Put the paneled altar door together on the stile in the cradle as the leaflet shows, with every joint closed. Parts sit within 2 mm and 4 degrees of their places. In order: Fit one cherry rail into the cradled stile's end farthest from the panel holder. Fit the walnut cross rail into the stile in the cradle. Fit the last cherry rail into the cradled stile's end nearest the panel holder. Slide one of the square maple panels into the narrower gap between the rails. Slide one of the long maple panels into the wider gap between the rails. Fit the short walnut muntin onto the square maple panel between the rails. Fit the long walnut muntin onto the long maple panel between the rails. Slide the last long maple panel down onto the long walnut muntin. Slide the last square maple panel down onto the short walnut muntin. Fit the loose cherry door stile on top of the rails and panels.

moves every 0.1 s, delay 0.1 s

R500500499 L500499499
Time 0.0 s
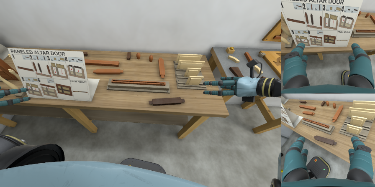C556 R577595325449564558585527545112t519434631i519566631m481566631r481434631e600604231 L366596313515564575599492487112t519566631i519434631m481434631r481566631e402605228

B504501501
B513504504
B525507509
R500501504 L500502504 B537511513
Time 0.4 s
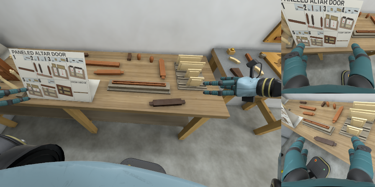C555 R577595326449564558585527545112t519434631i519566631m481566631r481434631e599604231 L366595314515564576599492486112t519566631i519434631m481434631r481566631e402605230

B547514516
B553516518
B556517520
B557517520
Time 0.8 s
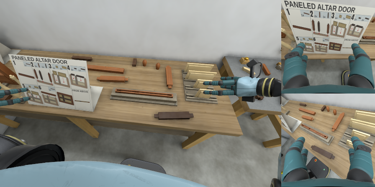C556 R577595325449564558585527545112t519434631i519566631m481566631r481434631e600604227 L366596313515564575599492486112t519566631i519434631m481434631r481566631e402605226

B554517519
B548515517
B540512514
B530508511
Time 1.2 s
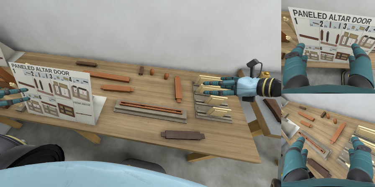C556 R577596325449564558585527545112t519434631i519566631m481566631r481434631e600603226 L366596312516564575599492486112t519566631i519434631m481434631r481566631e403605225

B517505506
hold
hold
hold
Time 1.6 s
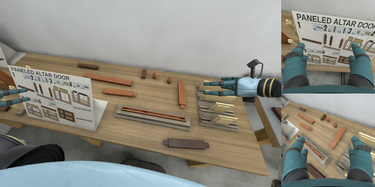C556 R577595324449564558585527545112t519434631i519566631m481566631r481434631e600604230 L366596312516564575599492486112t519566631i519434631m481434631r481566631e402605228

hold
hold
hold
hold
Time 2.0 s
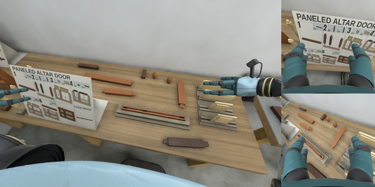C556 R577595325449564558585527545112t519434631i519566631m481566631r481434631e600604230 L366596313516564575599492486112t519566631i519434631m481434631r481566631e402605228

hold
R495511505497506497500t500503500i500497500m500497500r500503500
R490524513493511494500t500512500i500488500m500488500r500512500
R485534520490516491500
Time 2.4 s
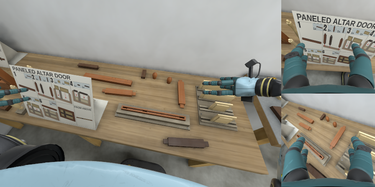C556 R576598327454567558588526540109t519438631i519563632m481563632r481437632e599604231 L366596313515564575599492486112t519566631i519434631m481434631r481566631e402605229

R483537522488518490500t500511500i500489500m500489500r500511500
R482538523488519490500t500511499i500490499m500490499r500510499
R482538523488519490500t500511500i500489500m500489500r500511500
R482539523488519490500t500510500i500489500m500489500r500511500
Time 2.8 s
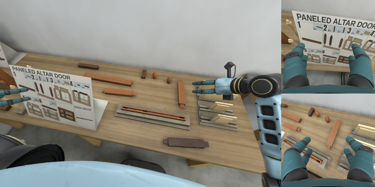C556 R572609333470577556595522522084t519451631i519551631m481551631r481449631e598604235 L366596313515564575599492487112t519566631i519434631m481434631r481566631e402605228

R483539523488518489500t500504500i500494500m500494500r500506500
R483540523488518489500t500512499i500482499m500482499r500518499
R484541522486517490500t500503500i500495500m500495500r500505500
R486544522484515491500t500512499i500483498m500483498r500517498
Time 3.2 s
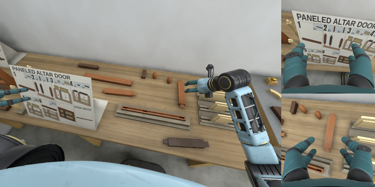C556 R566624341491588547599511498056t519463631i519536631m481536631r481464631e590606248 L366596313515564575599492487112t519566631i519434631m481434631r481566631e402605228

R489546521482512493500t500496500i500506500m500506500r500494500
R493547518480508495500i500506500m500506500r500494500
R497545515479504498500
R499532509484502499500
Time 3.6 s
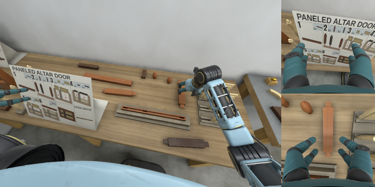C556 R564637347501595531599504486061t519461631i519538631m481538631r481462631e583604257 L366596313515564575599492487112t519566631i519434631m481434631r481566631e402605228

R500518504
hold
hold
hold
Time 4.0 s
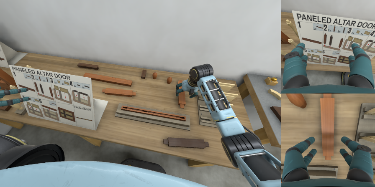C556 R563643348502598520599501485065t519459631i519540631m481540631r481460631e579602263 L366596313516564575599492486112t519566631i519434631m481434631r481566631e402605228

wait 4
R501499498
hold
hold
hold
R501504504493499501500t500503500i500496500m500496500r500504500 Lt500488500i500512500m500512500r500488500
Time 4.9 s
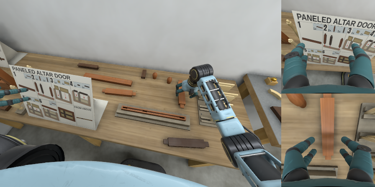C556 R563643348502598520599501485065t519459631i519540631m481540631r481460631e579602263 L366596313516564575599492486112t519566631i519434631m481434631r481566631e402605228

R501509508487499502500t500512499i500483498m500483498r500517498
R501517511483499502500t500504500i500494500m500494500r500506500 Lt500489500i500511500m500511500r500489500
R501523510484500502500t500514498i500480496m500480496r500520496 Lt500489499i500510499m500510499r500490499
R501526506489500501500t500497501i500505501m500505501r500495501 Lt500489500i500511500m500511500r500489500
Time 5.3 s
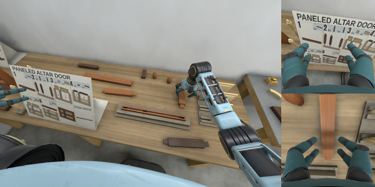C556 R564647351500600507599501486048t519467630i519531631m481531631r481469631e574595272 L366596313515564575599492487092t519554631i519445631m481445631r481555631e402605228

R501525502t500497501 Lt500489500i500511500m500511500r500489500
R501518499 Lt500488500i500512500m500512500r500488500
Lt500488500i500512500m500512500r500488500
R501504499i500502500m500502500r500498500 Lt500495500i500511500m500511500r500489500
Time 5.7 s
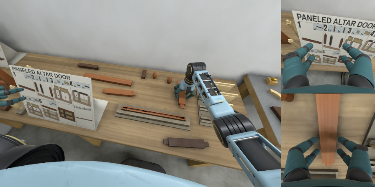C556 R564654352499600500599501486053t519465631i519534631m481534631r481466631e570592276 L367596313516564575599492486066t519540631i519458631m481458631r481542631e403605228

Lt500495500i500505500m500505500r500495500
Lt500499500i500501500m500501500r500499500
Lt500494499i500506499m500506499r500494499
Lt500499500i500501500m500501500r500499500
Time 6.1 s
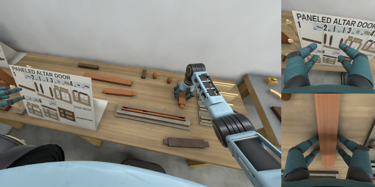C556 R564655352499600500599501485055t519465631i519535631m481535631r481465631e570592276 L366596313516564575599492486053t519534631i519465631m481465631r481535631e403605228

Lt500495499i500508499m500508499r500492499
L501499498t500501500i500499500m500499500r500501500
L502498498i500499500m500499500r500501500
hold
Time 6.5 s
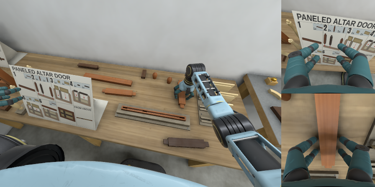C556 R564655352499600500599501485055t519465631i519535631m481535631r481465631e570592276 L367596313516564575599492486046t519531631i519469631m481469631r481531631e403605228

hold
L501499498
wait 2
Rt500505500i500495500m500495500r500505500
hold
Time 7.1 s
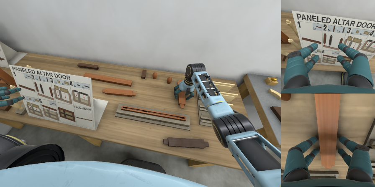C556 R564655352499600500599501485055t519465631i519535631m481535631r481465631e570592276 L367595312516564575599492486049t519532631i519467631m481467631r481533631e403605228

Rt500505500i500495500m500495500r500505500
Rt500505500i500495500m500495500r500505500
Rt500505500i500495500m500495500r500505500
Rt500506500i500494500m500494500r500506500
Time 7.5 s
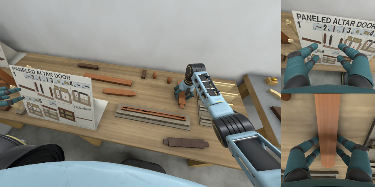C556 R564655352499600500599501485043t519471631i519530631m481530631r481470631e570592276 L367595312516564575599492486049t519532631i519467631m481467631r481533631e403605228

Rt500506500i500494500m500494500r500506500
Rt500506500i500494500m500494500r500506500
Rt500505498i500493498m500493498r500507498
Rt500514495i500478493m500479493r500521493
Rt500522491i500466485m500466485r500533485
Rt500525490i500462482m500463482r500536482
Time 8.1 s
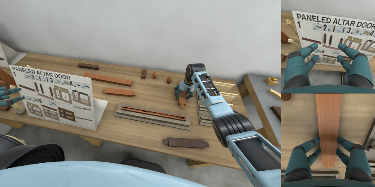C556 R564655352499600500599501485033t519476631i519525631m481525631r481476631e570592276 L367595312516564575599492486049t519532631i519467631m481467631r481533631e403605228

R500494499i500463482 L504493489
R500484499 L510483471
R500468499 L516473455e507492469
R501450498 L519468444e507484454
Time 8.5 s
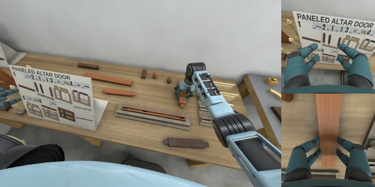C556 R563653352499600500599501485032t519477631i519525631m481524631r481476631e571592275 L368593308515564575599492487049t519532631i519467631m481467631r481533631e403605226

R500439495504499501500 L521465440e508477446
R497438490510497502500 L521464439e511477449
R495448485516495503500 L522464440e514479457
R493463481520493503500 L522464440e517477458
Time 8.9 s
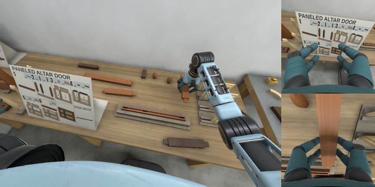C556 R563635351498600506599503487032t519477631i519525631m481524631r481476631e575593274 L374582290515564575599492487049t519533631i519467631m481467631r481533631e406600212

R492475479522492504500e523526459 L522464440e519479463
R491484478523492504500 L522464439
R491488477523492504500 L519469449
R490490477523492505500 L513480466
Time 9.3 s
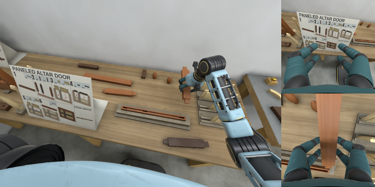C556 R560627345492594532600509498032t519477631i519525631m481524631r481476631e583603259 L381570270515564575599492487050t519533631i519467631m481467631r481533631e413593199

R490490478524492505500
R490491479524492505500
R490491479524492504500
R491491479524492504500
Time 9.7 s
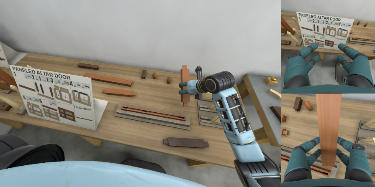C556 R557624339484582554599513509032t519477631i519525631m481524631r481476631e587609242 L383568266515564575599492487049t519533631i519467631m481467631r481533631e414592198

R491491479524492504500
R491491479524492504500
R491491480524492505500
R491491480524492505500
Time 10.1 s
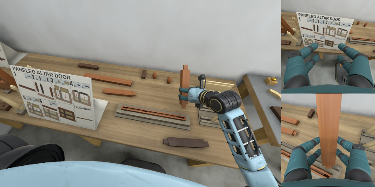C556 R553620333475565572597513521032t519477631i519525631m481524631r481476631e589611225 L383568266516564575599492486049t519533631i519467631m481467631r481533631e414592198

R491492480524492505500
R491492480524492504500
R492492480524492504500e512484456
R491492480525492504500e516480463
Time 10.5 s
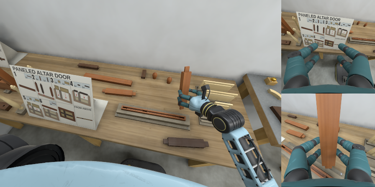C556 R550617327465543583594511533032t519477631i519525631m481524631r481476631e591608210 L383568266516564575599492486049t519533631i519467631m481467631r481533631e414592198

R492493481525493505500e522476471
R492493482525493505500
R492492482524492505500
R492492482524492505500
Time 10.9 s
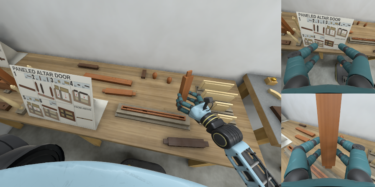C556 R547614321457518588590505543032t519477631i519525631m481524631r481476631e599600202 L383568266516564575599492486049t519533631i519467631m481467631r481533631e414592198

R494493485520493504500
R496496490513496503500
R498498495507498501500
hold
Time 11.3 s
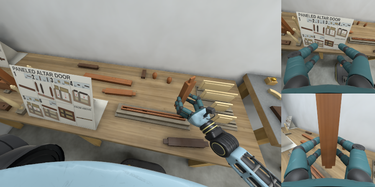C556 R545612317451501587587500549032t519477631i519525631m481524631r481476631e606594203 L383568266516564575599492486049t519533631i519467631m481467631r481533631e414592198

hold
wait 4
R500500501 L499501501
hold
hold
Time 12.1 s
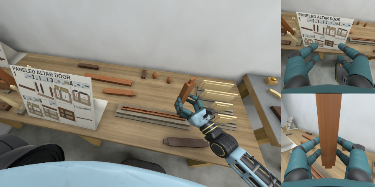C556 R545612317451500587587500549032t519477631i519525631m481524631r481476631e606594204 L383568266516564575599492486049t519533631i519467631m481467631r481533631e414592198

L500500501
hold
hold
B499502497
B498509489
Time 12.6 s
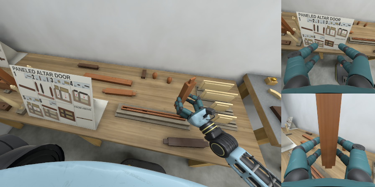C556 R545612318451500587587500549032t519477631i519525631m481524631r481476631e606594204 L383568266516564575599492486049t519533631i519467631m481467631r481533631e414592198

B497519476
B495529463
B494538452
B493545443
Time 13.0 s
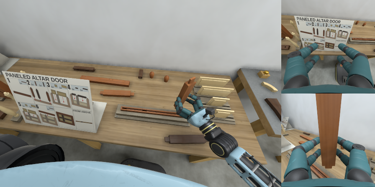C556 R544613318451500587587500549032t519477631i519525631m481524631r481476631e607594206 L382568266515564575599492487049t519533631i519467631m481467631r481533631e415592197

R498499500 B492552435
B492556428
B492559424
B492561423
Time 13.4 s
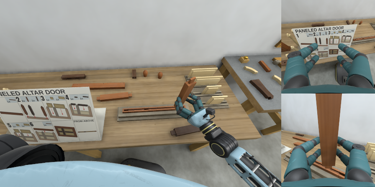C556 R545612318451500587587500549032t519477631i519525631m481524631r481476631e609594208 L383568266515564575599492486049t519533631i519467631m481467631r481533631e417592196

B492561424
B492558426
B492554431
B493548438
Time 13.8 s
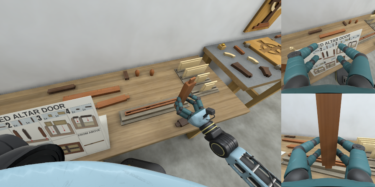C556 R545612318451500587587499549032t519477631i519525631m481524631r481476631e610594207 L383568266516564575599492486049t519533631i519467631m481467631r481533631e418592196

B494541447
B495533457
B495525469
B497515481
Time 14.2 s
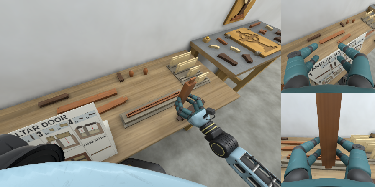C556 R546612317451500587587499549032t519477631i519525631m481524631r481476631e607594204 L383568266516564575599492486049t519533631i519467631m481467631r481533631e415592198

hold
hold
hold
hold
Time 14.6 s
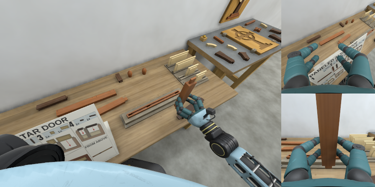C556 R545612318451500587587500549032t519477631i519525631m481524631r481476631e606594204 L383568266516564575599492486049t519533631i519467631m481467631r481533631e414592198

hold
R477498497504497500500
R457497495509494499500
R440496493512494500500
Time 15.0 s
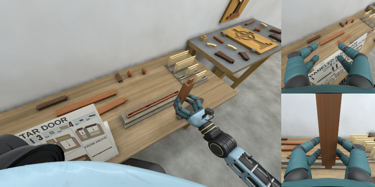C556 R540612317449498586586498551032t519477631i519525631m481524631r481476631e604596205 L383568266516564575599492486049t519533631i519467631m481467631r481533631e414592198

R432497492513495500500
R428499491511498501500
R427501491508501501500
R427503493502504501500
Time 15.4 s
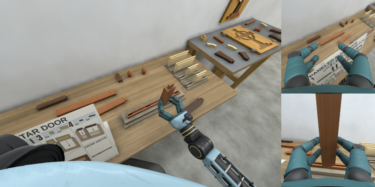C556 R519612314447487584585492552032t519477631i519525631m481524631r481476631e590608205 L383568266515564575599492487049t519533631i519467631m481467631r481533631e414592198

R427504495497506501500
R429504497492505500500
R432503499489503500500
R440506500488501499500
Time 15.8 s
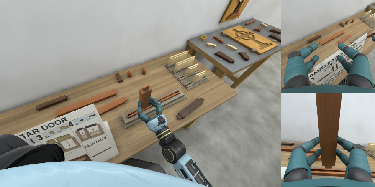C556 R497613313452491587588495547032t519477631i519525631m481524631r481476631e562615200 L383568266515564575599492487049t519533631i519467631m481467631r481533631e414592198

R451511501489500499500
R467521501492499500500
R482527500495499500500t500523491i500463481m500464482
R493522500
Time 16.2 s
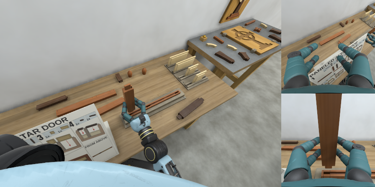C556 R484619313452499588588499548032t519477631i519525631m481524631r481476631e548614199 L383568266516564575599492487049t519533631i519467631m481467631r481533631e415592198

R499514500
hold
hold
hold
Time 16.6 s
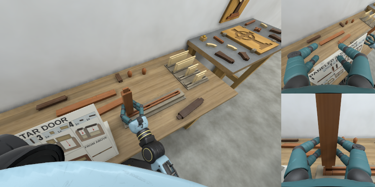C556 R483622313452500588588500548032t519476631i519524631m481524631r481476631e548615199 L383568266516564575599492486049t519533631i519467631m481467631r481533631e414592198

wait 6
R502501500
R503502500499500500500
R503504500
R503506500
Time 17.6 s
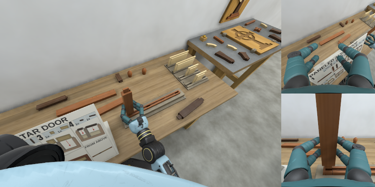C556 R483622313452500588588500548032t519476631i519524631m481524631r481476631e549615199 L383568266516564575599492486049t519533631i519467631m481467631r481533631e414592198

R502507500
R501507501
R501508501
R501508500
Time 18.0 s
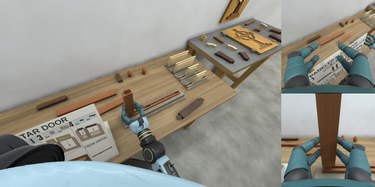C556 R484625313452501588588500548032t519476631i519524631m481524631r481476631e550615200 L383568266516564575599492486049t519533631i519467631m481467631r481533631e414592198

R501509500
R501510500
R501511500
R501510500
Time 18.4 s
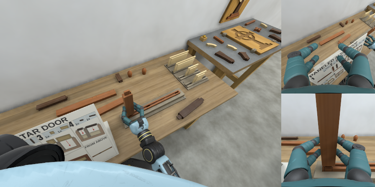C556 R484628313452501588588500548032t519476631i519524631m481524631r481476631e551616201 L383568266516564575599492486049t519533631i519467631m481467631r481533631e414592198

R501508500
hold
hold
hold
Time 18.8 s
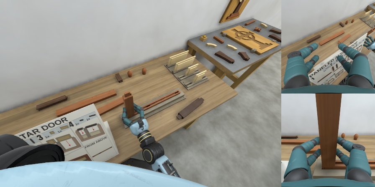C556 R484630313452501588588500548032t519476631i519524631m481524631r481476631e552616202 L383568266516564575599492486049t519533631i519467631m481467631r481533631e414592198

Rt500518494i500471488m500472488r500528488
Rt500506498i500490497m500490497r500510497
Rt500499500i500501500m500501500r500499500
Rt500497500i500503500m500503500r500497500
Rt500495500i500505500m500505500r500495500
Rt500488500i500512500m500512500r500488500
Rt500489500
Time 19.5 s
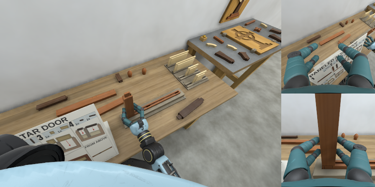C556 R484630313452501588588500548044t519470631i519530631m481530631r481470631e552616202 L383568266516564575599492486049t519533631i519467631m481467631r481533631e414592198

Rt500493500i500508500m500508500r500492500
Ri500503500m500503500r500497500
hold
R502500498
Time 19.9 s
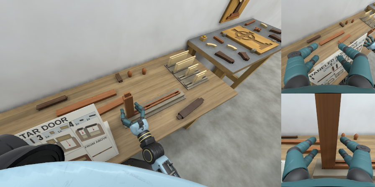C556 R484630313452501588588500548058t519463631i519537631m481537631r481463631e551616202 L383568266516564575599492486049t519533631i519467631m481467631r481533631e414592198

R511496484
R521493470500500498500
R533491468500497492500
R540492475499494486500
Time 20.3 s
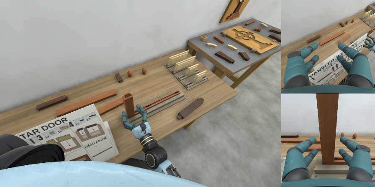C556 R489629306451503587587498549058t519463631i519537631m481537631r481463631e557613195 L383568266516564575599492486049t519533631i519467631m481467631r481533631e414592198

R542495490498491481500
R541497501498490478500
R540499509498489476500
R540499511498489476500e549497521
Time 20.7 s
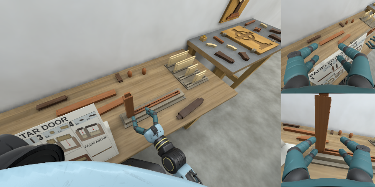C556 R501628305445516582579480558058t519463631i519537631m481537631r481463631e570611194 L383568266516564575599492486049t519533631i519467631m481467631r481533631e414592198

R539500512498489476500e551495527
R539500512497489476500
R539500513497489476500
R538499513497489476500
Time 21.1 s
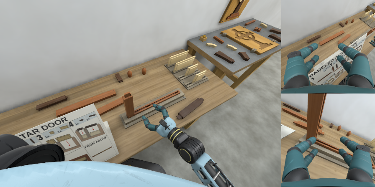C556 R513628308441533574564463567058t519463631i519537631m481537631r481463631e586609203 L383568266516564575599492486049t519533631i519467631m481467631r481533631e414592198

R538499513498489475500
R538500512498489475500
R538500512498489475500
R538500512497489476500
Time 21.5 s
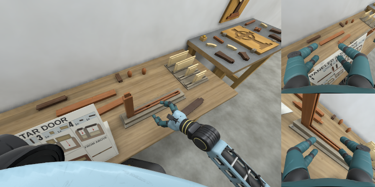C556 R525628312444550566543450575058t519463631i519537631m481537631r481463631e600603213 L383568266516564575599492486049t519533631i519467631m481467631r481533631e414592198

R538500512497489476500
R538500512497489476500
R537500512498489476500
R537500511498489476500
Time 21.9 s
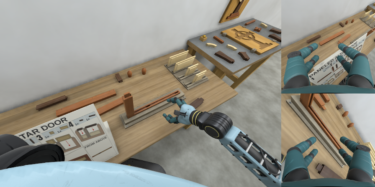C556 R535629315450564559523444580058t519463631i519537631m481537631r481463631e607597220 L383568266516564575599492486049t519533631i519467631m481467631r481533631e414592198

R537500511498489475500
R537499511497490475500
R536500512497490475500
R536500512497489476500
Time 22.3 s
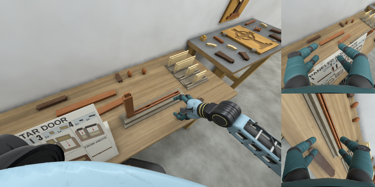C556 R548629319465578552495443582058t519463631i519537631m481537631r481463631e612590229 L383568266516564575599492486049t519533631i519467631m481467631r481533631e414592198

R536500512497489476500
R536500511497489476500
R536500511498489475500
R536501511498489475500
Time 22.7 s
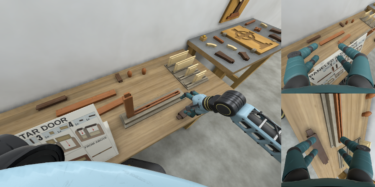C556 R558630322478586546474449582058t519463631i519537631m481537631r481463631e614588233 L383568266516564575599492486049t519533631i519467631m481467631r481533631e414592198

R536502511497489475500
R536504512496489476500
R534511514492489478500
R532520515488490482500
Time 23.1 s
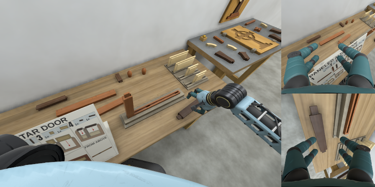C556 R570631326496591542451462578058t519463631i519537631m481537631r481463631e614586238 L383568266516564575599492486049t519533631i519467631m481467631r481533631e414592198

R524532516483493489500
R515539515480495496500
R507531511484498499500
R502519505
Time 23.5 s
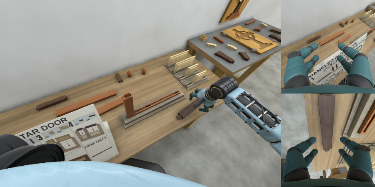C556 R578641330504597525441482579058t519463631i519537631m481537631r481463631e610587246 L383568266515564575599492486049t519533631i519467631m481467631r481533631e414592198

R500507501496500500500
hold
hold
hold
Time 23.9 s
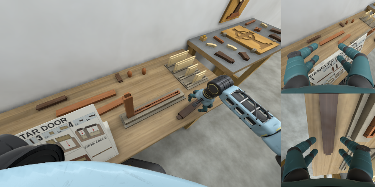C556 R578644331504598520441487580058t519463631i519537631m481537631r481463631e607589250 L383568266516564575599492486049t519533631i519467631m481467631r481533631e414592198

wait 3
R499500499
hold
hold
R501504502494500502500t500503500i500496500m500496500r500504500
R502509506487500503500t500506500i500491499m500491499r500509499
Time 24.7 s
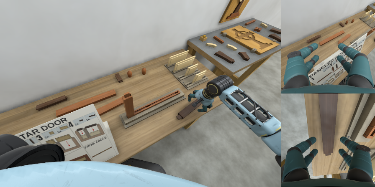C556 R578644331504598519441487580058t519463631i519537631m481537631r481463631e606589251 L383568266516564575599492486049t519533631i519467631m481467631r481533631e414592198

R503516508484500503500t500502500i500497500m500497500r500503500
R501522508485500503500t500499500i500501500m500501500r500499500
R500526505489500502500
R500526501
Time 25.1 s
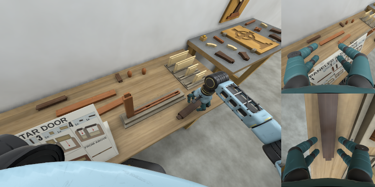C556 R578650333500600502442498581053t519465631i519534631m481534631r481466631e600590259 L383568266515564575599492486049t519533631i519467631m481467631r481533631e414592197

R500519499
Rr500499500
R501504499
hold
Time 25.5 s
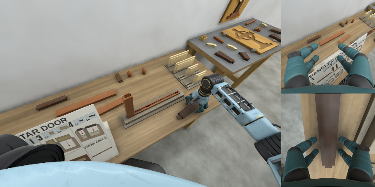C556 R578655333500600500442500581055t519465631i519535631m481535631r481465631e598591260 L383568266516564575599492486049t519533631i519467631m481467631r481533631e414592198

hold
hold
Rt500505500i500495500m500495500r500505500
hold
Rt500505500i500495500m500495500r500505500
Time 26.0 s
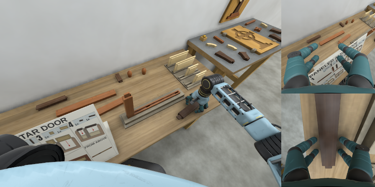C556 R578655333500600500442500581049t519468631i519533631m481533631r481468631e598591260 L383568266516564575599492486049t519533631i519467631m481467631r481533631e414592198

Rt500505500i500495500m500495500r500505500
Rt500505500i500495500m500495500r500505500
Rt500505500i500495500m500495500r500505500
Rt500505500i500495500m500495500r500505500
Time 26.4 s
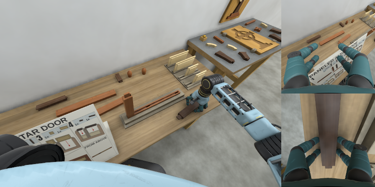C556 R578655333500600500442500581040t519473631i519528631m481528631r481472631e598591260 L383568266516564575599492486049t519533631i519467631m481467631r481533631e414592198

Rt500505500i500495500m500495500r500505500
Rt500499500i500499500m500499500r500505500
Rt500508497i500486496m500487496r500513496
Rt500517494i500473490m500473490r500526490
Rt500525490i500463482m500463482r500536482
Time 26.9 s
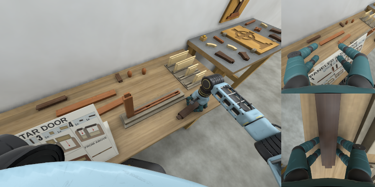C556 R578655333500600500442500581033t519476630i519525631m481525631r481476631e598591260 L383568266516564575599492486049t519533631i519467631m481467631r481533631e414592198

R500498499t500523491
R500488499i500465483r500534483
R500475499
R500456500500500501500
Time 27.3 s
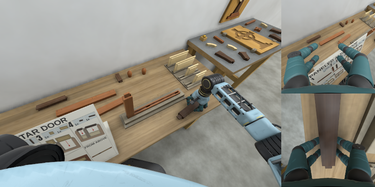C556 R578654333500600500442500581031t519477630i519524631m481524631r481477630e598591260 L383568266516564575599492486049t519533631i519467631m481467631r481533631e414592197

R498442499500501502500
R491438498501505507500
R484444497503509512500
R478458497504513516500
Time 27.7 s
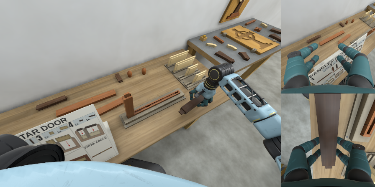C556 R576635333495600502445496583031t519477630i519524631m481524631r481477630e602586259 L383568266516564575599492486049t519533631i519467631m481467631r481533631e414592198

R475471496504515519500
R473482496504515520500
R473488496504516521500
R472491496505516521500e504510481
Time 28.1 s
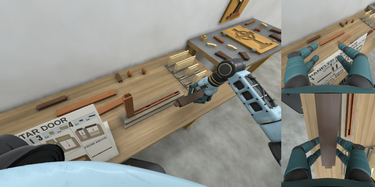C556 R569628332478597508459483590031t519477630i519524631m481524631r481477630e604587257 L383568266516564575599492486049t519533631i519467631m481467631r481533631e414592198

R472492496505516521500
R472492495505516521500
R472492495505516521500
R472492495505516522500
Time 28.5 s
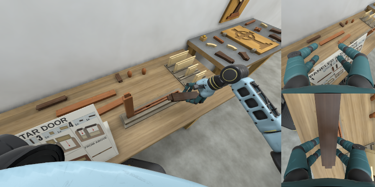C556 R558625331457588520484471594031t519477630i519524631m481524631r481477630e605592249 L383568266516564575599492486049t519533631i519467631m481467631r481533631e414592198

R472493496505516521500
R472493496505516521500
R472493495505515521500
R471493495505515521500
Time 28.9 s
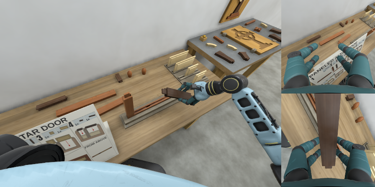C556 R550623331445577531505465594031t519477630i519524631m481524631r481477630e604596243 L383568266516564575599492486049t519533631i519467631m481467631r481533631e414592198

R471493495505516521500
R471493495505516521500
R471493496505516521500
R472493496505516521500
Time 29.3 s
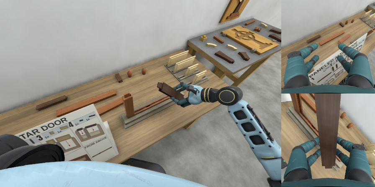C556 R539620330435559547531464588031t519477630i519524631m481524631r481477630e600603233 L383568266516564575599492486049t519533631i519467631m481467631r481533631e414592198

R471493496505516521500
R471493495505516521500
R471493495505516521500
R471493495505516521500
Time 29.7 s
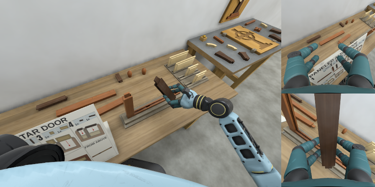C556 R530618329433541561554470579031t519477630i519524631m481524631r481477630e593609225 L383568266515564575599492486049t519533631i519467631m481467631r481533631e414592198

R470493495506516521500
R470493496506516521500
R470493496505516521500
R470494496505516521500
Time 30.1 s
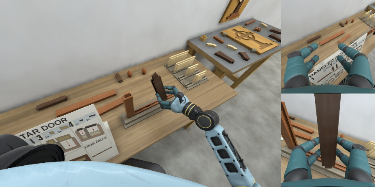C556 R521616328437522575572480567031t519477630i519524631m481524631r481477630e580615216 L383568266515564575599492487049t519533631i519467631m481467631r481533631e414592198

R470495496505516521500
R470501496505516520500
R472508497505515519500
R479518497503511514500
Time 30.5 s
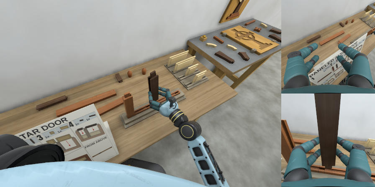C556 R512615327448505585585495552031t519477630i519524631m481524631r481477630e565617208 L383568266515564575599492487049t519533631i519467631m481467631r481533631e414592198

R489526498
R496523499
R501515500
hold
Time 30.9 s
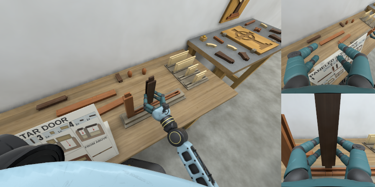C556 R509621327453501588588500547031t519477630i519524631m481524631r481477630e566617209 L383568266516564575599492486049t519533631i519467631m481467631r481533631e414592198

hold
hold
hold
hold
R501500500
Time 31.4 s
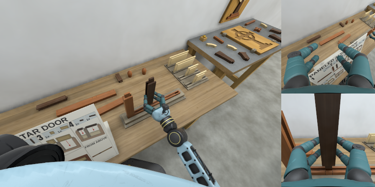C556 R509622327453501588588500547031t519477630i519524631m481524631r481477630e567617209 L383568266516564575599492486049t519533631i519467631m481467631r481533631e414592198

R501501500
R501502500500501501500
R501504500
R501505500
R501506500
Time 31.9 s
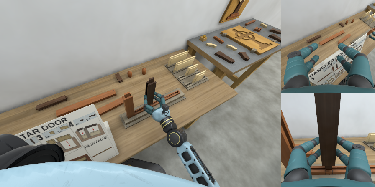C556 R509623327453500588588501547031t519477630i519524631m481524631r481477630e568617210 L383568266516564575599492486049t519533631i519467631m481467631r481533631e414592198

R502507500
R502508499
R501508500
R500508500
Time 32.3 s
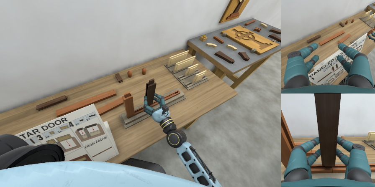C556 R509625327453500588588501547031t519477630i519524631m481524631r481477630e570617211 L383568266516564575599492486049t519533631i519467631m481467631r481533631e414592198

R500510500
R501511500
R501511500
R501509500
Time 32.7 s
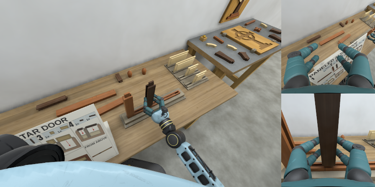C556 R509629327453500588588501547031t519477630i519524631m481524631r481477630e573617213 L383568266516564575599492486049t519533631i519467631m481467631r481533631e414592198

hold
Rt500521493
hold
hold
hold
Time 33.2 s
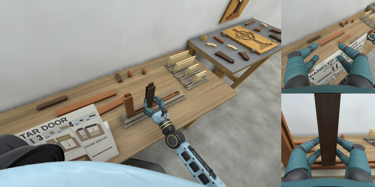C556 R509630327453500588588501547031t519477630i519524631m481524631r481477630e574617214 L383568266516564575599492486049t519533631i519467631m481467631r481533631e414592198

hold
R501501500
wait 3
Rt500511497i500481494m500481494r500518494
Rt500501500i500501500m500499500r500499500
Rt500498500i500502500m500502500r500498500
Rt500496500i500504500m500504500r500496500
Rt500489500i500510500m500510500r500489500
Rt500487500i500513500m500513500r500486500
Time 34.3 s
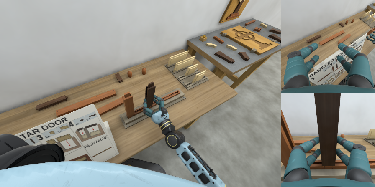C556 R509630327453500588588501547038t519473630i519527631m481527631r481474631e574616214 L383568266516564575599492486049t519533631i519467631m481467631r481533631e414592198

Rt500490500i500509500m500509500r500490500
Rt500496500
Rm500501500r500499500
R501500500
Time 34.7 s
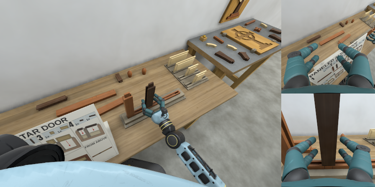C556 R509630327453500588588501547058t519463630i519537631m481537631r481463631e574616214 L383568266516564575599492486049t519533631i519467631m481467631r481533631e414592198

R506497491
R515492476501500499500
R524482467504500497500
R530469468510501494500
R529458477516500492500
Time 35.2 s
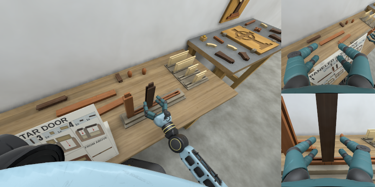C556 R514627320453500588588498547058t519463630i519537631m481537631r481463631e581613207 L383568266516564575599492486049t519533631i519467631m481467631r481533631e414592198

R526451488520500490500
R520449496523499489500
R515448499524498489500
R511448499525497488500
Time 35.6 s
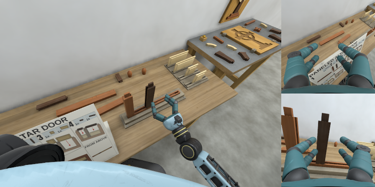C556 R521612316452487587587479544058t519463630i519537631m481537631r481463631e592607207 L383568266516564575599492486049t519533631i519467631m481467631r481533631e414592198

R507449497524496489500
R504451495524495489500
R500453493524494489500
R497455491524494489500
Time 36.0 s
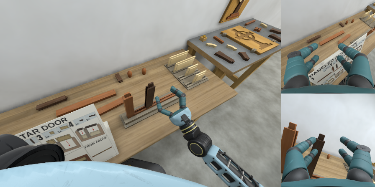C556 R523598315447473581582460541058t519463630i519537631m481537631r481463631e599603211 L383568266516564575599492486049t519533631i519467631m481467631r481533631e414592198

R495458490523493489500
R493460488523492489500
R492462487523492489500
R491464485523491489500
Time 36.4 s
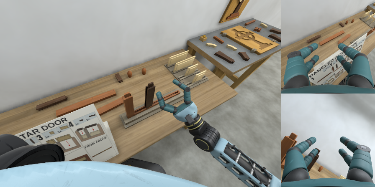C556 R521583311436460566572439533058t519463630i519537631m481537631r481463631e608596219 L383568266516564575599492486049t519533631i519467631m481467631r481533631e414592198

R489467484522491489500
R488470482522490489500
R487473481522490488500
R487475480521489488500
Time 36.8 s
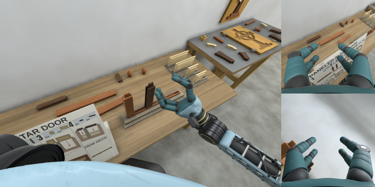C556 R518572306426455549561424522058t519463630i519537631m481537631r481463631e612591225 L383568266516564575599492486049t519533631i519467631m481467631r481533631e414592198

R487478480521489488500
R487481480521489488500
R488485480521489488500
R488488480520488487500
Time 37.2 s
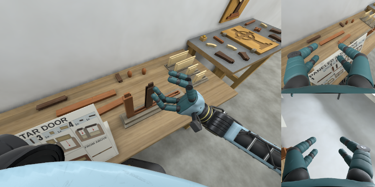C556 R513565299415456529549413510058t519463630i519537631m481537631r481463631e616585231 L383568266516564575599492486049t519533631i519467631m481467631r481533631e414592198

R489491480520488486500
R489493481520488486500
R490496482520488486500
R492499483519488486500
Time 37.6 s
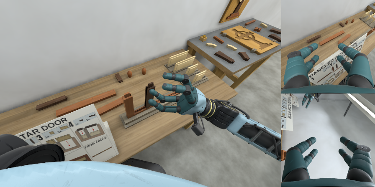C556 R509562292407465509535407495058t519463630i519537631m481537631r481463631e617579237 L383568266516564575599492486049t519533631i519467631m481467631r481533631e414592198

R493501484519489485500
R494503485518489485500
R495504486518489485500
R496507488518489484500
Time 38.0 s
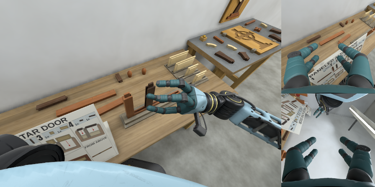C556 R507563287402479492522405479058t519463630i519537631m481537631r481463631e618574242 L383568266515564575599492486049t519533631i519467631m481467631r481533631e414592198

R498508490518489483500
R500510492518489483500
R501511494517489483500
R503512496517490482500
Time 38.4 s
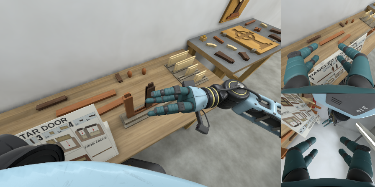C556 R506566284402497480510407465058t519463630i519537631m481537631r481463631e618571246 L383568266515564575599492486049t519533631i519467631m481467631r481533631e414592198

R504513498517490482500
R506513500517490481500
R508514503516491481500
R510514505516492480500
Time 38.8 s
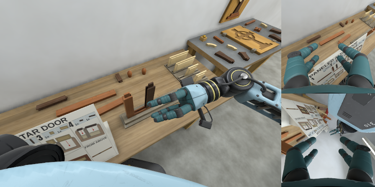C556 R507571283407523470497416446058t519463630i519537631m481537631r481463631e617565252 L383568266515564575599492486049t519533631i519467631m481467631r481533631e414592198

R511514507516492480500
R514513511516493480500
R516512514516493479500
R518510517515494479500
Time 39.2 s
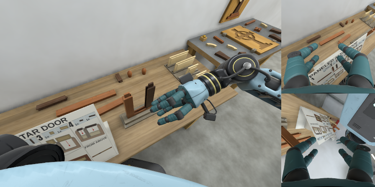C556 R511576285418547468485428432058t519463630i519537631m481537631r481463631e616560257 L383568266515564575599492486049t519533631i519467631m481467631r481533631e414592198

R520509518515495478500
R522507520515496478500
R523506521515496478500
R525503523514497478500
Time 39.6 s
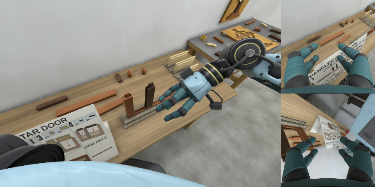C556 R517579290431567473476443421058t519463630i519537631m481537631r481463631e615556260 L383568266515564575599492486049t519533631i519467631m481467631r481533631e414592198

R526501525514498478500
R528498526514499477500
R529495526514499477500
R531493527514500477500
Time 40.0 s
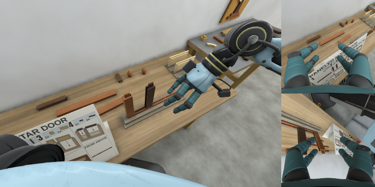C556 R525580299449585483467463413058t519463630i519537631m481537631r481463631e612550263 L383568266515564575599492486049t519533631i519467631m481467631r481533631e414592198

R531490527514500477500
R532487528514501477500
R533484527514502477500
R534481526514503477500e493476503
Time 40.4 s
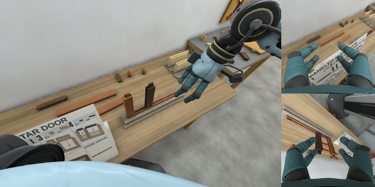C556 R535578308472596496461485409058t519463630i519537631m481537631r481463631e610544265 L383568266515564575599492486049t519533631i519467631m481467631r481533631e414592198

R535478525514504477500e494476501
R530479521512504481500e494480501
R520485513e496486500
Re498493500
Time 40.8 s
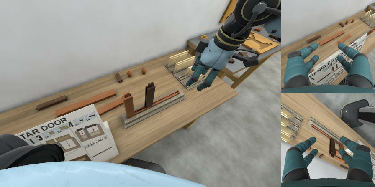C556 R547571317497599512456510411058t519463630i519537631m481537631r481463631e608536266 L383568266516564575599492486049t519533631i519467631m481467631r481533631e414592198

hold
R501499499501500499500
R500500499
hold
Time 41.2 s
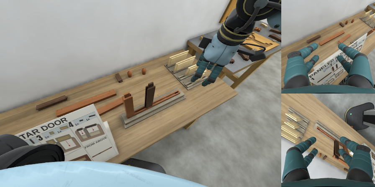C556 R549570318501599515456513411058t519463630i519537631m481537631r481463631e608535266 L383568266516564575599492486049t519533631i519467631m481467631r481533631e414592198

R506495503502501496500
R517486510506503490500
R521483513508503487500
R516486509
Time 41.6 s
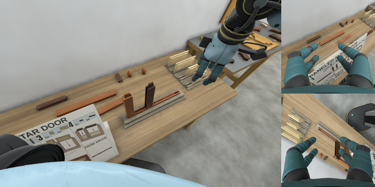C556 R552568320506598518455519412058t519463630i519537631m481537631r481463631e607533266 L383568266516564575599492486049t519533631i519467631m481467631r481533631e414592198

hold
R504497501
hold
hold
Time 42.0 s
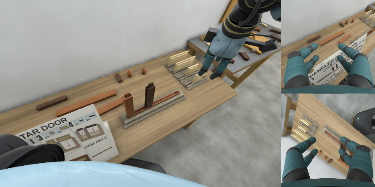C556 R555565322513597522456525414058t519463630i519537631m481537631r481463631e607532266 L383568266516564575599492486049t519533631i519467631m481467631r481533631e414592198

hold
B500499502
B501498508
B502496518
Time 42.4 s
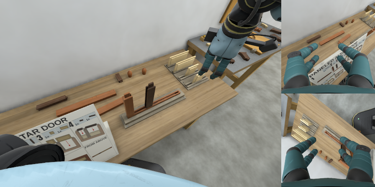C556 R555565322513597522456526414058t519463630i519537631m481537631r481463631e607532266 L383568266516564575599492486049t519533631i519467631m481467631r481533631e414592198

B503494528
B503491536
B504489544
B505488552
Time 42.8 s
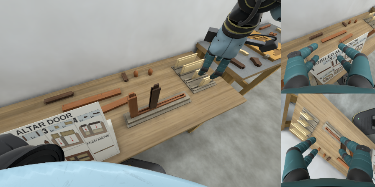C556 R555565322513597522456525414058t519463630i519537631m481537631r481463631e607532264 L383568266516564575599492486049t519533631i519467631m481467631r481533631e413592199

B506487560
B507485566
B508484571
B508483575
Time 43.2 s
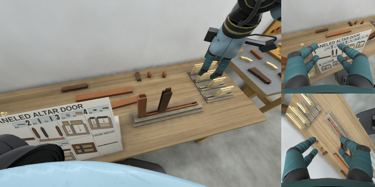C556 R555565322513597522456526414058t519463630i519537631m481537631r481463631e607532263 L383568266516564575599492486049t519533631i519467631m481467631r481533631e413592200

B508482579
B508481581
B509481582
B509481582
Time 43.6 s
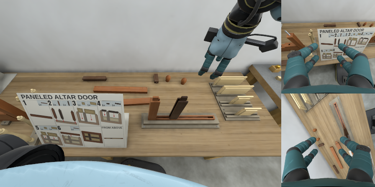C556 R555565322513597522456525414058t519463630i519537631m481537631r481463631e607532263 L383568266516564575599492486049t519533631i519467631m481467631r481533631e412592200

B509482581
B508482579
B508483576
B508484572
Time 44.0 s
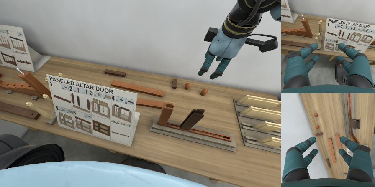C556 R555565322513597522456525414058t519463630i519537631m481537631r481463631e607532266 L383568266516564575599492486049t519533631i519467631m481467631r481533631e414592198

B507485567
B506486560
B505488553
B504489545
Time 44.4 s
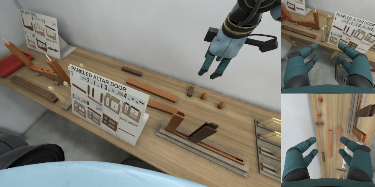C556 R555565322513597522456525414058t519463630i519537631m481537631r481463631e607532266 L383568266516564575599492486049t519533631i519467631m481467631r481533631e414592198

B504491537
B503493529
B502496520
B501498510
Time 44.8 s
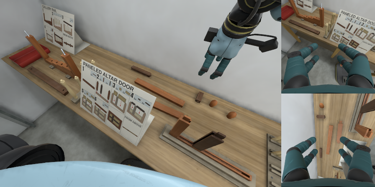C556 R555565322513597522456525414058t519463630i519537631m481537631r481463631e607532266 L383568266515564575599492486049t519533631i519467631m481467631r481533631e414592198

hold
hold
hold
hold
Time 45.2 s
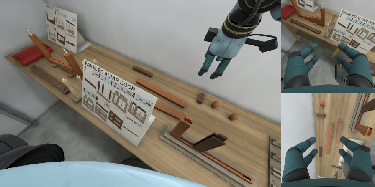C556 R555565322513597522456525414058t519463630i519537631m481537631r481463631e607532266 L383568266516564575599492486049t519533631i519467631m481467631r481533631e414592198

R500503499t500499500i500501500m500501500r500499500
R494521500500500502500t500496500i500504500m500504500r500496500
R488541500501500504500
R483557500501500505500
R480565500501500506500
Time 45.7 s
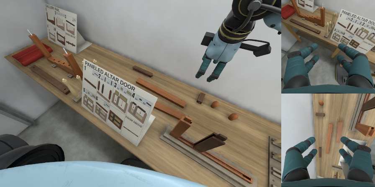C556 R553573322511597522455525414064t519460631i519540631m481540631r481460631e608536267 L383568266516564575599492486049t519533631i519467631m481467631r481533631e414592198

R480568500501500506500
R479568500501500507500
R479568500502500506500
R479568500502500507500e496529507
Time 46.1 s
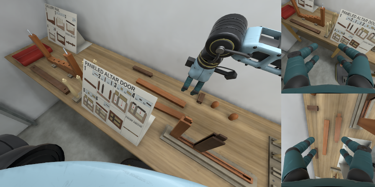C556 R546594323505597523453523414066t519459630i519541631m481541631r481459631e607546269 L383568266516564575599492486049t519533631i519467631m481467631r481533631e414592198

R479569500502500507500e494527507
R479569500501500507500e493529507
R479569499501500506500
R480565500502500506500
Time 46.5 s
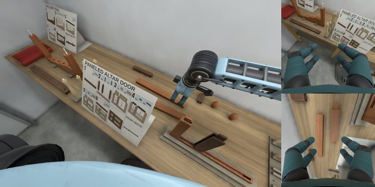C556 R539615323499597524452521415066t519459630i519541631m481541631r481459631e605555272 L383568266516564575599492486049t519533631i519467631m481467631r481533631e414592198

R486547499
R492527499
hold
hold
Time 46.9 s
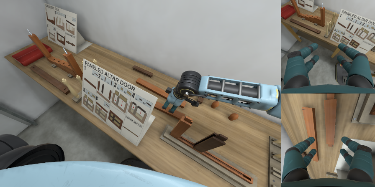C556 R535630323495597525451520415066t519459630i519541631m481541631r481459631e603561273 L383568266516564575599492486049t519533631i519467631m481467631r481533631e414592197

hold
hold
R500514504494500499500t500505500i500495500m500495500r500505500
R499529507487500498500t500507500i500490500m500490500r500510500
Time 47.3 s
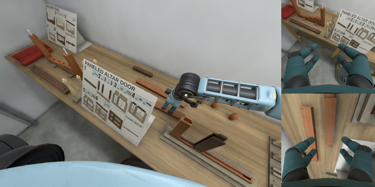C556 R535631324495597525451519415065t519460631i519540631m481541631r481460631e602561273 L383568266516564575599492486049t519533631i519467631m481467631r481533631e414592198

R499541510482500497500t500505500i500495500m500495500r500505500
R498544511481500497500t500508500i500488499m500489499r500512499
R498543509485500497500t500500501i500501500m500501500r500499500
R499539506489500498500
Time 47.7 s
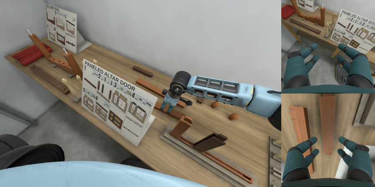C556 R534644327498600505452503413047t519468631i519531631m481531631r481469630e593567279 L383568266515564575599492487049t519533631i519467631m481467631r481533631e414592197

R500534503
R500529501
R501520499
hold
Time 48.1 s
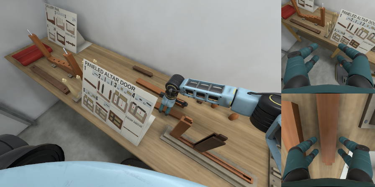C556 R534654328499600500452499413054t519465631i519535631m481535631r481465631e588572280 L383568266516564575599492486049t519533631i519467631m481467631r481533631e414592197

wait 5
R500499499
hold
hold
R500499499t500505499i500495500m500495500r500505500
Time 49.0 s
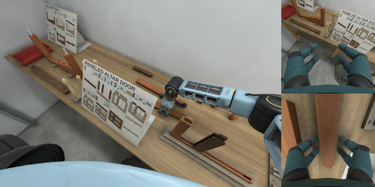C556 R534655327499600500451500413054t519465631i519535631m481535631r481465631e588572280 L383568266516564575599492486049t519533631i519467631m481467631r481533631e414592198

hold
Rt500505500i500495500m500495500
Rt500505500i500495500m500495500r500505500
Rt500505500i500495500m500495500r500505500
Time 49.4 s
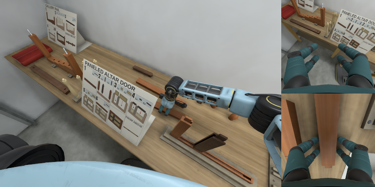C556 R534655327499600500452500413044t519470631i519530631m481530631r481470631e588572280 L383568266516564575599492486049t519533631i519467631m481467631r481533631e414592198

Rt500505500i500495500m500495500
Rt500505500i500495500m500495500r500505500
Rt500502500i500495500m500495500r500505500
Rt500499500i500501500m500499500
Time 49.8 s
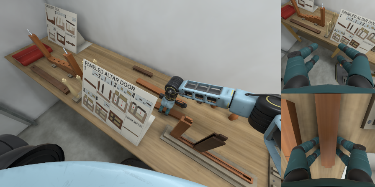C556 R534655327499600500452500413036t519474631i519527631m481526631r481474631e588572280 L383568266516564575599492486049t519533631i519467631m481467631r481533631e414592198

Rt500509497i500486496m500486496r500512496
Rt500519494i500473490m500473490r500526491
Rt500526490i500463482m500463482r500536483
R500494499t500524491
R500483499r500534484
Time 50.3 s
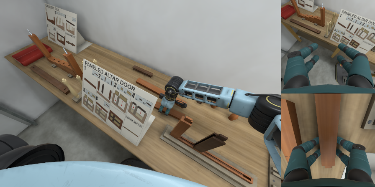C556 R534655327499600500452500413032t519477630i519525631m481525631r481476631e588572280 L383568266516564575599492486049t519533631i519467631m481467631r481533631e414592197

R501466499i500464483m500464482
R501448499500501500500e512473501
R505439499500504503500
R510442500500510509500
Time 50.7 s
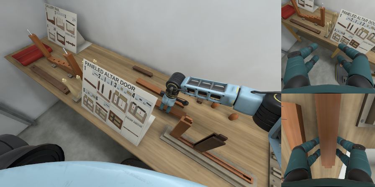C556 R534645327499600500451500413032t519477630i519525631m481525631r481477630e592566280 L383568266516564575599492486049t519533631i519467631m481467631r481533631e414592197

R515454500500515513500
R518466501500518516500
R518477502500519518500
R517483502501519518500
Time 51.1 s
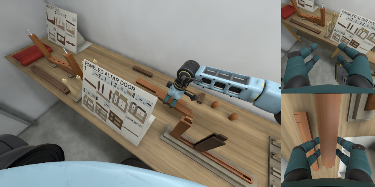C556 R537631328488599501441494420032t519477630i519525631m481525631r481477630e599562276 L383568266516564575599492486049t519533631i519467631m481467631r481533631e414592198

R515487503501520518500
R514487504501520518500
R512487505501519518500
R511486506501519518500
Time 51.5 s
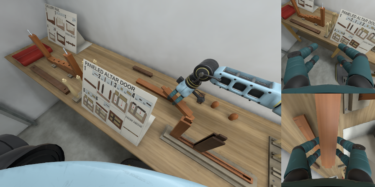C556 R542627329470595507427482434032t519477630i519525631m481525631r481477630e607563268 L383568266516564575599492486049t519533631i519467631m481467631r481533631e414592198

R510485507501519519500
R509484507501519519500
R509483507501519519500
R508481507502518519500
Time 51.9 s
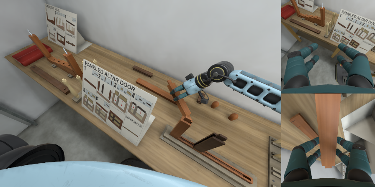C556 R544622331454587515420467450032t519477630i519525631m481525631r481477630e613564260 L383568266516564575599492486049t519533631i519467631m481467631r481533631e414592198

R507480506502518520500
R507479506501517520500
R506478506501517521500
R506476505501517521500
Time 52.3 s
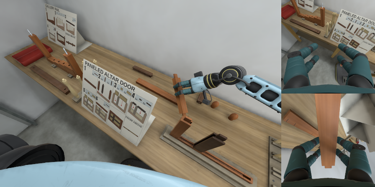C556 R546615334439574529421448467032t519477630i519525631m481525631r481477630e617565251 L383568266516564575599492486049t519533631i519467631m481467631r481533631e414592198

R505476504501516521500
R506475503500516521500
R506475502500515522500
R506475501500515522500
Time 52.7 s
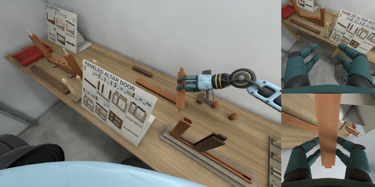C556 R548607336430559541430431480032t519477630i519525631m481525631r481477630e620566245 L383568266516564575599492486049t519533631i519467631m481467631r481533631e414592198

R506475500500514522500
R506475499499514523500
R507475499499514523500
R507475498499513523500
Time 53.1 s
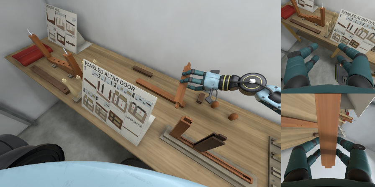C556 R549599337425541552447416490032t519477630i519525631m481525631r481477630e622566238 L383568266516564575599492486049t519533631i519467631m481467631r481533631e414592198

R507476496498513523500
R508477495498512523500
R509479494498512524500
R510480494497512524500
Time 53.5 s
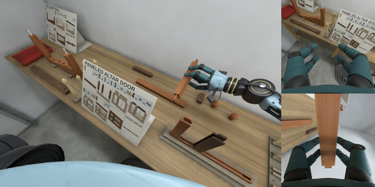C556 R552591336425524562469405498032t519477630i519525631m481525631r481477630e623567232 L383568266516564575599492486049t519533631i519467631m481467631r481533631e414592198

R511482493497511524500
R512483492496511524500
R513485491496511524500
R513487491496511524500
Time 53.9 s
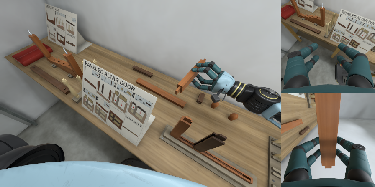C556 R555585334429507570494400505032t519477630i519525631m481525631r481477630e623569225 L383568266516564575599492486049t519533631i519467631m481467631r481533631e414592198

R514489491496510524500
R514491490495510525500
R516493490495510525500
R517495489494511525500
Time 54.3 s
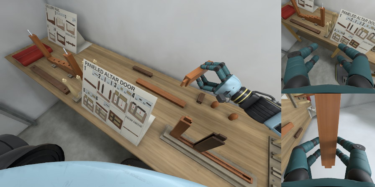C556 R560581331437494578521403509032t519477630i519525631m481525631r481477630e621573217 L383568266516564575599492486049t519533631i519467631m481467631r481533631e414592198

R519498489494511524500
R520501489494511524500
R521503489494510524500
R521505489494510523500
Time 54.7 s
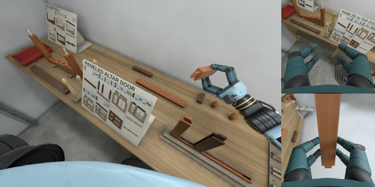C556 R565580329448485584544411511032t519477630i519525631m481525631r481477630e618579210 L383568266516564575599492486049t519533631i519467631m481467631r481533631e414592198

R522508488493511523500
R522511488493511523500
R523515487493511523500
R523517487493511523500
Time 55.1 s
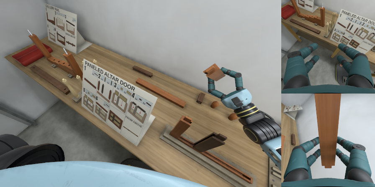C556 R572582325462481591566426512032t519477630i519525631m481525631r481477630e611586201 L383568266516564575599492486049t519533631i519467631m481467631r481533631e414592198

R523519486493511523500
R524521486492512523500
R524523485492512523500
R524525485492512523500t500522492
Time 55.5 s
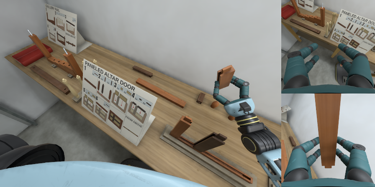C556 R581589321480481596585448507032t519477630i519525631m481525631r481477630e599593191 L383568266515564575599492486049t519533631i519467631m481467631r481533631e414592198

R524527484493513523500
R525529483493513522500
R525531482493513522500
R525534481492513522500
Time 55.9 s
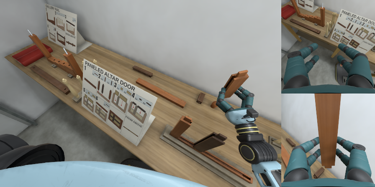C556 R588596316496485599595468499032t519477630i519525631m481525631r481477630e591597186 L383568266515564575599492486049t519533631i519467631m481467631r481533631e414592198

R520530483493511518500
R513520489
R507510494498504506500
hold
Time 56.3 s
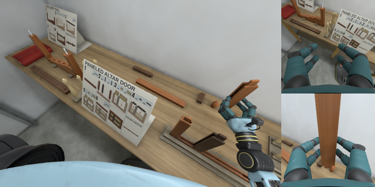C556 R596606311510494599599488489032t519477630i519525631m481525631r481477630e581599181 L383568266516564575599492486049t519533631i519467631m481467631r481533631e414592198

hold
hold
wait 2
R500500501
R500500502
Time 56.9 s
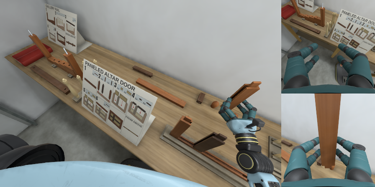C556 R596607310511494599599490488032t519477630i519525631m481525631r481477630e581599181 L383568266516564575599492486049t519533631i519467631m481467631r481533631e414592198

hold
hold
R500500501
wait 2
R507511494497504506500
R514521488496508512500
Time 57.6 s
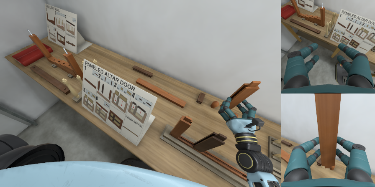C556 R596607311511494599599490488032t519477630i519525631m481525631r481477630e580599181 L383568266516564575599492486049t519533631i519467631m481467631r481533631e414592198

R514521488496508512500
hold
hold
hold
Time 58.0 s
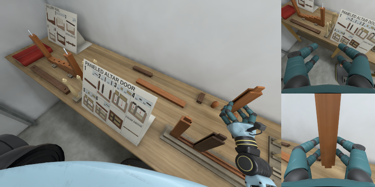C556 R600612308518499598598499482032t519477630i519525631m481525631r481477630e575600180 L383568266516564575599492486049t519533631i519467631m481467631r481533631e414592198

hold
hold
R500500500 B499500499
B493498492
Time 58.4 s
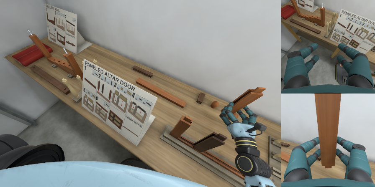C556 R600613307519500598598500481032t519477630i519525631m481525631r481477630e574601180 L383568266516564575599492486049t519533631i519467631m481467631r481533631e414592198

B481496479
B468494464
B456492451
B448490443
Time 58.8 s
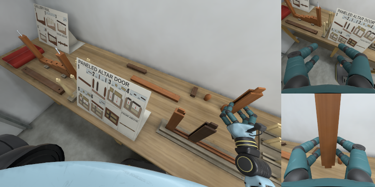C556 R600613306519500598598500481032t519477630i519525631m481525631r481477630e575600181 L383568266516564575599492486049t519533631i519467631m481467631r481533631e414592197

B444490438
B443490437
B446491439
B453492447
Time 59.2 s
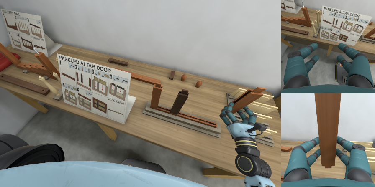C556 R600613307519500598598500481032t519477630i519525631m481525631r481477630e575600185 L383568266515564575599492486049t519533631i519467631m481467631r481533631e414592200

B463493458
B475495471
B488498486
hold
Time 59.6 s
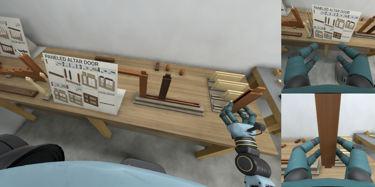C555 R600613308519499598598500481032t519477630i519525631m481525631r481477630e575601183 L383568267515564575599492486049t519533631i519467631m481467631r481533631e414592200

hold
hold
hold
hold
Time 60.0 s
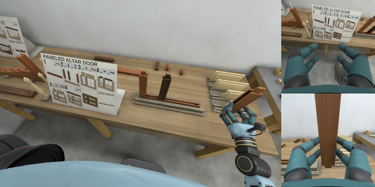C556 R600613307519500598598500481032t519477630i519525631m481525631r481477630e574600179 L383568266516564575599492486049t519533631i519467631m481467631r481533631e414592198

hold
hold
hold
R484501518
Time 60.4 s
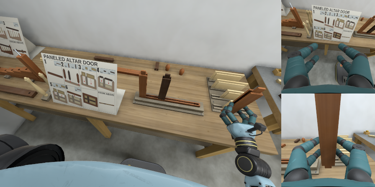C556 R600613307519500598598500481032t519477630i519525631m481525631r481477630e574600180 L383568266516564575599492486049t519533631i519467631m481467631r481533631e414592198

R469501534
R455501549500501500500
R451501554
R453506551499500500500
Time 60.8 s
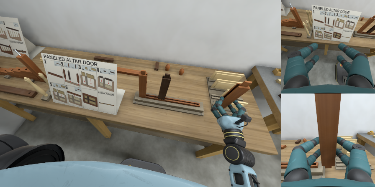C556 R590614319521500598598500479032t519477630i519525631m481525631r481477630e559611192 L383568266515564575599492487049t519533631i519467631m481467631r481533631e414592198

R459512544
R472522530
R484528517
R493524507
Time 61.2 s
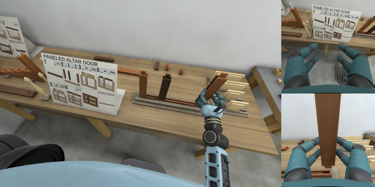C556 R580618329521500598598500479032t519477630i519525631m481525631r481477630e550615201 L383568266516564575599492487049t519533631i519467631m481467631r481533631e414592198

hold
hold
hold
hold
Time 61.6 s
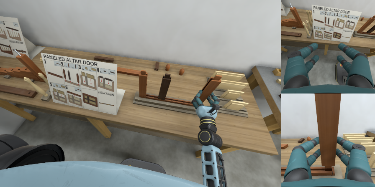C556 R578622331520500598598500480032t519477630i519525631m481525631r481477630e551616202 L383568266516564575599492486049t519533631i519467631m481467631r481533631e414592198

hold
hold
Rt500521493i500464482r500534483
R501500499
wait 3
R502500499
R502500498500501500500
R502501498
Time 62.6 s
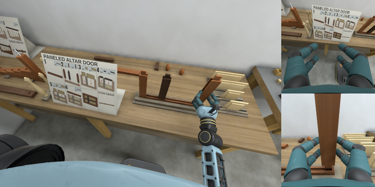C556 R579623330520501598598500480032t519477630i519525631m481525631r481477630e552616202 L383568266516564575599492486049t519533631i519467631m481467631r481533631e414592198

R501503499
R500505500
R500506500
R501507500
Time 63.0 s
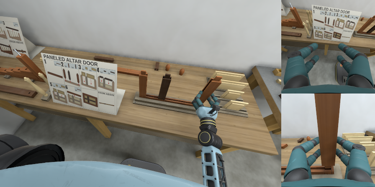C556 R579623330521500598598500479032t519477630i519525631m481525631r481477630e552616202 L383568266516564575599492486049t519533631i519467631m481467631r481533631e414592198

R501508500
R501508500
R501508500
R501509500
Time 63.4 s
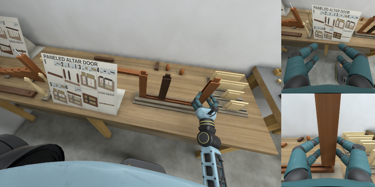C556 R579626330521500598598500479032t519477630i519525631m481525631r481477630e553616202 L383568266516564575599492486049t519533631i519467631m481467631r481533631e414592198

R501510500
R501511500
R501511500499500500500
R501508500
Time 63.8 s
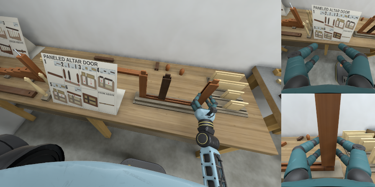C556 R579629330521500598598500479032t519477630i519525631m481525631r481477630e555616202 L383568266516564575599492486049t519533631i519467631m481467631r481533631e414592198

hold
R501502500
hold
hold
Rt500511497i500480493m500480493r500519493
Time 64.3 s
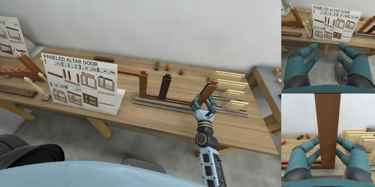C556 R579630330521501598598500479033t519476630i519525631m481525631r481476631e555616202 L383568266516564575599492486049t519533631i519467631m481467631r481533631e414592198

Rt499500500i500501500m500501500r500501500
Rt500498500i500502500m500502500r500498500
Rt500496500i500504500m500504500r500496500
Rt500490500i500510500m500510500r500490500
R501501500t500487500i500512500m500511500r500487500
Rt500491500i500508500m500508500r500490500
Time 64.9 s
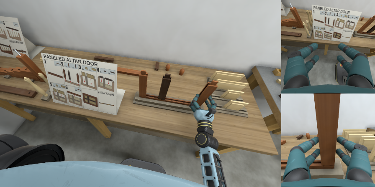C556 R579631330521501598598500479050t518467631i519533631m481533631r481468631e555616202 L383568266516564575599492486049t519533631i519467631m481467631r481533631e414592198

Rr500495500
hold
hold
R499498491
R495494474
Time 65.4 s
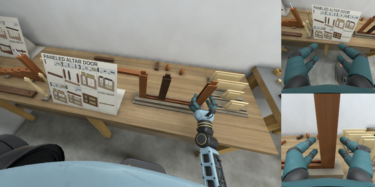C556 R579631329521501598598500479058t518463631i519537631m481537631r481463631e555616201 L383568266516564575599492486049t519533631i519467631m481467631r481533631e414592198

R497491463497497498500
R504490463493493495500
R512491474488489492500
R518494488485487490500
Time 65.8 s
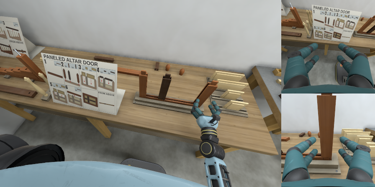C556 R579628319516507599599495485058t518463631i519537631m481537631r481463631e559611191 L383568266516564575599492486049t519533631i519467631m481467631r481533631e414592198

R523496498484486489500
R525497503483485489500
R525497505483485489500
R525496505482485489500
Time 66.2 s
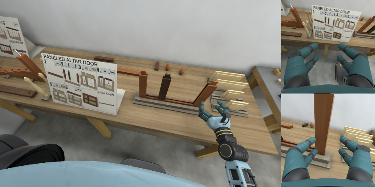C556 R586627318502523597598482503058t518463631i519537631m481537631r481463631e575608190 L383568266516564575599492486049t519533631i519467631m481467631r481533631e414592198

R525497505482485488500
R525496506482486488500e568467516
R525496506483486488500e567461519
R525497506483486489500e563456523
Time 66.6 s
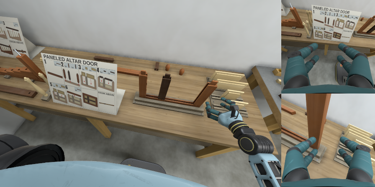C556 R593627320491542590593471523058t518463631i519537631m481537631r481463631e596599194 L383568266516564575599492486049t519533631i519467631m481467631r481533631e414592198

R525496506483485489500e557453526
R525496506482485489500e550452529
R524496506482485488500e543453531
R524496506482485488500
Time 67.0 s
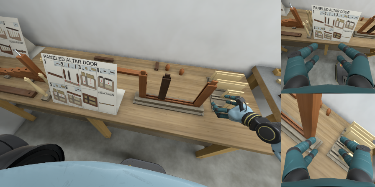C556 R600626322483559579584467543058t518463631i519537631m481537631r481463631e613584203 L383568266516564575599492486049t519533631i519467631m481467631r481533631e414592198

R524496506483485488500
R525496506483486489500
R525496506483486489500
R525496505482486488500
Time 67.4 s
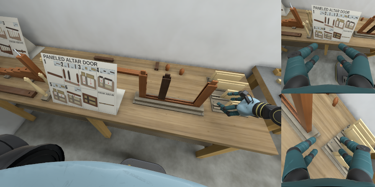C556 R608626323480575563571467562058t518463631i519537631m481537631r481463631e620573213 L383568266516564575599492486049t519533631i519467631m481467631r481533631e414592198

R525496505482486488500
R524496506482485488500
R523496506483485489500
R522495507483485489500
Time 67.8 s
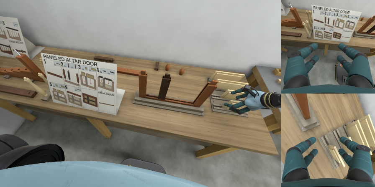C556 R616625324482588545556472578058t518463631i519537631m481537631r481463631e620575224 L383568266515564575599492486049t519533631i519467631m481467631r481533631e413592198

R522496507483485488500
R521496507482485488500
R521496507482485488500
R521496507482485488500
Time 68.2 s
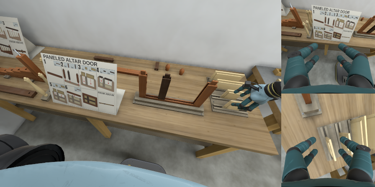C556 R623624326487596525539482590058t518463631i519537631m481537631r481463631e618578237 L383568266515564575599492486049t519533631i519467631m481467631r481533631e413592198

R522496507483486488500
R522497507483486488500
R518497505486488489500
R512497503
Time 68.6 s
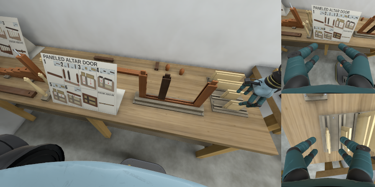C556 R630624328497600505523496597058t518463631i519537631m481537631r481463631e614576251 L383568266515564575599492486049t519533631i519467631m481467631r481533631e414592198

R505498501495496496500
R502499500
hold
hold
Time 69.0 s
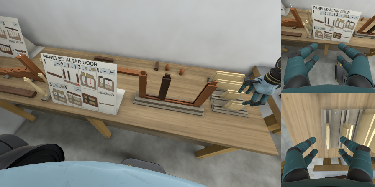C556 R632623328500600501520499598058t518463631i519537631m481537631r481463631e613575254 L383568266515564575599492486049t519533631i519467631m481467631r481533631e414592198

hold
R499516499t500512500i500488500m500488500r500512500
R498531499
R498539499t500512500i500488500m500488500r500512500
R499537500t500503500i500495499m500495499r500505499
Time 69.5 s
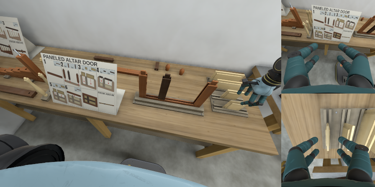C556 R632629328500600501520499598040t518472631i519528631m481528631r481471631e612577254 L383568266516564575599492486049t519533631i519467631m481467631r481533631e414592198

R499532499t500510498i500483496m500483496r500517496
R499527499501500499500t500502500i500495499m500495499r500505499
R500518499t500510498i500485496m500485496r500514496
R500510499t500498501i500505502m500506502r500495502
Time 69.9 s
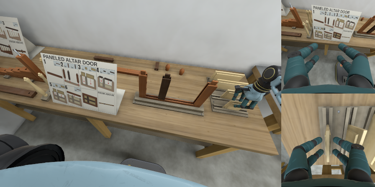C556 R631639328500600501520499598022t518479630i519518629m481517629r481482629e610580254 L383568266515564575599492486049t519533631i519467631m481467631r481533631e414592198

Ri500506502m500506502
Rm500509503r500492503
Rm500505501
hold
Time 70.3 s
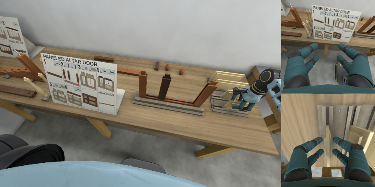C556 R631641328501600501520499598027t518478631i519521631m481521631r481479631e610580254 L383568266515564575599492486049t519533631i519467631m481467631r481533631e414592198

hold
hold
R499499499
R498498499
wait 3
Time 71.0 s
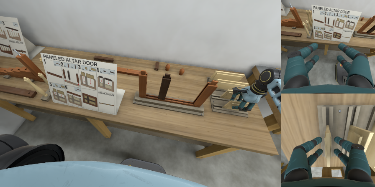C556 R631641328501600501520499598029t518478631i519523631m481523631r481477631e610580254 L383568266515564575599492486049t519533631i519467631m481467631r481533631e414592198

Rt500504500i500495500m500495500r500506500
hold
Rt500504500m500495500
Rt500504500i500495500m500495500r500506500
Rt500504500i500495500m500495500r500506500
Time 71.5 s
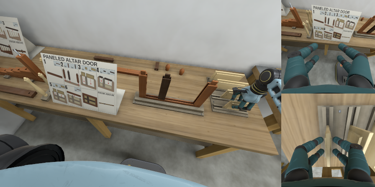C556 R631641328501600501520499598021t518482631i519518631m481519631r481482631e610580254 L383568266515564575599492486049t519533631i519467631m481467631r481533631e414592198

Rt500504500m500495500r500506500
Rt500504500i500495500m500495500r500506500
Rt500504500i500495500m500498500r500501499
Rt501500500i500498499m500498499r500503499
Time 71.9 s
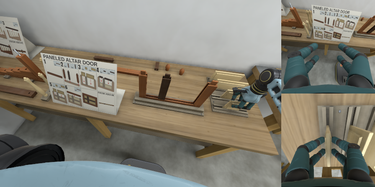C556 R631641328501600501520499598012t519486631i519514632m481515632r481486632e610580254 L383568266515564575599492486049t519533631i519467631m481467631r481533631e414592198

Rt500508496i500486493m500485493r500516492
Rt500517491i500473485m500472485r500529484
Rt500523488i500466479m500466479r500536477
R500498499t500521489
R499488499r500534478
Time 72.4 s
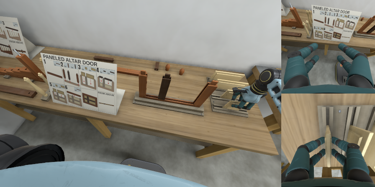C556 R631641328501600501520499598009t519488630i519513630m481513630r481489631e610580254 L383568266515564575599492486049t519533631i519467631m481467631r481533631e413592198

R499475499
R499455499
R497440498
R489431493
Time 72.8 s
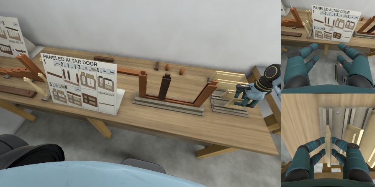C556 R631632328501600502520498598009t519488630i519512630m481513630r481489631e611579253 L383568266515564575599492486049t519533631i519467631m481467631r481533631e413592198

R478431488e513481489
R466435483
R456440479e513482484
R449446477e513478486
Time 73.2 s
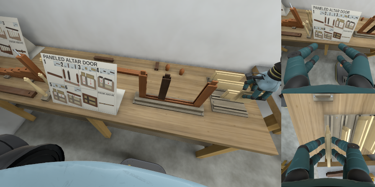C556 R622609324501600502520498598008t519488630i519512630m481513630r481489631e616572249 L383568266515564575599492486049t519533631i519467631m481467631r481533631e414592198

R444450477e512475489
R440454479e509473495
R437456482e505473503
R435458486e501472511
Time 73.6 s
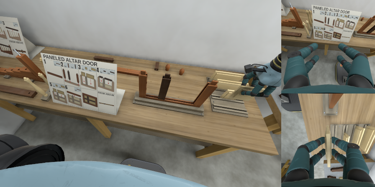C556 R605594318502600502520497598008t519488630i519512630m481513630r481489631e620564246 L383568266515564575599492487049t519533631i519467631m481467631r481533631e414592198

R433461490e498470517
R431463494e493469525
R430465498e489467531
R429467502e484465535 Le500501500
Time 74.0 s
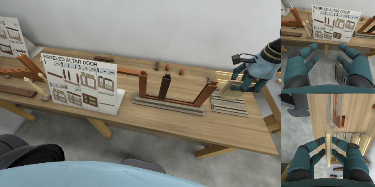C556 R583582316501600502520498598008t519488630i519512630m481513630r481489631e618555253 L383568266515564575599492487049t519533631i519467631m481467631r481533631e414592198

R428469505e479461536
R427471508e473458538
R427474511e466453538
R427477515e460457538
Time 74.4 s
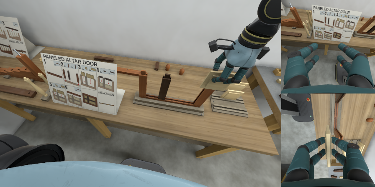C556 R564574317501600502520498598008t519488630i519512630m481513630r481489631e613546262 L383568266515564575599492487049t519533631i519467631m481467631r481533631e414592198

R428480520e453466540
R429485526e446475541
R430490531
R432497537
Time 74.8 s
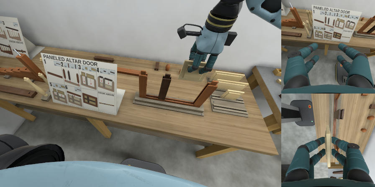C556 R542568324501600501520499598008t519488630i519512630m481513630r481489631e599534274 L383568266515564575599492487049t519533631i519467631m481467631r481533631e414592198

R436502540
R442508542
R450514539
R464521531
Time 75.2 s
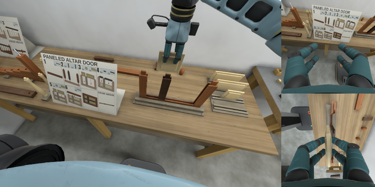C556 R521569338501600500520500598008t519488630i519512630m481513630r481489631e574532287 L383568266515564575599492487049t519533631i519467631m481467631r481533631e414592197

R476526521
R488522511
hold
hold
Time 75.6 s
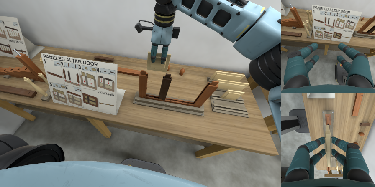C556 R515576343501600501520499598008t519488630i519512630m481513630r481489631e567536289 L383568266515564575599492486049t519533631i519467631m481467631r481533631e414592197

hold
hold
hold
hold
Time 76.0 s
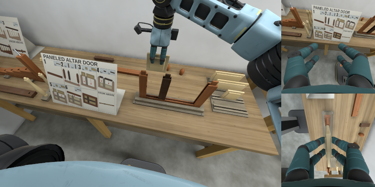C556 R514577344501600501520499598008t519488630i519512630m481513630r481489631e567536289 L383568266516564575599492486049t519533631i519467631m481467631r481533631e414592198

R501499499
R501500499500501500500
R501502499
R500504499500502500500
R500506498
R500509498e501500500
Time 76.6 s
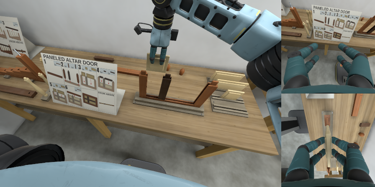C556 R514578344501600501521499598008t519488630i519512630m481513630r481489631e567537289 L383568266516564575599492486049t519533631i519467631m481467631r481533631e414592198

R501511498
R501512499
R502513499
R501512499
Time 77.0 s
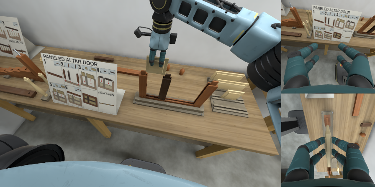C556 R514581344501600501522499598008t519488630i519512630m481513630r481489631e567537289 L383568266516564575599492486049t519533631i519467631m481467631r481533631e414592198

R501511499
R501509499
R501508498
R501506498
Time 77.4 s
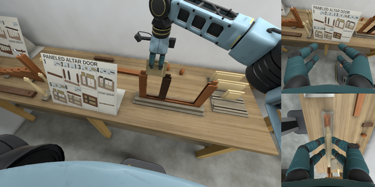C556 R514585344501600501522499598008t519488630i519512630m481513630r481489631e568539290 L383568266516564575599492486049t519533631i519467631m481467631r481533631e414592197

hold
hold
hold
R501500499
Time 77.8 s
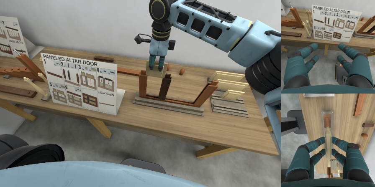C556 R514586344501600501522499598008t519488630i519512630m481513630r481489631e568539290 L383568266516564575599492486049t519533631i519467631m481467631r481533631e414592198

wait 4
R502499498
hold
hold
Rt500519490i501467478
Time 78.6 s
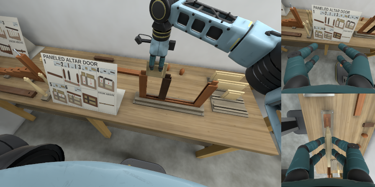C556 R514586344501600501522499598008t519488630i519512630m481513630r481489631e569539290 L383568266516564575599492486049t519533631i519467631m481467631r481533631e414592198

Rm501466478
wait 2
R501514499t500515493i501474485m501473485r501527485
R501529499t500511495i501479489m501479489r501522489
R501540498501500500500t500508497i501483492m501483492r501517492
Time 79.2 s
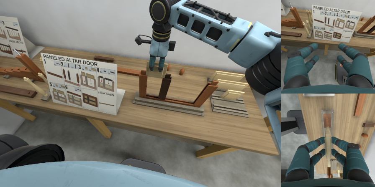C556 R514588344501600501522499598009t519488630i519512630m481513630r481488631e569540290 L383568266516564575599492486049t519533631i519467631m481467631r481533631e414592198

R501542498503500499500t500506498i501486494m501485494r501515494
R501539498507500498500t500505499i501489495m501488495r501513495
R501535497512500497500t500504499i501490496m501489496r501511496e512508498
R501529496516500497500i501492496m501491496r501510496
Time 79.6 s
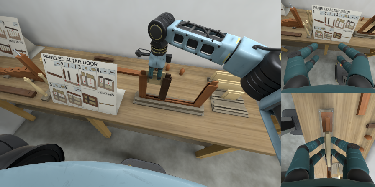C556 R514603344503600507522493597010t519486630i519513630m481514631r481488631e571547290 L383568266516564575599492486049t519533631i519467631m481467631r481533631e414592197

R501526496519500497500t500503499i501492497m501491497r501509497
R501523496520500497500i501492497m501491497r501509497
R500521496520499496500i501492497m501491497r501508497
R500521496519499496500i501492497m501491497r501507498
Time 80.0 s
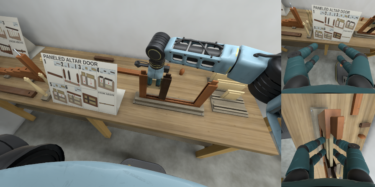C556 R515610343507596527521472594012t519487630i519514631m481515632r481488631e576547289 L383568266516564575599492486049t519533631i519467631m481467631r481533631e414592198

R500521496518499497500t500502500i501492497m501491497r501507498
R500524497513500498500i501491497m501491496r501506498
R501526497i501491497m501491496r501506498
R501520498i501491496m501490496r501506498
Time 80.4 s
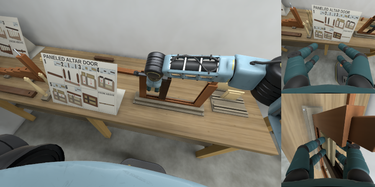C556 R514618343510591541520458588013t519486631i519515632m481516632r481488631e577550289 L383568266516564575599492486049t519533631i519467631m481467631r481533631e414592198

Ri501491496m501490496r501506498
R501505499i501491496m501490496r501506498
Ri501491496m501490496r501506498
hold
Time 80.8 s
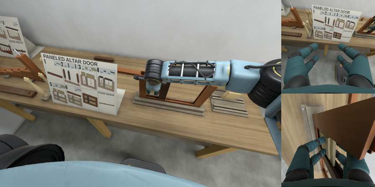C556 R514621343510590542520457588013t519486631i519515631m481516632r481487631e577551289 L383568266516564575599492486049t519533631i519467631m481467631r481533631e414592198

hold
R501509499i501491497m501490496r501506499
R501518499
R501523499
R501521499e498508500
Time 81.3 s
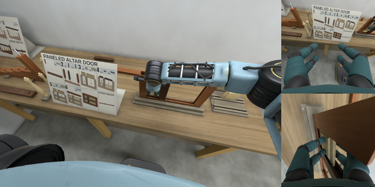C556 R514624343510590542520457588013t519486631i519515631m481516632r481487631e576554289 L383568266516564575599492486049t519533631i519467631m481467631r481533631e414592198

R501516499e498506500
R501512498e499502500
R501509499
R501508499
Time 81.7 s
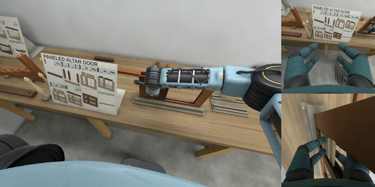C556 R514629342510590542520457588013t519486631i519515631m481516632r481487631e575555289 L383568266516564575599492486049t519533631i519467631m481467631r481533631e414592198

R501507500
R501507500
R501507500
R501506501
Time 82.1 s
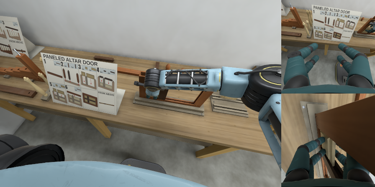C556 R514631342510590542520457588013t519486631i519515631m481516632r481487631e575556289 L383568266516564575599492486049t519533631i519467631m481467631r481533631e414592198

hold
hold
R501502500
hold
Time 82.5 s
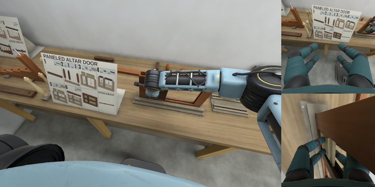C556 R514632343510590542520457588013t519486631i519515631m481516632r481487631e574556290 L383568266516564575599492486049t519533631i519467631m481467631r481533631e414592198

hold
Rt500501499i501496498m501495498r500503499
Rt500501500i500499500m500500501r500501500
Rt500498500i500502500m500502500r500498500
Rt500495500i500504500m500504500r500496500
R501501499t500489500i500510499m500510499r500487499
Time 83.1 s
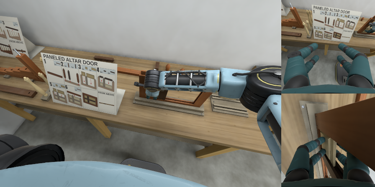C556 R514632343510590542520457588015t519485631i519517632m481518632r481486632e574556289 L383568266516564575599492486049t519533631i519467631m481467631r481533631e414592198

Rt500487500i500511499m500511499r500484499
Rt500492500i500508499m500508499r500489499
Ri500504500m500503499r500495500
hold
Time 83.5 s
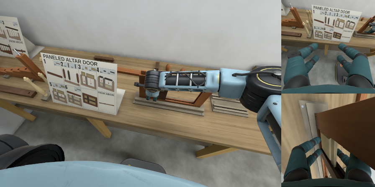C556 R514633343510590542520457588037t519473631i519526631m481527631r481473631e574557289 L383568266516564575599492486049t519533631i519467631m481467631r481533631e414592198

Rr500501500
R501493499
R501482499
R500471496
R499464492
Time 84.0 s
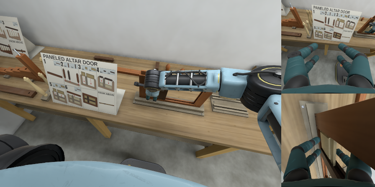C556 R514630343510590542520457588038t519473631i519527631m481527631r481473631e575555289 L383568266516564575599492486049t519533631i519467631m481467631r481533631e414592198

R497463482
R494465468e507480498
R494468456500499500500e511478496
R496467449499497501500
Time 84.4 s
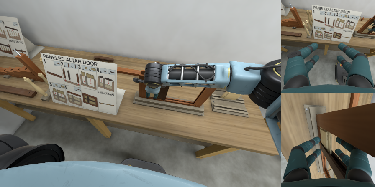C556 R513620338509590543520456588038t519473631i519527631m481527631r481473631e577551288 L383568266516564575599492486049t519533631i519467631m481467631r481533631e414592198

R506464449498494502500
R521459456498491503500
R536455467498489504500
R548453480500490503500
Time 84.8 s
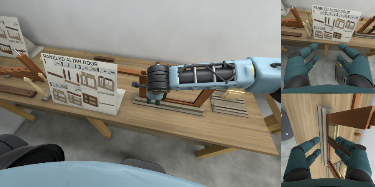C556 R515607322504590542515457589038t519473631i519527631m481527631r481473631e590542283 L383568266516564575599492486049t519533631i519467631m481467631r481533631e414592198

R556454492502493503500
R560456501503496502500e553485450
R562459507504499500500
R565463511504501499500
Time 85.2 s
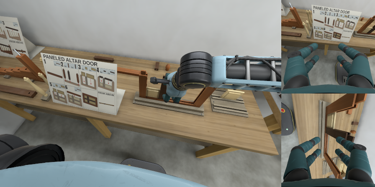C556 R529595319498590544509457590038t519473631i519527631m481527631r481473631e603539272 L383568266516564575599492486049t519533631i519467631m481467631r481533631e414592198

R567468513504503497500
R569472514503505497500
R570476514501506496500
R572481513500507496500
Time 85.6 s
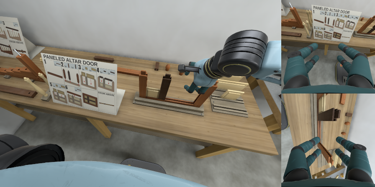C556 R550584324500588548510453587038t519473631i519527631m481527631r481473631e615538257 L383568266516564575599492486049t519533631i519467631m481467631r481533631e414592198

R573486513498507496500
R574492512496506497500e511504473
R574499512493505498500e508504479
R573507511490504499500e506503484
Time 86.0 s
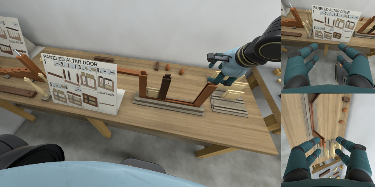C556 R575579329507589545515454588038t519473631i519527631m481527631r481473631e621540245 L383568266516564575599492486049t519533631i519467631m481467631r481533631e414592198

R571518511488503502500
R567529511486501505500
R559541511485499508500
R551552511485498511500
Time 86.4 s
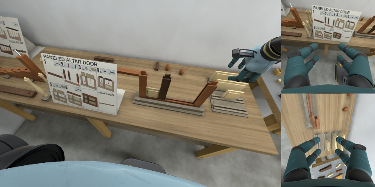C556 R597585332505594533518467593038t519473631i519527631m481527631r481473631e621542244 L383568266516564575599492486049t519533631i519467631m481467631r481533631e414592198

R541561510485497514500
R532568508486497515500
R523572507487498516500
R516574505487499517500
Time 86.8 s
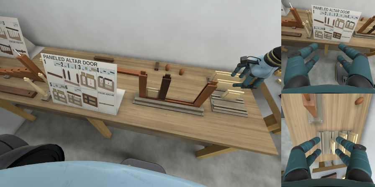C556 R610603335489598516519486597038t519473631i519527631m481527631r481473631e619548251 L383568266516564575599492486049t519533631i519467631m481467631r481533631e414592198

R509563503490500514500e484523532
R504542501494500509500e488515522
Re494506511
hold
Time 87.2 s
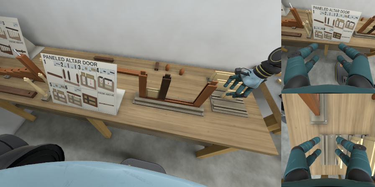C556 R613622336475597505519499598038t519473631i519527631m481527631r481473631e615555258 L383568266515564575599492486049t519533631i519467631m481467631r481533631e414592198

hold
R500500499
hold
B503499500
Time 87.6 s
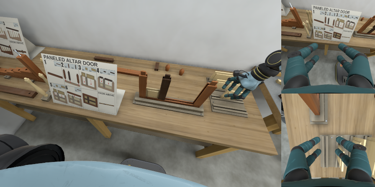C556 R613623336475597505519500598038t519473631i519527631m481527631r481473631e615555259 L383569266515564575599492486049t519533631i519467631m481467631r481533631e414592198

B512496500
B524491500
B535487500
B545484500
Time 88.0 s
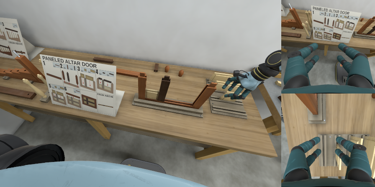C555 R613622337475597506519499598038t519473631i519527631m481527631r481473631e616555261 L383569267516564575599492486049t519533631i519467631m481467631r481533631e415593200

B552481500
B557479500
B557479501
B555481501
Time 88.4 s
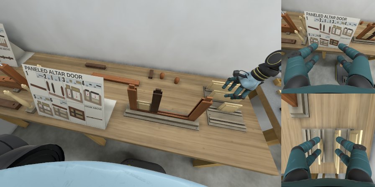C556 R613623336475597505519499598038t519473631i519527631m481527631r481473631e616555262 L383569266516564575599492486049t519533631i519467631m481467631r481533631e416592201

B549482500
B541485500
B531489500
B520493500
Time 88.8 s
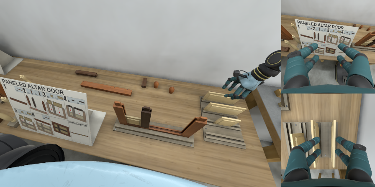C556 R612624335475597505519500598038t519473631i519527631m481527631r481473631e614555257 L383568266515564575599492486049t519533631i519467631m481467631r481533631e414592196

hold
hold
hold
hold
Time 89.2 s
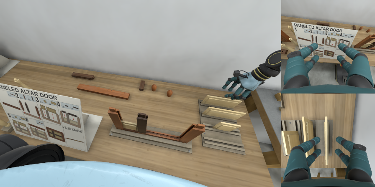C556 R612623335475597505519500598038t519473631i519527631m481527631r481473631e615555257 L382568265515564575599492487049t519533631i519467631m481467631r481533631e414592197

hold
hold
hold
hold
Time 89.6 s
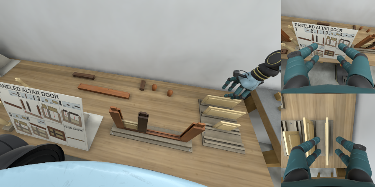C556 R613623336475597505519500598038t519473631i519527631m481527631r481473631e615555259 L383569266515564575599492486049t519533631i519467631m481467631r481533631e414592197

hold
hold
hold
R500502499t500501500i500499500r500501500
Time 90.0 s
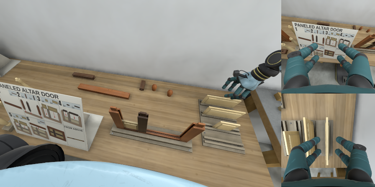C556 R613623336475597505519499598038t519473631i519527631m481527631r481473631e615555259 L383569266515564575599492486049t519533631i519467631m481467631r481533631e414592198

R501516498t500502499i500495499m500496499r500504499
R503530496t500510498i500484496m500485496r500516496
R503537496500501500500t500503500i500495499m500495500r500505499
R502537496t500511498i500484495m500484496r500516496
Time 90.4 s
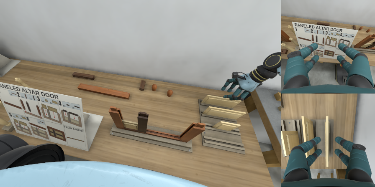C556 R613629335475597505519500598026t519478630i519520630m481520629r481480629e614558260 L383569266516564575599492486049t519533631i519467631m481467631r481533631e414592198

R501533498t500498501i500505502m500504502r500495502
R500528498m500505502
R500518499
Rt500497501
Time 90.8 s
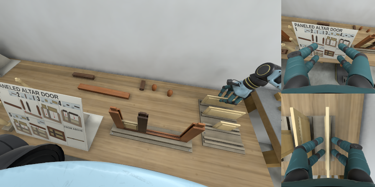C556 R614638335474597505520500598022t519480630i519518630m481518630r481482630e613561261 L383569266515564575599492486049t519533631i519467631m481467631r481533631e414592198

hold
hold
hold
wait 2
R499500499
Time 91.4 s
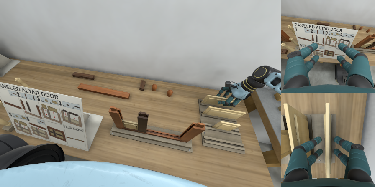C556 R614641335475597505520500598030t519477631i519523631m481523631r481477631e612563261 L383569266515564575599492486049t519533631i519467631m481467631r481533631e414592198

R498499500
hold
R499499500
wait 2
R493500500
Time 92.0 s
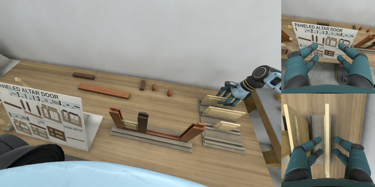C556 R613641335475597505520500598030t519477631i519523631m481523631r481477631e612563261 L383569266515564575599492486049t519533631i519467631m481467631r481533631e414592198

R488499500501500500500
R488499500
hold
hold
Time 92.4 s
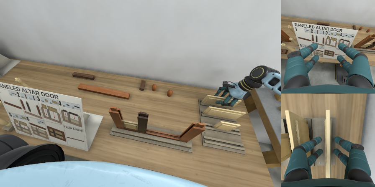C556 R611641335475597506520499598030t519477631i519523631m481523631r481477631e613562261 L383569266515564575599492486049t519533631i519467631m481467631r481533631e414592198

hold
hold
R506500498
R512500497499499500500
R512499497
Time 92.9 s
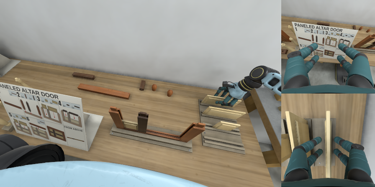C556 R611641335475597506520499598030t519477631i519523631m481523631r481477631e613562261 L383569266515564575599492486049t519533631i519467631m481467631r481533631e414592198

hold
hold
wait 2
Rt500505500i500495500m500495500r500504500
hold
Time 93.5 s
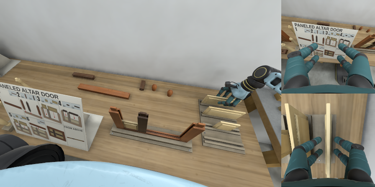C556 R614641335475597505519500598030t519477631i519523631m481523631r481477631e612563261 L383569266515564575599492486049t519533631i519467631m481467631r481533631e414592198

Rt500505500i500495500m500495500r500504500
Rt500505500i500495500m500495500r500504500
Rt500505500i500495500m500495500r500504500
Rt500505500i500495500m500495500r500504500
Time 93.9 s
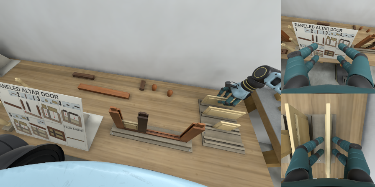C556 R614641335475597505519500598018t519483631i519517631m481517631r481482631e612563261 L383569266515564575599492486049t519533631i519467631m481467631r481533631e414592198

Rt500505500i500495500m500495500r500504500
Rt500501500i500499500m500495500r500504500
Rm500500499r500504501
Rt500505498i500493497m500493497r500505498
Rt500515493i500479490m500480490r500518491
Rt500522488i500467481m500468481r500530482
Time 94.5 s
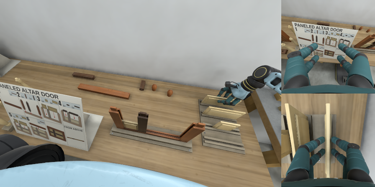C556 R614641335475597505519500598012t519486631i519514631m481514631r481486631e612563261 L383569266515564575599492486049t519533631i519467631m481467631r481533631e414592198

R500498499t500524487i500465478m500465478r500533479
R500489499
R499477499e505487496
R499459499e508479493
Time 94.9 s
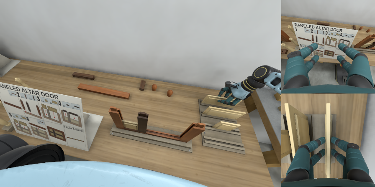C556 R614639335475597505519500598008t519488630i519513631m481512631r481488630e613562260 L383569266515564575599492486049t519533631i519467631m481467631r481533631e414592198

R496444498
R487436496499499501500
R474437493499497501500
R460444489498496501500
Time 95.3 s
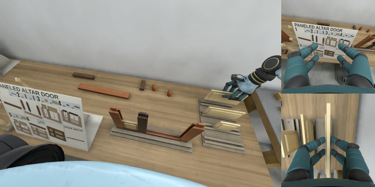C556 R612623334474597505519500598008t519488630i519513631m481512631r481488630e616554257 L383569266515564575599492486049t519533631i519467631m481467631r481533631e414592198

R449452485497495501500
R442459481497495501500
R439464477497495501500e504486491
R439466474497496500500e503486493
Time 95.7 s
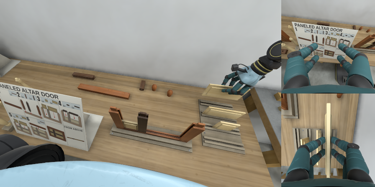C556 R599610331474597502515502599008t519488630i519513631m481512631r481488630e618550254 L383569266515564575599492486049t519533631i519467631m481467631r481533631e414592198

R439466472e502485494
R440466469498499499500
R441466467498500498500
R443465465499501498500
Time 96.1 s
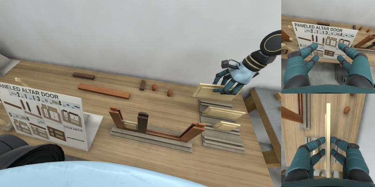C556 R578598322475597499512504599008t519488630i519513631m481512631r481488630e619545251 L383569266515564575599492486049t519533631i519467631m481467631r481533631e414592198

R444465463499502498500
R445465462501503498500
R445465461502504498500
R445466461503504498500t500522489i500465478
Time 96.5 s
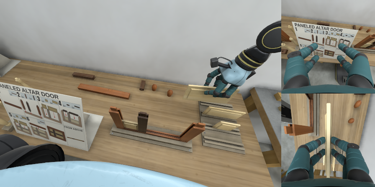C556 R561587311478598500514503599008t519488630i519513631m481512631r481488630e619541250 L383569266515564575599492487049t519533631i519467631m481467631r481533631e414592198

R444468461503504500500e492480508
R443470462503503501500e489477512
R442473463502502503500
R443478464501501504500
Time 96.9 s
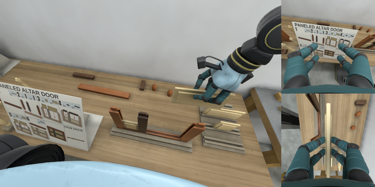C556 R543577299479598505518499598008t519488630i519513631m481512631r481488630e616534254 L383569266515564575599492487049t519533631i519467631m481467631r481533631e414592198

R446485467500501505500
R458499474499500504500
R471511482
R484514489
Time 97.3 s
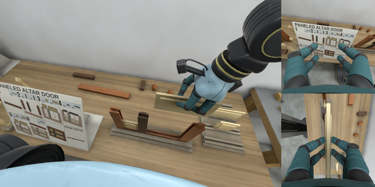C556 R529573290476597506519499598008t519488630i519513631m481512631r481488630e612530258 L383569266515564575599492487049t519533631i519467631m481467631r481533631e414592198

hold
hold
R499501499
hold
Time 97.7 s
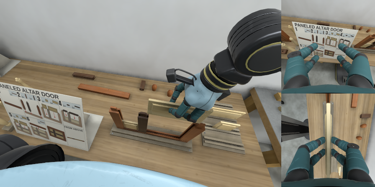C556 R525577288475597505519500598008t519488630i519513631m481512631r481488630e611531261 L383569266516564575599492486049t519533631i519467631m481467631r481533631e414592198

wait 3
R501500499
R501500500
hold
R501500500
hold
hold
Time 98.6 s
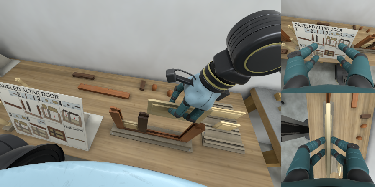C556 R525577288475597505519500598008t519488630i519513631m481512631r481488630e611531261 L383569266516564575599492486049t519533631i519467631m481467631r481533631e414592198

R500500499
R500502499501500500500
R500504499
R500507499
R501509499
R501512499
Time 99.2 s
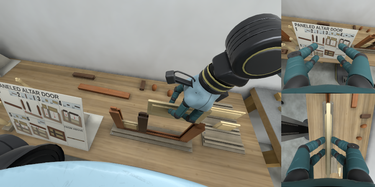C556 R525579288475597506519499598008t519488630i519513631m481512631r481488630e611532261 L383569266516564575599492486049t519533631i519467631m481467631r481533631e414592198

R501513499
R500513499e501502500
R500511499
R500509500
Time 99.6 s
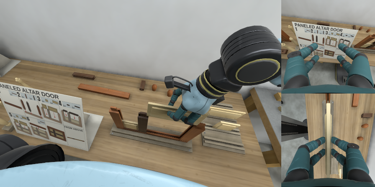C556 R525582288475597506519499598008t519488630i519513631m481512631r481488630e611533261 L383569266516564575599492486049t519533631i519467631m481467631r481533631e414592198

R501508499
R501508499
hold
hold
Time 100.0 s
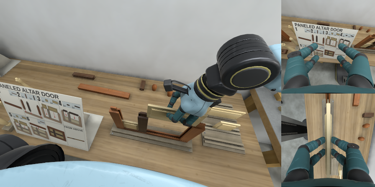C556 R525586288475597506519499598008t519488630i519513631m481512631r481488630e611534261 L383569266516564575599492486049t519533631i519467631m481467631r481533631e414592198

hold
Rt500521490r500533479
hold
hold
R500517499
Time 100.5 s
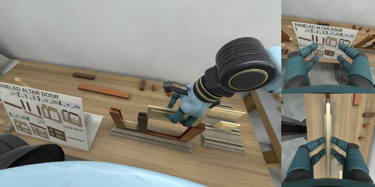C556 R525586288475597506519499598008t519488630i519512631m481512631r481488630e611534261 L383569266516564575599492486049t519533631i519467631m481467631r481533631e414592198

R500533499
R500547499
R501552500e501520506
R501554499e499522507
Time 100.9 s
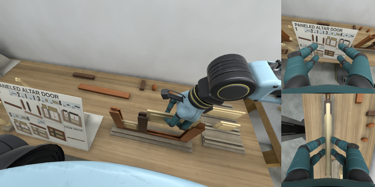C556 R525596288475597506519499598008t519488630i519512631m481512631r481488630e611537262 L383569266516564575599492486049t519533631i519467631m481467631r481533631e414592198

R501554498e498521507
R500554498e499524507
R501554499e498523507
R501551499e497523507
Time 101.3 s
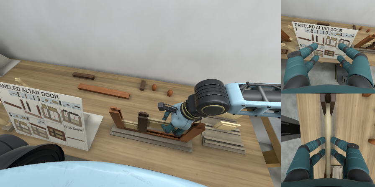C556 R525613288475597505519499598008t519488630i519512631m481512631r481488630e611544265 L383569266516564575599492486049t519533631i519467631m481467631r481533631e414592198

R501547499e496520508
R501536499e497517504
R500525499e497512504
R500516499
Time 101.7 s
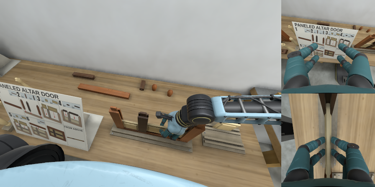C556 R525628288475597506519499598008t519488630i519512631m481512631r481488630e609552267 L383569266516564575599492486049t519533631i519467631m481467631r481533631e414592198

R500512499
R501507499
hold
hold
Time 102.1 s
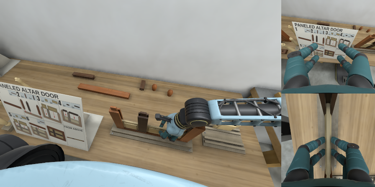C556 R525631288475597506519499598008t519488630i519512631m481512631r481488630e609553268 L383568266516564575599492486049t519533631i519467631m481467631r481533631e414592198

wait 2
R500500499t500511496i500481491m500482492r500518491
Rt500499500i500499500m500501500r500501500
Rt500498500i500502500m500502500r500498500
Rt500496500i500504500m500504500r500496500
Rt500490500i500511500m500510500r500490500
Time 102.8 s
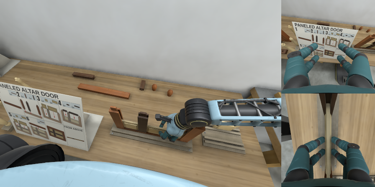C556 R525631288475597506519499598013t519486631i519515631m481515631r481485631e609553268 L383568266516564575599492486049t519533631i519467631m481467631r481533631e414592198

Rt500486500i500515499m500515500r500486500
Rt500490500i500511500m500511500r500489500
Ri500505500m500506500r500494500
hold
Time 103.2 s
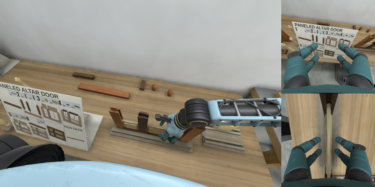C556 R525631288475597506519499598038t519473631i519527631m481527631r481473631e609553268 L383568266516564575599492486049t519533631i519467631m481467631r481533631e414592198

hold
R500490500
R500471500
R501454500
R501443499
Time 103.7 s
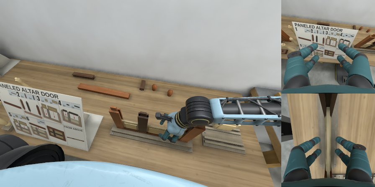C556 R525625288475597506519499598038t519473631i519527631m481527631r481473631e610550266 L383568266516564575599492486049t519533631i519467631m481467631r481533631e414592198

R500439499e505469491
R500438499
R500437499
R500437499
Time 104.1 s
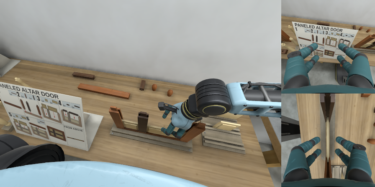C556 R525608288475597506519499598038t519473631i519527631m481527631r481473631e611543264 L383568266516564575599492486049t519533631i519467631m481467631r481533631e414592198

R505438502500498499500
R512441507501494497500
R522450513502489494500
R532465520503484491500e504488489
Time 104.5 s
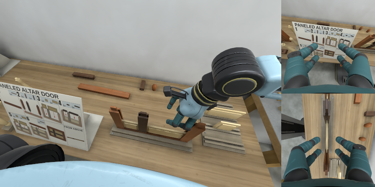C556 R527589289476597506516497599038t519473631i519527631m481527631r481473631e612536261 L383568266516564575599492486049t519533631i519467631m481467631r481533631e414592198

R540481525504480489500e505494490
R544493528505478487500
R546501529505477486500
R546507529506477486500
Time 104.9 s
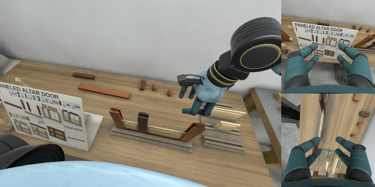C556 R539583297486599507495492600038t519473631i519527631m481527631r481473631e614534258 L383569266516564575599492486049t519533631i519467631m481467631r481533631e414593198

R546512529506477486500
R547515529506478486500
R547519529506478486500
R547521529506478486500
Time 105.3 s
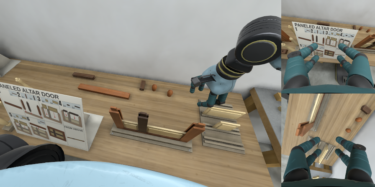C556 R555587308499599512466488593038t519473631i519527631m481527631r481473631e616537255 L383569266516564575599492486049t519533631i519467631m481467631r481533631e414593198

R547524529506477486500
R547526529506477486500
R547529528506477485500e505509492
R547533528506477485500
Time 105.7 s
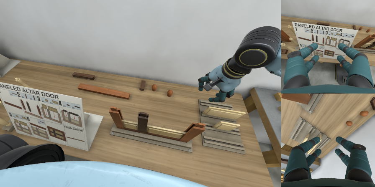C556 R568594316508598518446489583038t519473631i519527631m481527631r481473631e617540253 L383569266516564575599492486049t519533631i519467631m481467631r481533631e414593198

R547537528506477485500
R547541528506477486500
R547546528506478486500
R547551528506478486500
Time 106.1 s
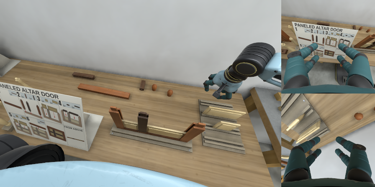C556 R582605326517595527426494567038t519473631i519527631m481527631r481473631e619543251 L383569266516564575599492486049t519533631i519467631m481467631r481533631e414592198

R539545523505481488500
R525530514
hold
R504506501501497498500
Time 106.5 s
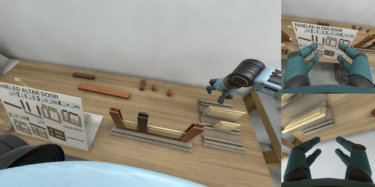C556 R593617333521591535415500552038t519473631i519527631m481527631r481473631e619548250 L383568266516564575599492486049t519533631i519467631m481467631r481533631e414592198

hold
hold
hold
B500504502
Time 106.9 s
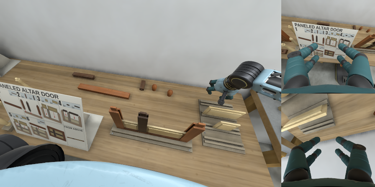C556 R594618333522591536414501551038t519473631i519527631m481527631r481473631e620549250 L383569266516564575599492486049t519533631i519467631m481467631r481533631e414592198

B499514509
B498529519
B497542528
B497551533
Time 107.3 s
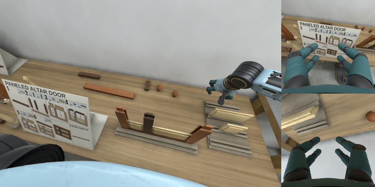C556 R592619333521591536414500551038t519473631i519527631m481527631r481473631e617549251 L382568266515564575599493487050t519533631i519467631m481467631r481533631e411592198

B496554535
B496552534
B497545530
B498534523
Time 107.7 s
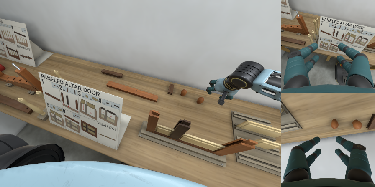C556 R594618333522591535414501551038t519473631i519527631m481527631r481473631e621549250 L383569266516564575599492486049t519533631i519467631m481467631r481533631e416592198

B499519513
B500509506
B501512508
B503525517
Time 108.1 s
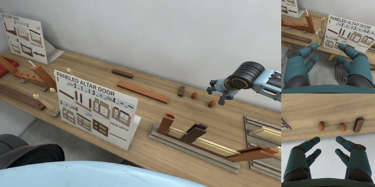C556 R594619333522591536414500551038t519473631i519527631m481527631r481473631e619549250 L383568266515564575599492486050t519533631i519467631m481467631r481533631e413592198

B504540527
B505550533
B506555535
B506553534
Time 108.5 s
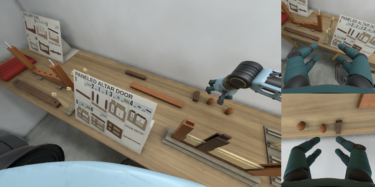C556 R593618333522591536414501551038t519473631i519527631m481527631r481473631e620549250 L382569266516564575599492486049t519533631i519467631m481467631r481533631e414592198

B505547530
B503536524
B502522515
hold
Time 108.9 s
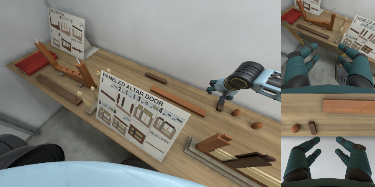C556 R595618333522591535414501551038t519473631i519527631m481527631r481473631e623549248 L383569266516564575599492486049t519533631i519467631m481467631r481533631e417592197

hold
hold
hold
hold
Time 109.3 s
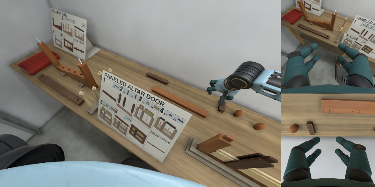C556 R594619333522591536414501551038t519473631i519527631m481527631r481473631e619549250 L383568266515564575599492486050t519533631i519467631m481467631r481533631e413592198

hold
hold
hold
hold
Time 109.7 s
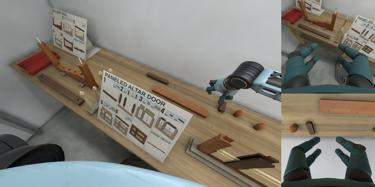C556 R594618333522591536414501551038t519473631i519527631m481527631r481473631e620549250 L383569266516564575599492486049t519533631i519467631m481467631r481533631e414592198

hold
hold
R516507496t500497500i500503500m500503500r500497500
R532516492t500491500i500509500m500509500r500491500
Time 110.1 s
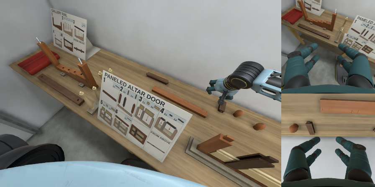C556 R595619333522591536414501551039t519473631i519527631m481527631r481473631e620549249 L383569266516564575599492486049t519533631i519467631m481467631r481533631e414592198

R546523489
R552526488
R554525488501500500500
R551524488
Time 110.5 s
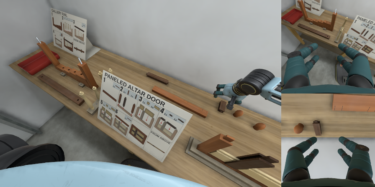C556 R610626330521591536414500551055t519464631i519535631m481535631r481465631e622552242 L383568266516564575599492486049t519533631i519467631m481467631r481533631e414592198

R537517491
R521510494
hold
hold
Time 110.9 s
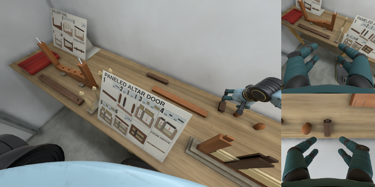C556 R619631328522591536414500551055t519464631i519535631m481536631r481464631e623553239 L383568266515564575599492486049t519533631i519467631m481467631r481533631e414592198

hold
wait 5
R501508503494500504500t500505500i500495500m500495500r500505500
R503518506488501507500
R504525510484501510500t500505500i500495500m500495500e488503539
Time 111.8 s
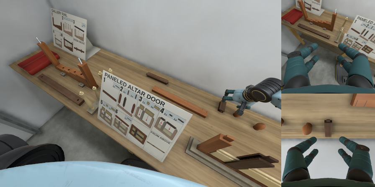C556 R619632328520592534414500551052t519466631i519534631m481534631r481466631e623554242 L383568266515564575599492486049t519533631i519467631m481467631r481533631e414592198

R505528512482500511500t500504500i500495500m500495500r500505500
R505528512482500512500t500506500i500491499m500491499r500509499
R505529511482500511500t500502500i500498500m500497500r500503500
R503531510484500510500t500506499i500490498m500490498r500509498
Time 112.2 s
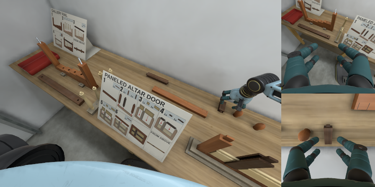C556 R621642331509599514414500551039t519472631i519527631m481527631r481473631e617557255 L383569266515564575599492486049t519533631i519467631m481467631r481533631e414592198

R502533508487500508500t500499500i500502500m500502500r500498500
R501533505
R500530502496501503500r500496501
R500521500
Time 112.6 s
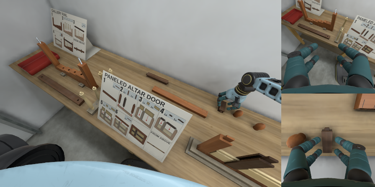C556 R621652333500600500414500551038t519472631i519526631m481527631r481473630e608565265 L383569266515564575599492486049t519533631i519467631m481467631r481533631e414592198

hold
hold
hold
hold
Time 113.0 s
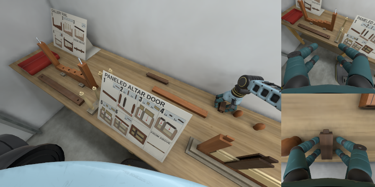C556 R621656333499600500414500552040t519472631i519528631m481528631r481472631e607567267 L383569266515564575599492486049t519533631i519467631m481467631r481533631e414592198

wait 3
R501499499
hold
hold
R500499499
hold
hold
Rt500505500i500495500m500496500r500505500
hold
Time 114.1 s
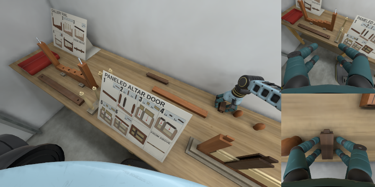C556 R622656333500600500415500552040t519472631i519528631m481528631r481472631e607567267 L383569266515564575599492486049t519533631i519467631m481467631r481533631e414592198

Rm500496500
Rt500505500i500496500m500496500r500504500
Rt500505500i500496500m500496500r500504500
Ri500496500m500496500r500504500
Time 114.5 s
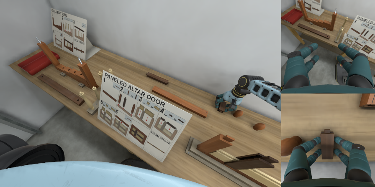C556 R622656333500600500415500552030t519477631i519523631m481524631r481477631e607567267 L383569266515564575599492486049t519533631i519467631m481467631r481533631e414592198

Rt500505500i500496500m500496500r500504500
Rt500499500i500501500m500496500r500504500
Rt500505498i500492498m500493498r500507498
Rt500514495i500478492m500480492r500520492
Rt500522490i500466483m500468484r500532483
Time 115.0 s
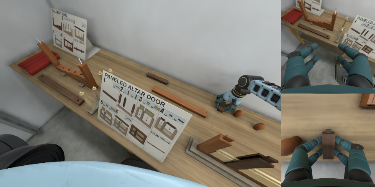C556 R622656333500600500415500552024t519481631i519521631m481521631r481480631e607567267 L383569266515564575599492486049t519533631i519467631m481467631r481533631e414592198

Rt500523489i500465481m500466482r500534481
R500494499r500533482
R500484499
R499467499t500521490
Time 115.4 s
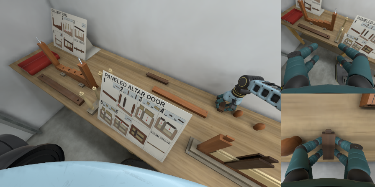C556 R622656333500600500415500552020t519483630i519519631m481519630r481482630e607567266 L383569266515564575599492486049t519533631i519467631m481467631r481533631e414592198

R499450499e516471488
R494438500502500502500e519467481
R486433500506502505500e521466477
R476436500510503509500
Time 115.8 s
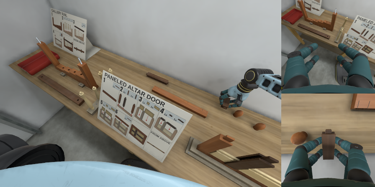C556 R621643334500600501415499552020t519483630i519519631m481519630r481482630e611559263 L383568266515564575599492486049t519533631i519467631m481467631r481533631e414592198

R468444501513505513500
R462453501516505516500
R458460502517506518500
R457464503518506518500
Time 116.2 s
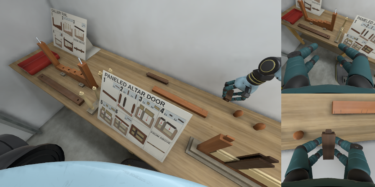C556 R613625334489598513418483554020t519483630i519519631m481519630r481482630e618552253 L383568266516564575599492486049t519533631i519467631m481467631r481533631e414592198

R456466503518506518500
R456467503518506518500
R456467502518506518500
R456467502518506519500
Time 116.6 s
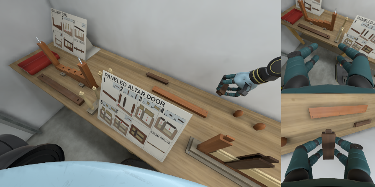C556 R597613336471589535428455554020t519483630i519519631m481519630r481482630e623551241 L383568266515564575599492486049t519533631i519467631m481467631r481533631e414592198

R456467503518507519500
R456468503518507519500
R456468503518506518500
R455468503518506518500
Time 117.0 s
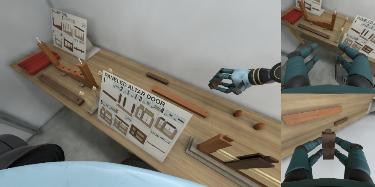C556 R585603338460576551441436548020t519483630i519519631m481519630r481482630e624552235 L383568266515564575599492486049t519533631i519467631m481467631r481533631e414592198

R455468504519506518500
R456468504519507518500
R456469503519507518500e501499497
R457470503518506517500
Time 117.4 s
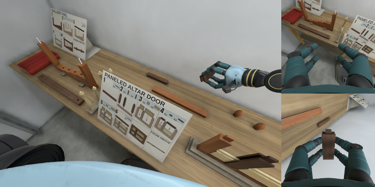C556 R570592339451553570460416536020t519483630i519519631m481519630r481482630e625552231 L383568266515564575599492486049t519533631i519467631m481467631r481533631e414592198

R458471502517505517500
R459473502516504516500
R458473501516503516500
R458472502516504516500
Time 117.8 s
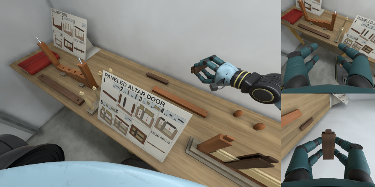C556 R557583341449531580477405522020t519483630i519519631m481519630r481482630e624556233 L383569266515564575599492486049t519533631i519467631m481467631r481533631e414592198

R458470503517505517500
R461468504518506517500
R472474504515506514500
R486483503
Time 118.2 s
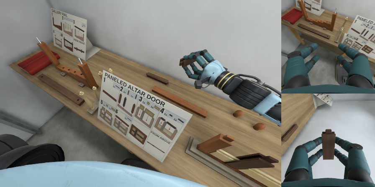C556 R544575341448512585492401508020t519483630i519519631m481519630r481482630e622568236 L383569266515564575599492486049t519533631i519467631m481467631r481533631e414592198

R496492501505503505500
hold
R500499500501501501500
hold
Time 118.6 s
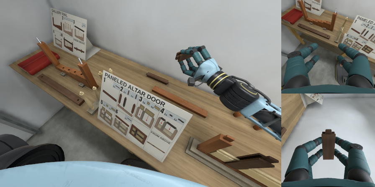C556 R541571342451500587500400500020t519483630i519519631m481519630r481482630e618577237 L383569266516564575599492486049t519533631i519467631m481467631r481533631e414592198

hold
hold
B499501494
Rt500520491m500467481r500532483 B496503482
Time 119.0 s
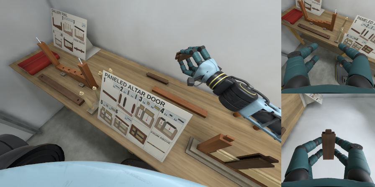C556 R541571342451500587500400500020t519483630i519519631m481519630r481482630e618577237 L383569266516564575599492486049t519533631i519467631m481467631r481533631e414592198

B492505468
B489507454
B487508443
B485510434
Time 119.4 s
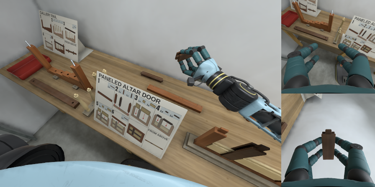C556 R541571342452500587500400500020t519483630i519519631m481519630r481482630e618577234 L383569266515564575599492486049t519533631i519467631m481467631r481533631e413592199

B484511428
B484512426
B484511427
B484510432
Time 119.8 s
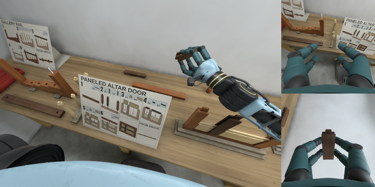C556 R541571342451500587500400500020t519483630i519519631m481519630r481482630e618577233 L383569266515564575599492486049t519533631i519467631m481467631r481533631e413592200

B486509439
B488508449
B491506461
Ri500466480 B494504475
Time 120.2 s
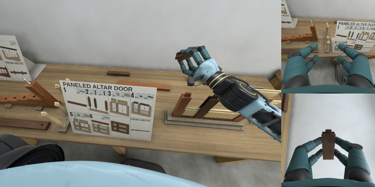C556 R541571342451500587500400500020t519483630i519519631m481519630r481482630e618577238 L383569266516564575599492486049t519533631i519467631m481467631r481533631e414592199

B498502488
B501501491
B503503481
B504506465
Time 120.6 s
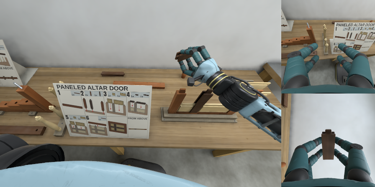C556 R541571342452500587500400500020t519483630i519519630m481519630r481482630e618577238 L383569266516564575599492486049t519533631i519467631m481467631r481533631e414592198

B505508451
B506510441
B507511433
B507512427
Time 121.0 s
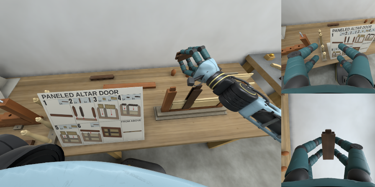C556 R541571342452500587500400500020t519483630i519519630m481519630r481482630e618577238 L383569266516564575599492486049t519533631i519467631m481467631r481533631e414592198

B508512425
B508512427
B508511432
B506510440
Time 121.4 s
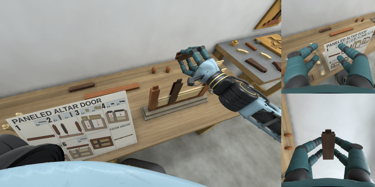C556 R541571342452500587500400500020t519483630i519519630m481519630r481482630e618577238 L383569266516564575599492486049t519533631i519467631m481467631r481533631e414592198

B505508450
B504506463
B503504477
hold
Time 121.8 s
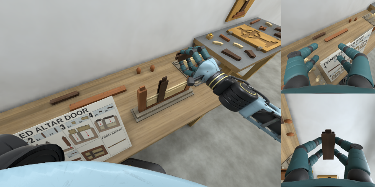C556 R541571342451500587500400500020t519483630i519519630m481519630r481482630e618577237 L383569266516564575599492486049t519533631i519467631m481467631r481533631e414592198

hold
hold
hold
hold
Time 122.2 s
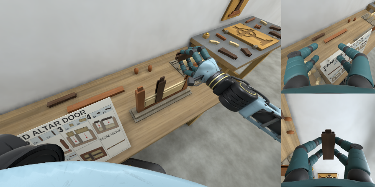C556 R541571342452500587500400500020t519483630i519519630m481519630r481482630e618577238 L383569266516564575599492486049t519533631i519467631m481467631r481533631e414592198

hold
R484506493
R467513486
R453519480
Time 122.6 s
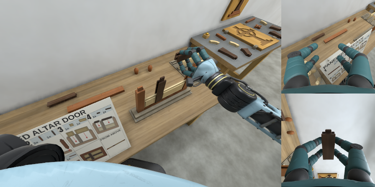C556 R537572341452500587500400500020t519483630i519519630m481519630r481482630e617580238 L383569266515564575599492486049t519533631i519467631m481467631r481533631e414592198

R448521478
R448521477500499501500
R450521477
R454521479e470533504
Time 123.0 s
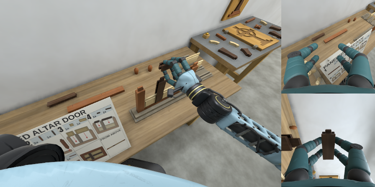C556 R523578335451500587500400500020t519483630i519519630m481519630r481482630e610590240 L383569266515564575599492487049t519533631i519467631m481467631r481533631e414592198

R460522482
R471525487
R483527492
R492521495
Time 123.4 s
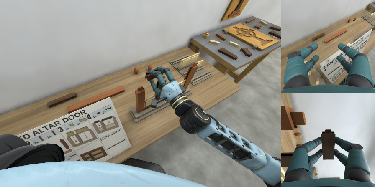C556 R510587329451500587501400500020t519483630i519519630m481519630r481482630e600601240 L383569266516564575599492486049t519533631i519467631m481467631r481533631e414592198

hold
hold
hold
hold
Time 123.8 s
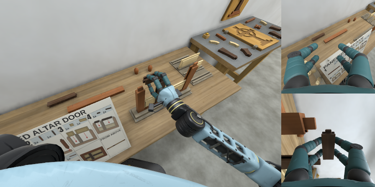C556 R510590329451500587501400500020t519483630i519519630m481519630r481482630e599603238 L383569266516564575599492486049t519533631i519467631m481467631r481533631e414592198

hold
hold
hold
R501500500
hold
R501500501
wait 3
R500501499500500499500
R500502498500501498500
R500505498503501493500
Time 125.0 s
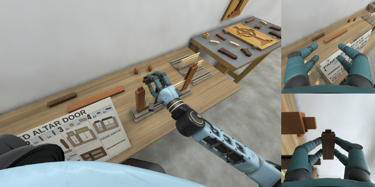C556 R510590329451500587500400500020t519483630i519519630m481519630r481482630e599603238 L383569266516564575599492486049t519533631i519467631m481467631r481533631e414592198

R500507499506500489500
R500510499507500488500
R501512500506500489500
R501512500
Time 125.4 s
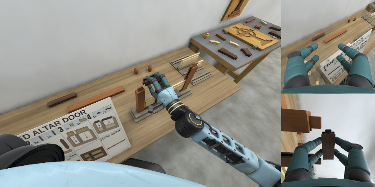C556 R509593329451500587490401495020t519483630i519519630m481519630r481482630e599603238 L383569266516564575599492486049t519533631i519467631m481467631r481533631e414592198

R502511500
R502509500
R502509500
R500507499t500520492m500467481
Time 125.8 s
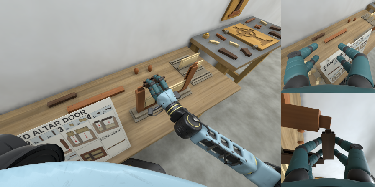C556 R510596329452500587485401492020t519483630i519519630m481519630r481482630e599603237 L383569266516564575599492486049t519533631i519467631m481467631r481533631e414592198

R498506498
R498505498
R498506499
R499508499499500501500
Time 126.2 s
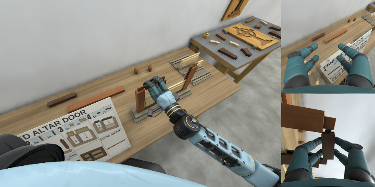C556 R509598329452500587485401492020t519482630i519519630m481518630r481482630e597605235 L383569266516564575599492486049t519533631i519467631m481467631r481533631e414592198

R500509499499500502500e498502497
R501511500496500507500
R502512501494500511500
R502509501494500510500
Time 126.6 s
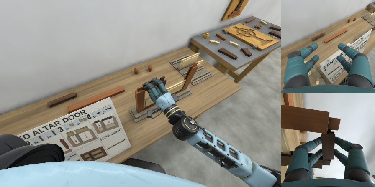C556 R509601329451501587488401494020t519482630i519519630m481518630r481482630e597605234 L383569266516564575599492486049t519533631i519467631m481467631r481533631e414592198

hold
hold
hold
hold
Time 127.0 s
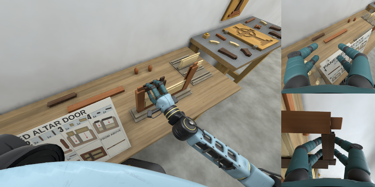C556 R509603329451501587496400499020t519482630i519519630m481518630r481482630e595607233 L383569266516564575599492486049t519533631i519467631m481467631r481533631e414592198

R501505499500500502500t500515494i500473487m500474487r500525488
R501512499498500502500t500505498i500490497m500491497r500509497
R502520498492500499500t500499500i500501500m500501500r500499500
R502527497486500495500t500497500i500503500m500503500r500497500
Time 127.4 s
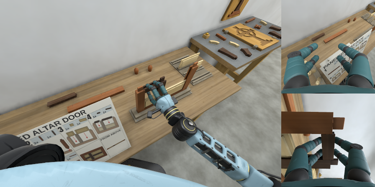C556 R510605329451501587498400500022t519481630i519519630m481519630r481481630e595607231 L383569266516564575599492486049t519533631i519467631m481467631r481533631e414592198

R503533496481500491500t500496500i500504500m500504500r500496500
R504536495479500489500
R503532496483500490500i500502500
R502524497488500493500
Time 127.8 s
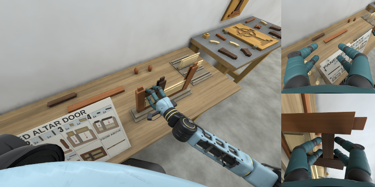C556 R510615328453521585489402519030t519477630i519523631m481523630r481477630e598604236 L383569266516564575599492486049t519533631i519467631m481467631r481533631e414592198

R501517498492500495500
R502513499494500497500
R501512499495500497500
R501511499
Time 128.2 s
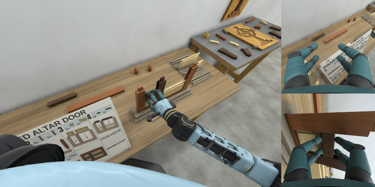C556 R511622327454533583484405528031t519477630i519524631m481523630r481476630e600602240 L383569266516564575599492486049t519533631i519467631m481467631r481533631e414592198

R501511499
R501510499
R501507499499500500500
Rt500499500
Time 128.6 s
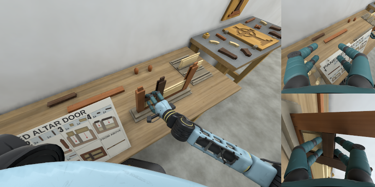C556 R511625327455534582483406529031t519477630i519524631m481524630r481476630e599602239 L383569266516564575599492486049t519533631i519467631m481467631r481533631e414592198

R500503500
hold
hold
Ri500497499m500497500
hold
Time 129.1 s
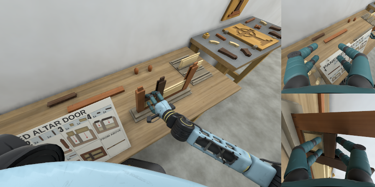C556 R511626327455535582483406530034t519476630i519526631m481526631r481476630e599602240 L383569266516564575599492486049t519533631i519467631m481467631r481533631e414592198

Ri500496499
R502499498m500496499
R507493488m500495499e511492494
R516486476i500495499e521486485
R529483469497503502500e529478476
R540484470493506504500i500500501m500500501r500499500
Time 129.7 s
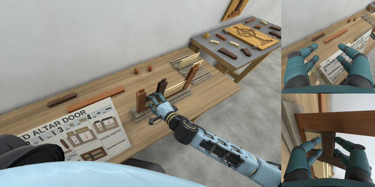C556 R514623323455535582483406530031t519476630i519523630m481522630r481476630e602600238 L383569266516564575599492486049t519533631i519467631m481467631r481533631e415592198

R548490482489510506500t500499501i500502501m500503501
R553496495486513508500i500503501r500498501
R554501506484515509500
R555503511483516510500i500502500m500502500
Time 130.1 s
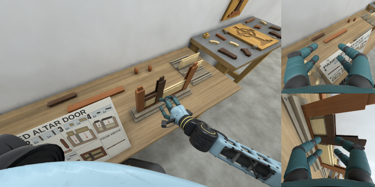C556 R530621318462544582494411545033t519475631i519524631m481524631r481475631e613589229 L383569266516564575599492486049t519533631i519467631m481467631r481533631e414592198

R555503513483516510500
R556504513482516510500
R556504513482516510500
R556504514482516510500
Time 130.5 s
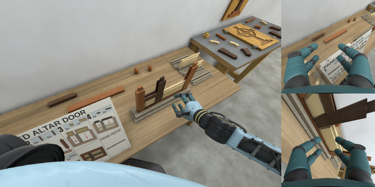C556 R546622321469554578510420559034t519475631i519525631m481525631r481474631e618582228 L383569266516564575599492486049t519533631i519467631m481467631r481533631e414592198

R556504514482517510500
R555504514482517510500
R555503514482517510500
R555503514483516510500
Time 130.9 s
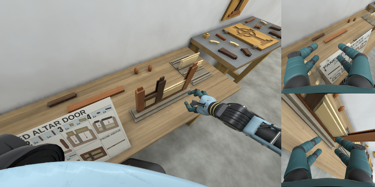C556 R565624326477567570532437571034t519475631i519525631m481525631r481474631e622572227 L383569266516564575599492486049t519533631i519467631m481467631r481533631e414592198

R555503514483516510500
R556504514482516510500
R555504514482516510500
R555504514482516510500e500497512
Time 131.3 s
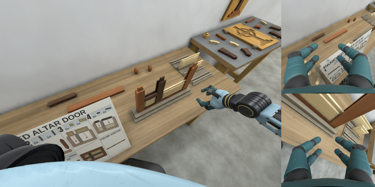C556 R583626331480578560551456574034t519475631i519525631m481525631r481474631e622569229 L383569266516564575599492486049t519533631i519467631m481467631r481533631e414592198

R554504514482516510500
R555503514482516510500
R555503514482516510500
R552503513483516509500
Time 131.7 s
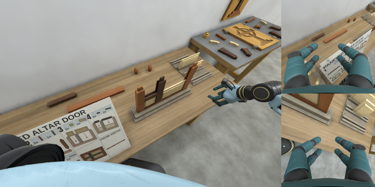C556 R601627335480586547567477570034t519475631i519525631m481526631r481474631e621570234 L383569266516564575599492486049t519533631i519467631m481467631r481533631e414592198

R537502509488512506500
hold
R508500501
hold
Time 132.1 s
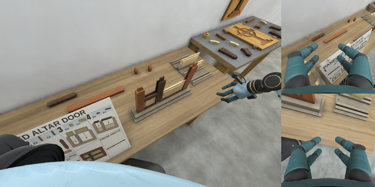C556 R610628337480590540575488565034t519475631i519525631m481526631r481474631e620571239 L383569266515564575599492486049t519533631i519467631m481467631r481533631e414592198

R500500499500500500500
hold
hold
hold
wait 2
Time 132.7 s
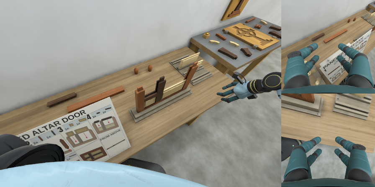C556 R610628337480590540575488565034t519475631i519525631m481526631r481474631e620571240 L383569266515564575599492486049t519533631i519467631m481467631r481533631e414592198

R499499499
R498499499
hold
R499500499
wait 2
R500497500 L500498499
R500491500e500491500 L500492499e500491500
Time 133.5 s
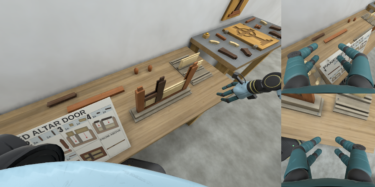C556 R610628337480590540575488565034t519475631i519525631m481526631r481474631e620571239 L383569266515564575599492486049t519533631i519467631m481467631r481533631e414592198

R499482500e500482500 L499482499e500482500
R499472499e500473500 L499473499e499473500
R499466499e501469500 L499467499e497468500
R500465499e501469500 L499466499e497468500
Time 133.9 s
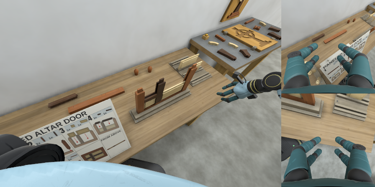C556 R610628337480590540575488565034t519475631i519525631m481526631r481474631e620571239 L383568266515564575599492486049t519533631i519467631m481467631r481533631e414592198

R500467499e500470500 L500468500e498469500
R500471499e500471500 L500471500e500471500
R500478499e499474501 L500478500e504476501
hold
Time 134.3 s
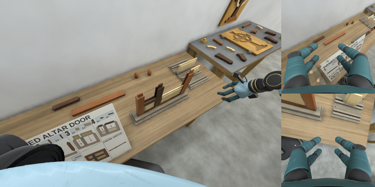C556 R610627337480590540575488565034t519475631i519525631m481526631r481474631e620570239 L383567266515564575599492486049t519533631i519467631m481467631r481533631e413591198

R499494500
R499498500
hold
hold
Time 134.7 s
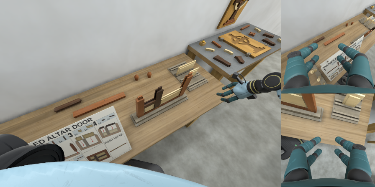C556 R610628337480590539575488565034t519475631i519525631m481526631r481474631e620571239 L383569266515564575599492486049t519533631i519467631m481467631r481533631e414593198

L498506515497504506500t500504500i500497500m500497500r500503500
L496513531494508511500
L495521544492512516500
L495527550491513518500
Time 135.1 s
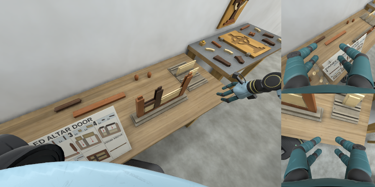C556 R610628337480590540575488565034t519475631i519525631m481526631r481474631e620571240 L382572274515569571598500480055t519536631i519465631m481465631r481535631e409592200

L495533551490513519500
L496537551490513519500
L496542550491513519500
L496546550491513519500e479497518
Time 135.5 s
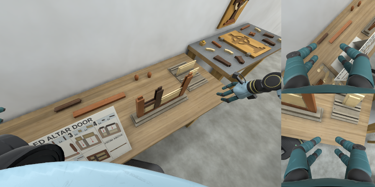C556 R610628337480590540575488565034t519475631i519525631m481526631r481474631e620571239 L380583289510579561592515465056t519536631i519464631m481464631r481536631e402590204

L496549549491513519500e480501523
L496551549491513519500e478499526
L497553548491513519500
L497554547492513518500
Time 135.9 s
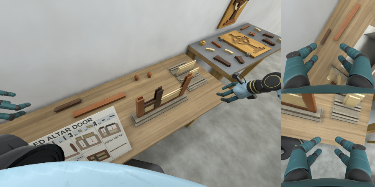C556 R610628337480590540575488565034t519475631i519525631m481526631r481474631e620571239 L379597303503585552584527452056t519536631i519464631m481464631r481536631e396589210

L497555545492512518500
L497556543492512517500
L497558541493512517500
L497559539493511516500
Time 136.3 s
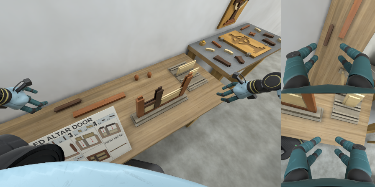C556 R610628337480590540575488565034t519475631i519525631m481526631r481474631e620571239 L378615317493589544571536439056t519536631i519464631m481464631r481536631e388586218

L497560538493511515500
L497560536493510514500
L497560534493509512500
L497558531492509509500
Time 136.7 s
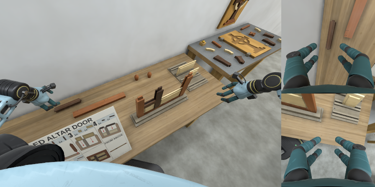C556 R610628337480590540575488565034t519475631i519525631m481526631r481474631e620571239 L377634330484591538557540428056t519536631i519464631m481464631r481536631e381582230

L495556526491507505500
L493553522489506501500
L490550517486503497500
L489545513484502493500
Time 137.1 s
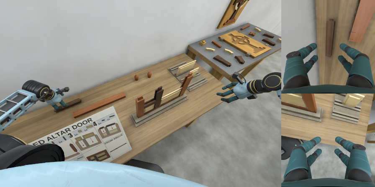C556 R610628337480590540575488565034t519475631i519525631m481526631r481474631e620571239 L376652338482594529549534420056t519536631i519464631m481464631r481536631e378579247

L492531509488501493500
hold
L499506501
hold
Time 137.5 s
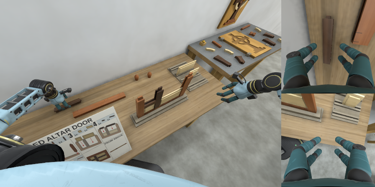C556 R610628337480590539575488565034t519475631i519525631m481526631r481474631e620571238 L374662341489598517550520416056t519536631i519464631m481464631r481536631e381582258

L500500499500500500500
hold
hold
L497504502494500497500t500495500i500505500m500505500r500495500
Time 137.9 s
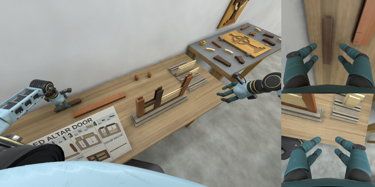C556 R610628337480590540575488565034t519475631i519525631m481526631r481474631e620571239 L373663341489598517550520416056t519536631i519464631m481464631r481536631e381583259

L494508505489501493500
L493516508486502491500r500495500
L495522508487502491500t500497500i500505500m500505500r500495500
L499526506490502494500t500492499i500512498m500512498r500488498
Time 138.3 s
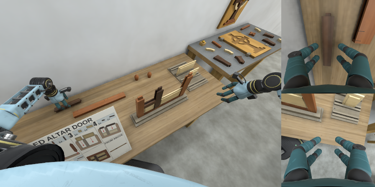C556 R610628337480590540575488565034t519475631i519525631m481526631r481474631e620571239 L371667343497600504550505414047t519532631i519469631m481469631r481531631e388587269

L501525503t500498500i500504500m500504500r500496500
L502518500t500501500i500498500m500498500r500502500
L501510498
hold
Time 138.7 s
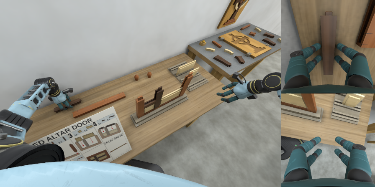C556 R610628337480590540575488565034t519475631i519525631m481526631r481474631e620571238 L372674343500600499549499413040t519529631i519473631m481473631r481527631e393590275

hold
hold
hold
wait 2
L500498498
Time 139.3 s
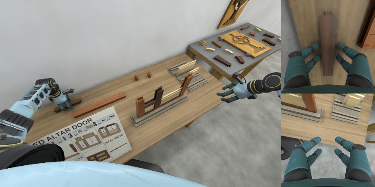C556 R610628337480590540575488565034t519475631i519525631m481526631r481474631e620571238 L372674343500600499549500413045t519531631i519470631m481470631r481530631e393590276

hold
hold
hold
Lt500496500i500505500m500505500r500495500
hold
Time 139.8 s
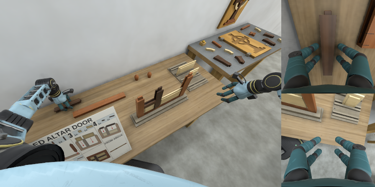C556 R610628337480590540575488565034t519475631i519525631m481526631r481474631e620571238 L372674343500600499549500413044t519530631i519470631m481470631r481530631e393590275

Lt500496500
Lt500496500i500505500m500505500r500495500
Lt500496500i500505500m500505500r500496500
Lt500496500r500495500
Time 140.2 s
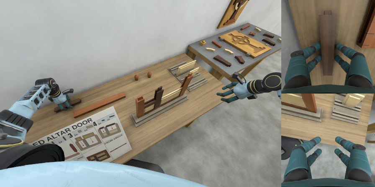C556 R610628337480590540575488565034t519475631i519525631m481526631r481474631e620571238 L372674343500600499549500413034t519526631i519475631m481475631r481525631e393590275

Lt500496500i500504500m500504500r500496500
Lt500496500i500504500m500504500r500496500
Lt500496500i500504500m500504500r500496500
Lt500499500i500499500m500499500r500501500
Lt500493498i500513496m500513496r500487496
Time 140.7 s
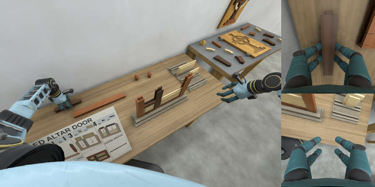C556 R610628337480590540575488565034t519475631i519525631m481526631r481474631e620571238 L372674343500600499549500413026t519521631i519479631m481479631r481521631e393590275

Lt500484493i500526488m500526488r500474488
L500498499t500477490i500536481m500536481r500465481
L500488499t500478490m500534481
L500476499i500533482m500533482
L500457499
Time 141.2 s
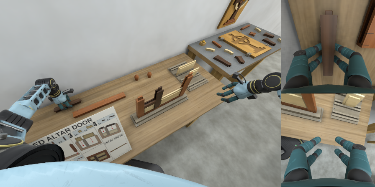C556 R610628337480590539575488565034t519475631i519525631m481526631r481474631e620571238 L372673343500600499549500413020t519519630i519482630m481482630r481518630e393590275

L502441499500499499500e478480485
L508432499500497496500
L516429500499495493500
L527431501498492489500
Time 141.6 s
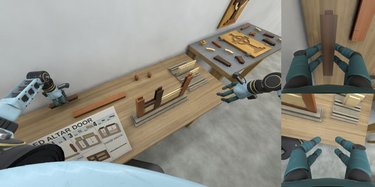C556 R610628337480590540575488565034t519475631i519525631m481526631r481474631e620571238 L372658343500600500550500414020t519518630i519482630m481482630r481518630e386584270

L536434501497489485500
L542437501496487482500e497491503
L545439501495486481500
L547441501495485480500
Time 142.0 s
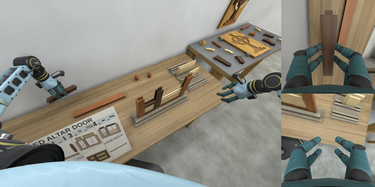C556 R610628337480590540575488565034t519475631i519525631m481526631r481474631e620571239 L384635344516599498560489420020t519518630i519482630m481482630r481518630e382578269

L548441501496485479500
L549441502496485479500e499493506
L548442501496485479500e498491505
L548442501496485479500e496487504
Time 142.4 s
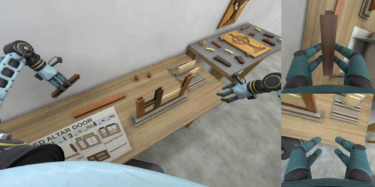C556 R610628337480590539575488565034t519475631i519525631m481526631r481474631e620571238 L399617345537593499568473432020t519518630i519482630m481482630r481518630e382576270

L548442501496485479500e497489504
L549442501496485479500
L549441501496485479500
L549442501496485479500
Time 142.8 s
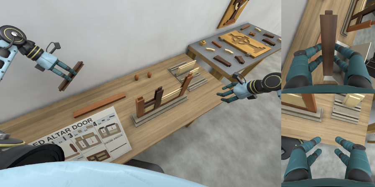C556 R610628337480590540575488565034t519475631i519525631m481526631r481474631e620571238 L414599346555583503570456444020t519518630i519482630m481482630r481518630e381573271

L549442501496485479500
L548442501496484479500
L548442501496484479500
L548441501496485479500
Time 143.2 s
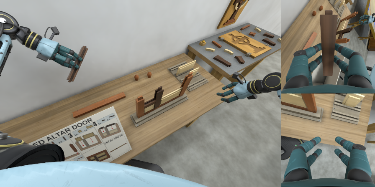C556 R610628337480590539575488565034t519475631i519525631m481526631r481474631e620571238 L430581347570570510567439458020t519518630i519482630m481482630r481518630e382574273

L549441501496485479500
L549442501496485479500
L547445501496486479500
L534459500498489484500
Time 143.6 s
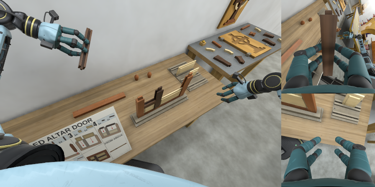C556 R610628337480590540575488565034t519475631i519525631m481526631r481474631e620571238 L443566349580557519560426470020t519518630i519482630m481482630r481518630e383575275

L520475499
hold
hold
hold
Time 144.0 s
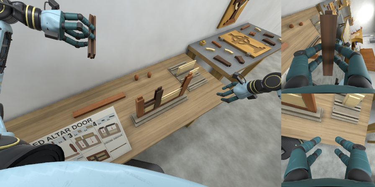C556 R610628337480590540575488565034t519475631i519525631m481526631r481474631e620571238 L452555349585547526552418477020t519518630i519482630m481482630r481518630e384575277

hold
hold
B500498502
B499493506
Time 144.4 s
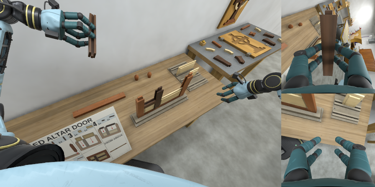C556 R610628337480590540575488565034t519475631i519525631m481526631r481474631e620571238 L452555349585546526552418477020t519518630i519482630m481482630r481518630e385575277

L500499498 B499488511
B498483515
B498479519
B498474523
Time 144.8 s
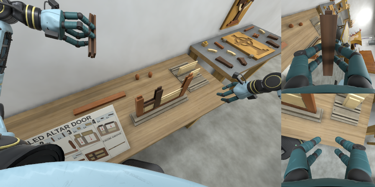C556 R610628337480590539575488565034t519475631i519525631m481526631r481474631e620571238 L452555349585546526552418477020t519518630i519482630m481482630r481518630e384575278

B498469527
B497465531
Lt500480491m500533481 B496461535
B496457539
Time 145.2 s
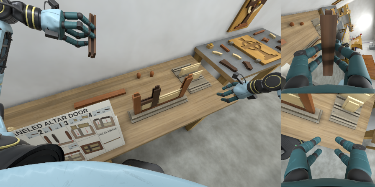C556 R610628337480590539575488565034t519475631i519525631m481526631r481474631e619571237 L452555349585546526552418477020t519518630i519482630m481482630r481518630e384575279

B497453542
B497449545
B496445549
B496443552
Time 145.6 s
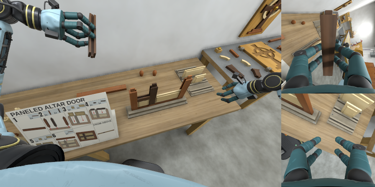C556 R610628337480590539575488565034t519475631i519525631m481526631r481474631e620571238 L452555349585546526552418477020t519518630i519482630m481482630r481518630e385575277

B497440554
B497437555
B496435558
B496433560
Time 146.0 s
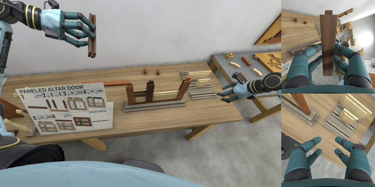C556 R610628337480590539575488565034t519475631i519525631m481526631r481474631e620571239 L452555349585546526552418477020t519518630i519482630m481482630r481518630e385575277

B496432561
B496430562
B496429563
B497428564
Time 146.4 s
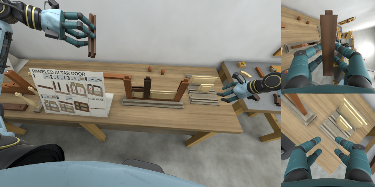C556 R610628337480590540575488565034t519475631i519525631m481526631r481474631e620571239 L452555349585546526552418477020t519518630i519482630m481482630r481518630e385575277

B497428564
B496428564
B496429564
B496430564
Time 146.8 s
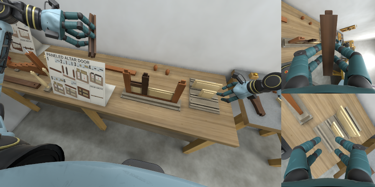C556 R610628337480590539575488565034t519475631i519525631m481526631r481474631e620571239 L452555349585546526552418477020t519518630i519482630m481482630r481518630e384575277

B497430563
B496431561
B496433559
B496436557
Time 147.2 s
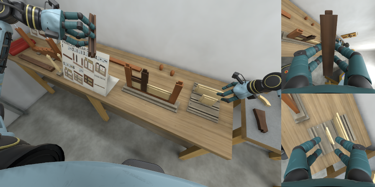C556 R610628337480590539575488565034t519475631i519525631m481526631r481474631e617571237 L452555349585546526552418477020t519518630i519482630m481482630r481518630e383575281

B497438556
B497441554
B497443551
B496446547
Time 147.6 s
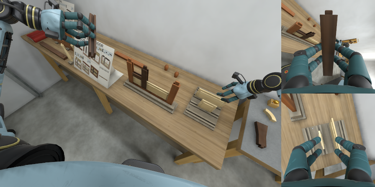C556 R610628337480590539575488565034t519475631i519525631m481526631r481474631e620571239 L452555349585546526552418477020t519518630i519482630m481482630r481518630e384575277

B496450545
B496454542
B497458538
B497461534
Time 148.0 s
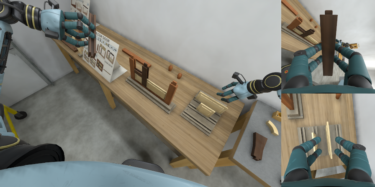C556 R610628337480590540575488565034t519475631i519525631m481526631r481474631e619571239 L452555349585546526552418477020t519518630i519482630m481482630r481518630e384575277

B497466531
B498470527
B498475522
B498479518
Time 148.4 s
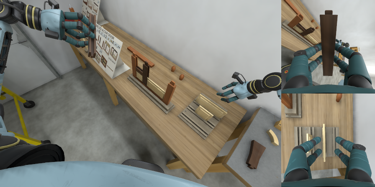C556 R610628337480590540575488565034t519475631i519525631m481526631r481474631e619571239 L452555349585546526552418477020t519518630i519482630m481482630r481518630e384575277

B498484514
B499489510
B499494505
hold
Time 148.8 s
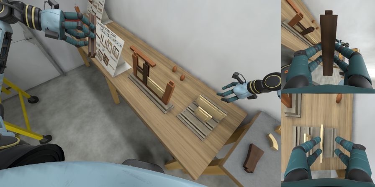C556 R610628337480590540575488565034t519475631i519525631m481526631r481474631e619571239 L452555349585546526552418477020t519518630i519482630m481482630r481518630e384575277

hold
hold
hold
hold
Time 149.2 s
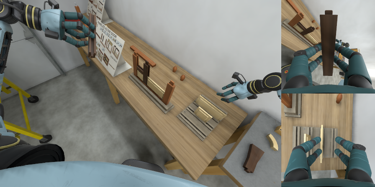C556 R610628337480590540575488565034t519475631i519525631m481526631r481474631e620571238 L452555349585546526552418477020t519518630i519482630m481482630r481518630e385575277

hold
L517511502499497496500
L534524506498493491500
L548534509498491488500
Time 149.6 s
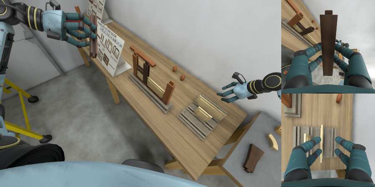C556 R610628337480590540575488565034t519475631i519525631m481526631r481474631e620571239 L454556350585545527551417478020t519518630i519482630m481482630r481518630e385576277

L554538510498490486500
L556538509498489486500
L557539509498489485500
L556539509497489485500t500481492i500533481r500467483
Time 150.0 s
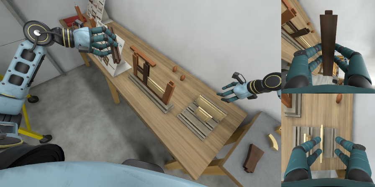C556 R610628337480590539575488565034t519475631i519525631m481526631r481474631e620571238 L471568354587533535541410485020t519518630i519482630m481482630r481518630e389585275

L556539509497489485500
L557539509497489485500e537537498
L557539509498489486500
L558539509498489486500
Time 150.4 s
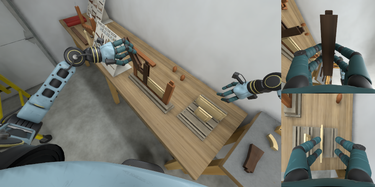C556 R610628337480590540575488565034t519475631i519525631m481526631r481474631e620571238 L491582358587519546525404493020t519519630i519482630m481482630r481518630e401599275

L558539509498489486500
L557539509497489486500
L556538509497489486500
L551537508498490487500
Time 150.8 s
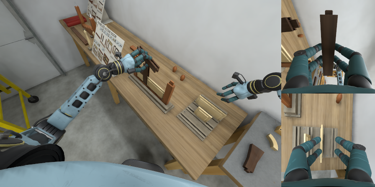C556 R610628337480590540575488565034t519475631i519525631m481526631r481474631e620571238 L506592362584509554513401497020t519519630i519482630m481482630r481518630e412607274

L545536506498491489500
L532536504499493492500
L520534502
L509525501
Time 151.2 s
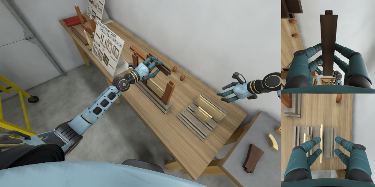C556 R610628337480590540575488565034t519475631i519525631m481526631r481474631e619571238 L520605365579500561501400499020t519519630i519482630m481482630r481518630e427612272

hold
L499507500
hold
hold
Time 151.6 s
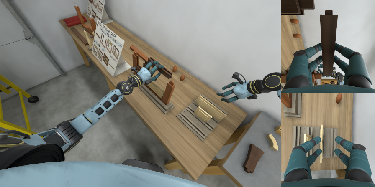C556 R610628337480590540575488565034t519475631i519525631m481526631r481474631e620571238 L521609365578500562500400499020t519519630i519482630m481482630r481518630e427612273

hold
L498499499499500499500
L498500500
L498502500500500501500
L499505499503500503500
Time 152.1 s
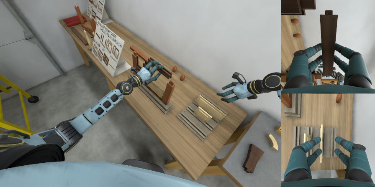C556 R610628337480590540575488565034t519475631i519525631m481526631r481474631e620571238 L521609365578500562500400500020t519519630i519482630m481482630r481518630e426612274

L499508499504500504500
L500509498504500503500
L501508498503500502500e482483524
L498510500e476473532
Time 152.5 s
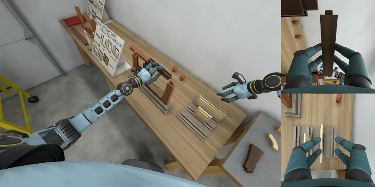C556 R610628337480590540575488565034t519475631i519525631m481526631r481474631e620571238 L521611365578500562503400496020t519519630i519482630m481482630r481518630e423609277

L495510501e478473531
L494511501e485479523
L496508499e493489512
L500505497e499496505
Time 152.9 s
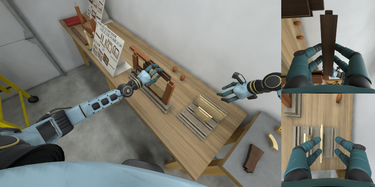C556 R610628337480590540575488565034t519475631i519525631m481526631r481474631e620571238 L521615365578500562504400495020t519519630i519482630m481482630r481518630e418603284

L501505496e501498503
L501505497e501497504
L500507498e500495506
L499508499499500499500e500494507
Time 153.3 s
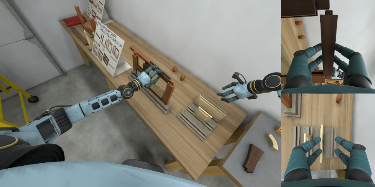C556 R610628337480590540575488565034t519475631i519525631m481526631r481474631e620571238 L521617365578500562504400495020t519519630i519482630m481482630r481518630e418602285

L498510499497500498500e500493508
L498510500495500497500e500493509
L498508500496500497500
hold
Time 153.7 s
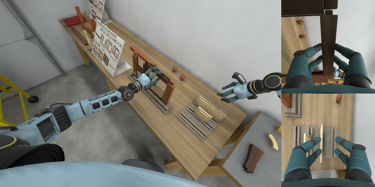C556 R610628337480590540575488565034t519475631i519525631m481526631r481474631e620571238 L521620365578500562502400498020t519519630i519482630m481482630r481518630e418600287

hold
hold
hold
hold
hold
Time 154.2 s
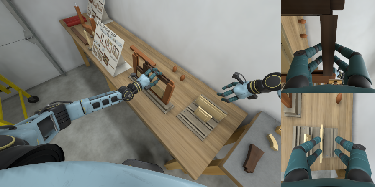C556 R610628337480590540575488565034t519475631i519525631m481526631r481474631e620571238 L521621365578501562501400500020t519519630i519482630m481482630r481518630e417599288

hold
L498499499
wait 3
L499504498499500499500t500485495i500526488m500526487r500474488
L498511498498499500500t500495499i500509497m500510497r500491497
L497518498495499504500t500501500i500499500m500499500r500501500
L495523499492499509500t500503500i500497500m500497500r500503500e503508492
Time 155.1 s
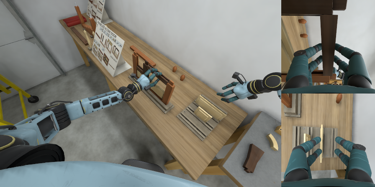C556 R610628337480590540575488565034t519475631i519525631m481526631r481474631e620571238 L521623365578501562501400501022t519519630i519481630m481481630r481519630e418600288

L498524496489500512500t500503500i500497500m500497500r500503500e499496503
L499528494487501515500
L497530495487501516500
L494528498490500513500
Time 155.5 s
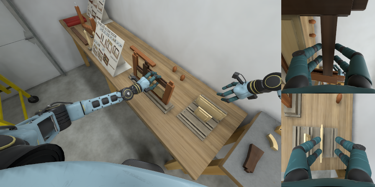C556 R610628337480590540575488565034t519475631i519525631m481526631r481474631e620571239 L521631364577518561513402512029t519523630i519478631m481478631r481523631e417596292

L493523500493500509500t500499500
L494517499495500506500
L496513498496500505500
L497511498497500505500
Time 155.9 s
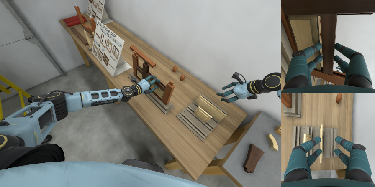C556 R610628337480590540575488565034t519475631i519525631m481526631r481474631e620571238 L519638364575529560522404519029t519522630i519477631m481478631r481523631e417591295

L498510499
L499510499498500502500t500500499i500501499
L499509500
Lt500501500i500499500m500499500r500501500
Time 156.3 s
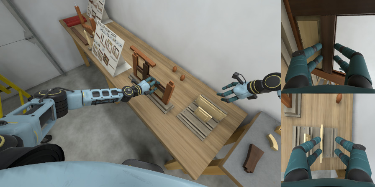C556 R610628337480590540575488565034t519475631i519525631m481526631r481474631e620571238 L519642364573534559526406522028t519522630i519477630m481477631r481523631e418590297

hold
L499502499
hold
Lt500497500
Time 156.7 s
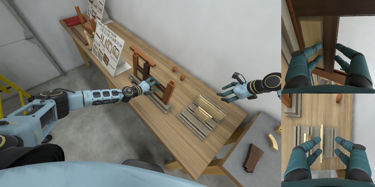C556 R610628337480590540575488565034t519475631i519525631m481526631r481474631e620571239 L519643364573535559526406523032t519525630i519477630m481477631r481526631e419590297

Lr500497500
Lt500496499r500497499
Lt500495499
R497505498499500501500 L495498496r500496499
R495518495496501503500 L486492488t500495499
R491530492494503504500 L475483482500499500500t500495499
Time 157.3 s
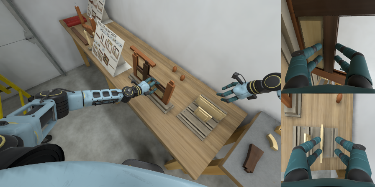C556 R609630336479590539575490565034t519475631i519525631m481526631r481474631e619572239 L518643363573535559526406523030t519523630i519477630m481477631r481524630e417590297

R489538490493503505500 L466475478499498500500t500496499r500499500
R490534490493503505500 L463464480497495499500t500501500i500499500m500499500r500501500
R493523492 L465454488493490499500t500504501i500498500r500502500
L468446497490486499500t500505502m500498501r500503501
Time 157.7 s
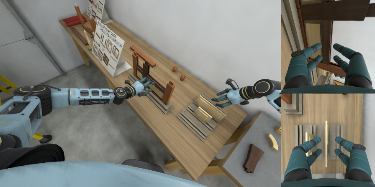C556 R607641334475591533577499563034t519475631i519525631m481526631r481474631e618575240 L507633357570536561525407526029t519521630i519476630m481476631r481523630e405580296

L472441504488483500500
L473439507487482500500t500502501i500499501m500499500
R499500499 L474438508487481500500t500501500
L474437508487481500500
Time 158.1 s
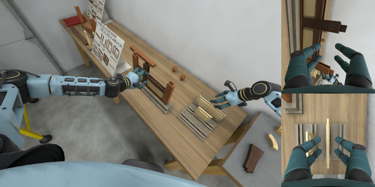C556 R606642333475591532578500563034t519475631i519525631m481526631r481474631e617576240 L499615359558544568518411542034t519525631i519474631m481475631r481525631e398564298

L474437508487481500500
L474436508487481500500
L475436508487481500500
L479444507489484500500
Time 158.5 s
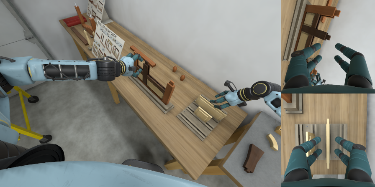C556 R606642333475591532578500563034t519475631i519525631m481526631r481474631e617576240 L490596363544554572507418557035t519525631i519474631m481475631r481525631e395551297

L486462504
L493480501496495500500
hold
hold
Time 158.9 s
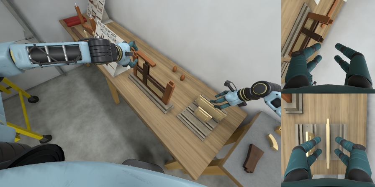C556 R606642333475591532578500563034t519475631i519525631m481526631r481474631e617576240 L487587364538558572502422562035t519525631i519474631m481475631r481525631e395547297

L499498499500499500500
hold
hold
hold
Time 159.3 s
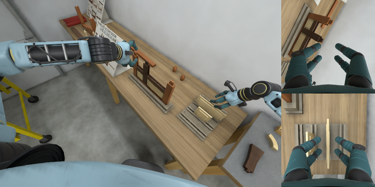C556 R606642333475591532578500563034t519475631i519525631m481526631r481474631e617576240 L487586364537559572501422563035t519525631i519474631m481475631r481525631e395547297

R499515499t500502499i500498500m500498500r500503499
R499531500t500506498i500492498m500492498r500509497
R498539500t500502499i500497499m500497499r500504499
R499537500t500505499i500492498m500492498r500508498
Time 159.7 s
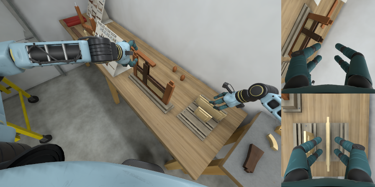C556 R606649334474591532578500563026t519479630i519521630m481521630r481480630e616579242 L487586364537559572501422562035t519525631i519474631m481475631r481525631e395547297

R499532499t500498501i500502501m500502501r500497501
R499527499
R499518498
hold
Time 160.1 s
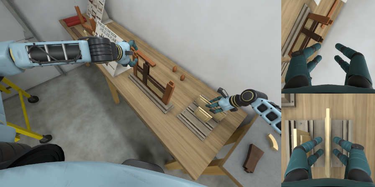C556 R606658333474591532578500563029t519477631i519522631m481522631r481478630e613583244 L487586364537559572501422562035t519525631i519474631m481475631r481525631e395547297

R499503499
hold
hold
hold
Rt500504500i500496500m500495500r500504500
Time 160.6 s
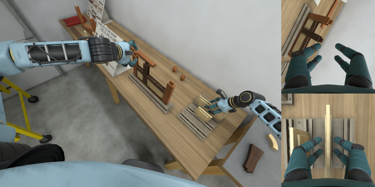C556 R606660333475591532578500563030t519477631i519523631m481523631r481477631e613583244 L487586364537559572501422562035t519525631i519474631m481475631r481525631e395547297

hold
Rt500505500i500496500
Rt500504500i500496500m500495500r500504500
Rt500504500i500496500m500495500r500504500
Rt500504500i500496500
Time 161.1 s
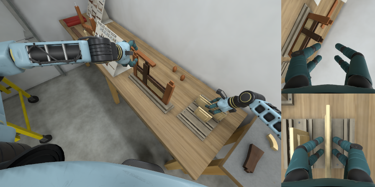C556 R606659333475591532578500563020t519482631i519518631m481517631r481481631e613583244 L487586364537559572501422562035t519525631i519474631m481475631r481525631e395547297

Rt500504500i500496500m500495500r500504500
Rt500504500i500496500m500495500r500504500
Rt500499500i500496500m500499500
Rt500501500i500499500m500498499r500500501
Rt500510496i500487495m500485494r500513495
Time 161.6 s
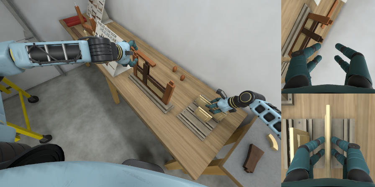C556 R606659333475591532578500563013t519485631i519514631m481514631r481485631e613583244 L487586364537559572501422562035t519525631i519474631m481475631r481525631e395547297

Rt500519491i500475486m500473485r500526486
R499498499t500524487i500467479m500465478r500534479
R499489499m500466478
R499477499r500531480
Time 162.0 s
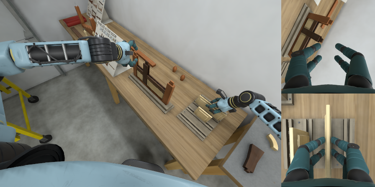C556 R606659333475591532578500563009t519488630i519512630m481512631r481487630e613583244 L487586364537559572501422563035t519525631i519474631m481475631r481525631e395547297

R499458499t500521489
R497443499r500531480
R489435503e512477496
R478434507e509478502
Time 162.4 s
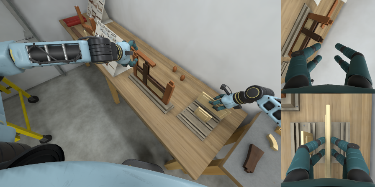C556 R605644334475591532578499563008t519488630i519512630m481512631r481487630e617577241 L487586364537558572501422562035t519525631i519474631m481475631r481525631e395547297

R464441513
R452450518
R443458521500500501500
R439463522
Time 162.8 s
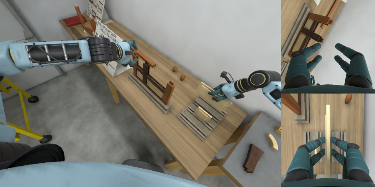C556 R592628339475591532578499563008t519488630i519512630m481512631r481487630e617574245 L487586364537559572501422562035t519525631i519474631m481475631r481525631e395547297

R438465523
R438465523
R438465523
R438465523
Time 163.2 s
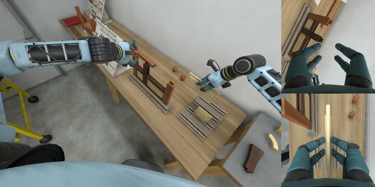C556 R573617346474591532578500563008t519488630i519512630m481512631r481487630e611574256 L487586364537559572501422562035t519525631i519474631m481475631r481525631e395547297

R437466523e471493543
R437466523e468490543
R437466523e464487543
R438466522
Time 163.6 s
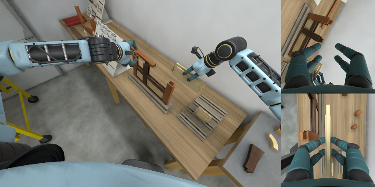C556 R556608353474591532578500563008t519488630i519512630m481512631r481487630e604573266 L487586364537559572501422563035t519525631i519474631m481475631r481525631e395547296

R438465522
R439466522
R440468521
R444474519
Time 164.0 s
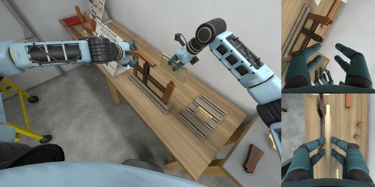C556 R537598360474591531578500563008t519488630i519512630m481512631r481487630e592568278 L487586364537559572501422562035t519525631i519474631m481475631r481525631e395547296

R456489515
R469503510
R484508505
R494507501
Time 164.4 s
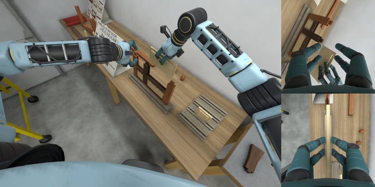C556 R523594365474591531578500563008t519488630i519512630m481512631r481487630e579564286 L487586363537558572501422563035t519525631i519474631m481475631r481525631e396547296

hold
hold
hold
hold
hold
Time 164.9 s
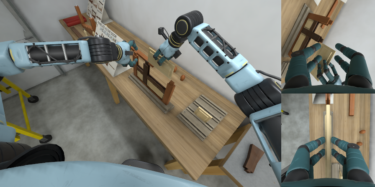C556 R522596366474591532578500563008t519488630i519512630m481512631r481487630e577565286 L487586364537558572501422562035t519525631i519474631m481475631r481525631e395547296

hold
R502499498
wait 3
R501498497
R501498497501500499500
R501500497
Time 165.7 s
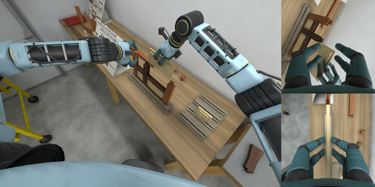C556 R522596366474591532578500563008t519488630i519512630m481512631r481487630e578565286 L487586364537559572501422563035t519525631i519474631m481475631r481525631e395547296

R501502498
R501505498501500500500
R501507498
R501510498
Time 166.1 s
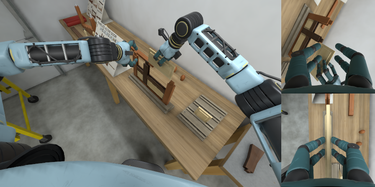C556 R522597366475591533578499563008t519488630i519512630m481512631r481487630e578566285 L487586364537559572501422563035t519525631i519474631m481475631r481525631e395547296

R501512498
R501512498
R501512498
R501510498e500502500
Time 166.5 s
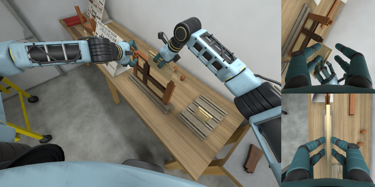C556 R522601365475591533578499563008t519488630i519512630m481512631r481487630e578568285 L487586364537559572501422563035t519525631i519474631m481475631r481525631e395547296

R501509498e500501500
R501508498
R500507499
R500505499
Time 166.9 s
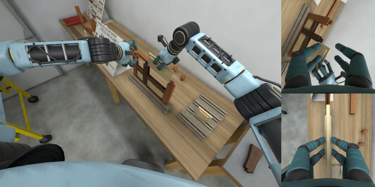C556 R522604365475591533578499563008t519488630i519512630m481512631r481487630e579568285 L487586364537558572501422562035t519525631i519474631m481475631r481525631e395547296

hold
R501501498
hold
R501499498
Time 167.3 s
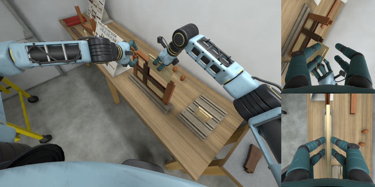C556 R522605366475591533578499563008t519488630i519512630m481512631r481487630e579569284 L487586364537559572501422563035t519525631i519474631m481475631r481525631e395547296

Rt500520490i500468479r500532480
R500501498
R500516498
R500532498
R501542498
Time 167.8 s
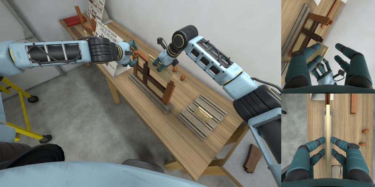C556 R522609366475591533578499563008t519488630i519512630m481512631r481487630e579571284 L487586364537558572501422563035t519525631i519474631m481475631r481525631e395547296

R501544498
R501535498
R501524498
R501516498
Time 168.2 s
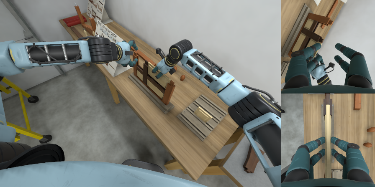C556 R522622365475591533578499563008t519488630i519512630m481512631r481487630e578576282 L487586364537559572501422563035t519525631i519474631m481475631r481525631e395547296

R500511498
R501508498
hold
hold
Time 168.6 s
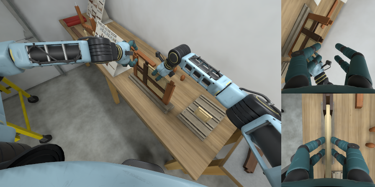C556 R522625365475591533578499563008t519488630i519512630m481512631r481487630e577577282 L487586364537558572501422563035t519525631i519474631m481475631r481525631e395547296

hold
Rt500515493i500475486m500473485r500525486
Rt500505498i500491496m500490496r500509496
Rt500499500i500501500m500501500r500499500
Rt500497500i500503500m500503500r500497500
Rt500495500i500505500m500505500r500495500
R500500499t500487500i500513500m500515500r500487500
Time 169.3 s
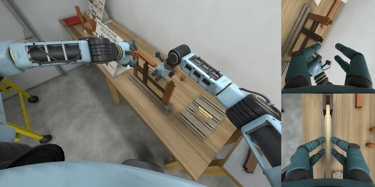C556 R522625365475591533578499563014t519485630i519515631m481515631r481485631e577577282 L487586364537558572501422562035t519525631i519474631m481475631r481525631e395547296

Ri500513500
Rt500492501i500509501m500510500
Rm500503500r500496501
Ri500501500r500499500
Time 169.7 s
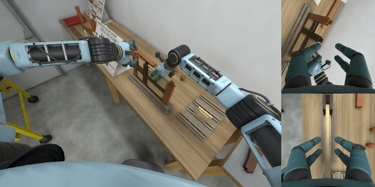C556 R522625366475591533578499563037t519473631i519526631m481527631r481473631e577577282 L487586364537559572501422563035t519525631i519474631m481475631r481525631e395547296

R501496498
R501480499
R501462499e504482506
R503447497
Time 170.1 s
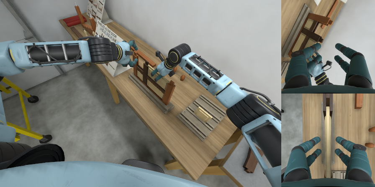C556 R522622366475591533578499563038t519473631i519527631m481527631r481473631e577577282 L487586364537559572501422563035t519525631i519474631m481475631r481525631e395547296

R507442494
R521449485
R536462475
R551480466
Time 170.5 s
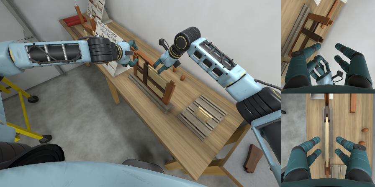C556 R527604362475591534578498563038t519473631i519527631m481527631r481473631e585570282 L487586364537558572501422563035t519525631i519474631m481475631r481525631e396547296

R559495461
R562509459e552507459
R562518459498500500500
R561524459
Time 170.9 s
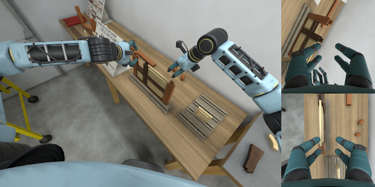C556 R543604353475591534578498563038t519473631i519527631m481527631r481473631e597572274 L487586364537558572501422562035t519525631i519474631m481475631r481525631e395547296

R560529460
R558533460
R557536461
R555539462
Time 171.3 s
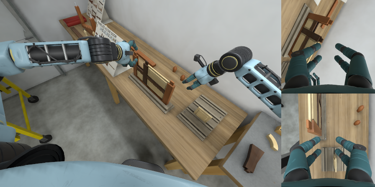C556 R562613341475591533578499563038t519473631i519527631m481527631r481473631e610574258 L487586364537558572501422562035t519525631i519474631m481475631r481525631e395547296

R554542464499500500500
R551545465
R549548467499500500500
R546551468
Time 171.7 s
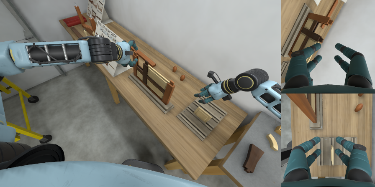C556 R580628329474591532578500563038t519473631i519527631m481527631r481473631e619573239 L487586364537558572501422562035t519525631i519474631m481475631r481525631e395547297

R542550471
R531538478
hold
hold
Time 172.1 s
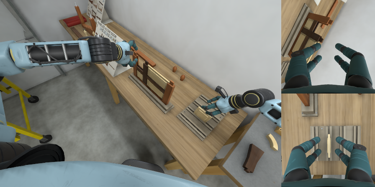C556 R591641322474591532578500563038t519473631i519527631m481527631r481473631e621572231 L487586364537559572501422562035t519525631i519474631m481475631r481525631e395547297

hold
hold
hold
hold
hold
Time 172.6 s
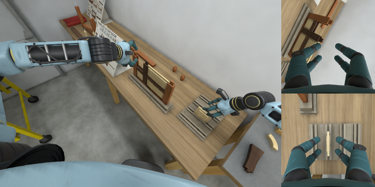C556 R592642321474591532578500563038t519473631i519527631m481527631r481473631e621572231 L487586364537559572501422562035t519525631i519474631m481475631r481525631e395547297

hold
R498499500
hold
hold
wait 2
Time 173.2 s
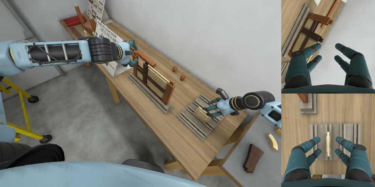C556 R591642321474591532578500563038t519473631i519527631m481527631r481473631e621572231 L487586364537559572501422562035t519525631i519474631m481475631r481525631e395547297

R499516500t500503500i500497500m500496500r500503500
R499531500t500509497i500487497m500487496r500512497e495512508
R499539500t500504499i500496499m500495499r500504499
R499537500t500510497i500486496m500486496r500514496
R499532499t500498502i500503502m500504502r500497502
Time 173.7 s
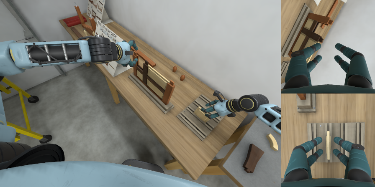C556 R591649322474591532578500563024t519479630i519520630m481519629r481480629e620574233 L487586364537559572501422562035t519525631i519474631m481475631r481525631e395547297

R499528499i500504502
R499519498
hold
Rt500499500
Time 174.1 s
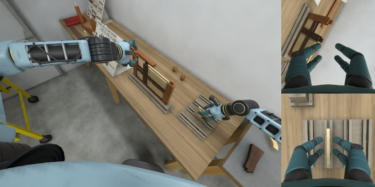C556 R591659322474591532578500563028t519478632i519522631m481522631r481478631e618579235 L487586364537559572501422562035t519525631i519474631m481475631r481525631e395547297

hold
hold
hold
Rt500506500i500495500m500494500r500506500
hold
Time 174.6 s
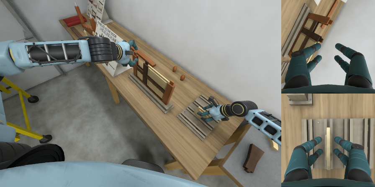C556 R591659322474591532578500563029t519478631i519523631m481522631r481478631e618579235 L487586364537559572501422562035t519525631i519474631m481475631r481525631e395547297

Rt500506500i500495500
Rt500506500i500495500m500494500r500506500
Rt500506500i500495500m500494500r500506500
Rt500506500i500495500
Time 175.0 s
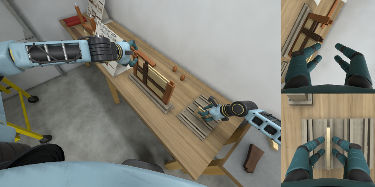C556 R591659322474591532578500563015t519486632i519516631m481515631r481485631e618579235 L487586364537559572501422562035t519525631i519474631m481475631r481525631e395547297

Ri500495500m500499500r500506500
Rt500505498i500493498m500492497r500507498
Rt500514493i500480490m500478490r500520490
Rt500522488i500468481m500467480r500530481
R499493500t500524486i500465477m500464476r500534477
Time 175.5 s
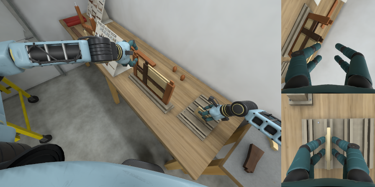C556 R591659322474591532578500563009t519489631i519514631m481514631r481488631e618579235 L487586364537559572501422562035t519525631i519474631m481475631r481525631e395547297

R499482499t500523487i500466478m500464477r500533478
R499465499
R499447499r500532479
R491436498500498500500
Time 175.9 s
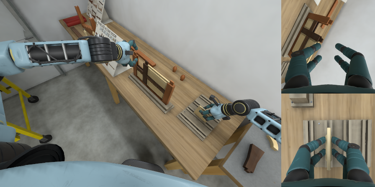C556 R591655322474591532578500563008t519489631i519514631m481513631r481489631e618577234 L487586364537559572501422563035t519525631i519474631m481475631r481525631e395547297

R478433494500496500500
R463439491500493500500
R448450487500490500500
R438460485499488500500
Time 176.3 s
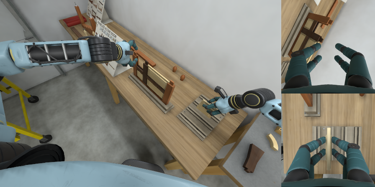C556 R586636321474591531576499565008t519489631i519514631m481513631r481489631e621570231 L487586364537559572501422562035t519525631i519474631m481475631r481525631e395547297

R432466484499487500500e497502516
R430468483500486500500
R429469483500486500500
R429469483500486500500
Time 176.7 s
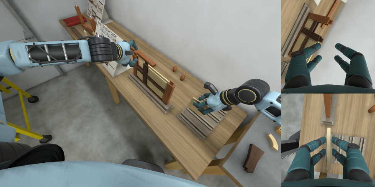C556 R564623315470592527565499576008t519489631i519514631m481513631r481489631e620570237 L487586364537559572501422562035t519525631i519474631m481475631r481525631e395547297

R430470483500487500500
R430470483500487500500
R430470483500487500500
R430470483500486500500
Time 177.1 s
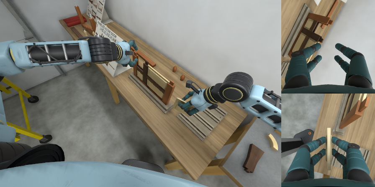C556 R542614310467592522554499584008t519489631i519514631m481513631r481489631e615575249 L487586364537559572501422562035t519525631i519474631m481475631r481525631e395547297

R430469483500486500500
R430470483500486500500e460503554
R430470483500487501500e454497554
R430470483500487501500
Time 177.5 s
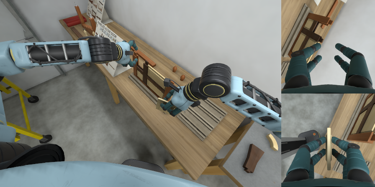C556 R522605306465592518543499590008t519489631i519514631m481513631r481489631e606577261 L487586364537559572501422563035t519525631i519474631m481475631r481525631e395547297

R430470482500487500500
R430470482500486500500
R431469482500486500500
R442475485500489500500t500522488i500466478
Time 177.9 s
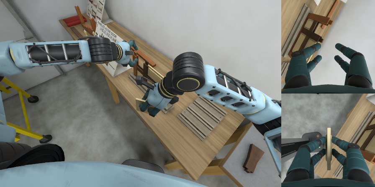C556 R497595300463592511528499596008t519489631i519514631m481513631r481489631e584574281 L487586364537559572501422563035t519525631i519474631m481475631r481525631e395547297

R463483489500493501500
hold
hold
hold
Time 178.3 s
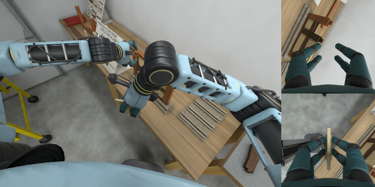C556 R486590297462592508520499598008t519489631i519514631m481513631r481489631e576571285 L487586364537558572501422563035t519525631i519474631m481475631r481525631e396547297

hold
hold
hold
hold
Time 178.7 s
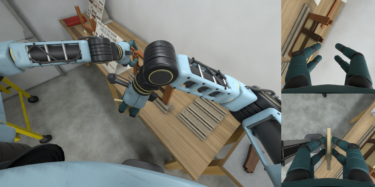C556 R485590297461592508520499598008t519489631i519514631m481513631r481489631e575571285 L487586364537559572501422563035t519525631i519474631m481475631r481525631e395547297

hold
hold
B501502498
B505506494
R501500499 B510512487
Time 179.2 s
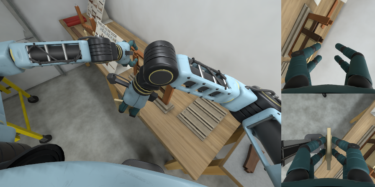C556 R485590297461592508520499598008t519489631i519514631m481513631r481489631e575571285 L487586364537558572501422562035t519525631i519474631m481475631r481525631e395547297

B516519480
R499501502 B522526473
B527531467
B532536461
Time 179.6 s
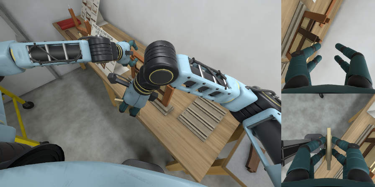C556 R485590297461592508520499598008t519489631i519514631m481513631r481489631e575572287 L487586364537558572501422562035t519525631i519474631m481475631r481525631e395547301

B536540457
B539544452
B542547448
B545550445
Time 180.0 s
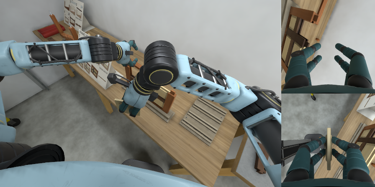C556 R486590297461592508520499598008t519489631i519514631m481513631r481489631e575571287 L487586364537558572501422562035t519525631i519474631m481475631r481525631e395547302

B547552444
B547553443
B547553442
Rt500521488i500465477 B547552443
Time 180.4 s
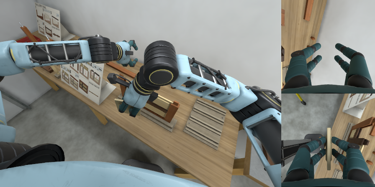C556 R486590297461592508520500598008t519489631i519514631m481513631r481489631e576571285 L487586364537559572501422563035t519525631i519474631m481475631r481525631e396547297

B546551445
B544549447
B541546450
B538542454
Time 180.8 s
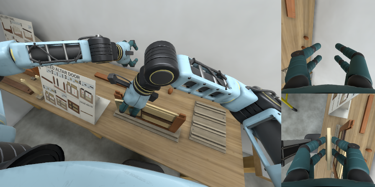C556 R486590297461592508520500598008t519489630i519514631m481513631r481489631e576571285 L487586364537559572501422563035t519525631i519474631m481475631r481525631e396547297

B534538459
B529533464
B524528470
B519523476
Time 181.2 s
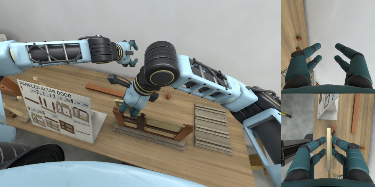C556 R486590296461592508520500598008t519489630i519514631m481513631r481489631e576571284 L487586363537559572501422563035t519525631i519474631m481475631r481525631e396546298

B513516483
B508509490
hold
hold
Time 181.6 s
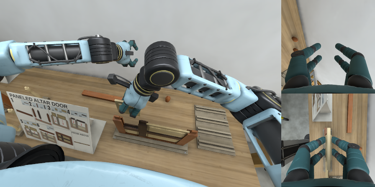C556 R486590296461592508520500598008t519489630i519514631m481513631r481489631e577571284 L487586363537559572501422563035t519525631i519474631m481475631r481525631e396546296

hold
hold
Rt500521489r500533478
hold
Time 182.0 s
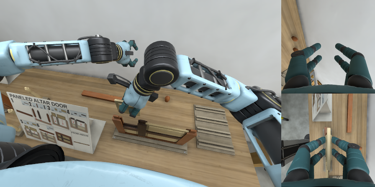C556 R485590297461592508520499598008t519489630i519514631m481513631r481489631e575571285 L487586364537558572501422562035t519525631i519474631m481475631r481525631e395547297

hold
hold
R502503493500500501500
R502508489499499502500
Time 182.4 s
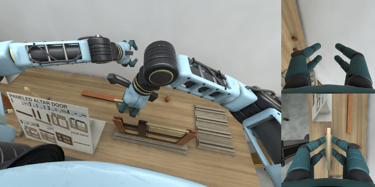C556 R486590297461592508520500598008t519489630i519514631m481513631r481489631e576571285 L487586364537559572501422563035t519525631i519474631m481475631r481525631e396547296

R502514490
R502517493
R501513496
hold
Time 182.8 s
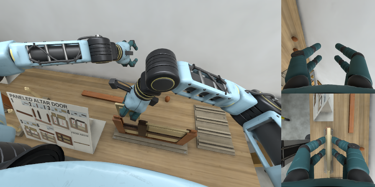C556 R486594295460591507519501598008t519489630i519514631m481513631r481489631e577574284 L487586364537558572501422563035t519525631i519474631m481475631r481525631e395547297

hold
hold
hold
hold
hold
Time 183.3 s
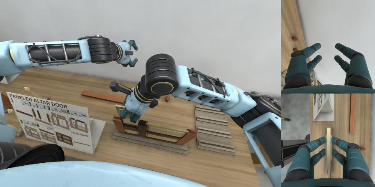C556 R486595294460591507519501598008t519489630i519514631m481513631r481489631e578575283 L487586364537558572501422563035t519525631i519474631m481475631r481525631e395547297

hold
hold
R502500498
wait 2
R501499499
Rt500520490
hold
R500499499
R498499499502500500500
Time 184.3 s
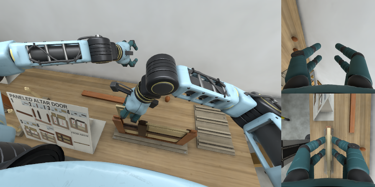C556 R486595294460591507519501598008t519489631i519513631m481513631r481489631e578575283 L487586364537558572501422563035t519525631i519474631m481475631r481525631e396547297

R498500499503500499500
R498502499
R500504499
R500506499
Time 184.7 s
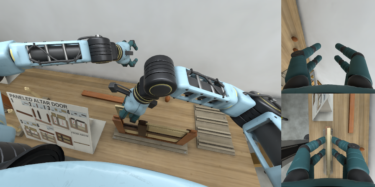C556 R485596294460591509519498598008t519489631i519513631m481513631r481489631e577575283 L487586364537558572501422563035t519525631i519474631m481475631r481525631e396547297

R501508499
R501511499
R501513498
R501513498
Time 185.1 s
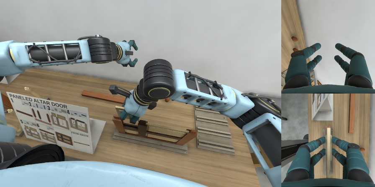C556 R485599295461591509519498598008t519489631i519513631m481513631r481489631e578576282 L487586364537559572501422563035t519525631i519474631m481475631r481525631e395547297

R501512498
R501510499
R501509499
R501508499
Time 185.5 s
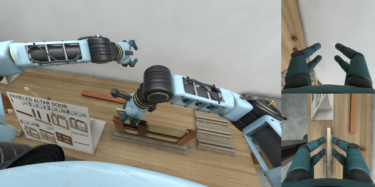C556 R485603295461591509519498598008t519489631i519513631m481513631r481489631e578578281 L487586364537558572501422563035t519525631i519474631m481475631r481525631e396547297

R501507499
hold
hold
hold
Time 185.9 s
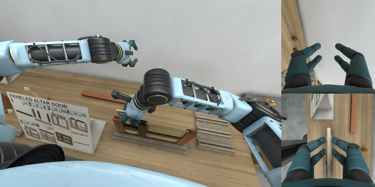C556 R485605295461591509519498598008t519489631i519513631m481513631r481489631e579579281 L487586364537558572501422563035t519525631i519474631m481475631r481525631e395547297

hold
R501516498
R501533498
R501544498
R501545498
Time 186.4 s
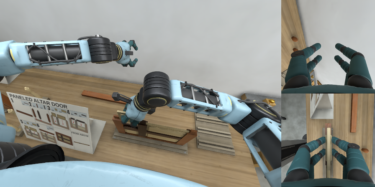C556 R485609295461591509519498598008t519489631i519513631m481513631r481489631e579581280 L487586364537558572501422563035t519525631i519474631m481475631r481525631e396547297

R501535498
R501525498
R501517499
R501512499
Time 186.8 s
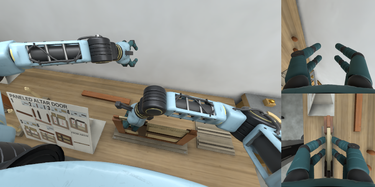C556 R485622294461591509519498598008t519489631i519513631m481513631r481489631e581586276 L487586364537559572501422563035t519525631i519474631m481475631r481525631e395547297

R501508499
hold
hold
hold
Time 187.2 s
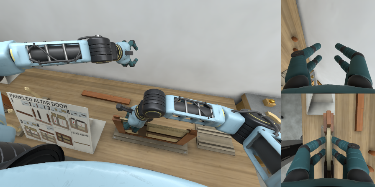C556 R485624295461591509519498598008t519489631i519513631m481513631r481489631e581587275 L487586364537558572501422563035t519525631i519474631m481475631r481525631e395547297

hold
Rt500515494i500472484m500472484r500526485
Rt500505498i500490496m500490496r500510496
Rt500499500i500501500m500501500r500499500
Rt500497500i500503500m500503500r500497500
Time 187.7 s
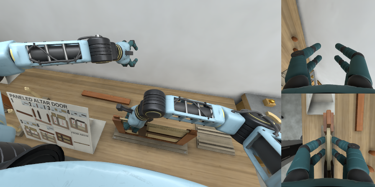C556 R485625295461591509519498598011t519488631i519514631m481514631r481487631e581587275 L487586364537558572501422563035t519525631i519474631m481475631r481525631e395547297

Rt500495500i500505500m500505500r500495500
Rt500485500i500514500m500514500r500485500
Rm500512500
Rt500490500i500508500m500508500r500490500
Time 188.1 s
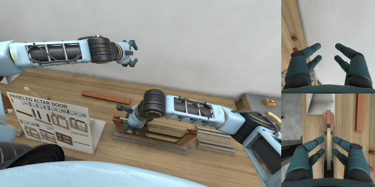C556 R485625295461591509519498598033t519476631i519525631m481524632r481477631e581587275 L487586364537558572501422563035t519525631i519474631m481475631r481525631e395547297

Rt500497500
hold
R501496498 L499503498
R501480499 L491518494496500503500
R501462499e498484511 L481537490493499507500
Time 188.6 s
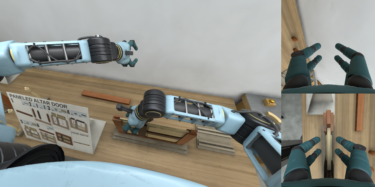C556 R485624295461591509519498598039t519473631i519527631m481527631r481473631e581587276 L487587364537559572501422563035t519525631i519474631m481475631r481525631e395547296

R502448499e497478515 L473551486490499510500
R506442499500501500500e499475515 L469559485489498511500
R520443499499503500500 L469561484488498511500
R536447500499506500500 L469561484488498511500
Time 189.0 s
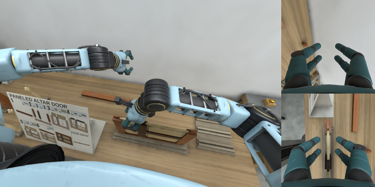C556 R486611295460591510519498598039t519473631i519527631m481527631r481473631e580581279 L480600361531567567507428569035t519525631i519474631m481475631r481525631e393549295

R551453501499508499500 L469562483488499511500
R561458502499510499500 L469562483488499512500
R566462502499510499500 L468562484488499512500
R567464502499511499500 L468561484488498512500
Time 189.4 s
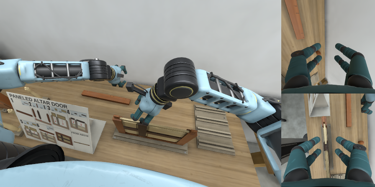C556 R499595295461591512527499596039t519473631i519527631m481527631r481473631e589575278 L469620356521579558513439578035t519525631i519474631m481475631r481525631e392554293

R567465502499511498500 L469561485487498511500e506510505
R568465502499511498500 L472560487487498510500
R568464502498511498500 L477558491485499509500
R568464503498511498500 L482556496483499508500
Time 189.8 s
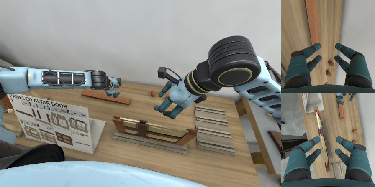C556 R522582297464592516539499592039t519473631i519527631m481527631r481473631e607568266 L458642351510589545519454587035t519525631i519474631m481475631r481525631e394558295

R568464503498511498500 L489554502480500507500
R564466502499511499500 L495548507479500505500
R547475501499508499500 L499534507484500503500
R528485500
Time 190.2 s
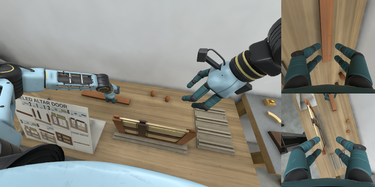C556 R542572298467592518549500587039t519473631i519527631m481527631r481473631e616563254 L454660351503597525522475594035t519525631i519474631m481475631r481525631e402563301

L501506501496500500500
hold
hold
hold
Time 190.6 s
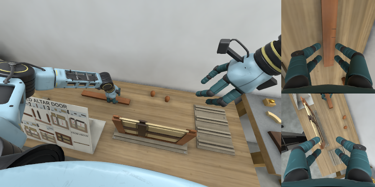C556 R547569298468593519552501586039t519473631i519527631m481527631r481473631e617562253 L454662352502598520522480596035t519525631i519474631m481475631r481525631e404564302

hold
hold
R500500498
L501499499
hold
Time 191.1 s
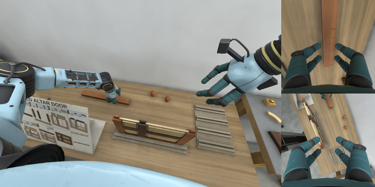C556 R547569298468593519552501586039t519473631i519527631m481527631r481473631e617562253 L454662352502598520522480596035t519525631i519474631m481475631r481525631e404564302

hold
hold
Lt500506500i500494500m500494500r500506500
Lt500510500i500490500m500490500r500510500
hold
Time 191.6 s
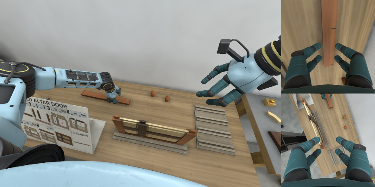C556 R547569298468593519552501586039t519473631i519527631m481527631r481473631e617562253 L455662352502598520522480596039t519528631i519472631m481473631r481527631e404564302

hold
hold
hold
L500500500499500500500
L499504504494500501500
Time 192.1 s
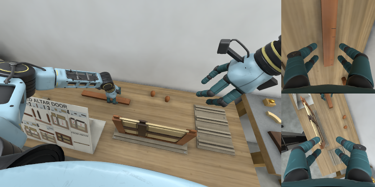C556 R547569298468593519552501586039t519473631i519527631m481527631r481473631e617562253 L455662352502598520522480596054t519535631i519465631m481465631r481535631e404564302

L498509507488500502500
L499517509484500502500
L499523509485500502500
L501526506489500501500
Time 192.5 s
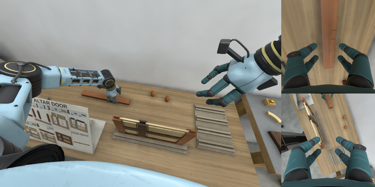C556 R547569298468593519552501586039t519473631i519527631m481527631r481473631e617562253 L454666354500600507522493597054t519535631i519465631m481465631r481535631e412568305

L501526502
L500518499
L499510498
hold
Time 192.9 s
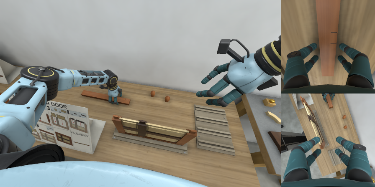C556 R547569298468593519552501586039t519473631i519527631m481527631r481473631e617562253 L454673355500600500522500598054t519535631i519465631m481465631r481535631e417573306

hold
hold
hold
Lt500495500i500505500m500505500r500495500
hold
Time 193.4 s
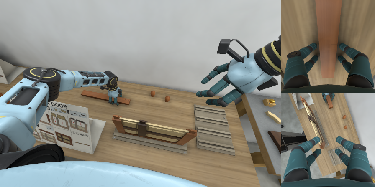C556 R547569298468593519552501586039t519473631i519527631m481527631r481473631e617562253 L454674355500600500522500598054t519535631i519465631m481465631r481535631e417573306

Lt500495500i500505500r500495500
Lt500495500i500505500m500505500r500495500
Lt500495500i500505500m500505500r500495500
Lt500495500i500506500m500505500r500495500
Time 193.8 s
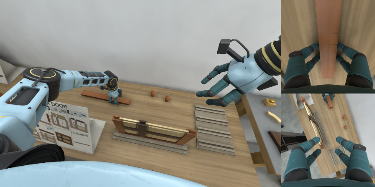C556 R547569298468593519552501586039t519473631i519527631m481527631r481473631e617562253 L454674355500600500522500598042t519529631i519470631m481471631r481529631e417573306

Lt500495500i500506500m500505500r500495500
Lt500498500i500506500m500505500r500495500
Li500503499m500501500r500498500
Lt500490497i500516495m500515496r500485496
Lt500480493i500529488m500528489r500471489
Lt500475490i500538482m500537483r500463482
L500493499i500537482m500536483e500494502
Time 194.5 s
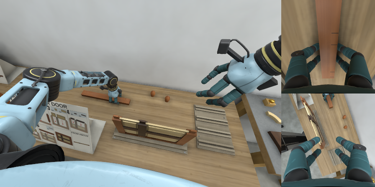C556 R547569298468593519552501586039t519473631i519527631m481527631r481473631e617562253 L454674355500600500522500598033t519524630i519475631m481475631r481524631e417573306

L500482499
L501465499
L502447499r500466484
L508435497501500496500
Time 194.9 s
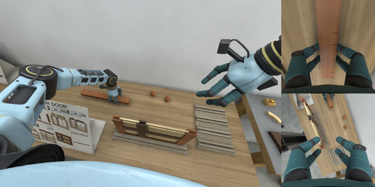C556 R547569298468593519552501586039t519473631i519527631m481527631r481473631e617562253 L454668355500600500522500598032t519523630i519475631m481475631r481523631e413568306

L520431494502499491500e474468494
L533435492503499484500e477473493
L544441489503499480500
L550447488504499476500
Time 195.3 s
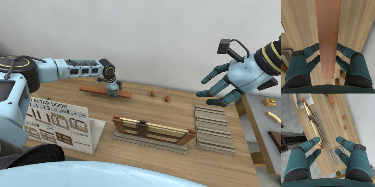C556 R547569298468593519552501586039t519473631i519527631m481527631r481473631e617562253 L459650354508600502521496598032t519523630i519475631m481475631r481523631e407560304

L552450487504498474500
L551452487503497473500
L550452486502497473500
L549452486502496473500e490498493
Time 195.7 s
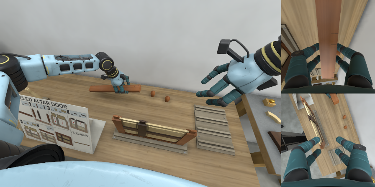C556 R547569298468593519552501586039t519473631i519527631m481527631r481473631e617562253 L476635351534594507517487598032t519523630i519475631m481475631r481523631e401557301

L547450486502496473500e490497493
L545449486501495473500e492498494
L542447486500495473500e491499493
L538446487499494473500e493501494
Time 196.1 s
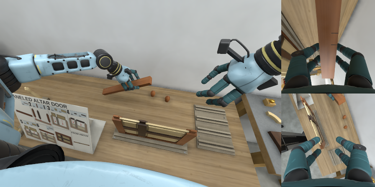C556 R547569298468593519552501586039t519473631i519527631m481527631r481473631e617561253 L493617347561578511506481598032t519523630i519475631m481475631r481523631e397556298

L535446487498494473500e493501494
L531445488497494473500
L528446488496494474500
L525446488495493474500
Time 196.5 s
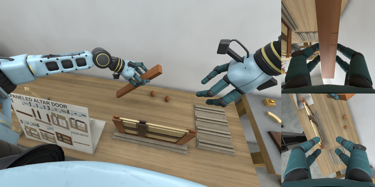C556 R547569298468593519552501586039t519473631i519527631m481527631r481473631e617562253 L504601343580558515495483598032t519523630i519475631m481475631r481523631e395557296

L522447489495493474500
L518448490494493474500
L515449491494493475500
L512451492492493475500e497507496
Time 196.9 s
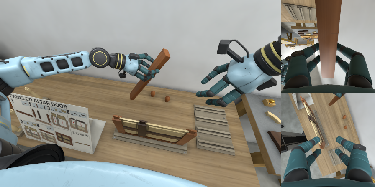C556 R547569298468593519552501586039t519473631i519527631m481527631r481473631e617562253 L511586340591538518485490598032t519523630i519475631m481475631r481523631e393558295

L509453493492493475500e497507496
L506455494491493476500
L503458495490493476500
L501461496489493477500
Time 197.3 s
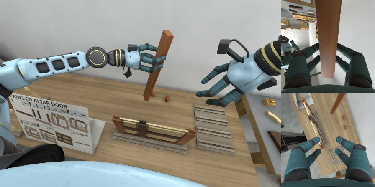C556 R547569298468593519552501586039t519473631i519527631m481527631r481473631e617562253 L514568339596512524475506597032t519523630i519475631m481475631r481523631e392560293

L498464498488493477500
L496467499487493478500
L494471500486493478500
L493474501485493478500
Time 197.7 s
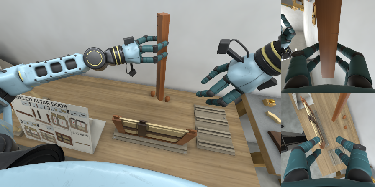C556 R547569298468593519552501586039t519473631i519527631m481527631r481473631e617562253 L514558339595494530472522593032t519523630i519475631m481475631r481523631e391564291

L491478503485492479500t500478492m500536482
L490482504484492479500
L489486505484492480500e503520494
L488491506483493481500e503520494
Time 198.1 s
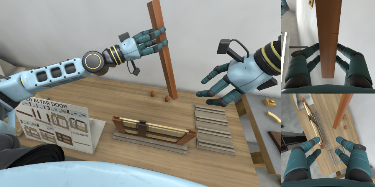C556 R547569298468593519552501586039t519473631i519527631m481527631r481473631e617562253 L511551340589479540472544585032t519523630i519475631m481475631r481523631e391569290

L487496507482493482500
L487502508481493482500
L487507508480492483500
L487512508479492484500
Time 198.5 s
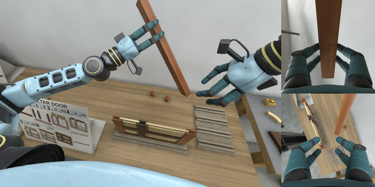C556 R547569298468593519552501586039t519473631i519527631m481527631r481473631e617562253 L507549343579470553478567571032t519523630i519475631m481475631r481523631e392576287

L487517508479492485500
L488522508479492486500
L489526507478492487500
L490531506477492488500
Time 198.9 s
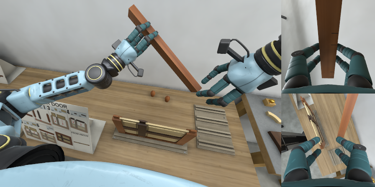C556 R547569298468593519552501586039t519473631i519527631m481527631r481473631e617562253 L503554347569472566485584552032t519523630i519475631m481475631r481523631e393580285

L491535505477492489500
L492539504476492490500
L492542503476492490500
L493545501476492491500
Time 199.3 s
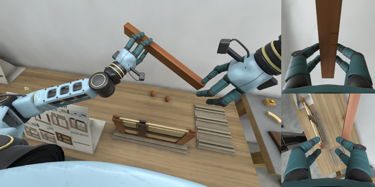C556 R547569298468593519552501586039t519473631i519527631m481527631r481473631e617562253 L500564349561481577491595531032t519523630i519475631m481475631r481523631e393583284

L494549499475492492500
L496543497479494494500
L498528497486496496500
hold
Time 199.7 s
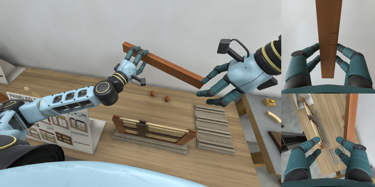C556 R547569298468593519552501586039t519473631i519527631m481527631r481473631e617562253 L498581349553498585499600503032t519523630i519475631m481475631r481523631e395588282

hold
hold
hold
hold
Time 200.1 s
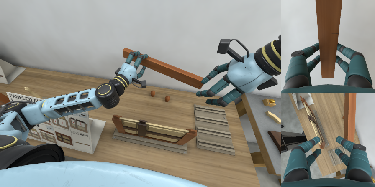C556 R547569298468593519552501586039t519473631i519527631m481527631r481473631e617562253 L498583349552501585500600499032t519523630i519475631m481475631r481523631e396588282

hold
B499500501
B493498507
B481496519
L499498496 B467492532
B455489543
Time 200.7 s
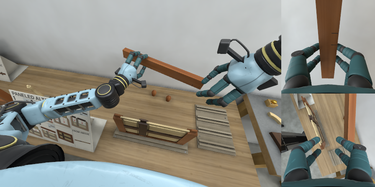C556 R547569298468593518552501586039t519473631i519527631m481527631r481473631e616561250 L497583348552501586500600499032t519523630i519475631m481475631r481523631e394588275

B446487551
B442486556
B440485558
B443485557
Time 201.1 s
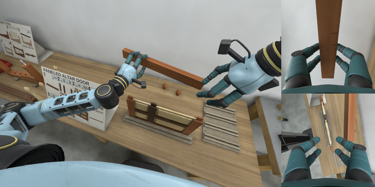C556 R547569298468593519552500586039t519473631i519527631m481527631r481473631e617562253 L498582349552500585500600500032t519523630i519475631m481475631r481523631e395588277

B448487551
B457489542
B468492531
B481496519
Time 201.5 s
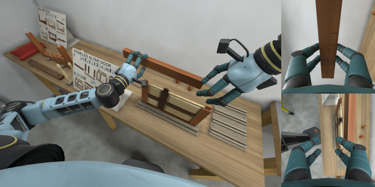C555 R547569299468593519552500586039t519473631i519527631m481527631r481473631e617562255 L498583350552500585500600500032t519523630i519475631m481475631r481523631e395588281

hold
hold
hold
hold
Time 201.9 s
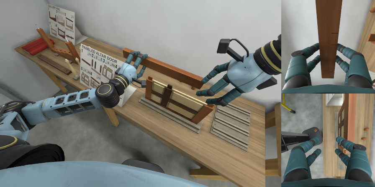C556 R547569299468593519552500586039t519473631i519527631m481527631r481473631e617562254 L498583350552500585500600500032t519523630i519475631m481475631r481523631e396588283

hold
Lt500479493m500537481
hold
hold
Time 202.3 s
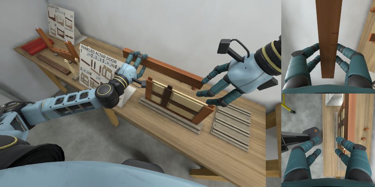C556 R547569298468593519552500586039t519473631i519527631m481527631r481473631e617562254 L498583349552500585500600500032t519523630i519475631m481475631r481523631e395588282

hold
R498504522t500497500i500503500m500503500r500497500 L518508496
R496508543 L535515490
R495512561 L551522487
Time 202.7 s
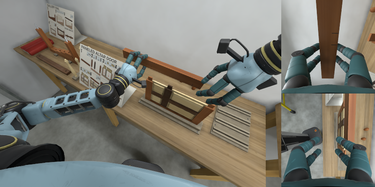C556 R547570302468593519552501586041t519472631i519528631m481528631r481472631e615562256 L500584349552500586500600500032t518524630i519476631m481475631r481523631e399591283

R495515570501500500500i500501500 L557524487
R494516573 L559525486
R494515569 L556524485
R495511549 L541517487
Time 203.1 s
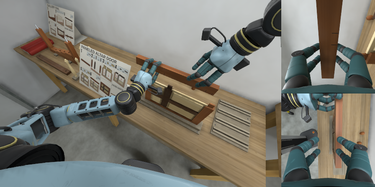C556 R545574323467593518551502586044t519470631i519530631m481530631r481470631e606564267 L517592345551500586500600500032t518524630i519476631m481475631r481523631e416601284

R497506528 L523509491
R498502511
hold
hold
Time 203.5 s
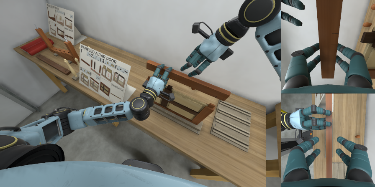C556 R544576333468593518552501586044t519470631i519530631m481530631r481470631e603564271 L525595343552500586500600500032t518524630i519476631m481475631r481523631e422604284

hold
hold
hold
R499499499 L499499499
R498499499 L498499499
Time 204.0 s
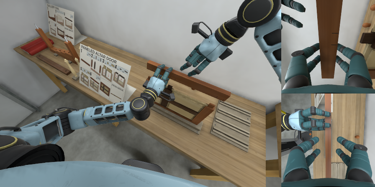C556 R544576333468593519552500586044t519470631i519530631m481530631r481470631e603564271 L525595343552501586500600500032t518524630i519476631m481475631r481523631e422604284

hold
hold
hold
hold
R499516498t500502499i500497499m500496499r500504499
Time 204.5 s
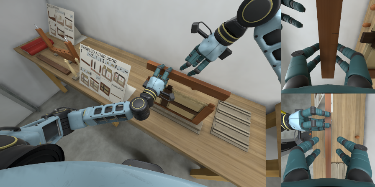C556 R544576333468593519552500586044t519470631i519530631m481530631r481470631e603564271 L525595343552500585500600500032t518524630i519476631m481475631r481523631e421604284

R499532498501500500500t500507499i500489498m500489498r500511498
R499540498t500503499i500496499m500495499r500504499
R499537498t500508499i500489498m500489498r500511498
R499531498t500499501i500503501m500504501r500496501
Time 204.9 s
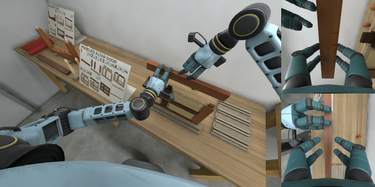C556 R544585333468593520552500586033t519474630i519524630m481523630r481476630e604567269 L525595343552501585500600500032t518524630i519476631m481475631r481523631e421604285

R499527498t500498501i500504501r500496501
R499518498
hold
R500503499
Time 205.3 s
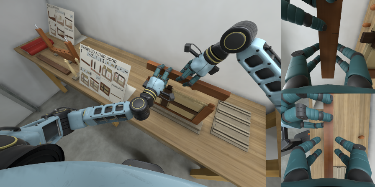C556 R544593333468593520552500586037t519473631i519526631m481526631r481474631e605572266 L525595343552501585500600500032t518524630i519476631m481475631r481523631e421604285

hold
hold
hold
Rt500505500i500496500m500495500r500505500
hold
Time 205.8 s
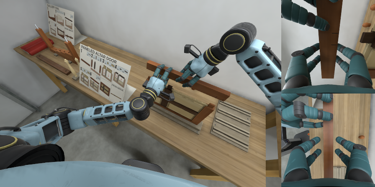C556 R544594333468593520552500586038t519473631i519527631m481527631r481473631e605572266 L525595343552500586500600500032t518524630i519476631m481475631r481523631e421604284

Rt500505500i500496500m500495500
Rt500505500i500496500m500495500r500505500
Rt500505500i500496500m500495500r500505500
Rt500505500i500496500m500495500
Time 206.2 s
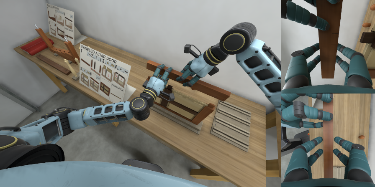C556 R544594333468593520552500586025t519480631i519522631m481520631r481480631e605572266 L525595343552500585500600500032t518524630i519476631m481475631r481523631e421604285

Rt500505500i500496500m500495500r500505500
Rt500505500i500496500m500495500r500504500
Rt500499500i500496500m500500499r500505500
Rt500505498i500495498m500493497r500506498
Rt500514494i500481492m500479491r500519492
Rt500522489i500470484m500467483r500530483
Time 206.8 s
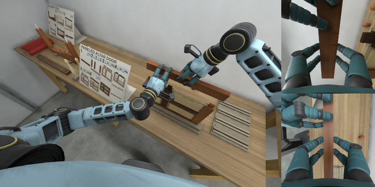C556 R544594333468593520552500586017t519484631i519517630m481517631r481484631e605572266 L525595343552500586500600500032t518524630i519476631m481475631r481523631e421604285

Rt500524488i500466481m500464479r500534480
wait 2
L499500499t500489497i500520493m500520493r500482494
Lt500499500i500499500m500499500r500499500
Lt500502500i500498500m500498500r500502500
Lt500504500i500496500m500496500r500504500
Lt500511500i500490500m500491500r500511500
Lt500513500i500488500m500488500r500514500
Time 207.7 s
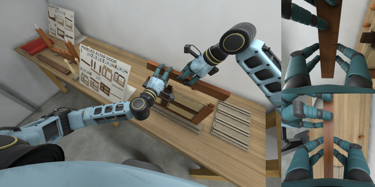C556 R544594333468593520552500586015t519485630i519517630m481516631r481485630e605572266 L525595343552500585500600499039t518527631i519472631m481472631r481527631e421604284

Lt500509500i500491500m500492500r500510500
Li500496500r500505500
Lr500501500
hold
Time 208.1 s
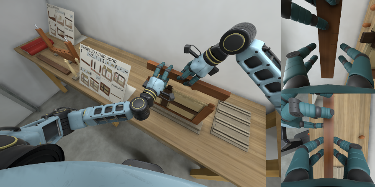C556 R544594333468593520552500586015t519485630i519517630m481516631r481485630e605572266 L525595343552500586500600499059t518537631i519463631m481463631r481537631e421604284

L494499490
L485499475
L471499465
L457499464
L445498476501500500500
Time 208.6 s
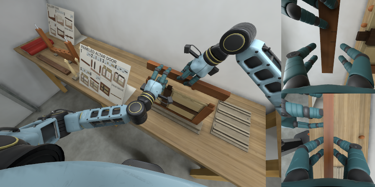C556 R544594333468593520552500586015t519485630i519517630m481516631r481485630e605572266 L521595338552501585500600499059t518537631i519463631m481463631r481537631e417604282

L436499493
L442499504
L461499505
R500507499
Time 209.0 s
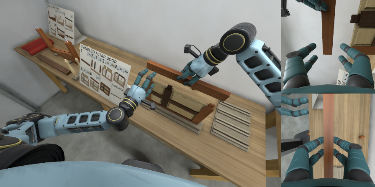C556 R544594333468593520552500586015t519485630i519517630m481516631r481485630e605572266 L502595334552500585500600500059t518537631i519463631m481463631r481537631e397595275

R501521497
R501531496
R501533497
R500527498
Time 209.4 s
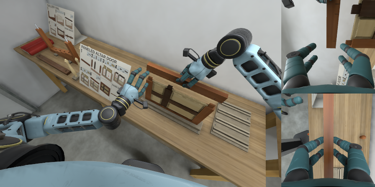C556 R544600333468593520552500586015t519485630i519517630m481516631r481485630e605575264 L499595334552500585500600500059t518537631i519463631m481463631r481537631e395593274

R500516498
hold
hold
hold
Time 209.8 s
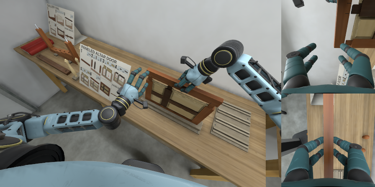C556 R544606333468593520552500586015t519485630i519517630m481516631r481485630e606576263 L499595334552500585500600500059t518537631i519463631m481463631r481537631e395593274

hold
R499500499500500499500
R499502499
R499503499501500498500
R500505499
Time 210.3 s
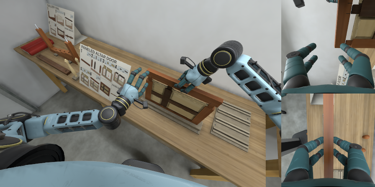C556 R544606333469593520552499586015t519485630i519517630m481516631r481485630e605577263 L499595334552500585500600500059t518537631i519463631m481463631r481537631e395593274

R500506499
R500507499
R500507499t500522490i500467481m500465480r500533480e501499499
R500506499
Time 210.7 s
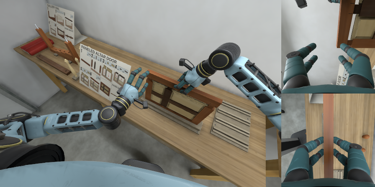C556 R544609333470593520552498586015t519485630i519517630m481516631r481485630e605577263 L499595334552500585500600500059t518537631i519463631m481463631r481537631e395593274

R500505499
R500505498
hold
hold
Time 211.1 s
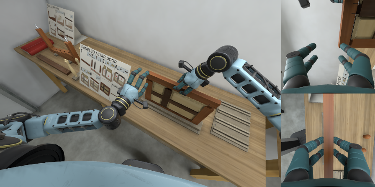C556 R544611333470593520552498586015t519485630i519517630m481516631r481485630e606577262 L499595334552500585500600500059t518537631i519463631m481463631r481537631e395593274

hold
hold
R500501499
R500504499
R500507499
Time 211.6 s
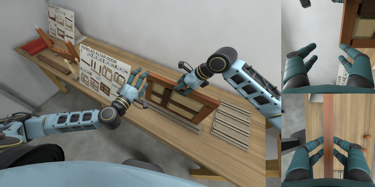C556 R544611333470593521552498586015t519485630i519517630m481516631r481485630e606577262 L499595334552500585500600500059t518537631i519463631m481463631r481537631e395593274

R500509499
hold
hold
hold
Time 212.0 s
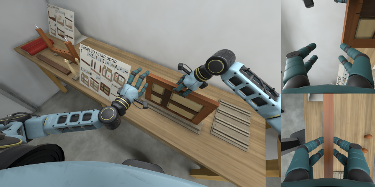C556 R544614333469593521552498586015t519485630i519517630m481516631r481485630e606578261 L499595334552500585500600500059t518537631i519463631m481463631r481537631e395593274

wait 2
Rt500511496i500482492m500481492r500518492
Rt499500500i500501500m500501500r500500501
Rt500498500i500502500m500502500r500498500
Rt500496500i500504500m500504500r500496500
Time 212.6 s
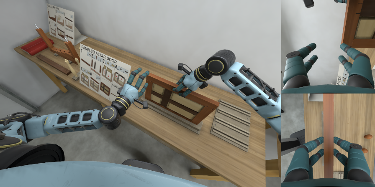C556 R544614333469593521552498586019t519484631i519519630m481518631r481483631e606578262 L499595334552500585500600500059t518537631i519463631m481463631r481537631e395593275

Rt500489500i500510500m500510500r500489500
Rt500486500i500512500m500512500r500486500
Rt500490500i500508500m500508500r500490500
Rt500496500r500495500
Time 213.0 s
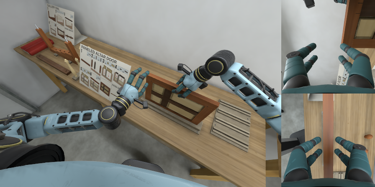C556 R544614333470593520552498586039t519473631i519528631m481527631r481473631e606578261 L499595334552500585500600500059t518537631i519463631m481463631r481537631e395593274

hold
hold
R500491499
R500474499
R497459495
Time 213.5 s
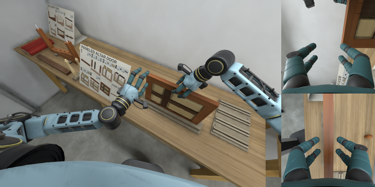C556 R544613333470593521552498586042t519471631i519529631m481529631r481471631e606578262 L499595334552500585500600500059t518537631i519463631m481463631r481537631e395593274

R493450489
R487449478
R480454466
R474460457
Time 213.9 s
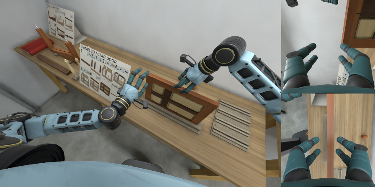C556 R543600330470593521552498585042t519471631i519529631m481529631r481471631e606574264 L499595334552500585500600500059t518537631i519463631m481463631r481537631e395593274

R471464451
R475471457
R483482471
hold
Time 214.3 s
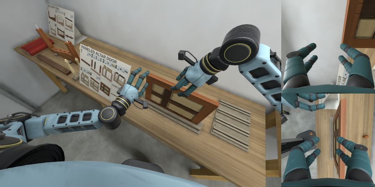C556 R534587316470593522552497585042t519471631i519529631m481529631r481471631e606571265 L499595334552500585500600500059t518537631i519463631m481463631r481537631e395593275

hold
hold
hold
hold
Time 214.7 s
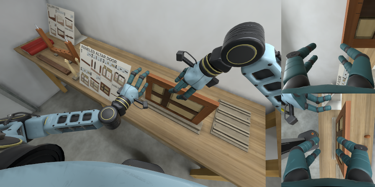C556 R533586314470593521552498586042t519471631i519529631m481529631r481471631e606571266 L499595334552500585500600500059t518537631i519463631m481463631r481537631e395593274

hold
hold
R500499499
hold
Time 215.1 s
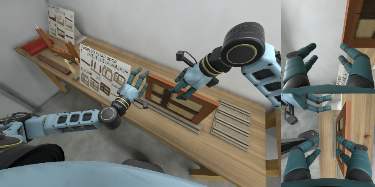C556 R533586314470593521552498586042t519471631i519529631m481529631r481471631e606571266 L499595334552500585500600500059t518537631i519463631m481463631r481537631e395593275

hold
hold
hold
hold
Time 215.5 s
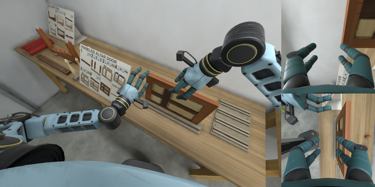C556 R533586314470593521552498586042t519471631i519529631m481529631r481471631e606571266 L499595334552500585500600500059t518537631i519463631m481463631r481537631e395593274

done
